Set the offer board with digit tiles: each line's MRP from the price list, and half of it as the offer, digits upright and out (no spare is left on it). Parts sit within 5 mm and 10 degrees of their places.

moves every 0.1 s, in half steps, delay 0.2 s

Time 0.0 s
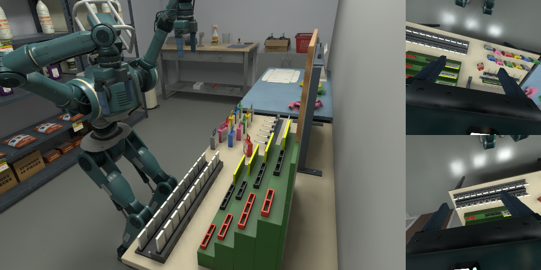C528 R425576439500600501538499593110e353540430 L478550519501600500538500593110e450521583

hold
R500496500 L500496500
R500486500e500486500 L500486500e500486500
R500472500e500470500 L500472500e500470500
R500458500e500458500 L500458500e500458500
R500450500e502454501 L500450500e500456497
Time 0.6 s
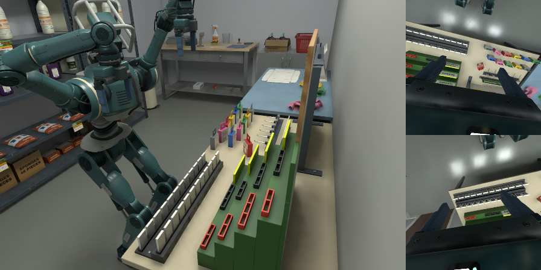C528 R425573439500600501538499593110e353539430 L478548519501600500538500593110e450520583

R500446500e502452501 L500446500e500456494
R500454500e502454501 L500454500e500456497
R500456500e500456500 L500456500e500458500
R500456500e500456500 L500456500e500458500
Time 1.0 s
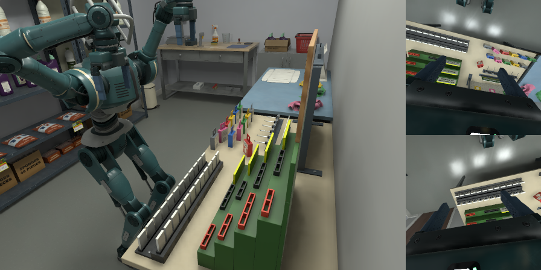C528 R425563439500600501538499593110e353529430 L478537519501600500538500593110e450511583

R500458500e500458500 L500456500e500458500
R500460500e500458500 L500460500e500458500
R500460500e500458500 L500460500e500458500
R500460500e500458500 L500460500e500458500
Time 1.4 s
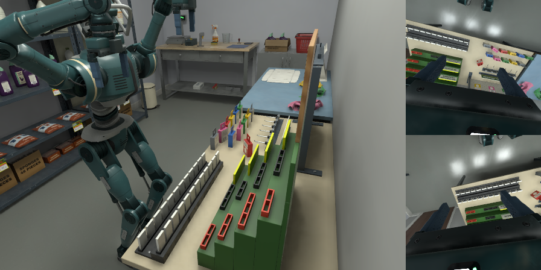C528 R425554439500600501538499593110e353520430 L478528519501600500538500593110e450502583

R500460500e500460500 L500460500e502458501
R500460500e500460500 L500460500e502458501
R500468500e500462497 L500468500e502458504
R500480500e498472496 L500480500e500466506
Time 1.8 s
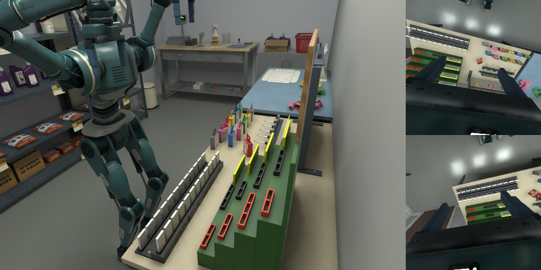C528 R425545439500600501538499593110e353511430 L478519519501600500538500593110e450493583

hold
hold
hold
hold
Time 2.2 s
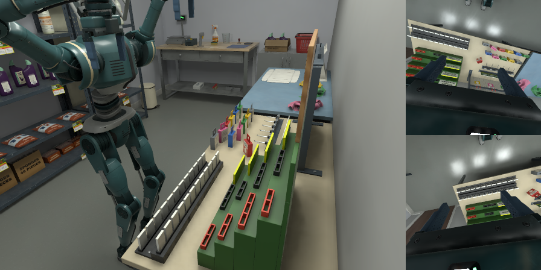C528 R425542439500600501538499593110e353506430 L478516519501600500538500593110e450486584

hold
L501500498
L505502497498500499500
L512506495498502496500
L519510493496502492500
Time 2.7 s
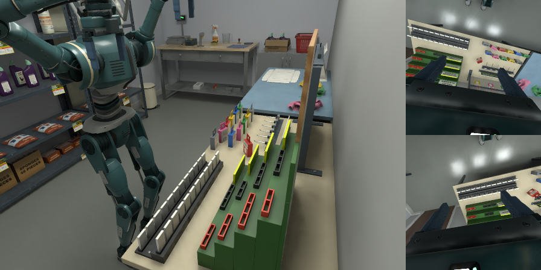C528 R425542439500600501538499593110e353506430 L478516519501600500538500593110e450487583

L526516488495502490500
L533518486493504486500
L541522482493506484500e518510507
L546522479491506479500e521512510
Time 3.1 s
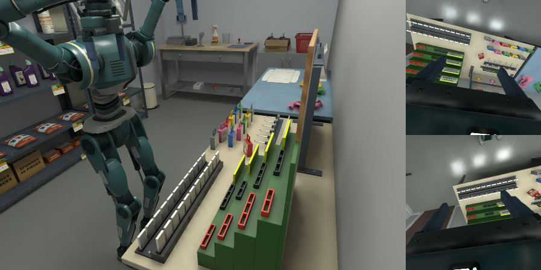C528 R425542439500600501538499593110e353506430 L483518517506600497539500592110e451487584

L552524476488508477500e521512510
L556524471488512474500e519512511
L561524468486516473500e522514511
L562522464485518469500e527516512
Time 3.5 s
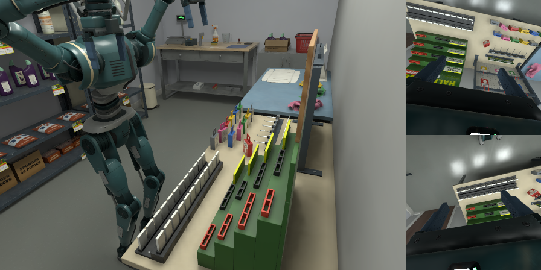C528 R425542439500600501538499593110e353506430 L493523512521597490544500590110e455489585

L560518459484522466500e527520515
L558514452483526462500e527522515
L552510447481530460500e527522515
L545502441480534459500e530524517
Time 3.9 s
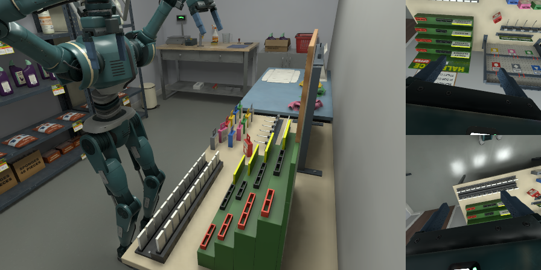C528 R425542439500600501538499593110e353506430 L506528504540588475557497582110e460493587

L534496437479540456500e531526519
L520490433478546455500e530530520
L500486432476550454500e529532522
L478480429474554450500e529534522
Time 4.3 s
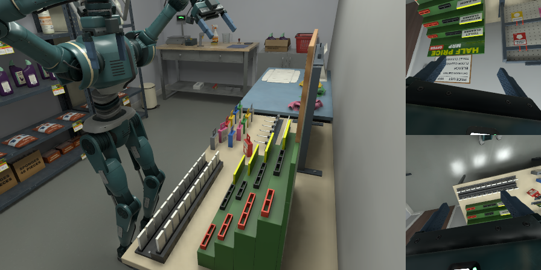C528 R425541439500600501538499593110e353506430 L515528491554568451575487565110e466498590

L456476434474558450500e530534523
L433474440473564448500e529538525
L411474451474568447500e528540526
L389480467475570445500e528544526
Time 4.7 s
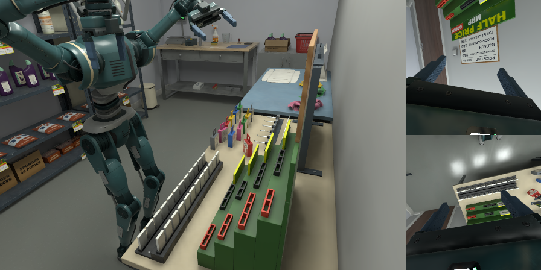C528 R425541439500600501538499593110e353506430 L509524477547538420587467535110e472505595

L375486486474572444500e526544528
L370500505477570444500
L370514524480568444500
L377530540481564442500e521548525
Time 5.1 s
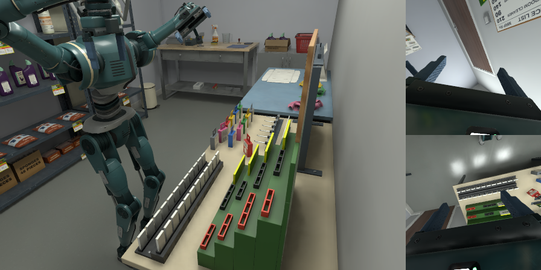C528 R425541439500600501538499593110e353506430 L485521471508510401576435500110e478514600

L385544552482560440500e521552528
L399560561485556440500e516550527
L414572568487554442500e512544526
L427586572489550441500e509544526
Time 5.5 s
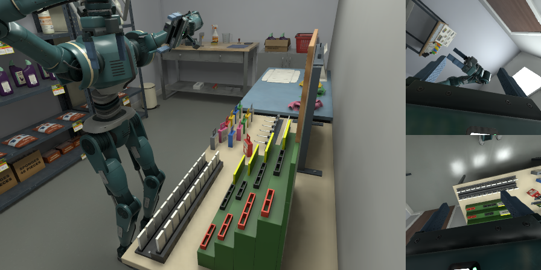C528 R425541439500600501538499593110e353506430 L459528480466503406538409483110e482523606

L440594575491546440500e508546525
L451602577492544441500e505542525
L463608578497544442500e503540524
L473612579498542443500e500536521
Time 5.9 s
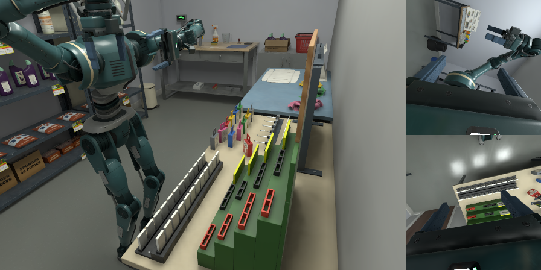C528 R425542439500600501538499593110e353506430 L445544494441515421496401484110e484533612

L483612580500542445500e499536526
L494612579502540444500e498534524
L502608578504538446500e498538521
L512604576504534449500e495534522
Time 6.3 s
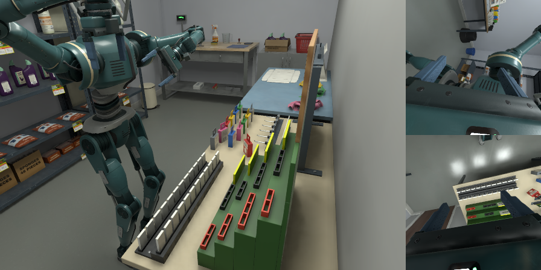C528 R425542439500600501538499593110e353506430 L439570513430544444449414497110e485541618

L522598573507532451500e493528523
L529594571510530451500e493526518
L535584567510528454500e493526520
L539574562511526457500e493522520
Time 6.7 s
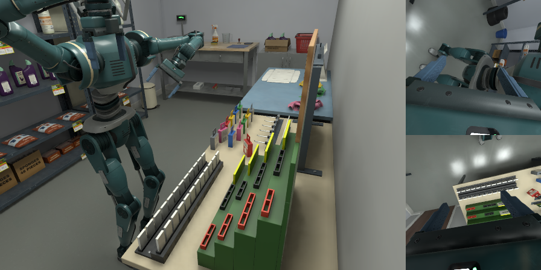C528 R425542439500600501538499593110e353506430 L441589527438567460424435509110e483549623

Re502502501 L542566559512524458500e492520519
L544556556512522461500e491520516
L543548552513518463500e491518516
L541542548511516468500e491516514
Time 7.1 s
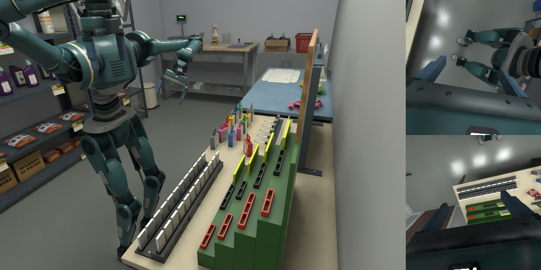C528 R425541439500600501538499593110e353506430 L450607542460589478409464523110e482554628

L539534544512514471500e491516516
L539526538510512472500e492512509
L536522535511510475500e493512512
L531518531510508479500e494508508
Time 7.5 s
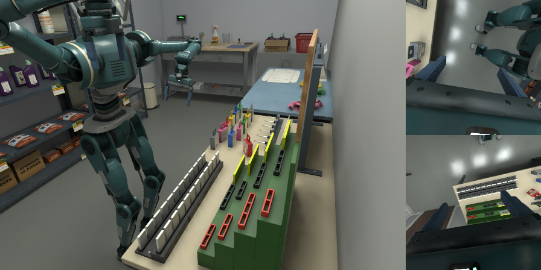C528 R425541439500600501538499593110e353506430 L459615552479597490407483531110e480558632

L526514525508506481500e495506512
L522510521507506485500e496504507
L517506517506504487500e497502503
L512504513505502491500e497506503
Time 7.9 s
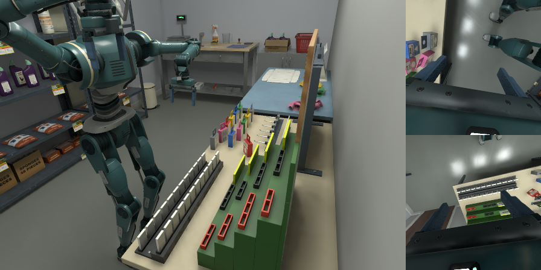C528 R425541439500600501538499593110e353506430 L465619558494600497407496536110e478560634

L509502508502502494500
L505502504
hold
hold
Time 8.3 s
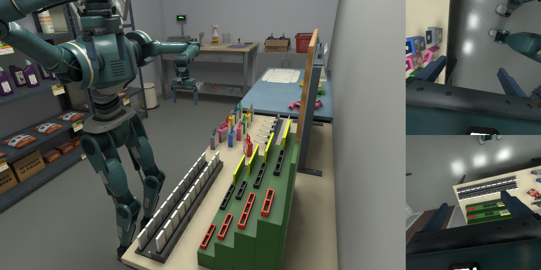C528 R425541439500600501538499593110e353506430 L468619561500600500408500538110e478561635

hold
R498500499500502500500
R497504495500506500500
R493508486500512500500
R488514480501518498500
R482518475501524498500
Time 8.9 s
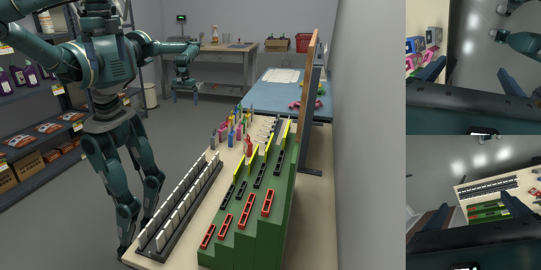C528 R425542438500600501541499591110e353506430 L467619561500600500408500538110e477561635

R479524469501530498500e474520494
R477532465501534498500e470522495
R476540464504540498500e469532490
R473546464506544500500e468540486
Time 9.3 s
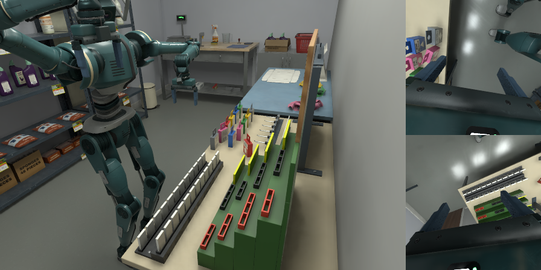C528 R421546432501600502557498582110e348510428 L467619561500600500408500538110e477561635

R473554467507546501500e468546486
R475562471507546501500e470552485
R478570476509548502500e474558484
R483576483510550503500e479564482
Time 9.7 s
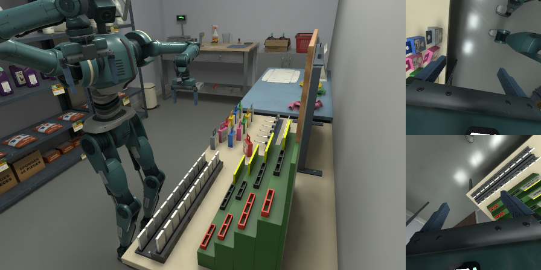C528 R416557425503600505580494559110e342518425 L467619561500600500408500538110e477560635

R490584494510548503500e486566483
R499586504510546506500e491568482
R504588517510542506500e501570483
R514588527510540506500e513572482
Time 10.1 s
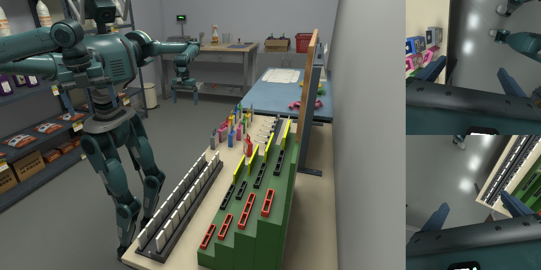C528 R413574423504599512596493527110e337531422 L467619561500600500408500538110e477561635

R522584539509536508500e524570481
R528580550508532509500e534568482
R532574558508530509500e541564482
R537566565505526510500e548560483
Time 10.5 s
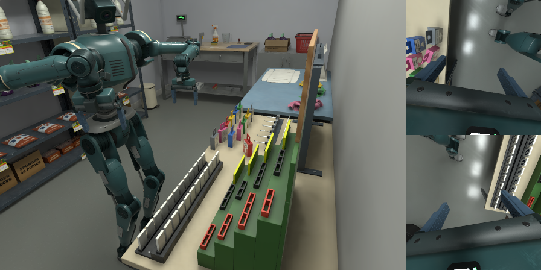C528 R416592430502598518600498499110e339546418 L467619561500600500408500538110e477560635

R537558571501522508500e556548487
R537550573498518506500e562534489
R533546575496516507500e563526490
R529538571495516506500e563520493
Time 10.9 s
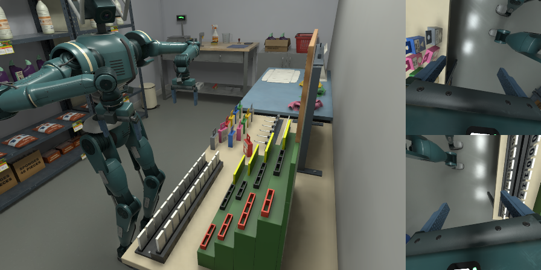C528 R424605444500598521598504481110e350559415 L467619561500600500408500538110e477561635

R526532569492514504500e564516496
R522526563490510502500e562512498
R518522557490508502500e562502500
R513520550490508499500e556496502
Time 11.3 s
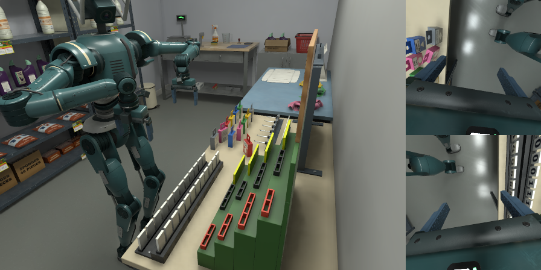C528 R430613459498599516595507471110e364564413 L467619561500600500408500538110e477561635

R508516543488508498500e550492503
R503514537488506498500e546492505
R503510531490504499500e541488504
R502510523493504499500e535488506
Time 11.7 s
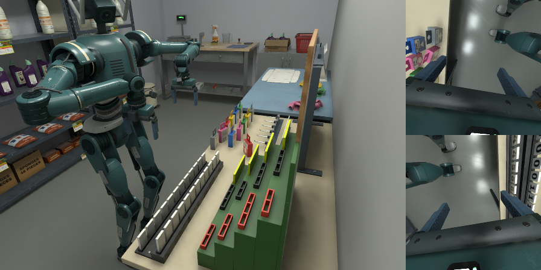C528 R432617469499600508594504465110e376564414 L467619561500600500408500538110e477560635

R501508517493504499500e530488505
R500506513494502498500e521486502
R499502510496502499500
R500502506497502500500
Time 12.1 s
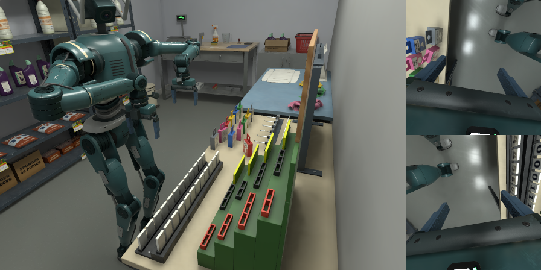C528 R432619474499600502593501463110e384561415 L467620561500600500408500538110e477560635

hold
hold
hold
hold
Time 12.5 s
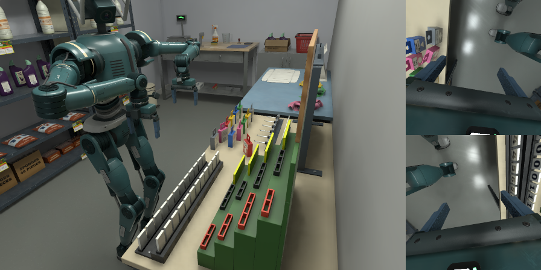C528 R432619475500600500592500462110e387560415 L467619561500600500408500538110e477561635

B503497500
B508492500
B514487500
B519482500
B523477499
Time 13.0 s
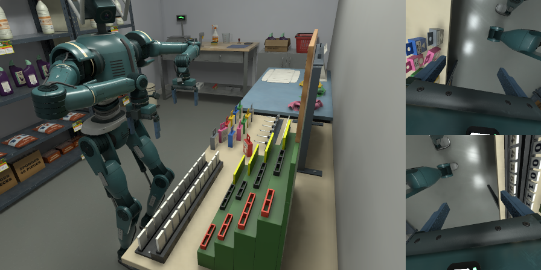C528 R433619474500600500592500462110e387560413 L468619559500600499408500538110e478561633

R500500500 B527473499
B530470499
B534467500
B536465500
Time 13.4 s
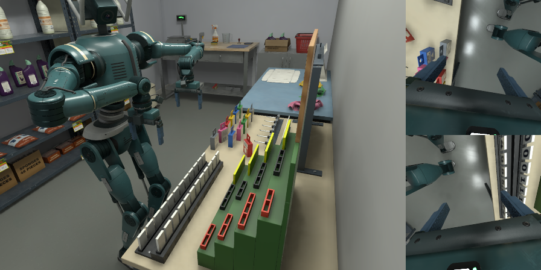C528 R439619459500600500592500462110e392560401 L474619545500600500408500538110e483561621

B538464499
B539462499
B539461499
B538462500
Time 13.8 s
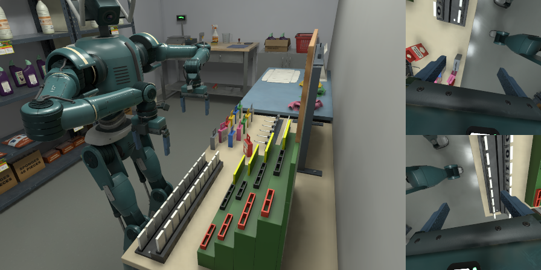C528 R446619442500600500592500462110e400560382 L482619527500600500408500538110e492561602

B537464499
B536465499
B534467499
B531470500
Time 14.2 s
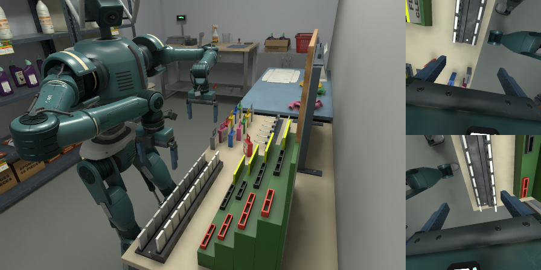C528 R456619418500600500592500461110e409560361 L492619504500600500408500539110e501561581

B527474500
R499498502498500499500 B523478500
B518482499
B513487499
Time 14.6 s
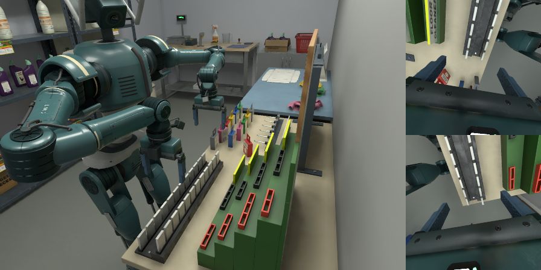C528 R463619402500600500592500461110e416560344 L499619487500600500408500539110e508561563

R499500502 B508492500
hold
hold
hold
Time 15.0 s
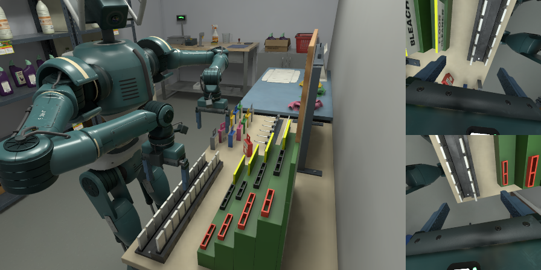C528 R466619395500600500592500461110e419560336 L501619480500600500408500539110e512561555

hold
hold
E502500
E519503
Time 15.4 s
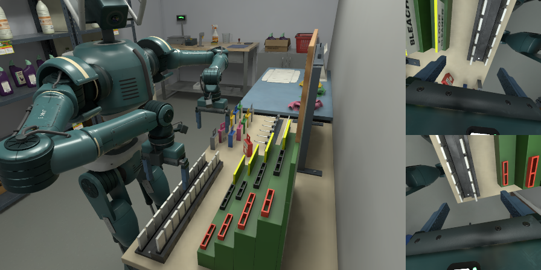C528 R465619396500600500592500461110e419560336 L501619481500600500408500539110e512561555

E548509
E578515
E595518
E589516
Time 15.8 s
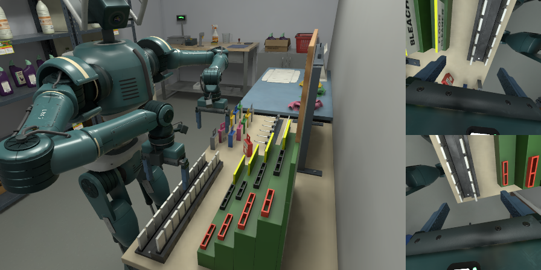C528 R465619396500600500592500461110e419560336 L501619481500600500408500539110e512561555

E563511
hold
hold
hold
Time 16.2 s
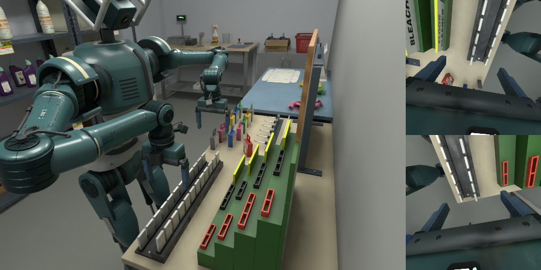C528 R465619396500600500592500461110e419560336 L501619481500600500408500539110e512561555

hold
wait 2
R501514497500500500460 L501514497500500500460
R503530492500500500460 L502528495500500500460
R504536490500500500460 L501536493500500500460
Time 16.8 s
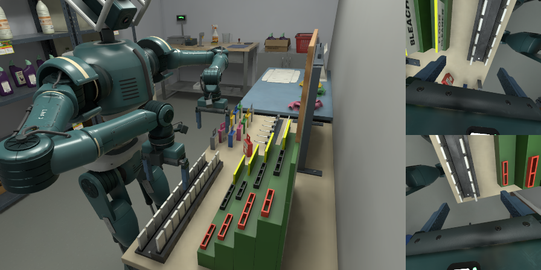C528 R465619396500600500592500461110e419560336 L501619481500600500408500539110e512561555

R503534492500498500460 L501534493500500500460
R501520497500498500460 L500522496500498500460
R500508500500500500460 L499508498500498500460
R502500499500500500460 L500500500500500500460
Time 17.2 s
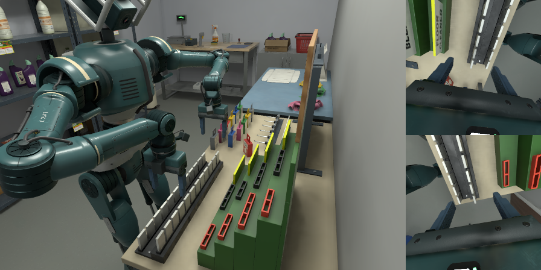C528 R466626394500600500592500462077e418563336 L502626479500600500408500539077e512564554

R502500499500500500465 L500500500500502500465
hold
hold
hold
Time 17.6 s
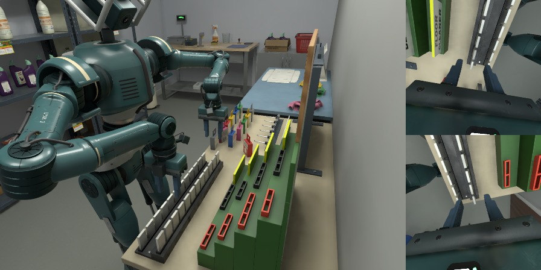C528 R466627394500600500592500462041e418563336 L502627479500600500408500539041e512564553

hold
R502508510
R506520524
R509538542
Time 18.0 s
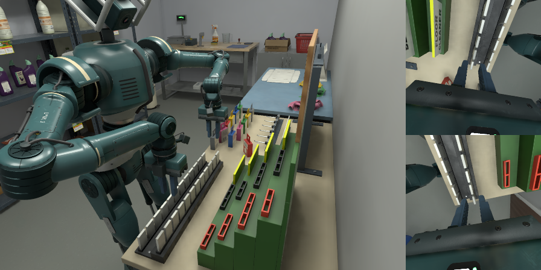C528 R466627394500600500592500462024e418563336 L502627479500600500408500539024e512564553

R512552555
R515564561
R514570559
R510570544
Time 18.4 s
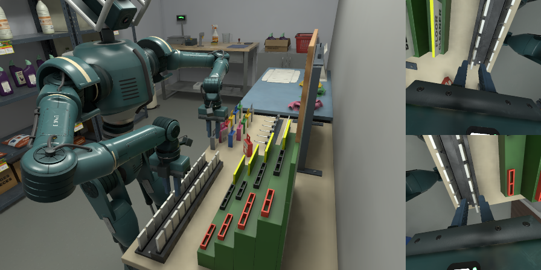C528 R468634402500600500592500462024e427569340 L502627479500600500408500539024e512564553

R506562524
R501548508
R501532502
R500516500
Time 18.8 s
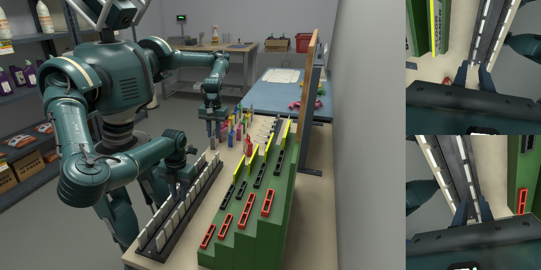C528 R470648411500600500592500462024e435578346 L502627479500600500408500539024e512564553

hold
hold
hold
R503510501e504498500
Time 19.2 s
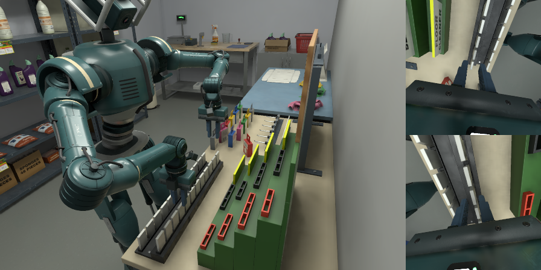C528 R470653412500600500592500462024e435581347 L502627479500600500408500539024e512564553

R503522501
R501526502
R498524501500500500483
R500516500
R500508500
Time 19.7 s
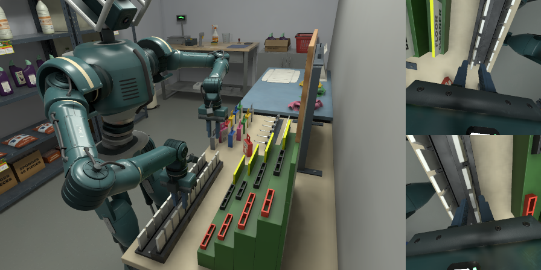C528 R470656412500600500592500462024e435582348 L502627479500600500408500539024e512564553

hold
R500502500500500500497
hold
hold
R500486500 L496502491
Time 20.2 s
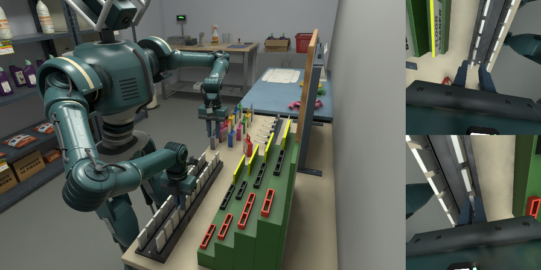C528 R471658412500600500592500462007e435583348 L502627479500600500408500539024e512564553

R502468499 L491506478
R517452493 L482512462
R535444485 L474516448
R558438473 L468520435
R575434466 L467522427
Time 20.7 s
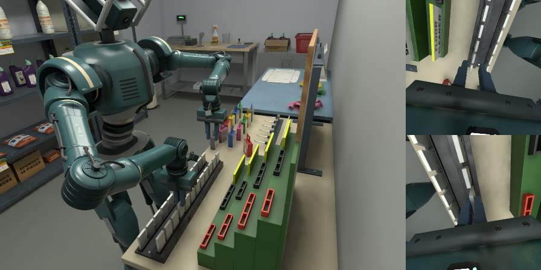C528 R472653412500600500592500462007e436580347 L500628475500600500408500539024e515566548

R580428464502500499500 L464524424
R578424463 L464524424e510522405
R575422462 L464524424
R574422465 L464524424500500500500
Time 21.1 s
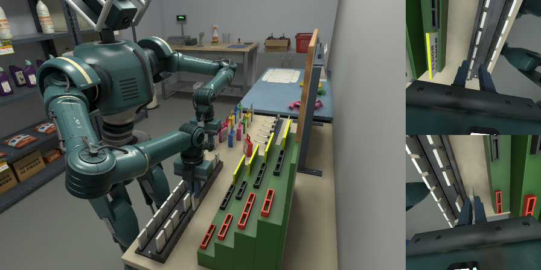C528 R486639405500600501592500462007e439572346 L493633460500600500408500539024e519572530

R574422465 L464528424
R576424464 L465530428
R580434462 L469536437
R581448461 L476542447
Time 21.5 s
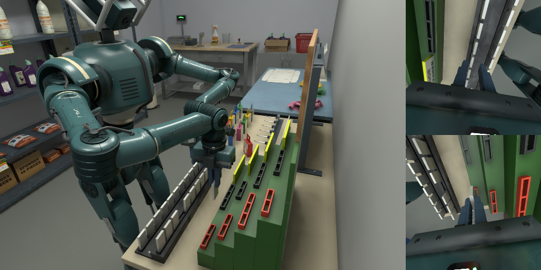C528 R500624398500600501592500462007e444563348 L486638446500600501408500539024e518577511

R573476467 L486546467
R561498474 L493544483
R542512482 L498534494
R526512489 L499524498
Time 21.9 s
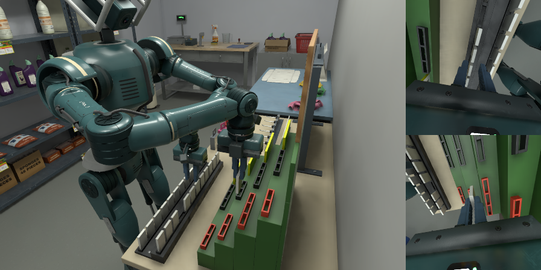C528 R518612390500600501592500462007e452558353 L480647433500600501408500539024e514583499

R510510494 L500514500
hold
hold
hold
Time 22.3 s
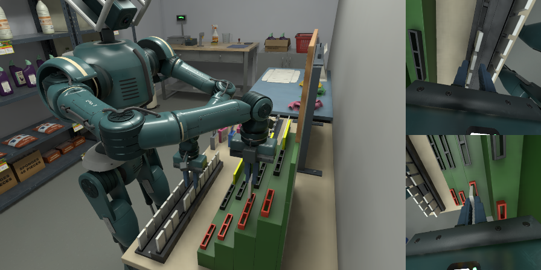C528 R525614387500600500592500462007e455559356 L480653432500600500408500539024e513585498

R503508501 L500512500
R503514501 L500524500
R502518499 L500528500
R500514500 L500524500500500500483
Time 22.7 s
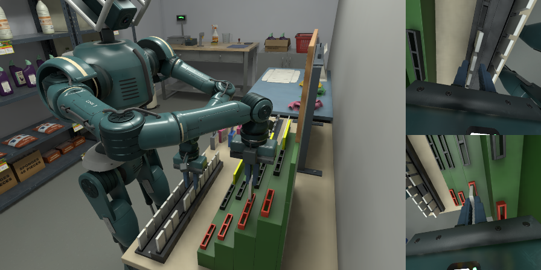C528 R525615387500600500592500462007e455559356 L480654432500600500408500539024e513586498

R500514500 L500516500
R500514500 L500508500
R500516500
R500516500 L500502500500500500497
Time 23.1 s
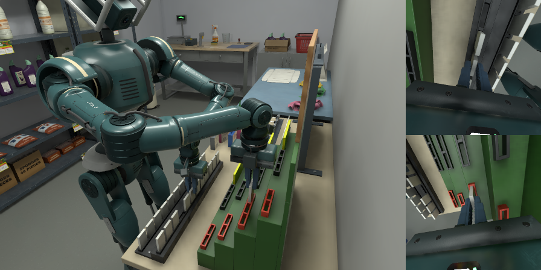C528 R525618387500600500592500462007e456561357 L480659432500600500408500539009e512588498

hold
hold
R500500500500500500517 L500492500
R500498500 L500480500
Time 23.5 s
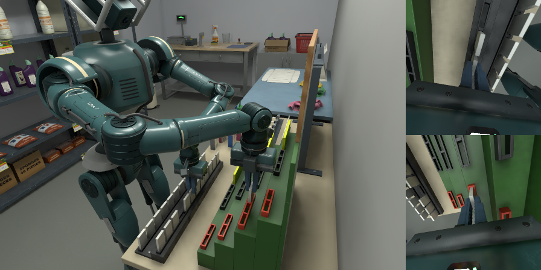C528 R525620387500600500592500462007e456562357 L480659432500600500408500539007e512588498

R500496500 L506466498
R500490500 L511460495
R496474502 L526458489
R490458502 L539460486
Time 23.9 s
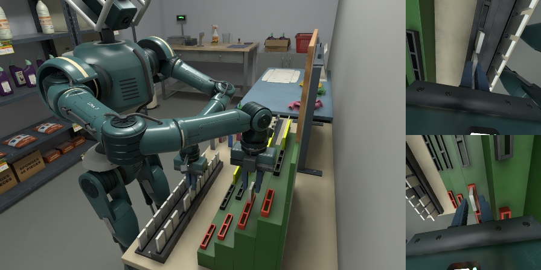C528 R525620387500600500592500462024e456562357 L480654432500600500408500539007e513586498

R470462502 L547466489
R444478502 L547474498
R416506503e443498452 L543482514
R400530505 L537488532
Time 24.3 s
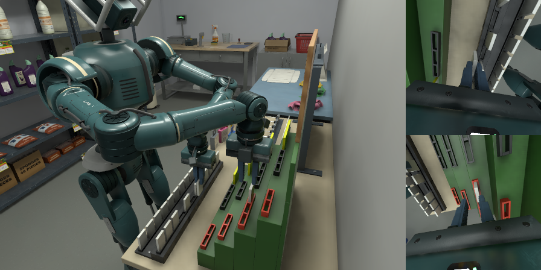C528 R521613387501600500592499462024e454559355 L489646430500600500408500539007e515581499

R397548509 L538494549
R398558510 L541496561499500498500
R402560515 L539498555
R404562519 L533498543
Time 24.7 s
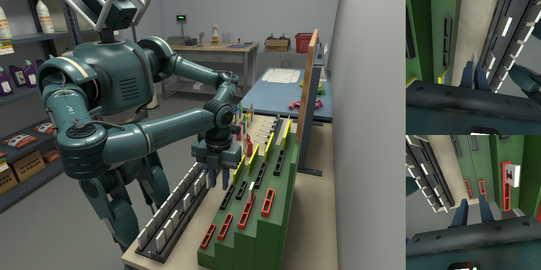C528 R500620388501600500592499462024e440560345 L497644438500600500408500539007e518578507

R406564524 L526496520
R408564530 L522494500
R411564535 L521496483
R413564541 L525500472
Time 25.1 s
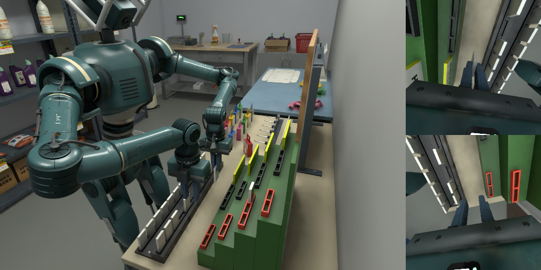C528 R480633393501600500592499462024e428566340 L503643445501600500408501539007e519576517

R415564546 L535504470
R418564548e489538509 L543506473
R431564542e493536509 L541508478
R444560532500498500500 L532510484
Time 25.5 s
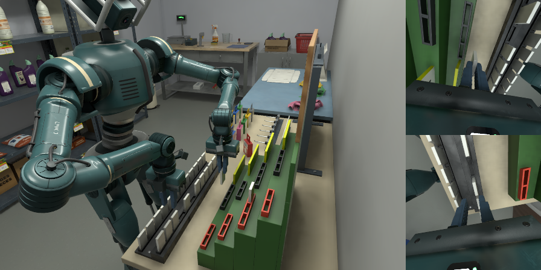C528 R462646402501600501592500462024e421574339 L510643439501600500408500539007e519576513

R461546521 L520512491
R475532513 L514510496
R489518505 L508506499
hold
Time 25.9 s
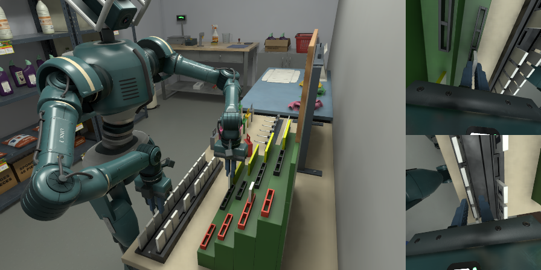C528 R451656408501600501593500462024e420581341 L516645437501600500408500539007e519576510

hold
hold
R500508500 L499502498
R499518498 L499506498
R497524499 L498512501
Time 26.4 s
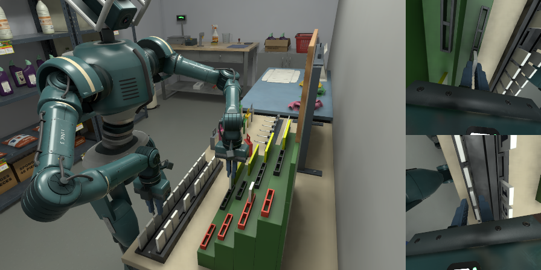C528 R450659408501600501593500462024e419582342 L517646436501600500408501539007e519576510

R500524500500500500483 L498514501
R500516500 L500514500
R500508500 L500514500
L500516500
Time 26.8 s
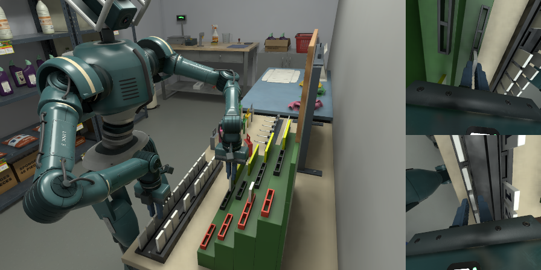C528 R450663408501600501593500462020e419584343 L516648436501600500408501539007e518577510

R500502500500500500497 L500516500
hold
hold
R500486500 L500500500500500500517
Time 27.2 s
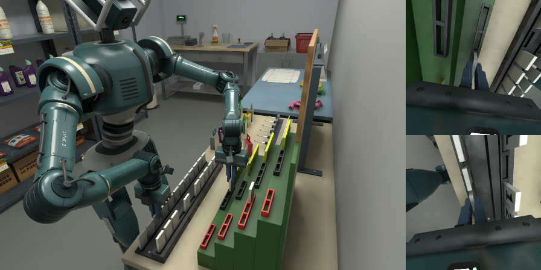C528 R450664408501600501593500462007e419585343 L516651436501600500408501539007e518579509

R502466499 L500498500
R511440495
R522420491
R537406484 L500496500
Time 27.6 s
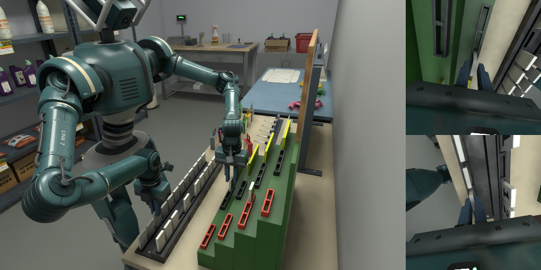C528 R450661408501600501593500462007e419583342 L516651436501600500408501539018e518579509

R547404478499502498500 L500492500
R560412466498500496500e512444488 L500480500
R568426456498500494500 L497468499
R578434448497500493500 L490464496
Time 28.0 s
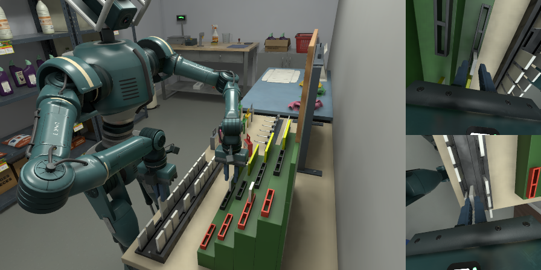C528 R458640404502600501592499462007e420574339 L516650436501600500408501539024e518578509

R583438445496500491500 L479470491
R586440446496500491500 L463482485
R588440450496500491500 L450494480
R588440456496500491500 L439502474
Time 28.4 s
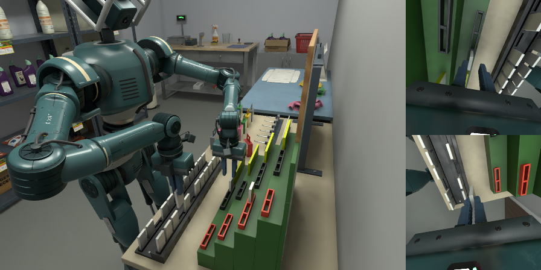C528 R475626393507600498592492462007e422565337 L513643435501600500408501539024e519576509

R591438459496500491500 L430506469
R592438466e548468517 L428510467
R593438468 L428510467
R594438471 L428510467
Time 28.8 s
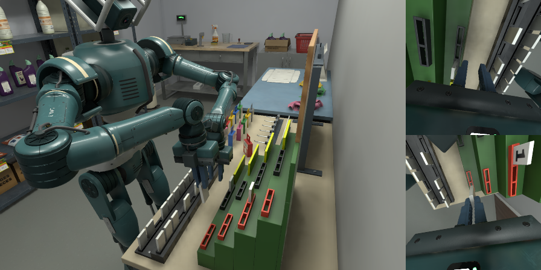C528 R492615385513599496592487463007e427560338 L502643430501600500408501539024e517577502

R594440476499500498500 L429514469
R592452476 L435518475
R589466475 L443524483
R579486476 L456528493501500502500
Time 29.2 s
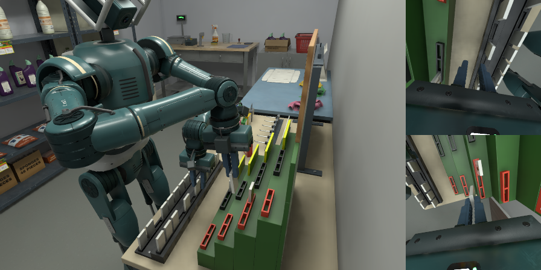C528 R514600378513599496592486463007e439553343 L485646423501600500408501539024e513581492

R563504475 L470528500
R542514480 L480524504
R525516487 L487518505
hold
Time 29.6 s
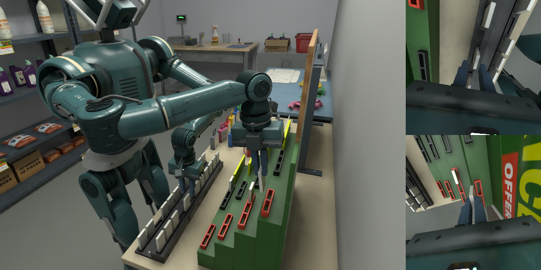C528 R529598373513599495592486463007e450551351 L477652421500600501408500539024e509585487

R504504498 L498502501
hold
hold
R502504499 L500510500
R506506498 L500520500
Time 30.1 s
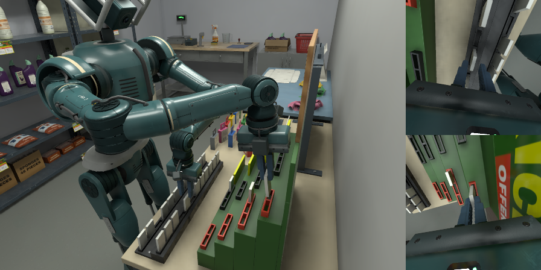C528 R532600372514599495592485463007e452552353 L475654422500600501408500539024e509586488

L500524500
R502502499 L502522499500500500483
R500504500 L500516500
R502510499 L500508500
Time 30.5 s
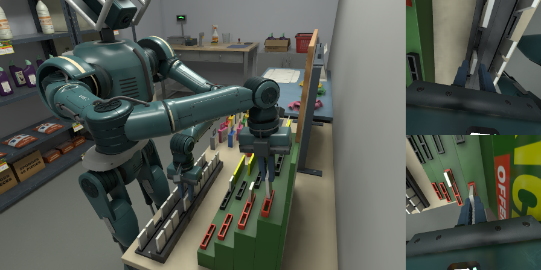C528 R532601372514599495592485463007e453552353 L475657422500600501408500539024e508588488

R502514499
R502514499
R502510499 L500500500
R500508500
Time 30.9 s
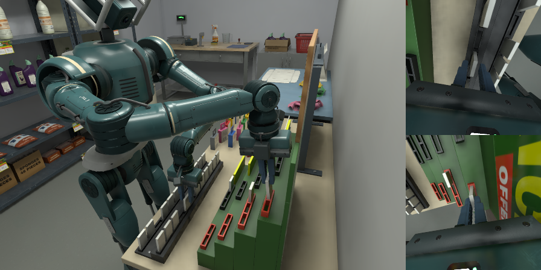C528 R533603372514599495592485463007e453553353 L475659422500600501408500539024e507588488

hold
L500500500500500500497
hold
hold
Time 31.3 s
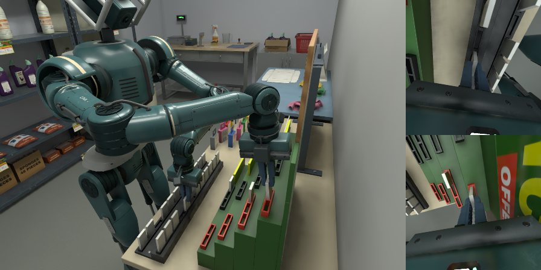C528 R533604372514599495592485463007e453554353 L475659422500600501408500539007e507588488

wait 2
R500498500500500500517 L500488500
L502474499
R500496500 L511458495
R500492500 L523452493
R498476501 L546448485
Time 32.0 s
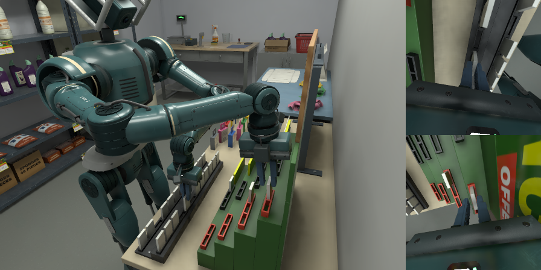C528 R533604372514599495592485463021e453554353 L476656422501600500408500539007e508587488

R494462500 L563450484
R478462500 L573448498499500498500
R456474499 L572448517498500494500
R429498497 L573446530497500493500
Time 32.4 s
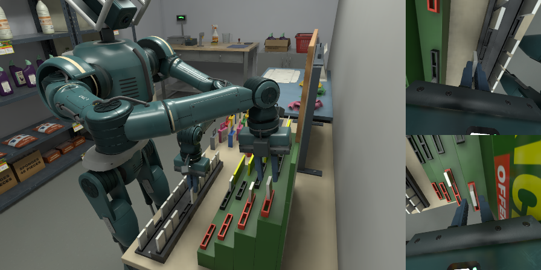C528 R532600372514599495592485463024e452552353 L484646419500600501408500539007e511581488

R412520496 L575444534497500493500
R405546496 L577442533496500491500
R409562499502500504500 L578438530496500491500
R414572506503500507500 L576436527496500491500
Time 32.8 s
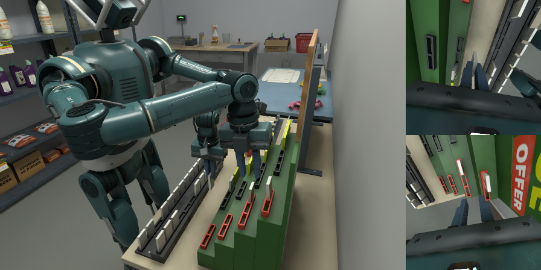C528 R519598372514599495592485463024e442552345 L500635424505600499408505539007e517573497

R417574513504500509500 L578434519496500491500
R419576523504500509500 L575434512499500492500
R423576533505500511500 L574430506500500494500
R426576542505500511500e476522495 L571428498
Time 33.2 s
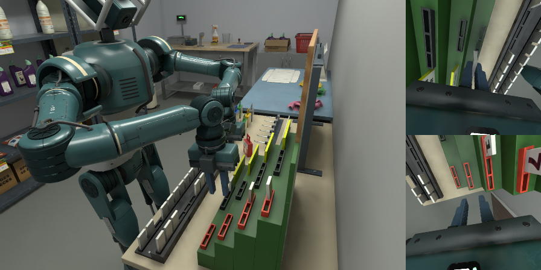C528 R500612373511599496592489463024e428558338 L516621430511599495409512539007e521564507

R432574550505500511500 L570428492
R440574558504500509500 L565432484
R445572564502500506500 L560438477
R448570567502500504500 L563458474
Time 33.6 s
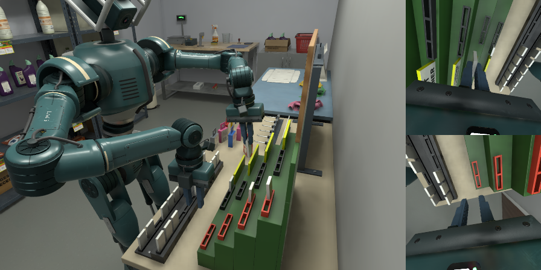C528 R484628381503600499593497462024e422564337 L532606430514599495409515538007e522556507

R451570568 L562480472
R457564557 L557500476
R463558542 L546508481
R471544523 L533512486
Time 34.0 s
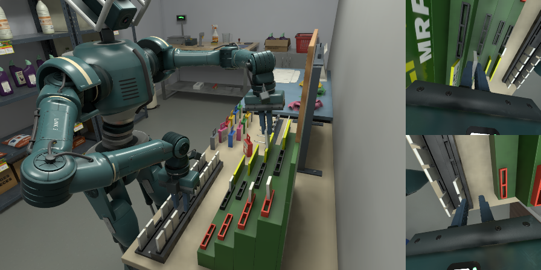C528 R474641393500600501593500462024e424572339 L543597425514599495409514538007e521551500

R479532511 L520512491
R491516504 L509508496
hold
R500500500
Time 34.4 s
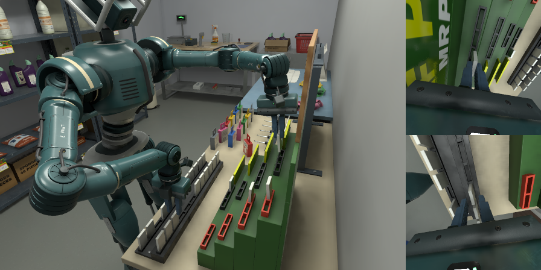C528 R467653401500600501593500462024e424578341 L552598421514599495409515539007e519551494

hold
L500502500
R500508500 L503506497
R500518500 L505512496
R500524500
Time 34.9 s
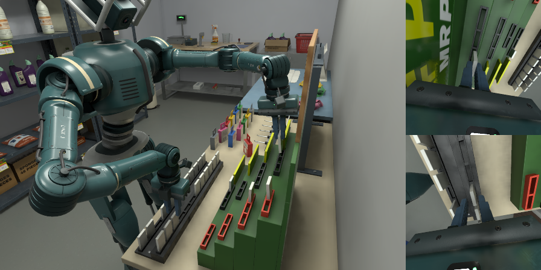C528 R466653402500600501593500462024e424578341 L553599421514599495409515538007e519552494

R500522500500500500483
R498516501 L500504500
R500508500 L502510499
L502514499
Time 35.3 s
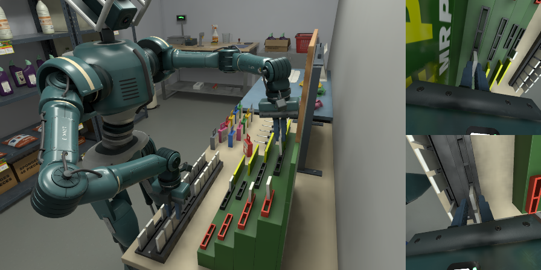C528 R466658402500600501593500462023e424580342 L553601421514599495409515538007e519552494

R500500500500500500497 L502514499
R500500500 L500510500
L500508500
hold
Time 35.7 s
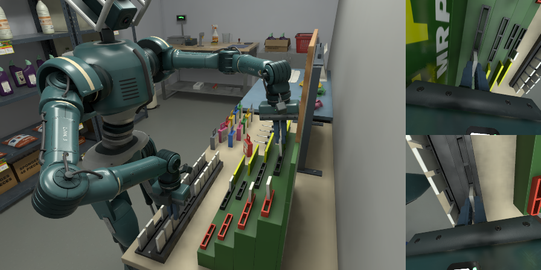C528 R466659402500600501592500462007e424581342 L554603421514599495409515538007e519553493

hold
hold
R500490500 L500498500498500501517
R500480500
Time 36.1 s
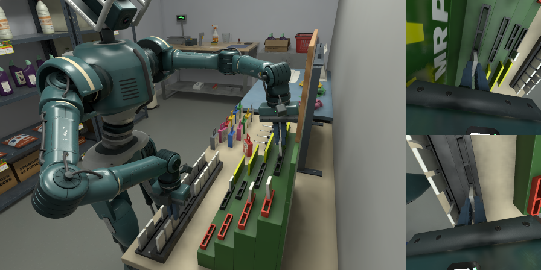C528 R466659402500600501593500462007e424581342 L554604421514599495409515539007e519554493

R504468498e504480494 L500496500
R509462496 L500494500
R524458490 L498478501
R539460486 L497464503
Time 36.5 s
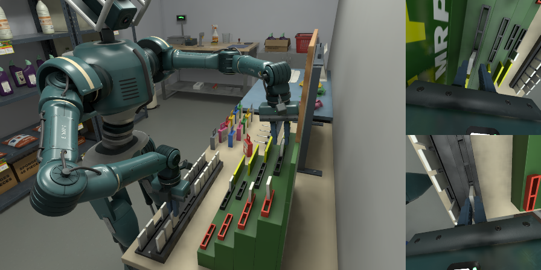C528 R467654401500600501593500462007e424579342 L554603421514599494409515538024e519554494

R552458480 L490460517
R559454481 L482470534
R563450484 L468488559
R562450493 L459506578
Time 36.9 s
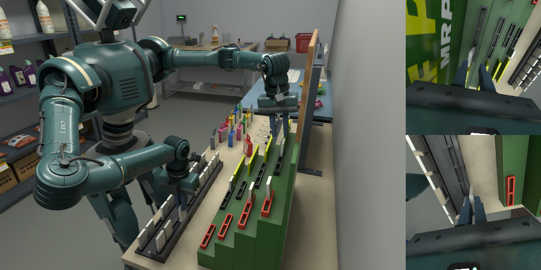C528 R474646399500600501593500462007e427574341 L553598422514599494409515538024e520551496

R562450502 L454528587
R564450512 L451544584
R564452519 L447556581503500503500
R563456526 L446562577
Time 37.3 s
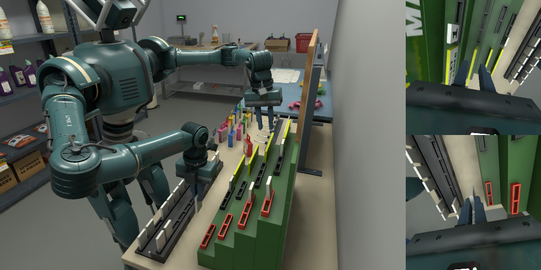C528 R488634397500600501593500462007e434570343 L543599439514599494409516538024e523552513

R563458530 L444564573502500506500
R560460535 L440564569503500507500
R560462540 L437564566504500509500
R561464542499500498500 L434564560505500511500
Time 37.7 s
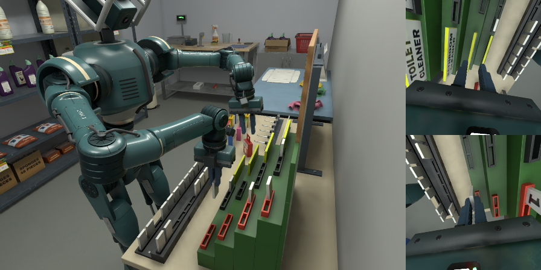C528 R502625403500600501593500462007e446567349 L532612455512599495409513539024e521559530

R559466542 L430566555505500511500
R558466545 L428568550504500509500
R555468544 L425568544503500507500
R552472541 L424566541503500507500
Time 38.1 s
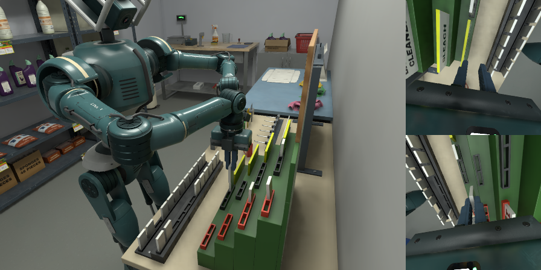C528 R515618412500600501593500462007e457563359 L517626467505600498408505539024e517565542

R549480529 L419566534
R549488514 L418566528e487530510
R551498498 L418566522501500502500e487536501
R549504488 L423566517
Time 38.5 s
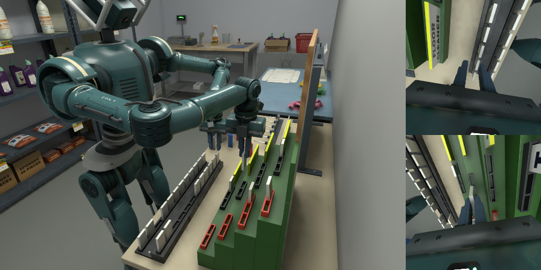C528 R525612419500600500593500462007e466560370 L500640475501600500408501539024e513572548

R539508486 L433562515
R531510487 L445556514
R520510491 L463542511
R512510493 L479530507
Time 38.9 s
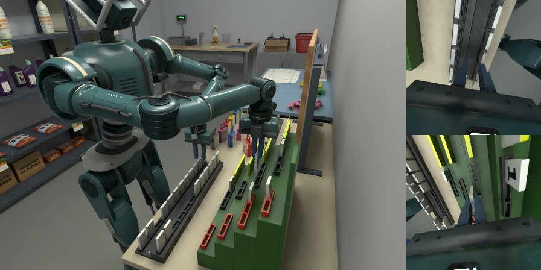C528 R535613417500600501593500462007e470559377 L485654479500600500408500539024e510581548

R507506497 L491514504
L496504502
hold
hold
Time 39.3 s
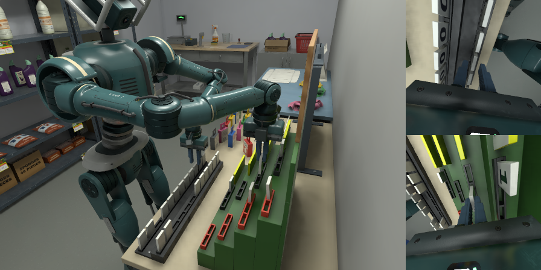C528 R537615416500600500593500462007e471560379 L481659481500600500408500539024e508585548

hold
R498504501 L499510498
R498508501 L499520498
R498512501 L500526500
R500512500 L500524500500500500483
R500514500 L500516500
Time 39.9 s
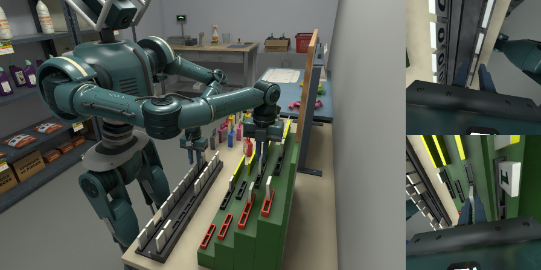C528 R537616416500600500593500462007e471560379 L481661480500600500408500539024e508586547

R500516500 L500508500
R500516500
R500516500 L500500500500500500497
hold
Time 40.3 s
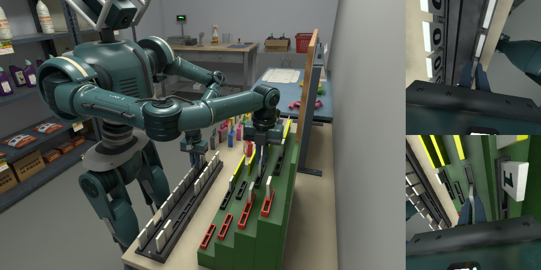C528 R537619416500600500593500462007e471561379 L481664480500600500408500539008e507588547

hold
hold
R500498500500500500517 L500492500
R500496500 L500480500
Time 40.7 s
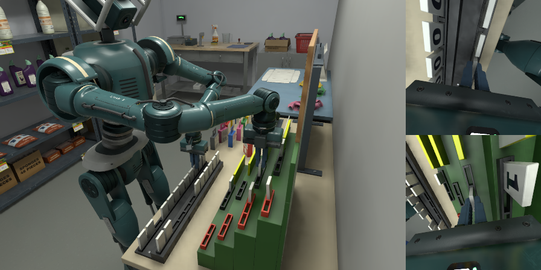C528 R537621416500600500593500462007e471562380 L481664480500600500408500539007e507588547

R500496500 L502464499
R500492500 L506454500
R497474499 L516442496
R492458497 L524432490e519462499
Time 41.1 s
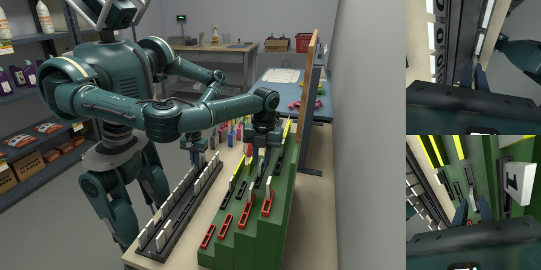C528 R537620416500600500593500462024e471562380 L481660480500600500408500539007e508586548

R477460486 L527434487
R458474472 L527442482
R434490452 L524458470
R416502440 L525470457
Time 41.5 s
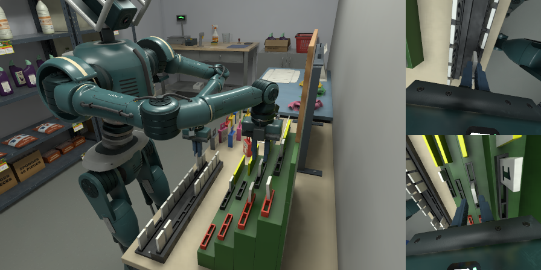C528 R535613415500600500593500462024e470559376 L485647479500600500408500539007e511579548

R409516434 L525482440
R410524431 L524492427
R413534432 L523500421
R414540434 L522504419
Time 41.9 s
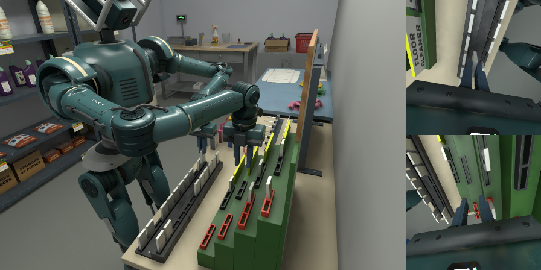C528 R519613404501600500593499462024e458560359 L491640470500600500408500539007e515577540

R412544440 L520506420
R413546443 L520508420
R411550448 L523508421
R411552453 L526508422
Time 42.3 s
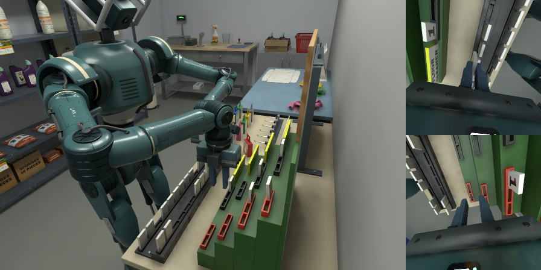C528 R501621390501600500593499462024e439563345 L495641453500600501408500539007e518579524

R408558463e412502472 L530508427
R409560473e415504479 L535508433
R408564487e423510487 L541508448
R410568499 L543508462
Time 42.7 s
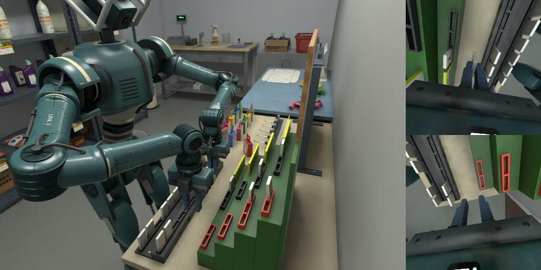C528 R482632380501600500593499462024e420566337 L501643436500600501408500539007e517580509

R423566508 L540510477
R441560514 L531510487
R462548512 L520510491
R475534508 L513510495
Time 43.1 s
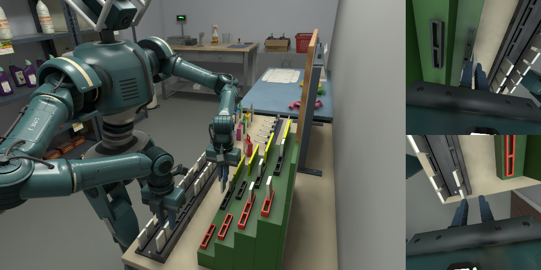C528 R463646379501600500593499462024e406568335 L509644428500600501408500539007e516580502

R488516503 L507506497
hold
hold
hold
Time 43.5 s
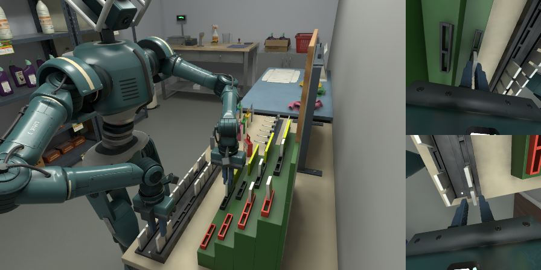C528 R457653381501600500593500462024e403570335 L513646426501600500408500539007e516580500

R502512499 L500502500
R502522499 L498504501
R502526499 L497510499
R502522499500500500483 L499512498
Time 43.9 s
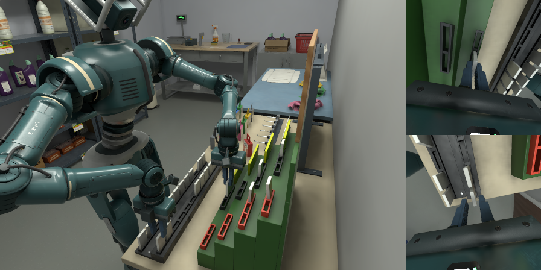C528 R458655381501600500593500462024e403571335 L513647426501600500408501539007e516580500

R500516500 L500514500
L500514500
R500502500 L500516500
R500502500500500500497 L500514500
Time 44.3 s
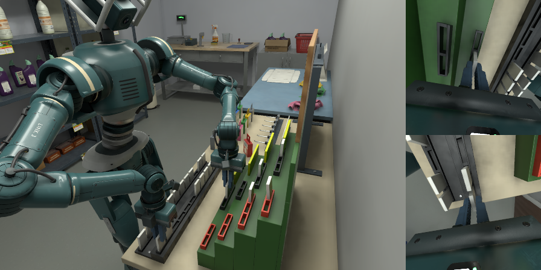C528 R458659381500600501593500462008e404573336 L512649426501600500408500539007e515581500

L500510500
hold
hold
R500486500 L500498500500500500517
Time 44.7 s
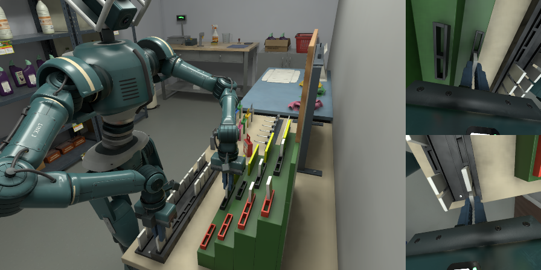C528 R458659381500600501593500462007e404573336 L512652426501600500408501539007e515583500

R502470499
R516456496
R530448489 L500496500
R551448492 L498480501
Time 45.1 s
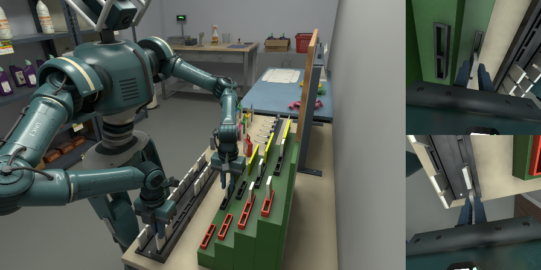C528 R458655381500600501593500462007e404572336 L512651426501600500408501539024e515582500

R566452498e551486502 L499464503
R578454519 L502458514
R580456540 L505460533
R579458558 L510470561
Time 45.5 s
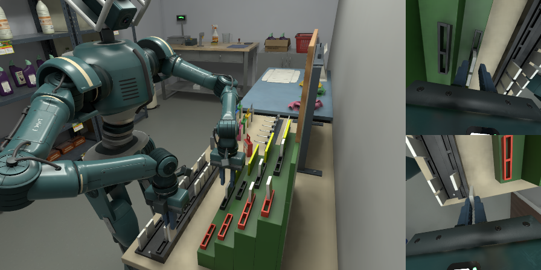C528 R468645379501600501593500462007e409569335 L512647426501600500408501539024e516581500

R577458565 L515478583
R576460568 L519484596
R576460568 L518484601
R574460567 L518486601
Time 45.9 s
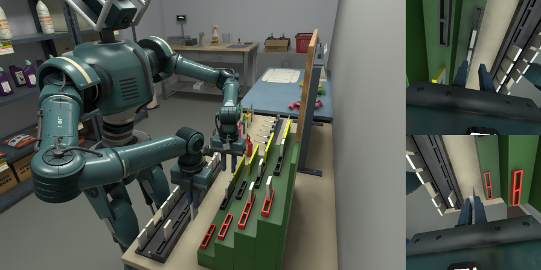C528 R486635392500600501593500462007e428569340 L515640441501600500408501539024e519577512

R574460567 L519486603
R574462567 L519486603
R574462569 L517486601
R576460568 L517486601
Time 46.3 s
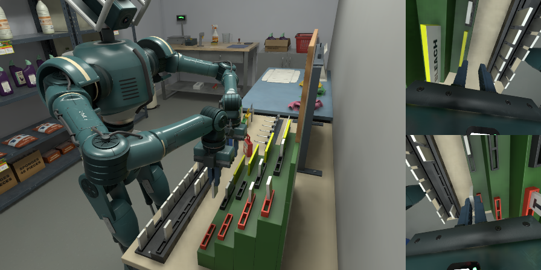C528 R502627406500600501593500462007e447568350 L519637462501600500408501539024e518573534

R575460566 L518486601
R579460564 L519484603
R579462560 L519484603
R579470543 L518486601
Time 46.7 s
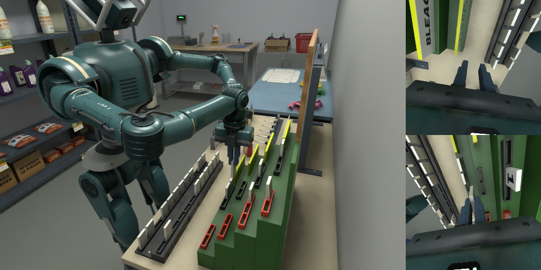C528 R516620419500600501592501462007e462565365 L522634481501600500408501539024e511568555

R575480525 L517488597
R566496503 L515488587
R555506488 L514488570
R541512483 L510492550
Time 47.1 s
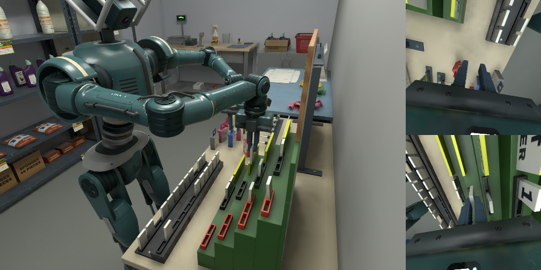C528 R534613429499600501593501462007e472560382 L526631505500600500408500539024e499562571

R525512487 L508496534502500499500
R510510494 L503498518
R503504497
hold
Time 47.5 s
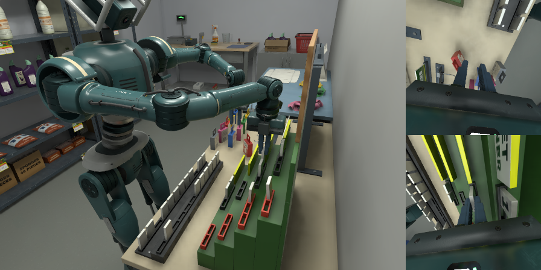C528 R541615426500600501593501462007e475560390 L528629514500600500408500539024e492559578

hold
R500502500
R500504500
R500508500
R500510500
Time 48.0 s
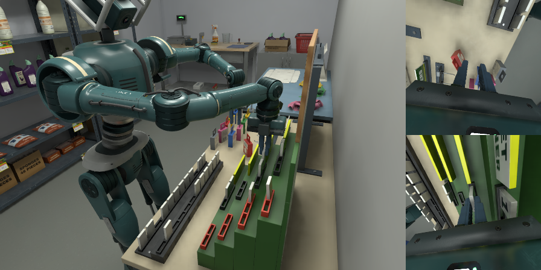C528 R541616426500600501593500462007e475560390 L528629515500600501408500539024e491559578

R500514500
R500516500
R500516500
R500514500
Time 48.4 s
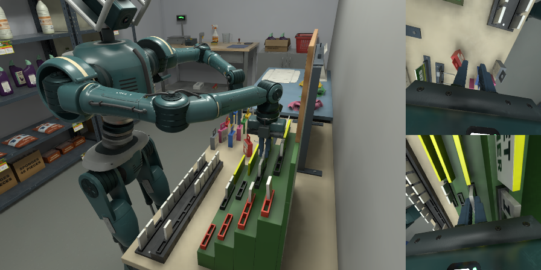C528 R541618426500600501593500462007e475561390 L528629515500600501408500539024e491559578

R500510500
hold
hold
R500498500500500500517
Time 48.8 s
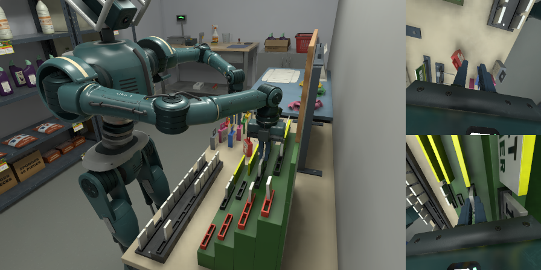C528 R541621426500600501593500462007e475562390 L528629515500600501408500539024e491559578

hold
R500496500
R498492501
R498476501
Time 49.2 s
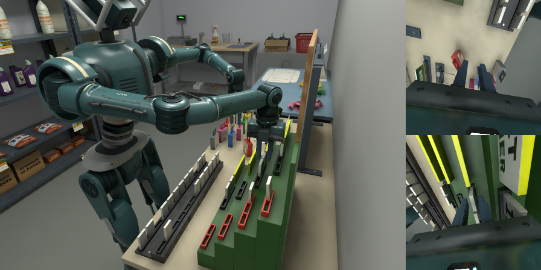C528 R541621426500600500593500462024e475562390 L528629515500600501408500539024e491559578

R495460504
R480462510
R460474519
R439500530
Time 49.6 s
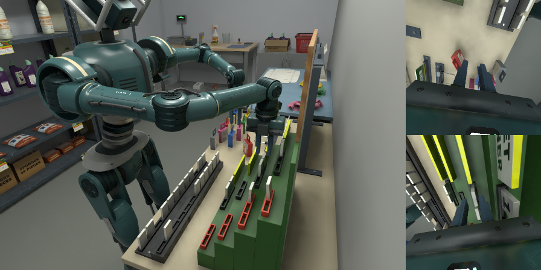C528 R540615427500600501593500462024e475560389 L528629515500600501408500539024e491559578

R426524540
R420548542
R420560542
R422566541
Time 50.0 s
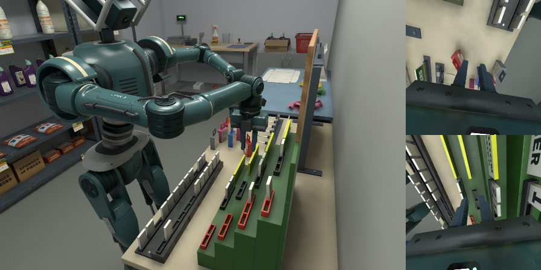C528 R527616434501600501593500462024e472561382 L528629515500600501408500539024e491559578

R424568541
R423570539
R423570539
R425570538
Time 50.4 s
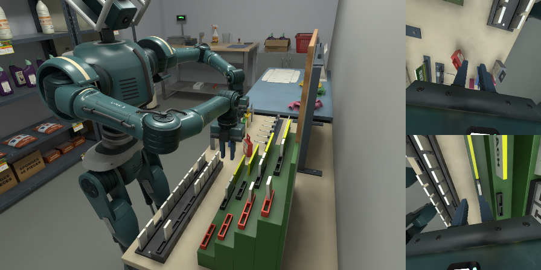C528 R510630442500600501593500462024e469569379 L528629515500600501408500539024e491559578

R428570539
R436566533
R448558526
R465544515
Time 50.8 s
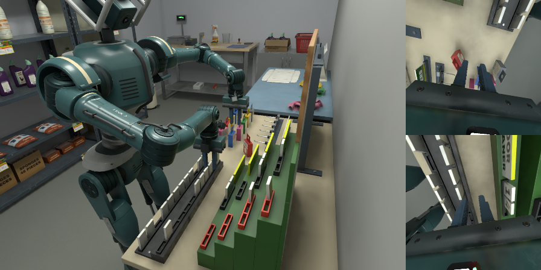C528 R495644450500600501592500462024e467578380 L528629515500600501408500539024e491559578

R478530509500500500500
R491516504
hold
hold
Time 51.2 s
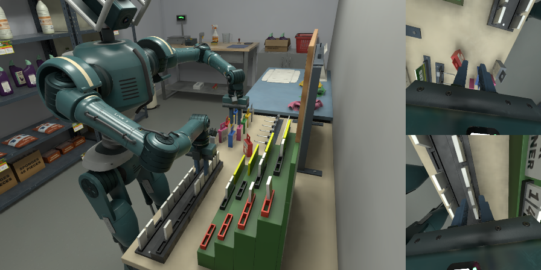C528 R488653454500600501592500462024e465584382 L528629515500600501408500539024e491559578

hold
R498508501
R496518502
R498524501
R500522500500500500483
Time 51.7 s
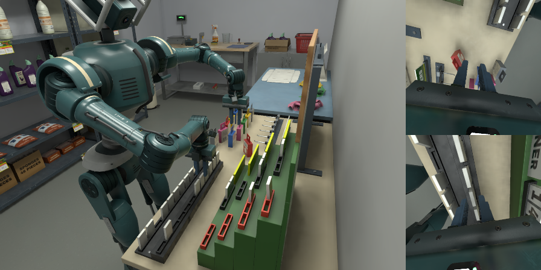C528 R487654454500600501592500462024e465585382 L528629515500600501408500539024e491559578

R500516500
R500508500
hold
R500502500500500500497
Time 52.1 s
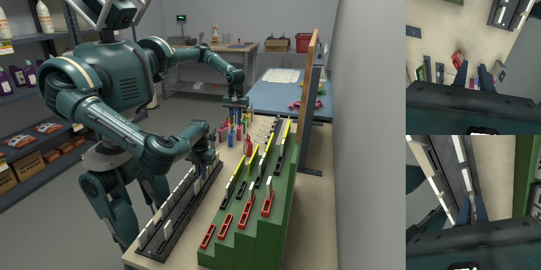C528 R487658454500600501592500462008e464587383 L528629515500600501408500539024e491559578

hold
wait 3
R500486500 L492502490
R502470499 L481506480
R517454493 L465512467
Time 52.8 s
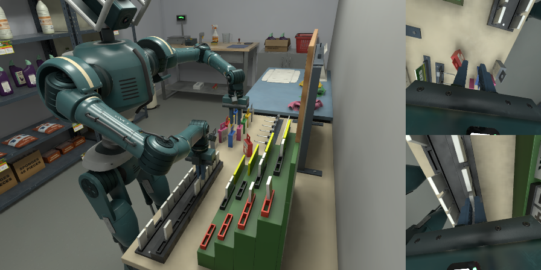C528 R487658454500600501592500462007e464587383 L528629515500600501408500539024e491559578

R531448485 L453516455e520506485
R538452471 L441520442
R534464453 L439520437
R519474427 L433522435
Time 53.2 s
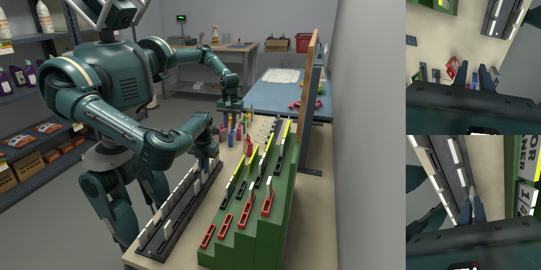C528 R492649452500600501592500462007e466583381 L520632507501600501408500539024e494560576

R500482407 L433522435
R482490395 L433522435
R474496392 L435522434
R469498391 L434522437
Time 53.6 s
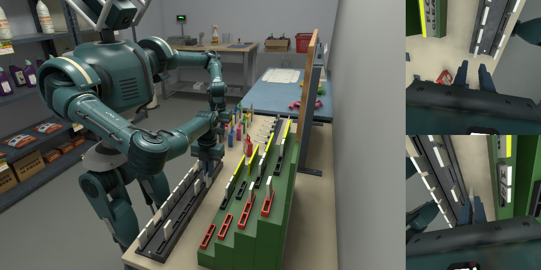C528 R494644435500600501593500462007e462578370 L506637493501600501408500539024e502566568

R467498390 L433522435e536540422
R467498390 L433522435
R468498392 L435522434
R470498393 L436524436
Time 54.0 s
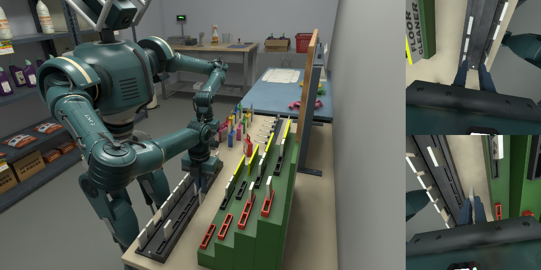C528 R488643412501600501593500462007e447574353 L492641479501600501408500539024e510575553

R477498393 L437528438
R493500405 L442536444
R511502422 L449542452
R530506446 L466546466
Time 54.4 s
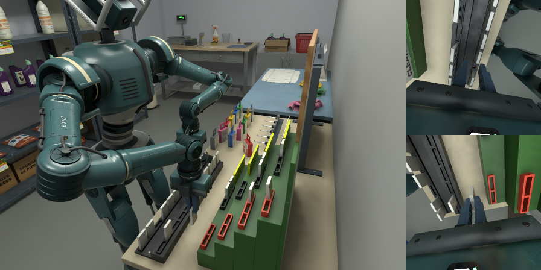C528 R483643389501600501593500462007e429569341 L478647466501600501408501539024e513585534

R543510467 L483546481
R539512484 L493538494
R525512492 L500528500
R511508495 L500514500
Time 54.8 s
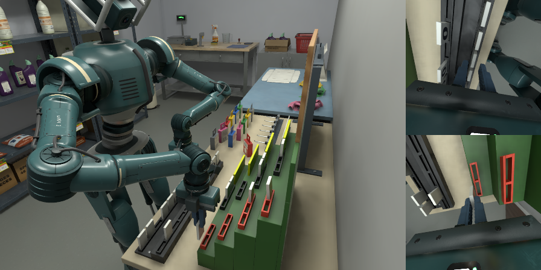C528 R489644379500600500593500462007e427568339 L472656460501600501408501539024e510594523

hold
L500500500
hold
L501502502
R502504499 L501510502
R502508499 L501518502
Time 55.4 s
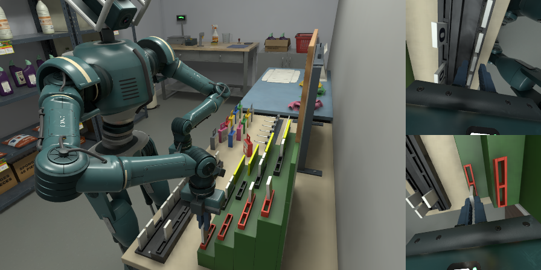C528 R491646378500600500593500462007e429569341 L472659460501600500408501539024e510595524

R500510500 L500522500
R500512500 L500522500500500500483
R501514502 L500516500
R501516502 L500508500
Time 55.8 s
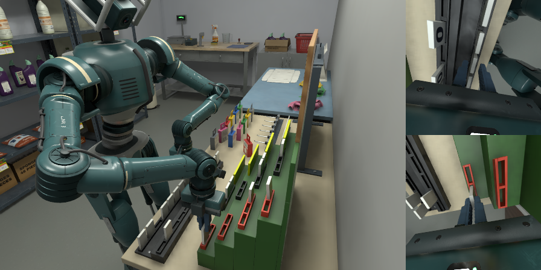C528 R492647378500600500593500462007e429570341 L472662460501600500408501539024e509596524

R500516500
R499514498 L500502500501500502497
R500508500
hold
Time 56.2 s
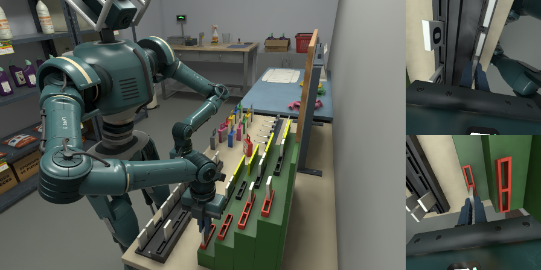C528 R492650378500600500593500462007e430571341 L472664460501600501408501539007e508597524

R500502500
hold
R500502500500500500517 L498500501
R500500500 L498488501
R500498500 L502468499
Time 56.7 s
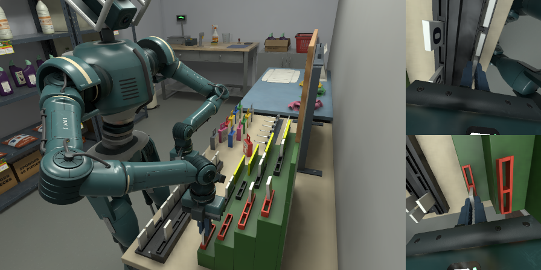C528 R492651378501600500593500462007e430572341 L472664460500600501408500539007e508597524

R500496500 L511440495
R500494500 L522420491
R500478500 L536408483499500498500
R497462503 L548406475
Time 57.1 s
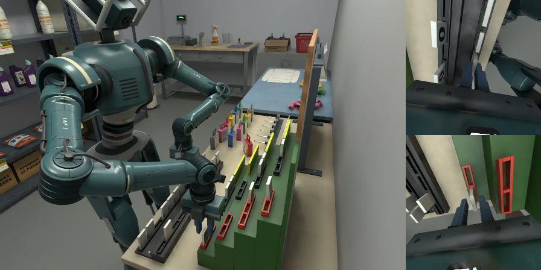C528 R492651378500600500593500462024e430572341 L473658460500600501408500539007e510594524

R490460517 L561412465498500496500
R478472535e501486497 L570422455498500494500
R465488556e504494500 L576432449497500493500
R453502574 L581438444496500491500
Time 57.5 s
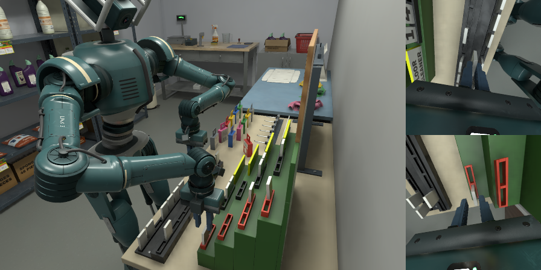C528 R491645379501600500593499462024e429569340 L483638454502600500408502539007e516584522

R442514585 L580440442496500491500
R439520587 L582440442498500490500
R449520591 L582440442498498490500
R463518598 L582440442496500491500
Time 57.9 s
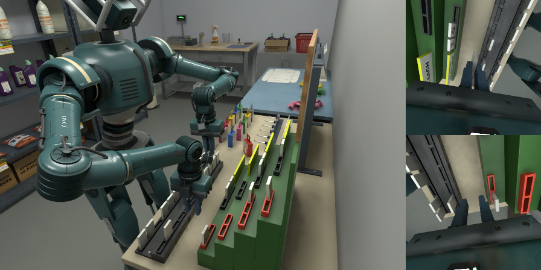C528 R481644394501600500593499462024e430570341 L499625443508600497408508539007e519575515

R477516605 L581440444
R486514606 L579440445498500496500
R493512607 L581442444
R497512607e569532575 L581444444
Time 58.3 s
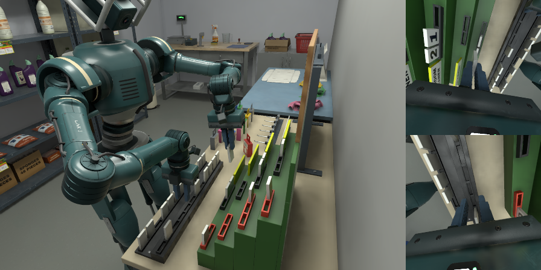C528 R473648414501600500592500462024e439578348 L517612431513599496409514539007e521566507

R498514605 L583452445
R498518598 L584464447497500499500
R489526578 L575486457
R483532553 L563502469
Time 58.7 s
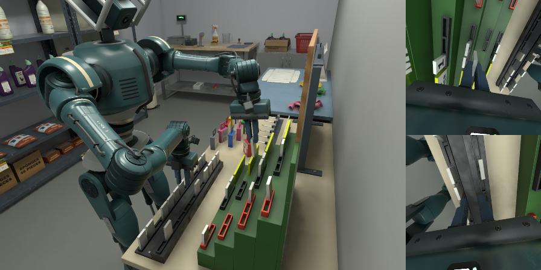C528 R471650437500600501592500462024e453585364 L534600419514599496409514538007e519557495

R479532528 L542514482
R484528513 L526514489
R491516504 L514510496
hold
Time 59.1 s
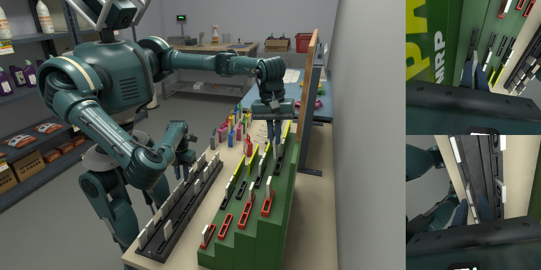C528 R468656450500600501592500462024e457592375 L547599412514599495409514538007e516554485

hold
hold
R500508500 L502502499
R498518501 L501504497
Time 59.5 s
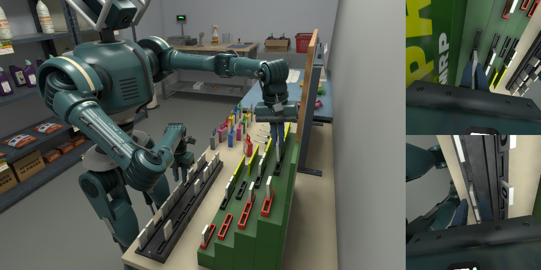C528 R467658450500600501592500462024e456593375 L549600412514599495409515538007e516555484

R498524501 L501508497
R500524500500500500483 L502512499
R500516500 L502514499
R499508498 L502514499
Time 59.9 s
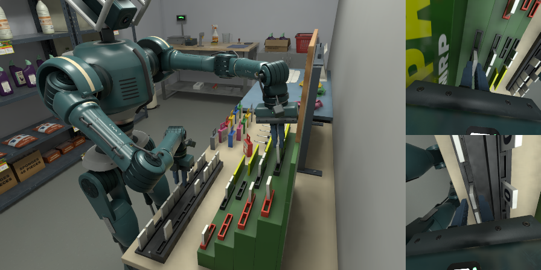C528 R467662450500600501592500462024e456594376 L549601411514599495409515538007e515555484

L500512500
R500502500500500500497 L500508500
R500502500 L500504500
hold
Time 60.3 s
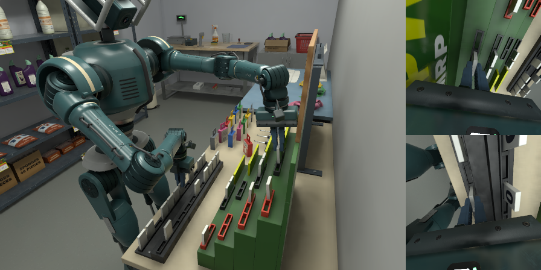C528 R467664450500600501592500462007e455595376 L550604411514599495409515538007e515556484

hold
R500488500 L500500500500500500517
R502470499
R509444496 L500498500
R518424492 L500492500
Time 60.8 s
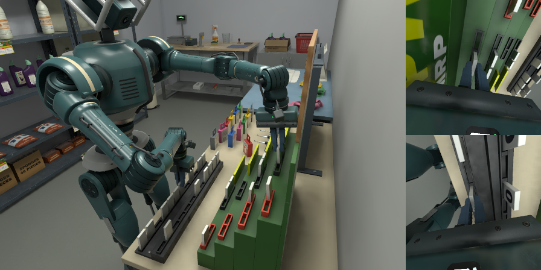C528 R467662450500600501592500462007e455595376 L550604411514599495409515539013e515556484

R531414487 L498474501
R538412477 L495458504
R544418460499500498500 L488460523
R548428439 L481472543
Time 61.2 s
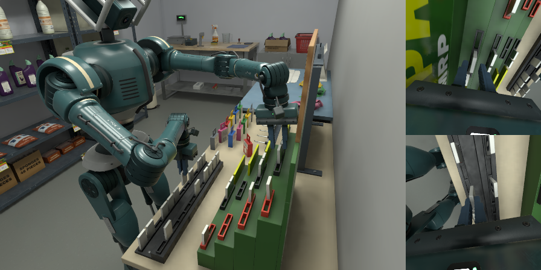C528 R472646448500600501592500462007e458588373 L549600411514599495409515539024e515555484

R549440425498500496500 L470494569
R548448417498500494500 L460514586
R548452413495500493500 L457536594
R547452411494500492500 L458550591
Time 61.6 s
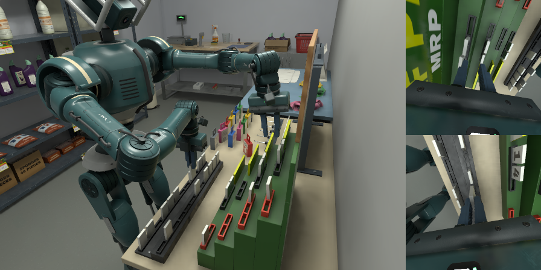C528 R482632434503600500592498462007e457577364 L544596422515599495409516538024e519554494

R546454409496500491500 L458560587502500506500
R546454409496500491500 L458564585503500507500
R547454411497500493500 L458566585506500508500
R548452413498500494500 L458568587505500511500
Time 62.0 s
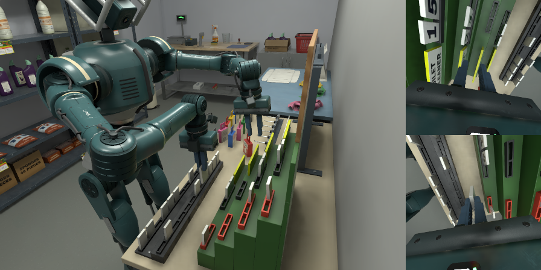C528 R492622415509600497592491462007e449568353 L535607441513599495409514539024e522561515

R545454412496500495500 L458566585505500511500
R543454412 L458566585505500511500
R543452412499500498500 L460564584504500509500
R545450412 L460564584504500509500
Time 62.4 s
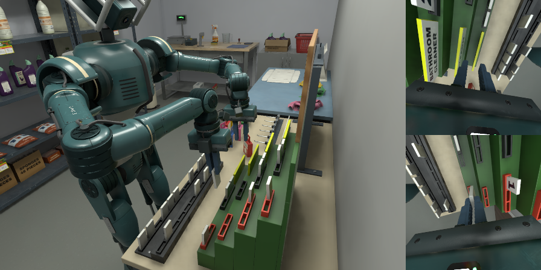C528 R502612396513599495592486463007e442561346 L526621459506600498408507539024e519568533

R545454412 L460564584
R547456415 L461564584502500504500
R554464421 L460566584
R560474431 L459566578
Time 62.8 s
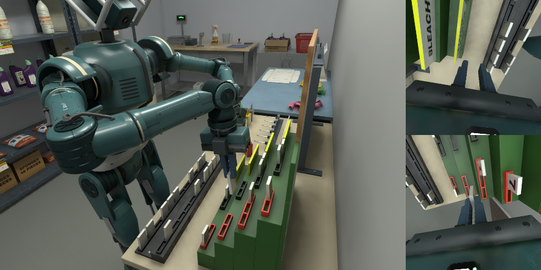C528 R511602377513599495592486462007e439556343 L518634477501600500408501539024e512572549

R559492449 L462562564
R552504469 L465556545
R539512484 L472544527
R524512490 L479532513
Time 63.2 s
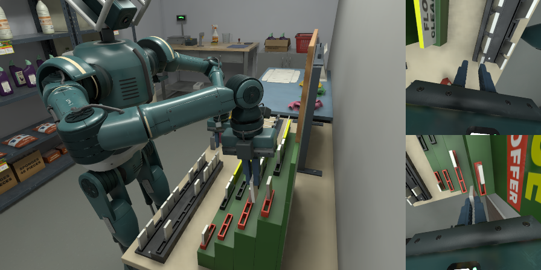C528 R523598365513599495592486462007e443553346 L509648492500600500408500539024e503574563

R511510495 L489516505
hold
L500500500
hold
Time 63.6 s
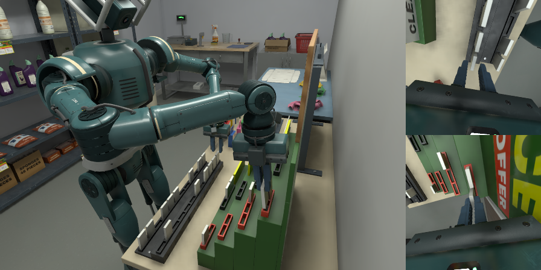C528 R528600363513599495592486463007e447554349 L505653494500600500408500539024e500575566

L500502500
R502502499 L500510500
R504504498 L500520500
R504508498 L500526500
R504510498 L500524500500500500483
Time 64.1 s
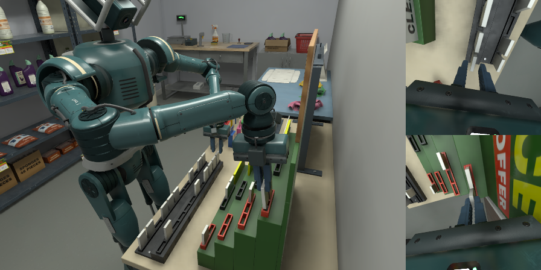C528 R528600363513599495592486463007e447554349 L505655495500600500408500539024e500576566

R502512499 L500516500
R502514499 L500508500
R500512500
R500508500 L500500500500500500497
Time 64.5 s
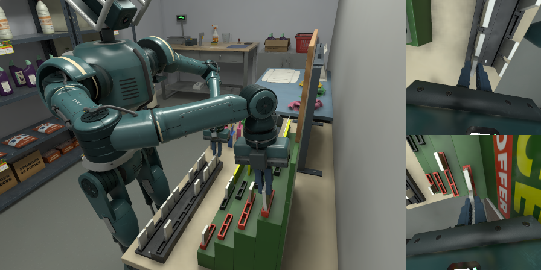C528 R529603362513599495592486463007e448555349 L505659495500600500408500539009e500578565

hold
hold
hold
R500498500500500500517 L500488500
R500496500 L502474499
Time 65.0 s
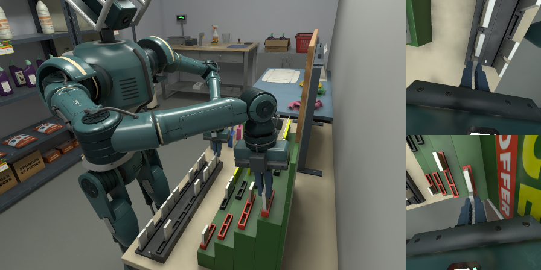C528 R529604362513599495592486463007e448556349 L505659495500600500408500539007e500578565

L509460496
R500494500 L520454491
R498478501 L539450479
R495462504 L548452465
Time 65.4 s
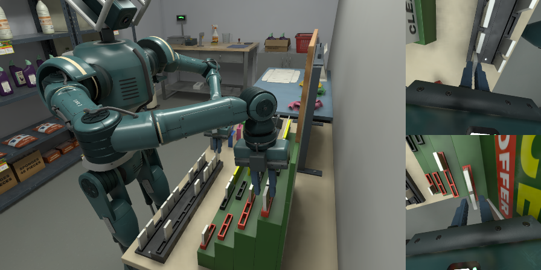C528 R529604362513599494592486463024e448555349 L507653494500600500408500539007e501576565

R484460513 L547450446
R468474527 L539450432499500498500e542496441
R448498541 L530448422500500496500
R434520556 L523450416500500494500
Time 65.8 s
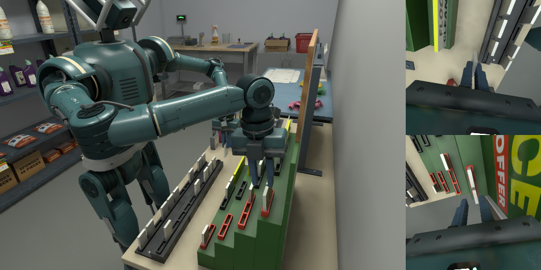C528 R526597364513599494592485463024e447553349 L516642485500600500408500539007e505574560

R429542563 L518450414497500493500
R429556564e469522483 L518452414497500493500
R434564565e478522490 L518452414497500493500
R436566564502500504500 L518450414496500491500
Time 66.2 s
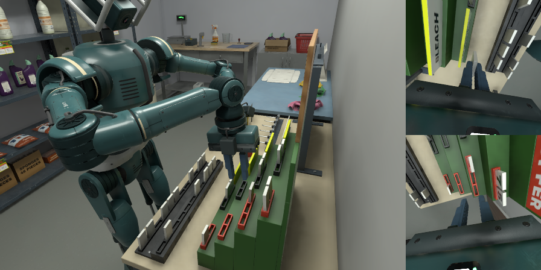C528 R513602376514599494592485463024e440555344 L521632468505600499408505539007e514574545

R437566566503500507500 L518450414496500491500
R438564569504500509500 L516452415497500493500
R440562573506500508500 L516452415498500494500
R440562575506500508500 L516450415498500494500
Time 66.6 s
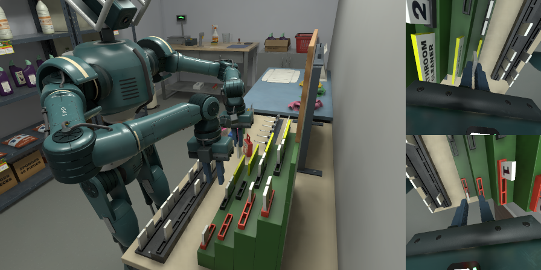C528 R501614388512599495592487462024e436561342 L524623452510599497408510539007e519571528

R443560576504500509500 L516450415498500494500
R445562575504500509500 L516452415
R447560576503500507500 L516452415
R448560578502500506500 L516452415
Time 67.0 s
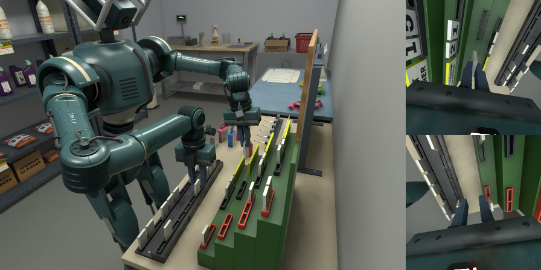C528 R486628406504600499592495462024e439568345 L528611431514599496409515538007e521566510

R453560578502500504500 L519454416
R454560580502500504500 L527458419
R455560580 L536470431
R456560577 L542486445
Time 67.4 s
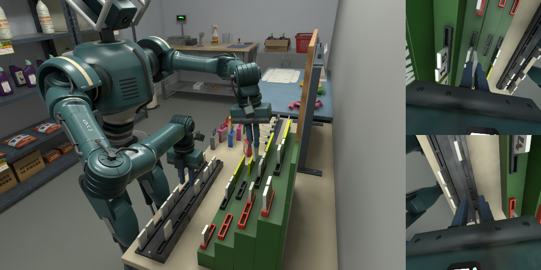C528 R476641423501600500592500462024e444578352 L532601413514599496409515538007e518559492

R459558563e516544543 L545500464
R462552544 L543508478
R471542525 L534512488
R479530513 L521512493
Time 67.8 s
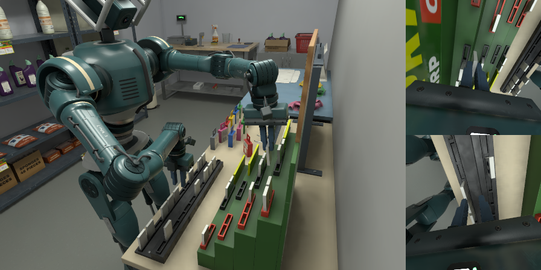C528 R466653437500600501592500462024e449589363 L541598403514599496409515538007e512554477

R491516504 L511508495
hold
L500500500
hold
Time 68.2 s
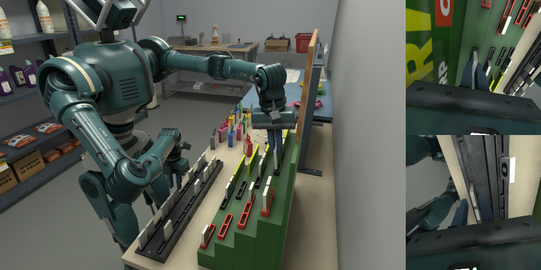C528 R463659440500600501592500462024e448594366 L545600402515599496409515538007e510554474

R500500500
R497508499
R497518499 L502502499
R499522498 L502506499
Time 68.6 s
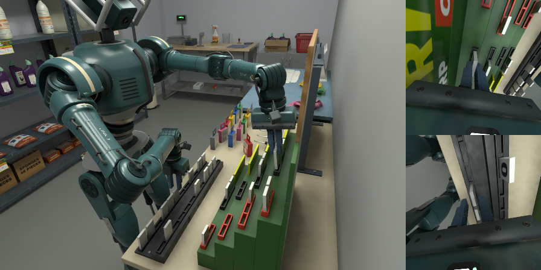C528 R463659440500600501592500462024e448594366 L545600402515599496409515538007e510554474

R499522498500500500483 L502512499
R500516500 L502514499
R500510500 L502514499
L502510499
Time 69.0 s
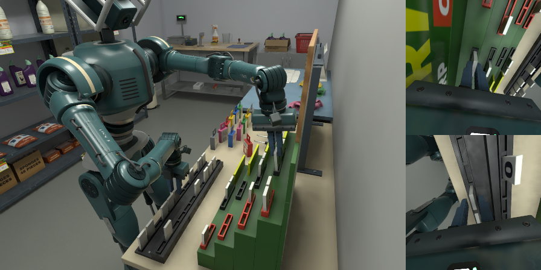C528 R462663440500600501592501462019e447595366 L545602402515599496409515538007e510554473

R500500500500500500497 L500508500
hold
hold
L500500500
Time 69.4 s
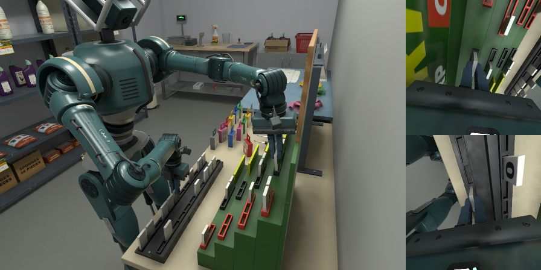C528 R463664440500600501592501462007e447596366 L546604401515599496409516538007e509555473

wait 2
R500488500 L500498500501500502517
R500474500
R506454498 L500496500
R511438495 L500492500
R525422492 L498476501
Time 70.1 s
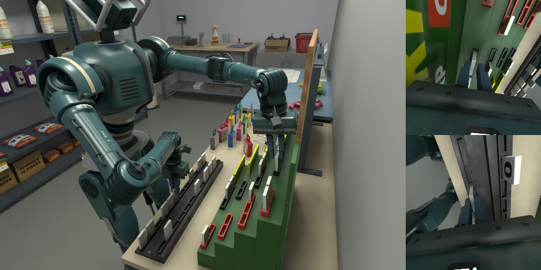C528 R463661440500600501592501462007e448595366 L546604401514599496409515539020e509555473

R533416486 L496460506
R536422476 L490458522
R533436465500500500500 L480472541
R534452447 L470494567
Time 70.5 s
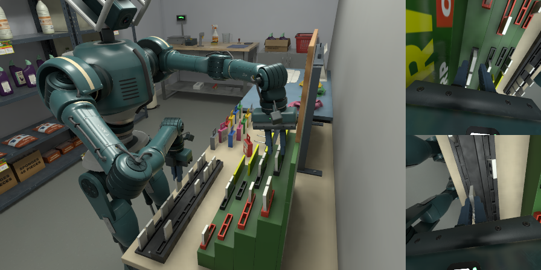C528 R467646438500600501592500462007e451587363 L545599402514599496409515539024e510553473

R531464430 L460514586
R533470419 L456534592
R535470414 L456550590
R537468413 L457562588502500504500
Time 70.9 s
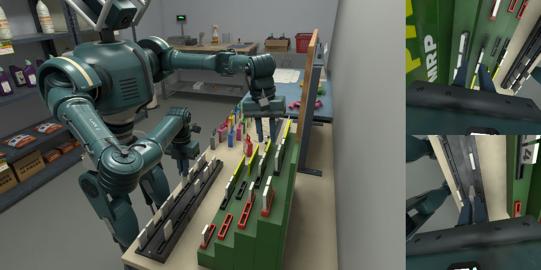C528 R474635427500600501592500462007e448579355 L539597414515599496409515539024e518555490

R538468415 L458566587503500507500
R540468416 L458568585504500509500
R541468418 L458568585504500509500
R544466419 L458568585505500511500
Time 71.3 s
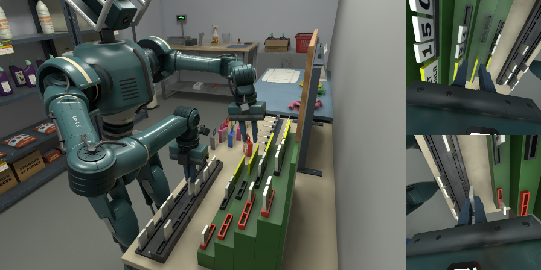C528 R482628408500600501592500462007e439571346 L530608433513599496409513539024e522563510

R546464420 L458568585505500511500
R547464422 L458566585505500511500
R550462423 L457566583504500509500
R552464428 L459564582503500507500
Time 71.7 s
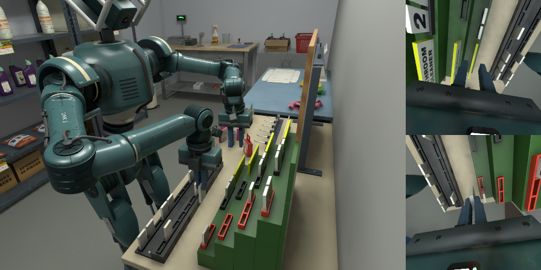C528 R492621391500600501592500462007e434566342 L521623451506600499408506539024e520571527

R555466434 L461564582
R561478444 L461566584
R564492456 L459566578501500502500
R557504470 L460562565
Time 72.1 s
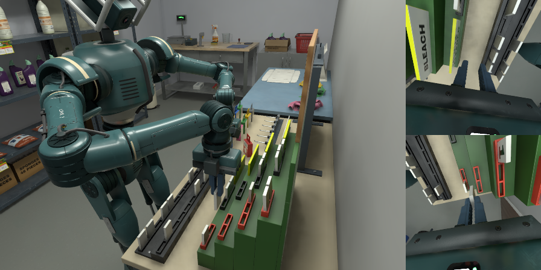C528 R503614376500600500592500462007e435562342 L512636469501600501408501539024e514576543

R545510479 L465556545
R531512487 L472544527
R518512492 L479530513
R509508496 L489516505
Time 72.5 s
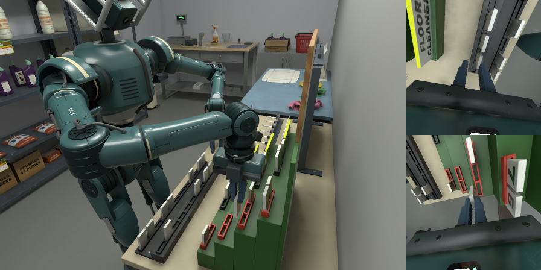C528 R515614368500600500592500462007e442561346 L504649482500600501408500539024e507579555

hold
R500500500
hold
L502500499
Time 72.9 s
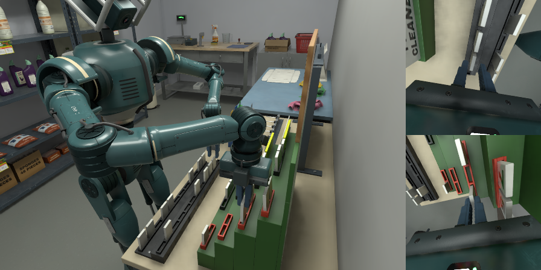C528 R517615367500600500592500462007e444561347 L501654484500600501408500539024e505580557

R500502500 L502508499
R500506500 L502518499
R500510500 L502524499
R500512500 L500524500500500500483
R500514500 L500516500
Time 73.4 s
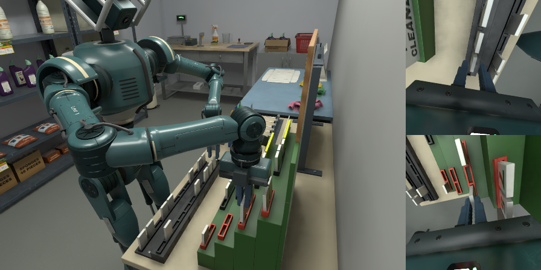C528 R517616367500600500592500462007e444562347 L501655484500600501408500539024e505581556

R500516500 L500508500
R500516500
R500514500 L500502500500500500497
hold
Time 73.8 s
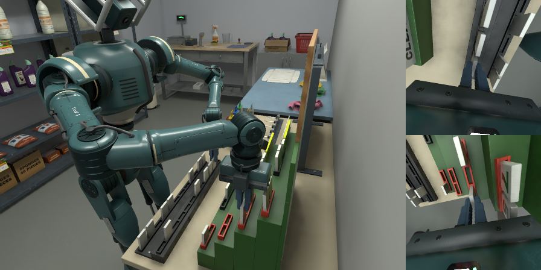C528 R517619367500600500592500462007e444563347 L501659484500600501408500539008e505582556

hold
hold
R500498500500500500517 L500488500
L502474499
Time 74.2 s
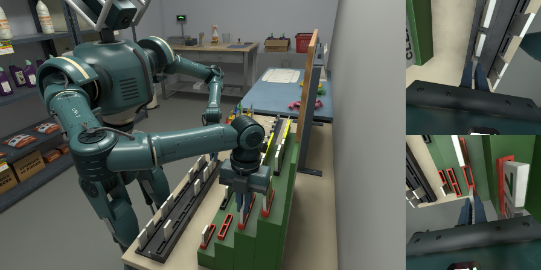C528 R517621367500600500592500462007e444564348 L501659484500600501408500539007e505583556

R500496500 L511458495
R500494500 L522450491
R498478501 L543448478
R495464504 L559448464
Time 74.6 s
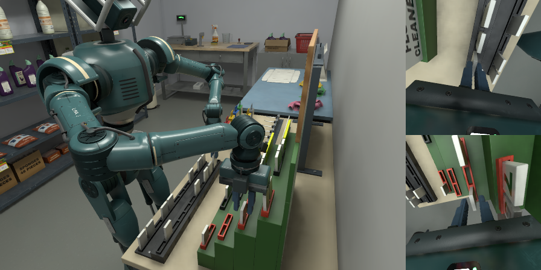C528 R517620367500600500592500462024e444564347 L503652483500600501408500539007e506581556

R486462513 L554450447
R469472524 L539450434
R450494541e470492480 L528452421
R434514556 L522450413
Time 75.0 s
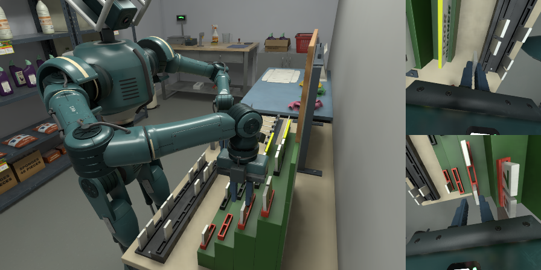C528 R515614369500600500592500462024e443561347 L513642475500600501408500539007e510577550

R428534561 L518452410
R429548563 L517454411499498498500
R428556561 L514456409
R429556563 L511456408
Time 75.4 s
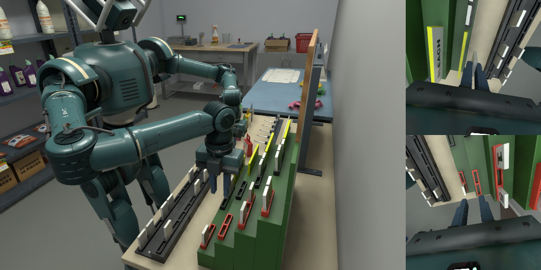C528 R501617380501600500592499462024e436562343 L518632456500600501408500539007e517576533

R430556560 L509458407
R430558560 L511458407
R430558560 L508460406
R432558559 L506462406
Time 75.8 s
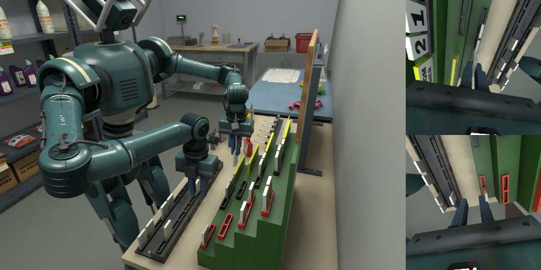C528 R486629394501600500592499462024e432568341 L520622437501600501408500538007e520573514

R432558559 L506464411
R432558559 L512468419
R432560559 L525482435
R434560556 L540494451
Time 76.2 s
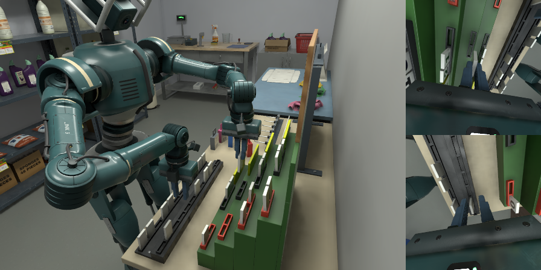C528 R471641406500600500592500462024e430576343 L522614417501600501408500538007e518567494

R441558545 L546504465
R452552531 L545510477
R467540518 L533514486
R479528511 L523512493
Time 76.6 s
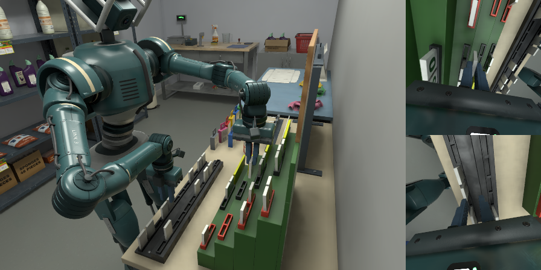C528 R458653417500600501592500462024e430586347 L530613408501600501408500538007e513563481

R492516506 L512508497
hold
R500500500
hold
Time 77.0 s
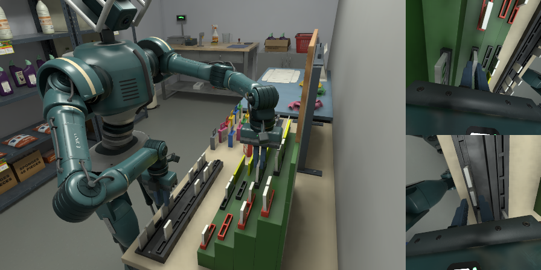C528 R454659419500600501592500462024e428590349 L534615406501600501408501538007e511563478

R499500498
R499508498 L499502498
R499516498
R501522497 L499506498
R502522499500500500483 L500512500
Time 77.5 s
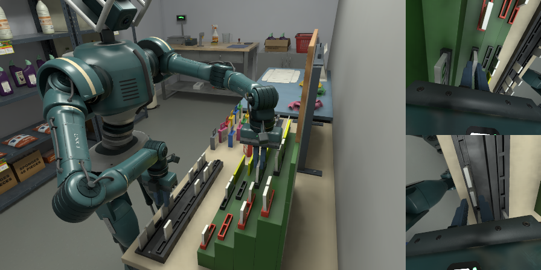C528 R454660419500600501592500462024e428590349 L534616406501600501408501538007e511563478

R501516502 L500516500
R500508500 L500516500
L500516500
R500502500500500500497 L500514500
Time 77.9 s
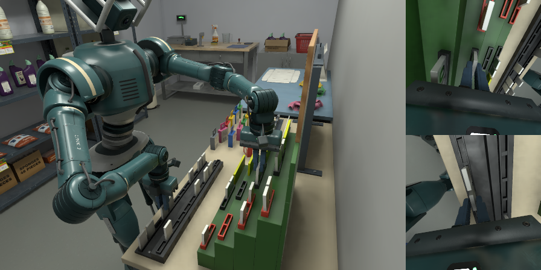C528 R454664419500600501592500461010e428592349 L534618406501600501408501538007e511564477

L500508500
hold
hold
R500492500 L500500500500500500517
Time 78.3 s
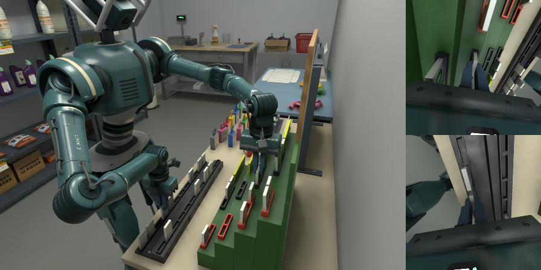C528 R454664419500600501592500462007e428592349 L534620406501600501408501538007e511565477

R500482500 L500498500
R502470499 L500496500
R504460498e508478492 L500490500
R511446495e511470491 L498474501
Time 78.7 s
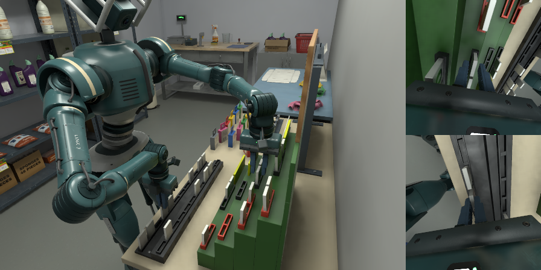C528 R454661419500600501592500462007e428591349 L534620406501600501408501538024e511565477

R520438491e513468490 L496458506
R527438491e515468489 L488462523
R528440488 L477474544
R532452482 L467496570
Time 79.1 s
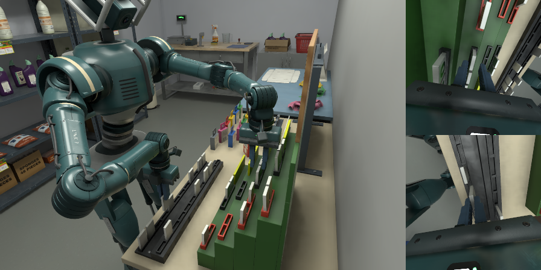C528 R457650417500600501592500462007e430586347 L533614407501600501408501538024e512563478

R535466474 L459514589
R543480462 L453534596
R550490453 L454548593
R554500447 L456558590
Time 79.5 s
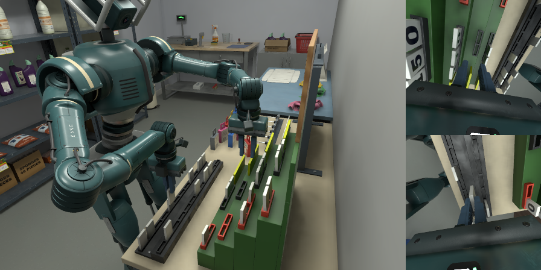C528 R464641413500600501592500462007e431580345 L526614422502600500408502538024e518565494

R553508445 L457560588
R553510445 L457560588
R556510446 L457560588
R557510450 L457560588501502502500
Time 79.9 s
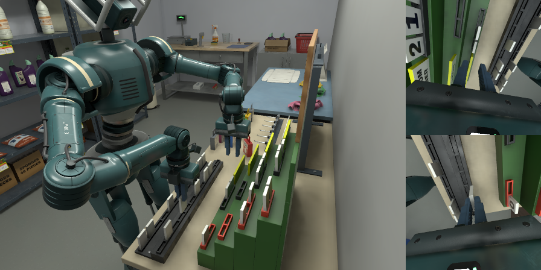C528 R475641402500600501592500462007e429576343 L516626441501600500408501538024e520572514

R557510454 L458560587
R552508465 L458562587501500502500
R546508476 L456562581
R537508484 L459560567
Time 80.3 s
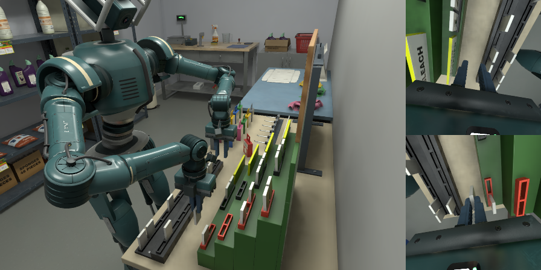C528 R487643391500600500592500462007e430575343 L507638460501600500408501539024e517578532

R528510488 L462554549
R518510492 L470544528
R510508494 L478532514
R506504498 L489516505
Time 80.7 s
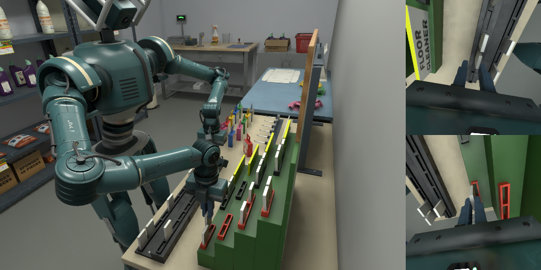C528 R495645388500600500592500462007e434575345 L499651473500600500408500539024e511582545

R502502499
hold
hold
R500502500 L500508500
R500506500 L500518500
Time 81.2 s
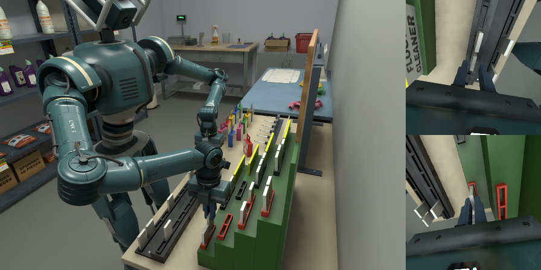C528 R496646388500600500592500462007e435576345 L497654474500600501408500539024e509584546

R500510500 L500524500
R500512500 L500524500500500500483
R500514500 L500516500
R500516500 L500508500
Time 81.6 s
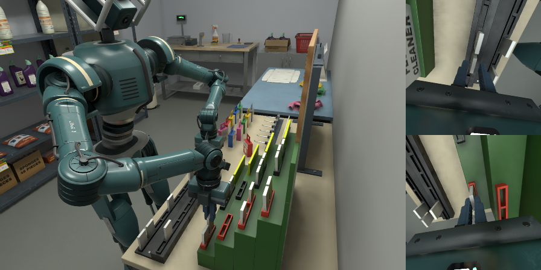C528 R496647388500600500592500462007e435576345 L497657474500600501408500539024e509586546

R500516500
R500514500 L500502500500500500497
hold
hold
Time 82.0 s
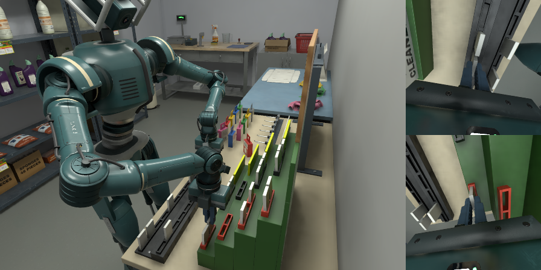C528 R496650388500600500592500462007e435578346 L497659474500600501408500539007e509586546

R500502500502498499517 L500490500
R500500500 L502474499
R499498498500500500500 L511458495
R499494498 L522452491
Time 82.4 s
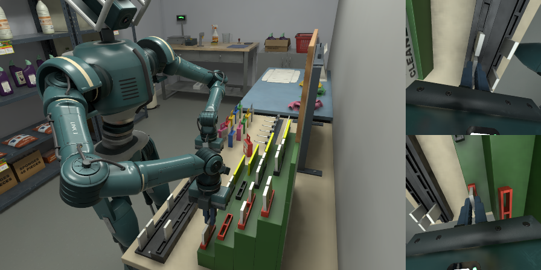C528 R496651388500600501593500462012e435578346 L497658474500600501408500539007e509586546

R500480500 L535454481
R497464503e499480492 L546456465
R484460509e493476488 L541458444
R467470514 L529460425
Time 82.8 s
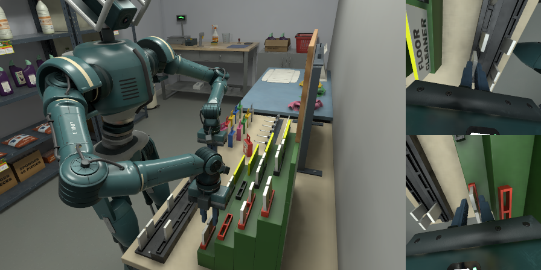C528 R495650388500600501593500462024e434577346 L501649472500600500408500539007e511582545

R442488522 L517464412
R423504528 L511466407
R412514528 L505466404
R414518528 L503468403
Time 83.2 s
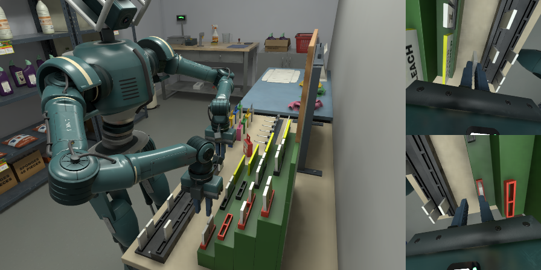C528 R489643391501600501593500462024e431574343 L508641457500600501408500539007e516581531

R427520544 L501470404
R445520565 L504470405
R461518584 L509470407
R469518596 L516474409
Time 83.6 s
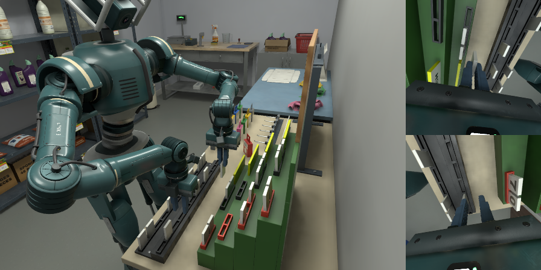C528 R471646398501600501593500462024e423576341 L509634437500600501408500539007e518579511

R477518601 L526482422
R481520595 L536492441
R479528574 L541502463
R477536549 L540508477
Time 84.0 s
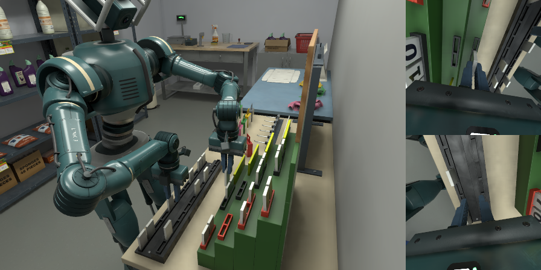C528 R464650417500600501593500462024e432586348 L512628418500600501408500539007e515575492

R477534527 L533512486
R482526514e501512508 L520512491
R491514504 L509508496
hold
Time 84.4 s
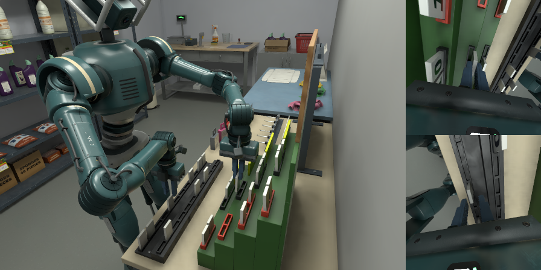C528 R459657429500600501592500462024e437594356 L520630412500600501408500539007e513573486

R500500500
L500500500
hold
hold
R499512498 L501504502
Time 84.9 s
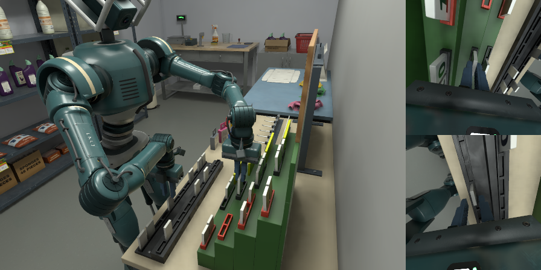C528 R458658429500600501592500462024e437594356 L521631411501600501408500539007e513574486

R499522498 L501506502
R500526500 L500510500
R502522499500500500483 L500512500
R502516499 L500514500
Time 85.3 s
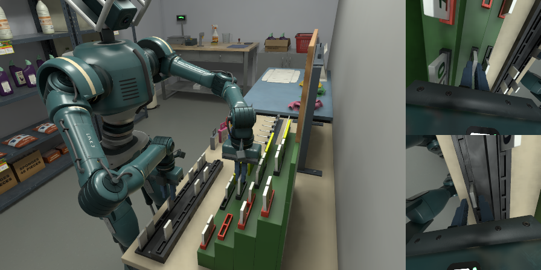C528 R458661429500600501593500462024e437595357 L521632412501600501408500539007e513574486

L500516500
L500516500
R500502500500500500497 L500514500
L500508500
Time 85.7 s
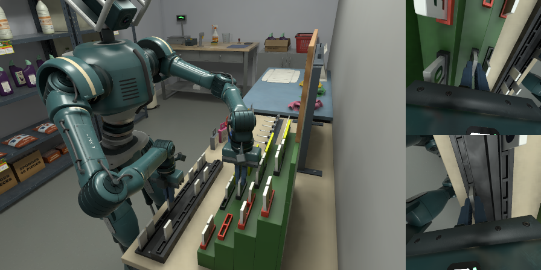C528 R458664429500600501592500462007e436596357 L521635412501600501408500539007e513575486

L500504500
hold
hold
R498486501 L500502500500500500517
R500470500 L500500500
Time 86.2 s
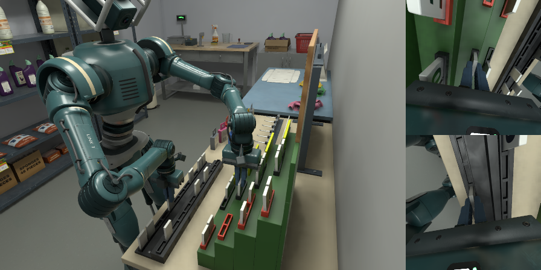C528 R458664429500600501592500462007e436596357 L521636412501600501408500539007e512576486

R510446498
R518428492 L500494500
R529414488 L500480500
R537412480 L497464503
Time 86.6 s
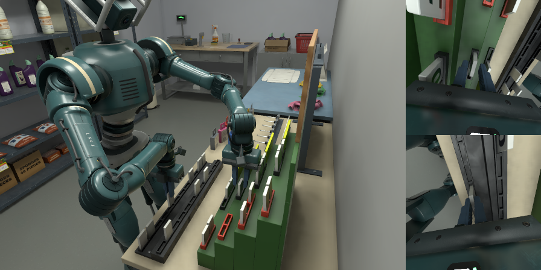C528 R460656429500600501593500462007e437594356 L521636412501600501408500539024e512576486

R537426469 L494460516
R533448454 L488468533
R531466430 L481482558
R533478413 L474498578
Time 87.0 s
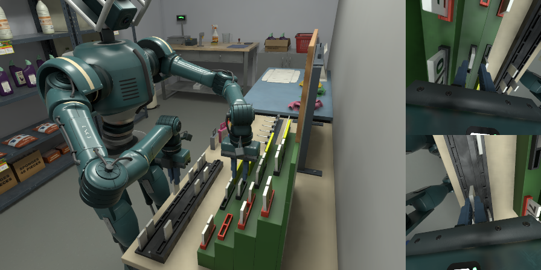C528 R467639423500600501593500462007e441585352 L520629414501600501408501539024e514574487

R538482404 L472512592
R540482403 L471522597
R545480405 L472530599
R550478407 L471538597
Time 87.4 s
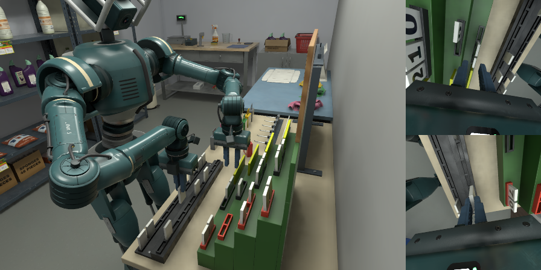C528 R474634405500600501593500462007e432576344 L515629430501600500408501539024e518575503

R558476411 L464544591
R563476417 L459548582
R570482429 L448552572
R574492443 L441556560
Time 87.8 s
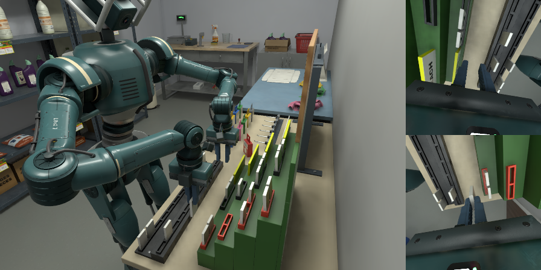C528 R486630385500600501593500462007e425570339 L508637450501600500408501539024e518579522

R567502459 L442556544
R554508473e534496514 L453552528
R537512484 L468540516
R524512490 L480528510
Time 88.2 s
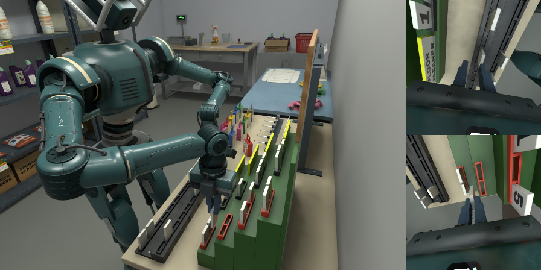C528 R500629374500600501593501462007e431569341 L496648462500600500408500539024e514584534

R511510495 L492514506
hold
hold
hold
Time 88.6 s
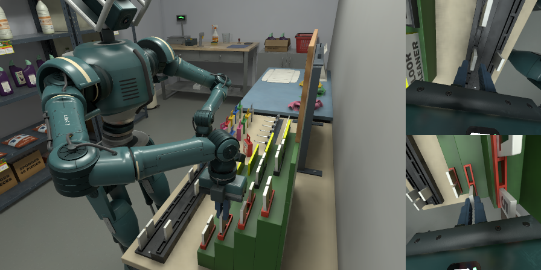C528 R504631372500600501593500462007e435569343 L493654463500600500408500539024e512588535

hold
R500502500 L499510498
R502504499 L499520498
R502508499 L497524499
R500512500 L500522500500500500483
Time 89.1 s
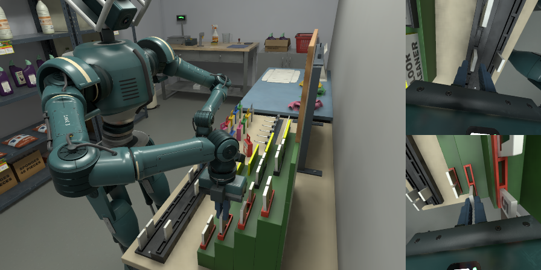C528 R504631373500600500593500462007e435569343 L493655463500600501408500539024e512588535

R500514500 L500516500
R500516500 L500508500
R500516500
R500514500 L500502500500500500497
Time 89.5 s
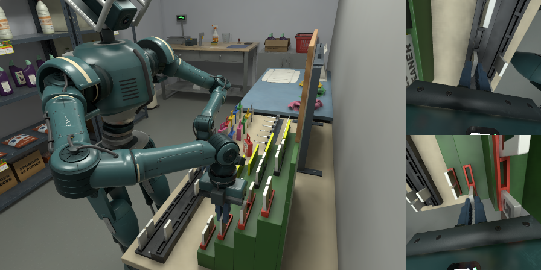C528 R504634372500600500593500462007e435570343 L493659463500600501408500539008e511590534

R500508500
hold
hold
hold
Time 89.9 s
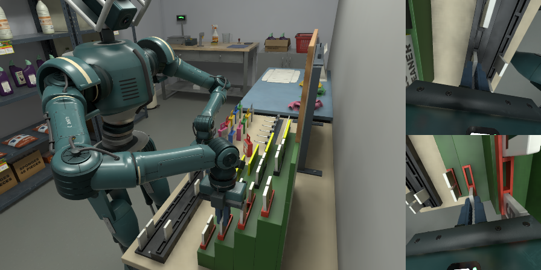C528 R504636373500600500593500462007e435571344 L493659463500600501408500539007e511590534

R500498500500500500517 L500492500
R500496500 L500480500
L504466498
R500494500 L511458495
R498478501 L526458489
R494462500 L538462482
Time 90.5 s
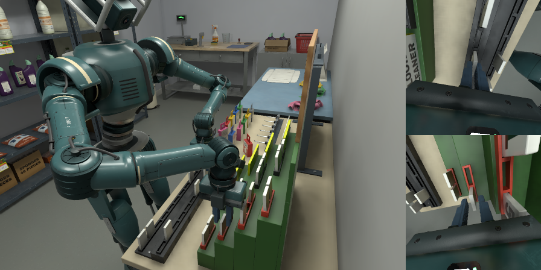C528 R504636373500600500593500462024e435571344 L493655463500600501408500539007e512589535

R480462504 L537470469
R461472510 L527476456
R435494515 L515482437
R415516519 L503486425
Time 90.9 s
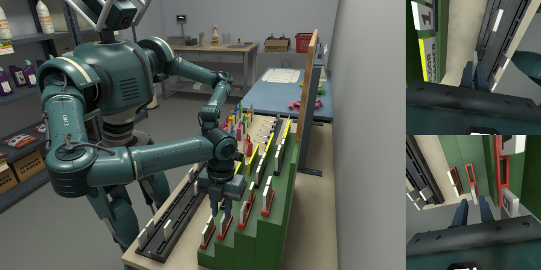C528 R503629373500600500593500462024e433568342 L499647459500600501408500539007e514585532

R403534521 L494490418
R403542521 L490492415
R403546523 L488496414
R405550522 L490498415
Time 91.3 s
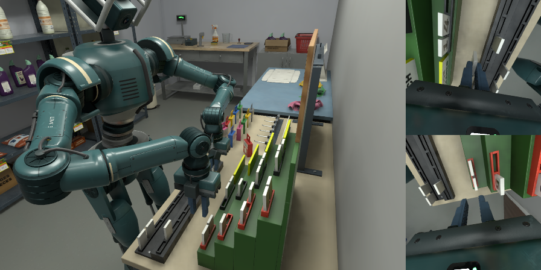C528 R486631377501600500593500462024e421569338 L501644445500600501408500539007e516585517

R405552521 L498498423
R405550521 L508500432
R407550522 L522504449
R411554520 L533506465
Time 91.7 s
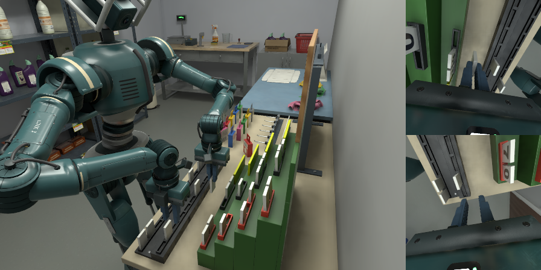C528 R466642381501600500593500462024e407571336 L499643427500600501408500539007e514585500

R423554519 L536508476
R440550517 L532510482
R462540512e490504502 L524510490
R477528507 L515508494
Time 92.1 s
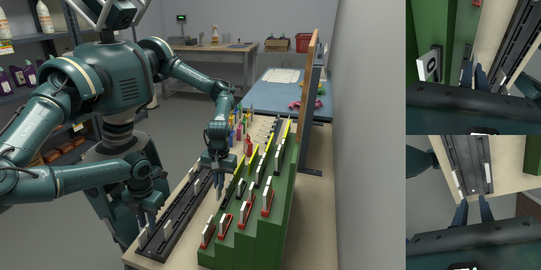C528 R447652385501600501593500462024e396572336 L505645418500600501408500539007e512584492

R491514504 L507506497
hold
hold
hold
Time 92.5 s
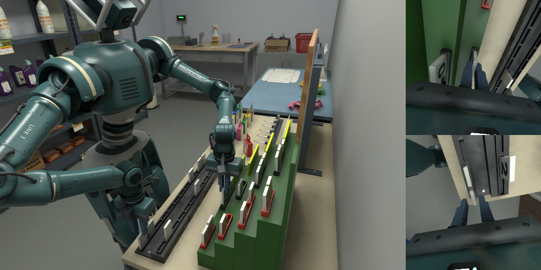C528 R441659387500600501593500462024e394573336 L508646417500600501408500539007e511584491

R502510499 L499502503
R502520499 L499506503
R502524499 L500510500
R500522500500500500483 L500512500
R500516500 L500514500
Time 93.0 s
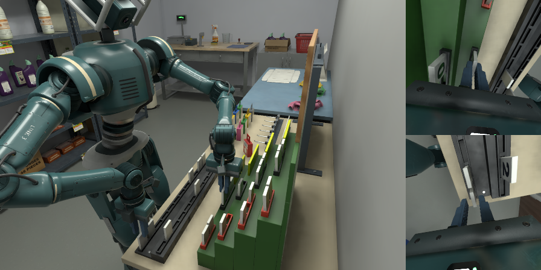C528 R442661387500600501593500462024e395574336 L508647417501600501408500539007e511584491

R500508500 L500516500
L500516500
R500502500500500500497 L500514500
L500508500
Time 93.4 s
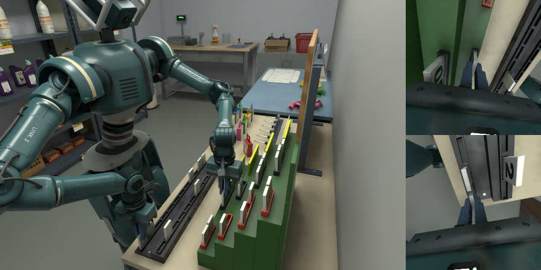C528 R442664387500600501593500462008e396575337 L509650417501600501408500539007e511585491

hold
hold
R500488500 L500502500500500500517
R502472499 L500500500
R507448497 L500498500
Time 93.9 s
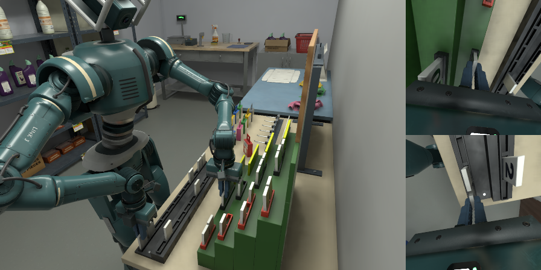C528 R442664387500600501593500462007e396575337 L509651417501600501408500539007e510586491

R515430494 L500492500
R525420492 L498474501
R536420492 L499458507
R549432503 L504456524
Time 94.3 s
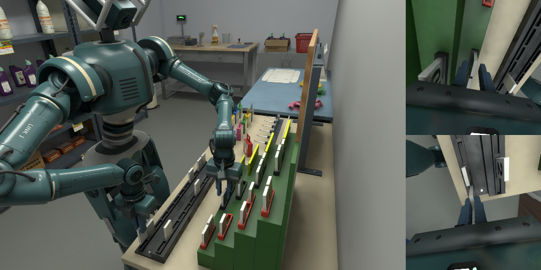C528 R443654387501600501593500462007e394571336 L508651417501600501408500539024e510586491

R560446518 L509464546e519492546
R573460534e586514503 L517474575e522496573
R582472546e605518512 L520482598e521496595
R586480555 L522486608
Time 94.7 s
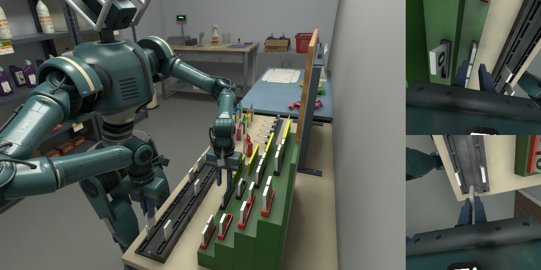C528 R453640387500600501593500462007e400569335 L509642422501600501408501539024e514583496

R585484558 L522486608
R585484558 L522486608
R585484558 L522486608
R585484558 L522486610
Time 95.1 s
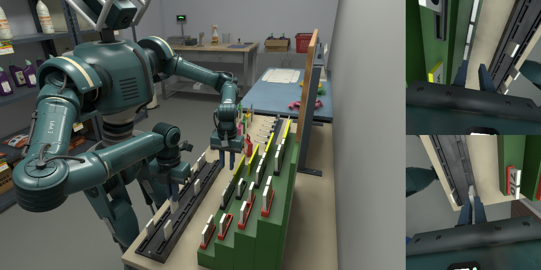C528 R470635398500600501593500462007e422573339 L513639443501600500408501539024e517581518

R585484558 L522486608
R585486558 L522486608
R585486558 L522486608
R588484554 L523486607
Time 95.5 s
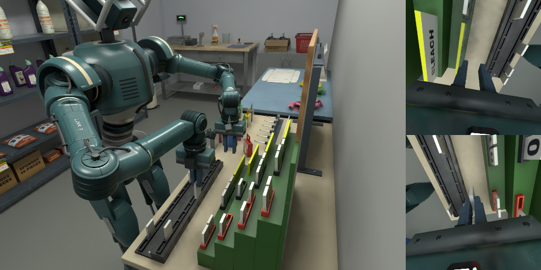C528 R488631410500600501593501462007e442576350 L518636466501600500408500539024e515576541

R590486549 L523486607500500500540
R588490534 L522486608500500500540
R583496517 L521486606502500499540
R568504497 L521488595502500499533
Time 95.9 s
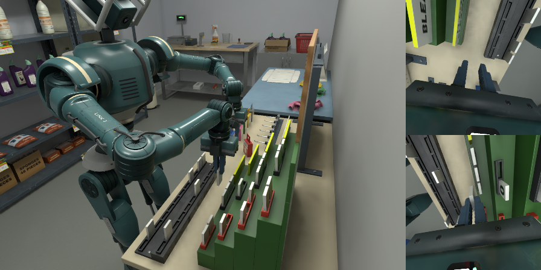C528 R507628422499600501593501462007e458574364 L523633489500600500408500539028e505570562

R552510485 L518490579
R534514483 L511492558
R521512489 L507494538
R511508495 L504498520
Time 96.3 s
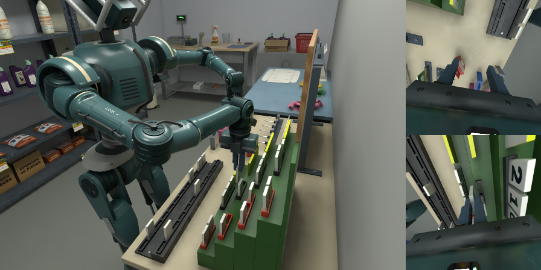C528 R521629423499600501593501462007e465573373 L527630510501600500408500539064e494562576

R503502497499500498500
hold
hold
R500504500
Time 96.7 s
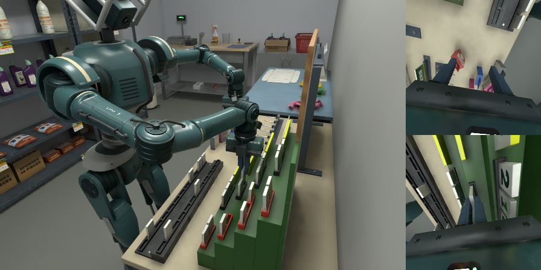C528 R524631422500600501593500462007e466573374 L528629515500600501408500539070e491560579

R502508499
R502512499
R500512500
R500514500
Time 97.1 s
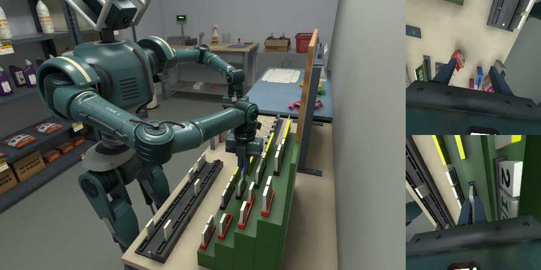C528 R524631422500600500593500462007e465573374 L528629515501600501408500539070e491561579

R500514500
R500516500
R500514500
R500510500
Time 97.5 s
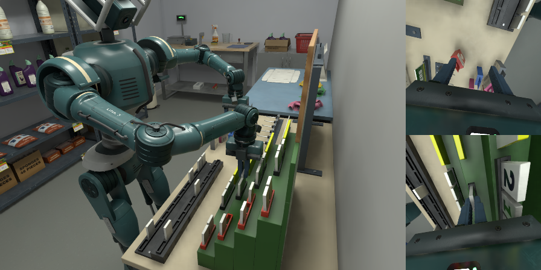C528 R524634422500600501593500462007e465575374 L528629515501600501408500539070e491561579

hold
hold
R500500500500500500517
R500498500
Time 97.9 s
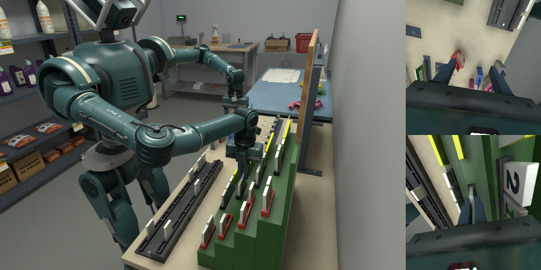C528 R524636422501600501593500462007e465575374 L528629515501600501408500539070e491561579

R500496500
R500492500
R498476501
R495460504
R482460519
R465474536
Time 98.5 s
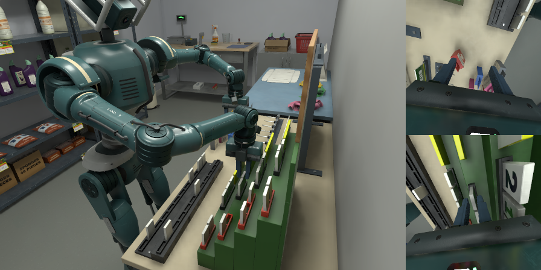C528 R524634422501600501593500462022e465574374 L528629515501600501408500539070e491561579

R448498557
R436516570
R429532578
R429542578
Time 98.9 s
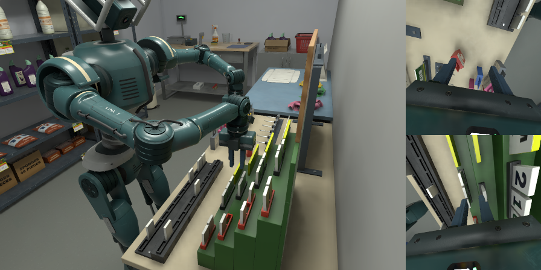C528 R518628429501600501593499462024e465573373 L528629515501600501408500539070e491561579

R430546575
R430546575501500502500
R430548575
R430550577
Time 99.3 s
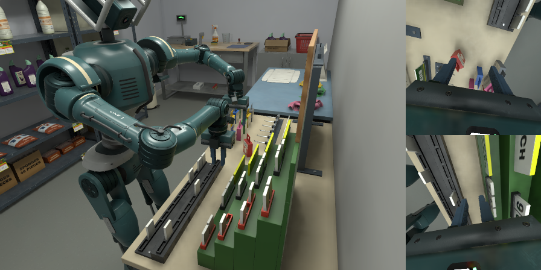C528 R502636445501600501593500462024e466580378 L528629515501600501408500539070e491561579

R431550574
R432552570
R439552556
R451550542
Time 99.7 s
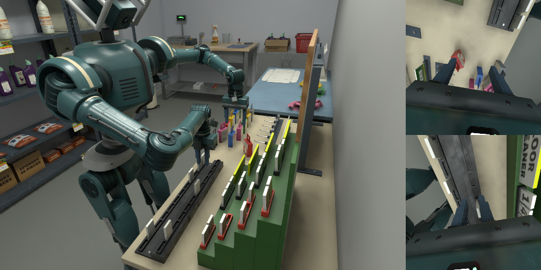C528 R487646461500600501593500462024e466588388 L528629515501600501408500539070e491561579

R465542526
R479530511
R491516504
hold
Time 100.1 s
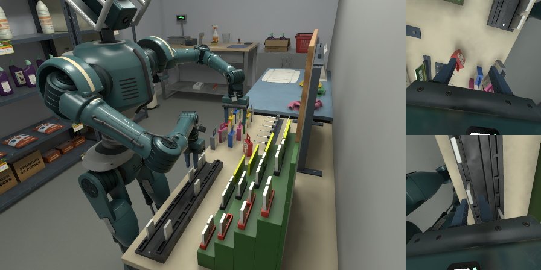C528 R477656471500600501592501462024e464595395 L528629515501600501408500539070e491561579

R500500500
hold
R499502498
R499508498
R499518498
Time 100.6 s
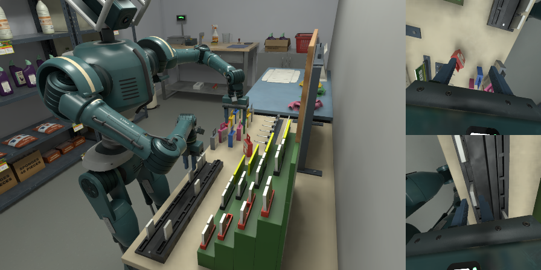C528 R475658471500600501592501462024e463596396 L528629515501600501408500539070e491561579

R500522500
R500524500500500500483
R500516500
R500508500
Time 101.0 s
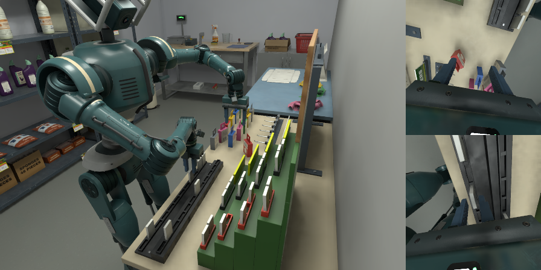C528 R475662471500600501592501462024e463597396 L528629515501600501408500539070e491561579

hold
R500500500500500500497
hold
hold
hold
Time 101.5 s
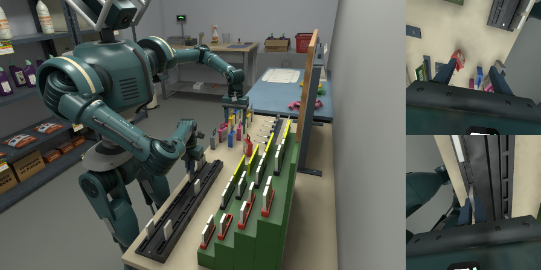C528 R475663471500600501592501462007e462598396 L528629515501600501408500539070e491561579

hold
R500486500
R502468499
R509446496
R517430493
R526418489
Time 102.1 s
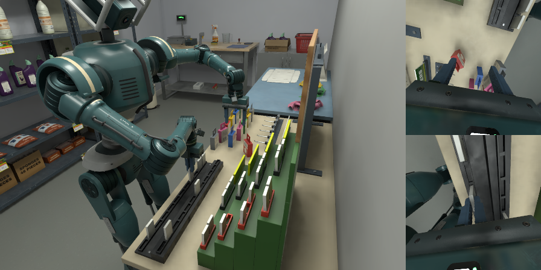C528 R476659471500600501592501462007e463596396 L528629515501600501408500539070e491561579

R533418482e517466484
R533432460
R528448438
R523464416
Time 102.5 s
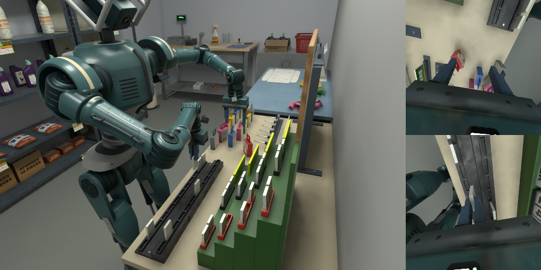C528 R481643467500600501592501462007e467589393 L528629515501600501408500539070e491561579

R520474403
R519482395
R518484393
R516486393
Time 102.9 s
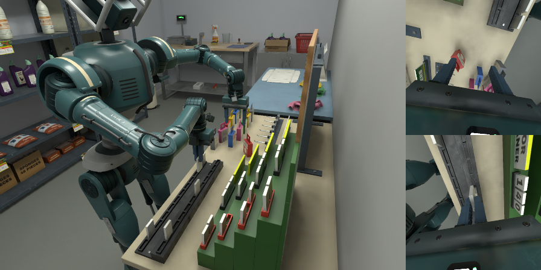C528 R486635449500600501593500462007e464583379 L528629515501600501408500539070e491561579

R517486395
R517488395
R517486395
R514486394
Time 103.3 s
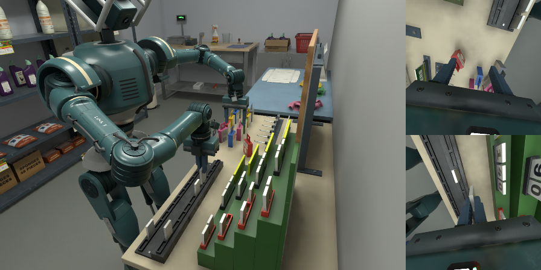C528 R490633426500600501593500462007e455578361 L528629515501600501408500539070e491561579

R515486396
R519484396
R523486399
R531492409
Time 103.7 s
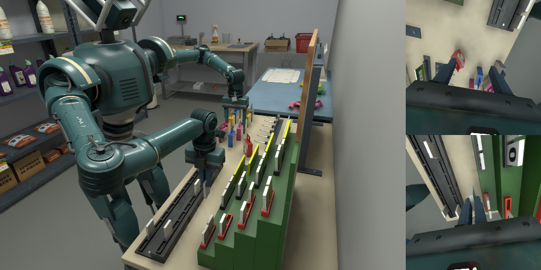C528 R494630404500600501593500462007e443573349 L528629515501600501408500539070e491561579

R541496422
R548502445
R548510469
R535512485
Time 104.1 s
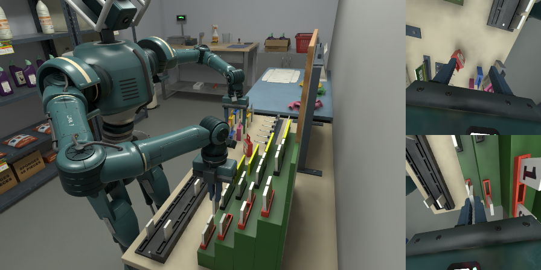C528 R501628385500600501593500462007e437570345 L528629515501600501408500539070e491561579

R523512493
R511508495
hold
hold
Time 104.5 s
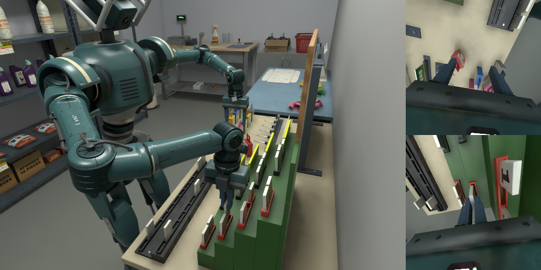C528 R508631382500600500593500462007e441570347 L528629515501600501408500539070e491561579

hold
R500502500
R500506500
R500510500
R500512500
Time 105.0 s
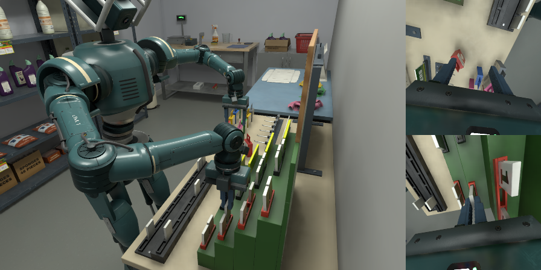C528 R508631382500600500593500462007e441570347 L528629515501600501408500539070e491561579

R500514500
R500516500
R500516500
R500514500
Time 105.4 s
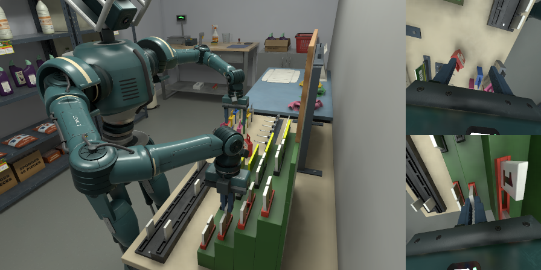C528 R508634382500600500593500462007e441571347 L528629515501600501408500539070e491561579

R500508500
hold
R500502500
hold
R500502500500500500517
R500500500
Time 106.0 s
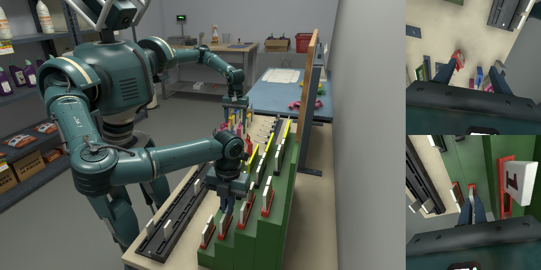C528 R508636382500600500593500462007e441573348 L528629515501600501408500539070e491561579

R500498500
hold
R500494500
R498478501
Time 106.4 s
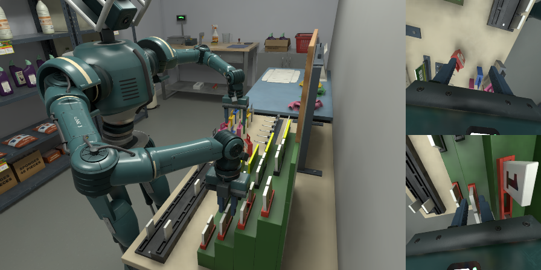C528 R508636382500600500593500462024e441573348 L528629515501600501408500539070e491561579

R498462505
R491460519
R486470539
R477486564
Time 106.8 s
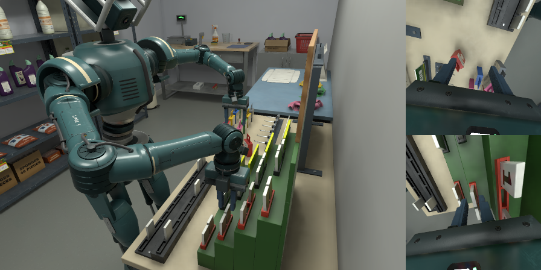C528 R508631383500600500593500462024e441571347 L528629515501600501408500539070e491561579

R471502586
R467518596
R466528601
R468534598
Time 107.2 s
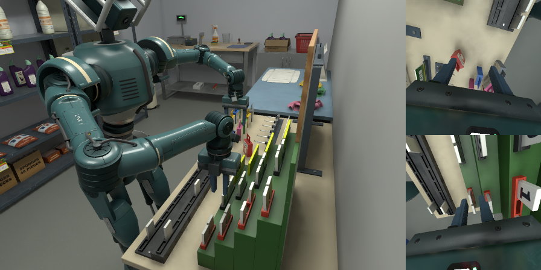C528 R503628398500600500593500462024e443571349 L528629515501600501408500539070e491561579

R468538598
R467542596
R468544594
R467546592
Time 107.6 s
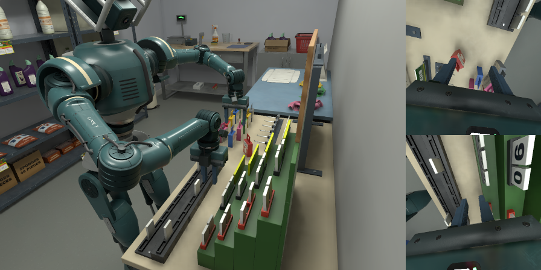C528 R495636419500600500593500462024e450577356 L528629515501600501408500539070e491561579

R467546587
R467548572
R469548550
R473540529
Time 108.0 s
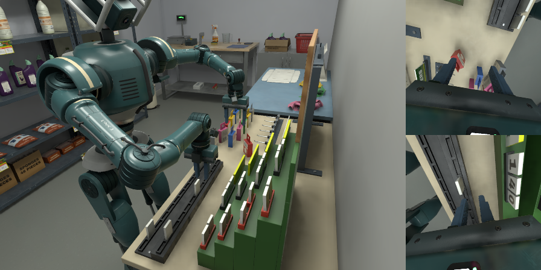C528 R488645438500600501593500462024e456585367 L528629515501600501408500539070e491561579

R479528513
R489516505
hold
hold
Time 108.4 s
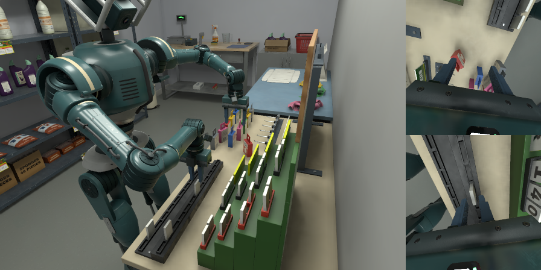C528 R483653443500600501593500462024e456591372 L528629515501600501408500539070e491561579

hold
R503508501
R503516501
R502522499
R502522499500500500483
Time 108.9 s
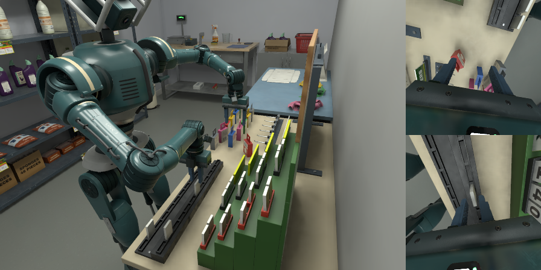C528 R483654444500600501592500462024e456591372 L528629515501600501408500539070e491561579

R500516500
hold
R500502500
R500502500500500500497
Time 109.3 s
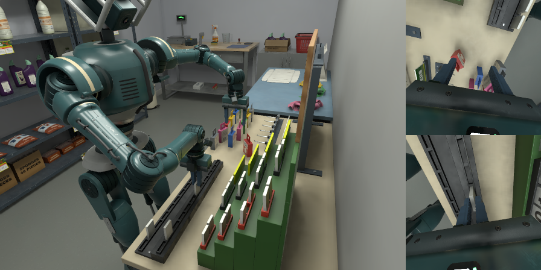C528 R483658444500600501593501462008e455593373 L528629515501600501408500539070e491561579

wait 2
R500486500
R502470499
R515454494
R529448486
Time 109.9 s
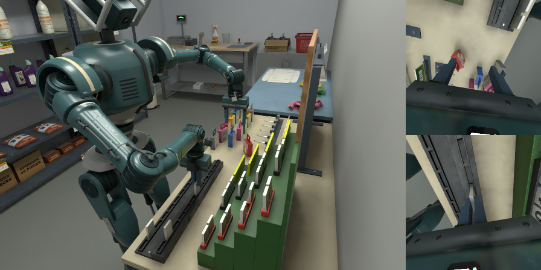C528 R483657444500600501593501462007e455593373 L528629515501600501408500539070e491561579

R546446470
R555446451
R551446431
R541446418
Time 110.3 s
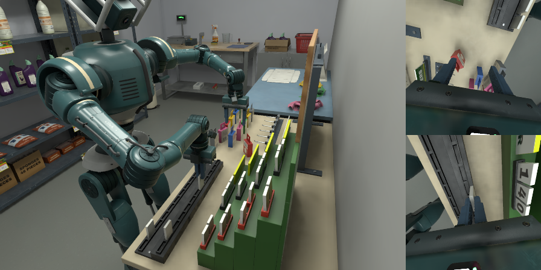C528 R489647440500600501593500462007e458587371 L528629515501600501408500539070e491561579

R530446411
R525448409
R524448407
R524450407
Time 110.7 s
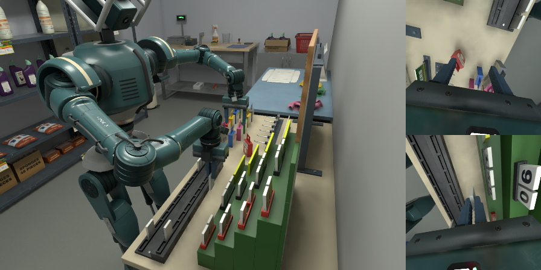C528 R498635424500600501593500462007e455578361 L528629515501600501408500539070e491561579

R522448408
R522448408
R526448407
R531450409
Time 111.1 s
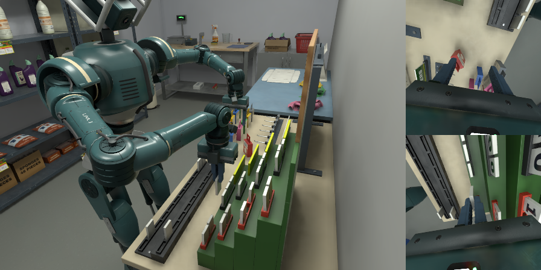C528 R503625404500600501593500462007e448570352 L528629515501600501408500539070e491561579

R538460419
R545472431
R549490451
R548504469
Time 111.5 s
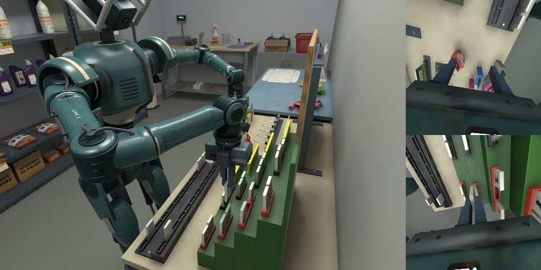C528 R510615385500600501593500462007e444564348 L528629515501600501408500539070e491561579

R539512484
R524512490
R511508495
hold
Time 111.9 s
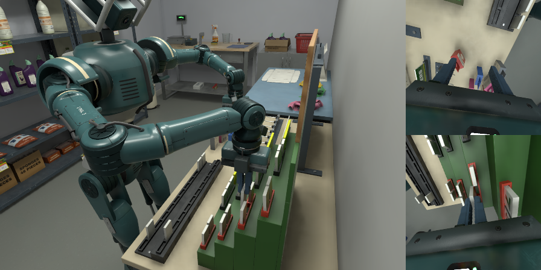C528 R519614377500600500593500462007e449563351 L528629515501600501408500539070e491561579

hold
hold
R501504502
R503506503
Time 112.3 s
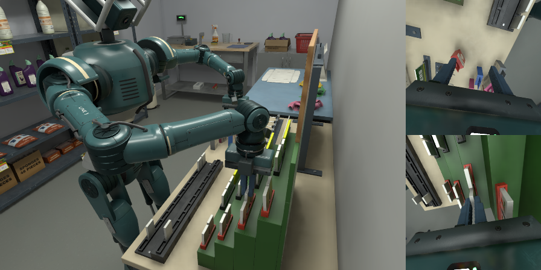C528 R521615377500600500593500462007e450563352 L528629515501600501408500539070e491561579

R503510501
R500512500
R500514500
R500516500
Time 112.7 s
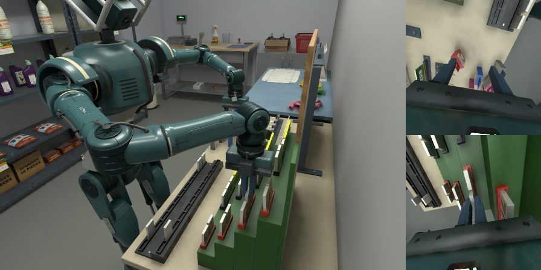C528 R521617377500600500593500462007e450564352 L528629515501600501408500539070e491561579

R500516500
R500514500
R500508500
hold
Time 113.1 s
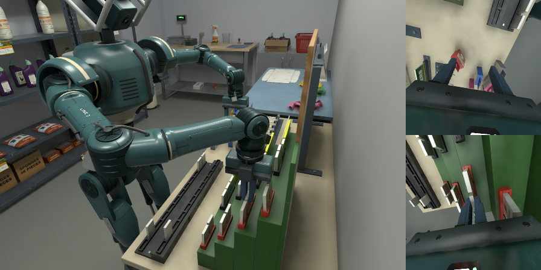C528 R521620377500600500593500462007e450565352 L528629515501600501408500539070e491561579

hold
R500504500500500500517
R500502500
R500500500
R500490500
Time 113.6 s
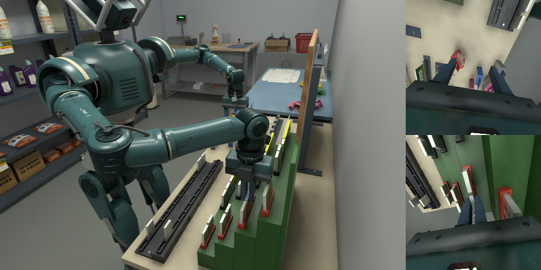C528 R521620377500600500593500462010e450565352 L528629515501600501408500539070e491561579

R496472502
R491456499
R472462490
R448478479
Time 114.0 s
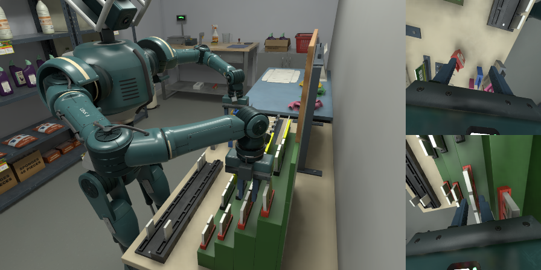C528 R521618377500600500593500462024e450565352 L528629515501600501408500539070e491561579

R421496466
R402510459
R395522457
R395532457503500501540
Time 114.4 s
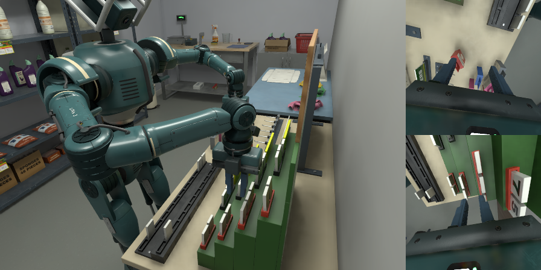C528 R511613373501600500593499462024e440563345 L528629515500600501408500539070e491561579

R398536458503500501540
R398538458501500502540
R398538458500500500535
R400538458
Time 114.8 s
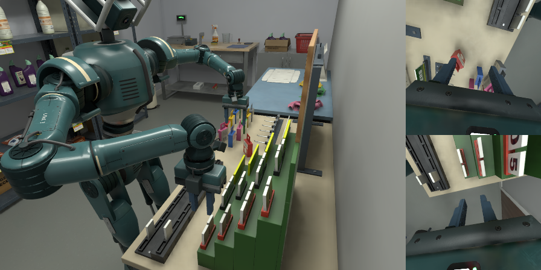C528 R489619364501600501593499462035e418564336 L528629515500600501408500539070e491561579

R408534463
R421530468
R442522477
R463514485
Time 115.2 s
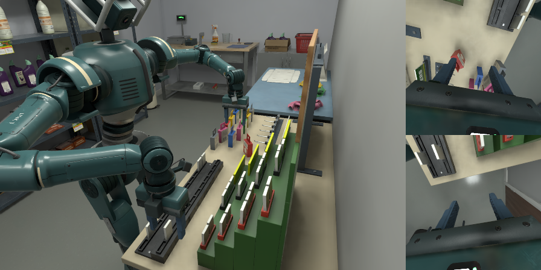C528 R468626355501600501593499462070e395562334 L528629515501600501408500539070e491561579

R482506493
hold
hold
hold
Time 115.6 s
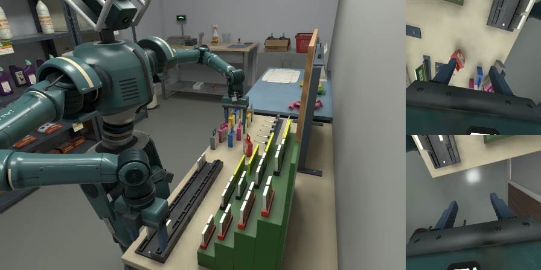C528 R459629351501600501593499462070e386559335 L528629515501600501408500539070e491561579

hold
hold
hold
hold
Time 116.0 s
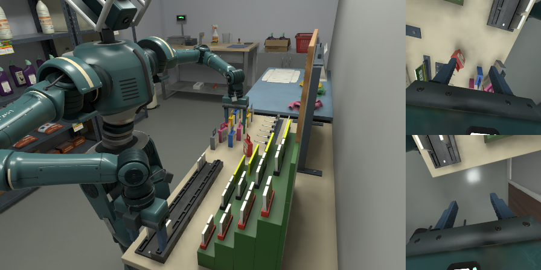C528 R459629351501600501593499462070e386559335 L528629515501600501408500539070e491561579

hold
hold
hold
hold
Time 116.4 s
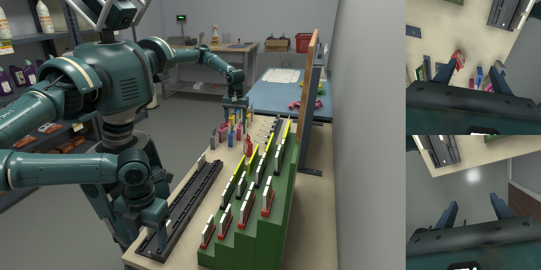C528 R459629351501600501593499462070e386559335 L528629515501600501408500539070e491561579

done
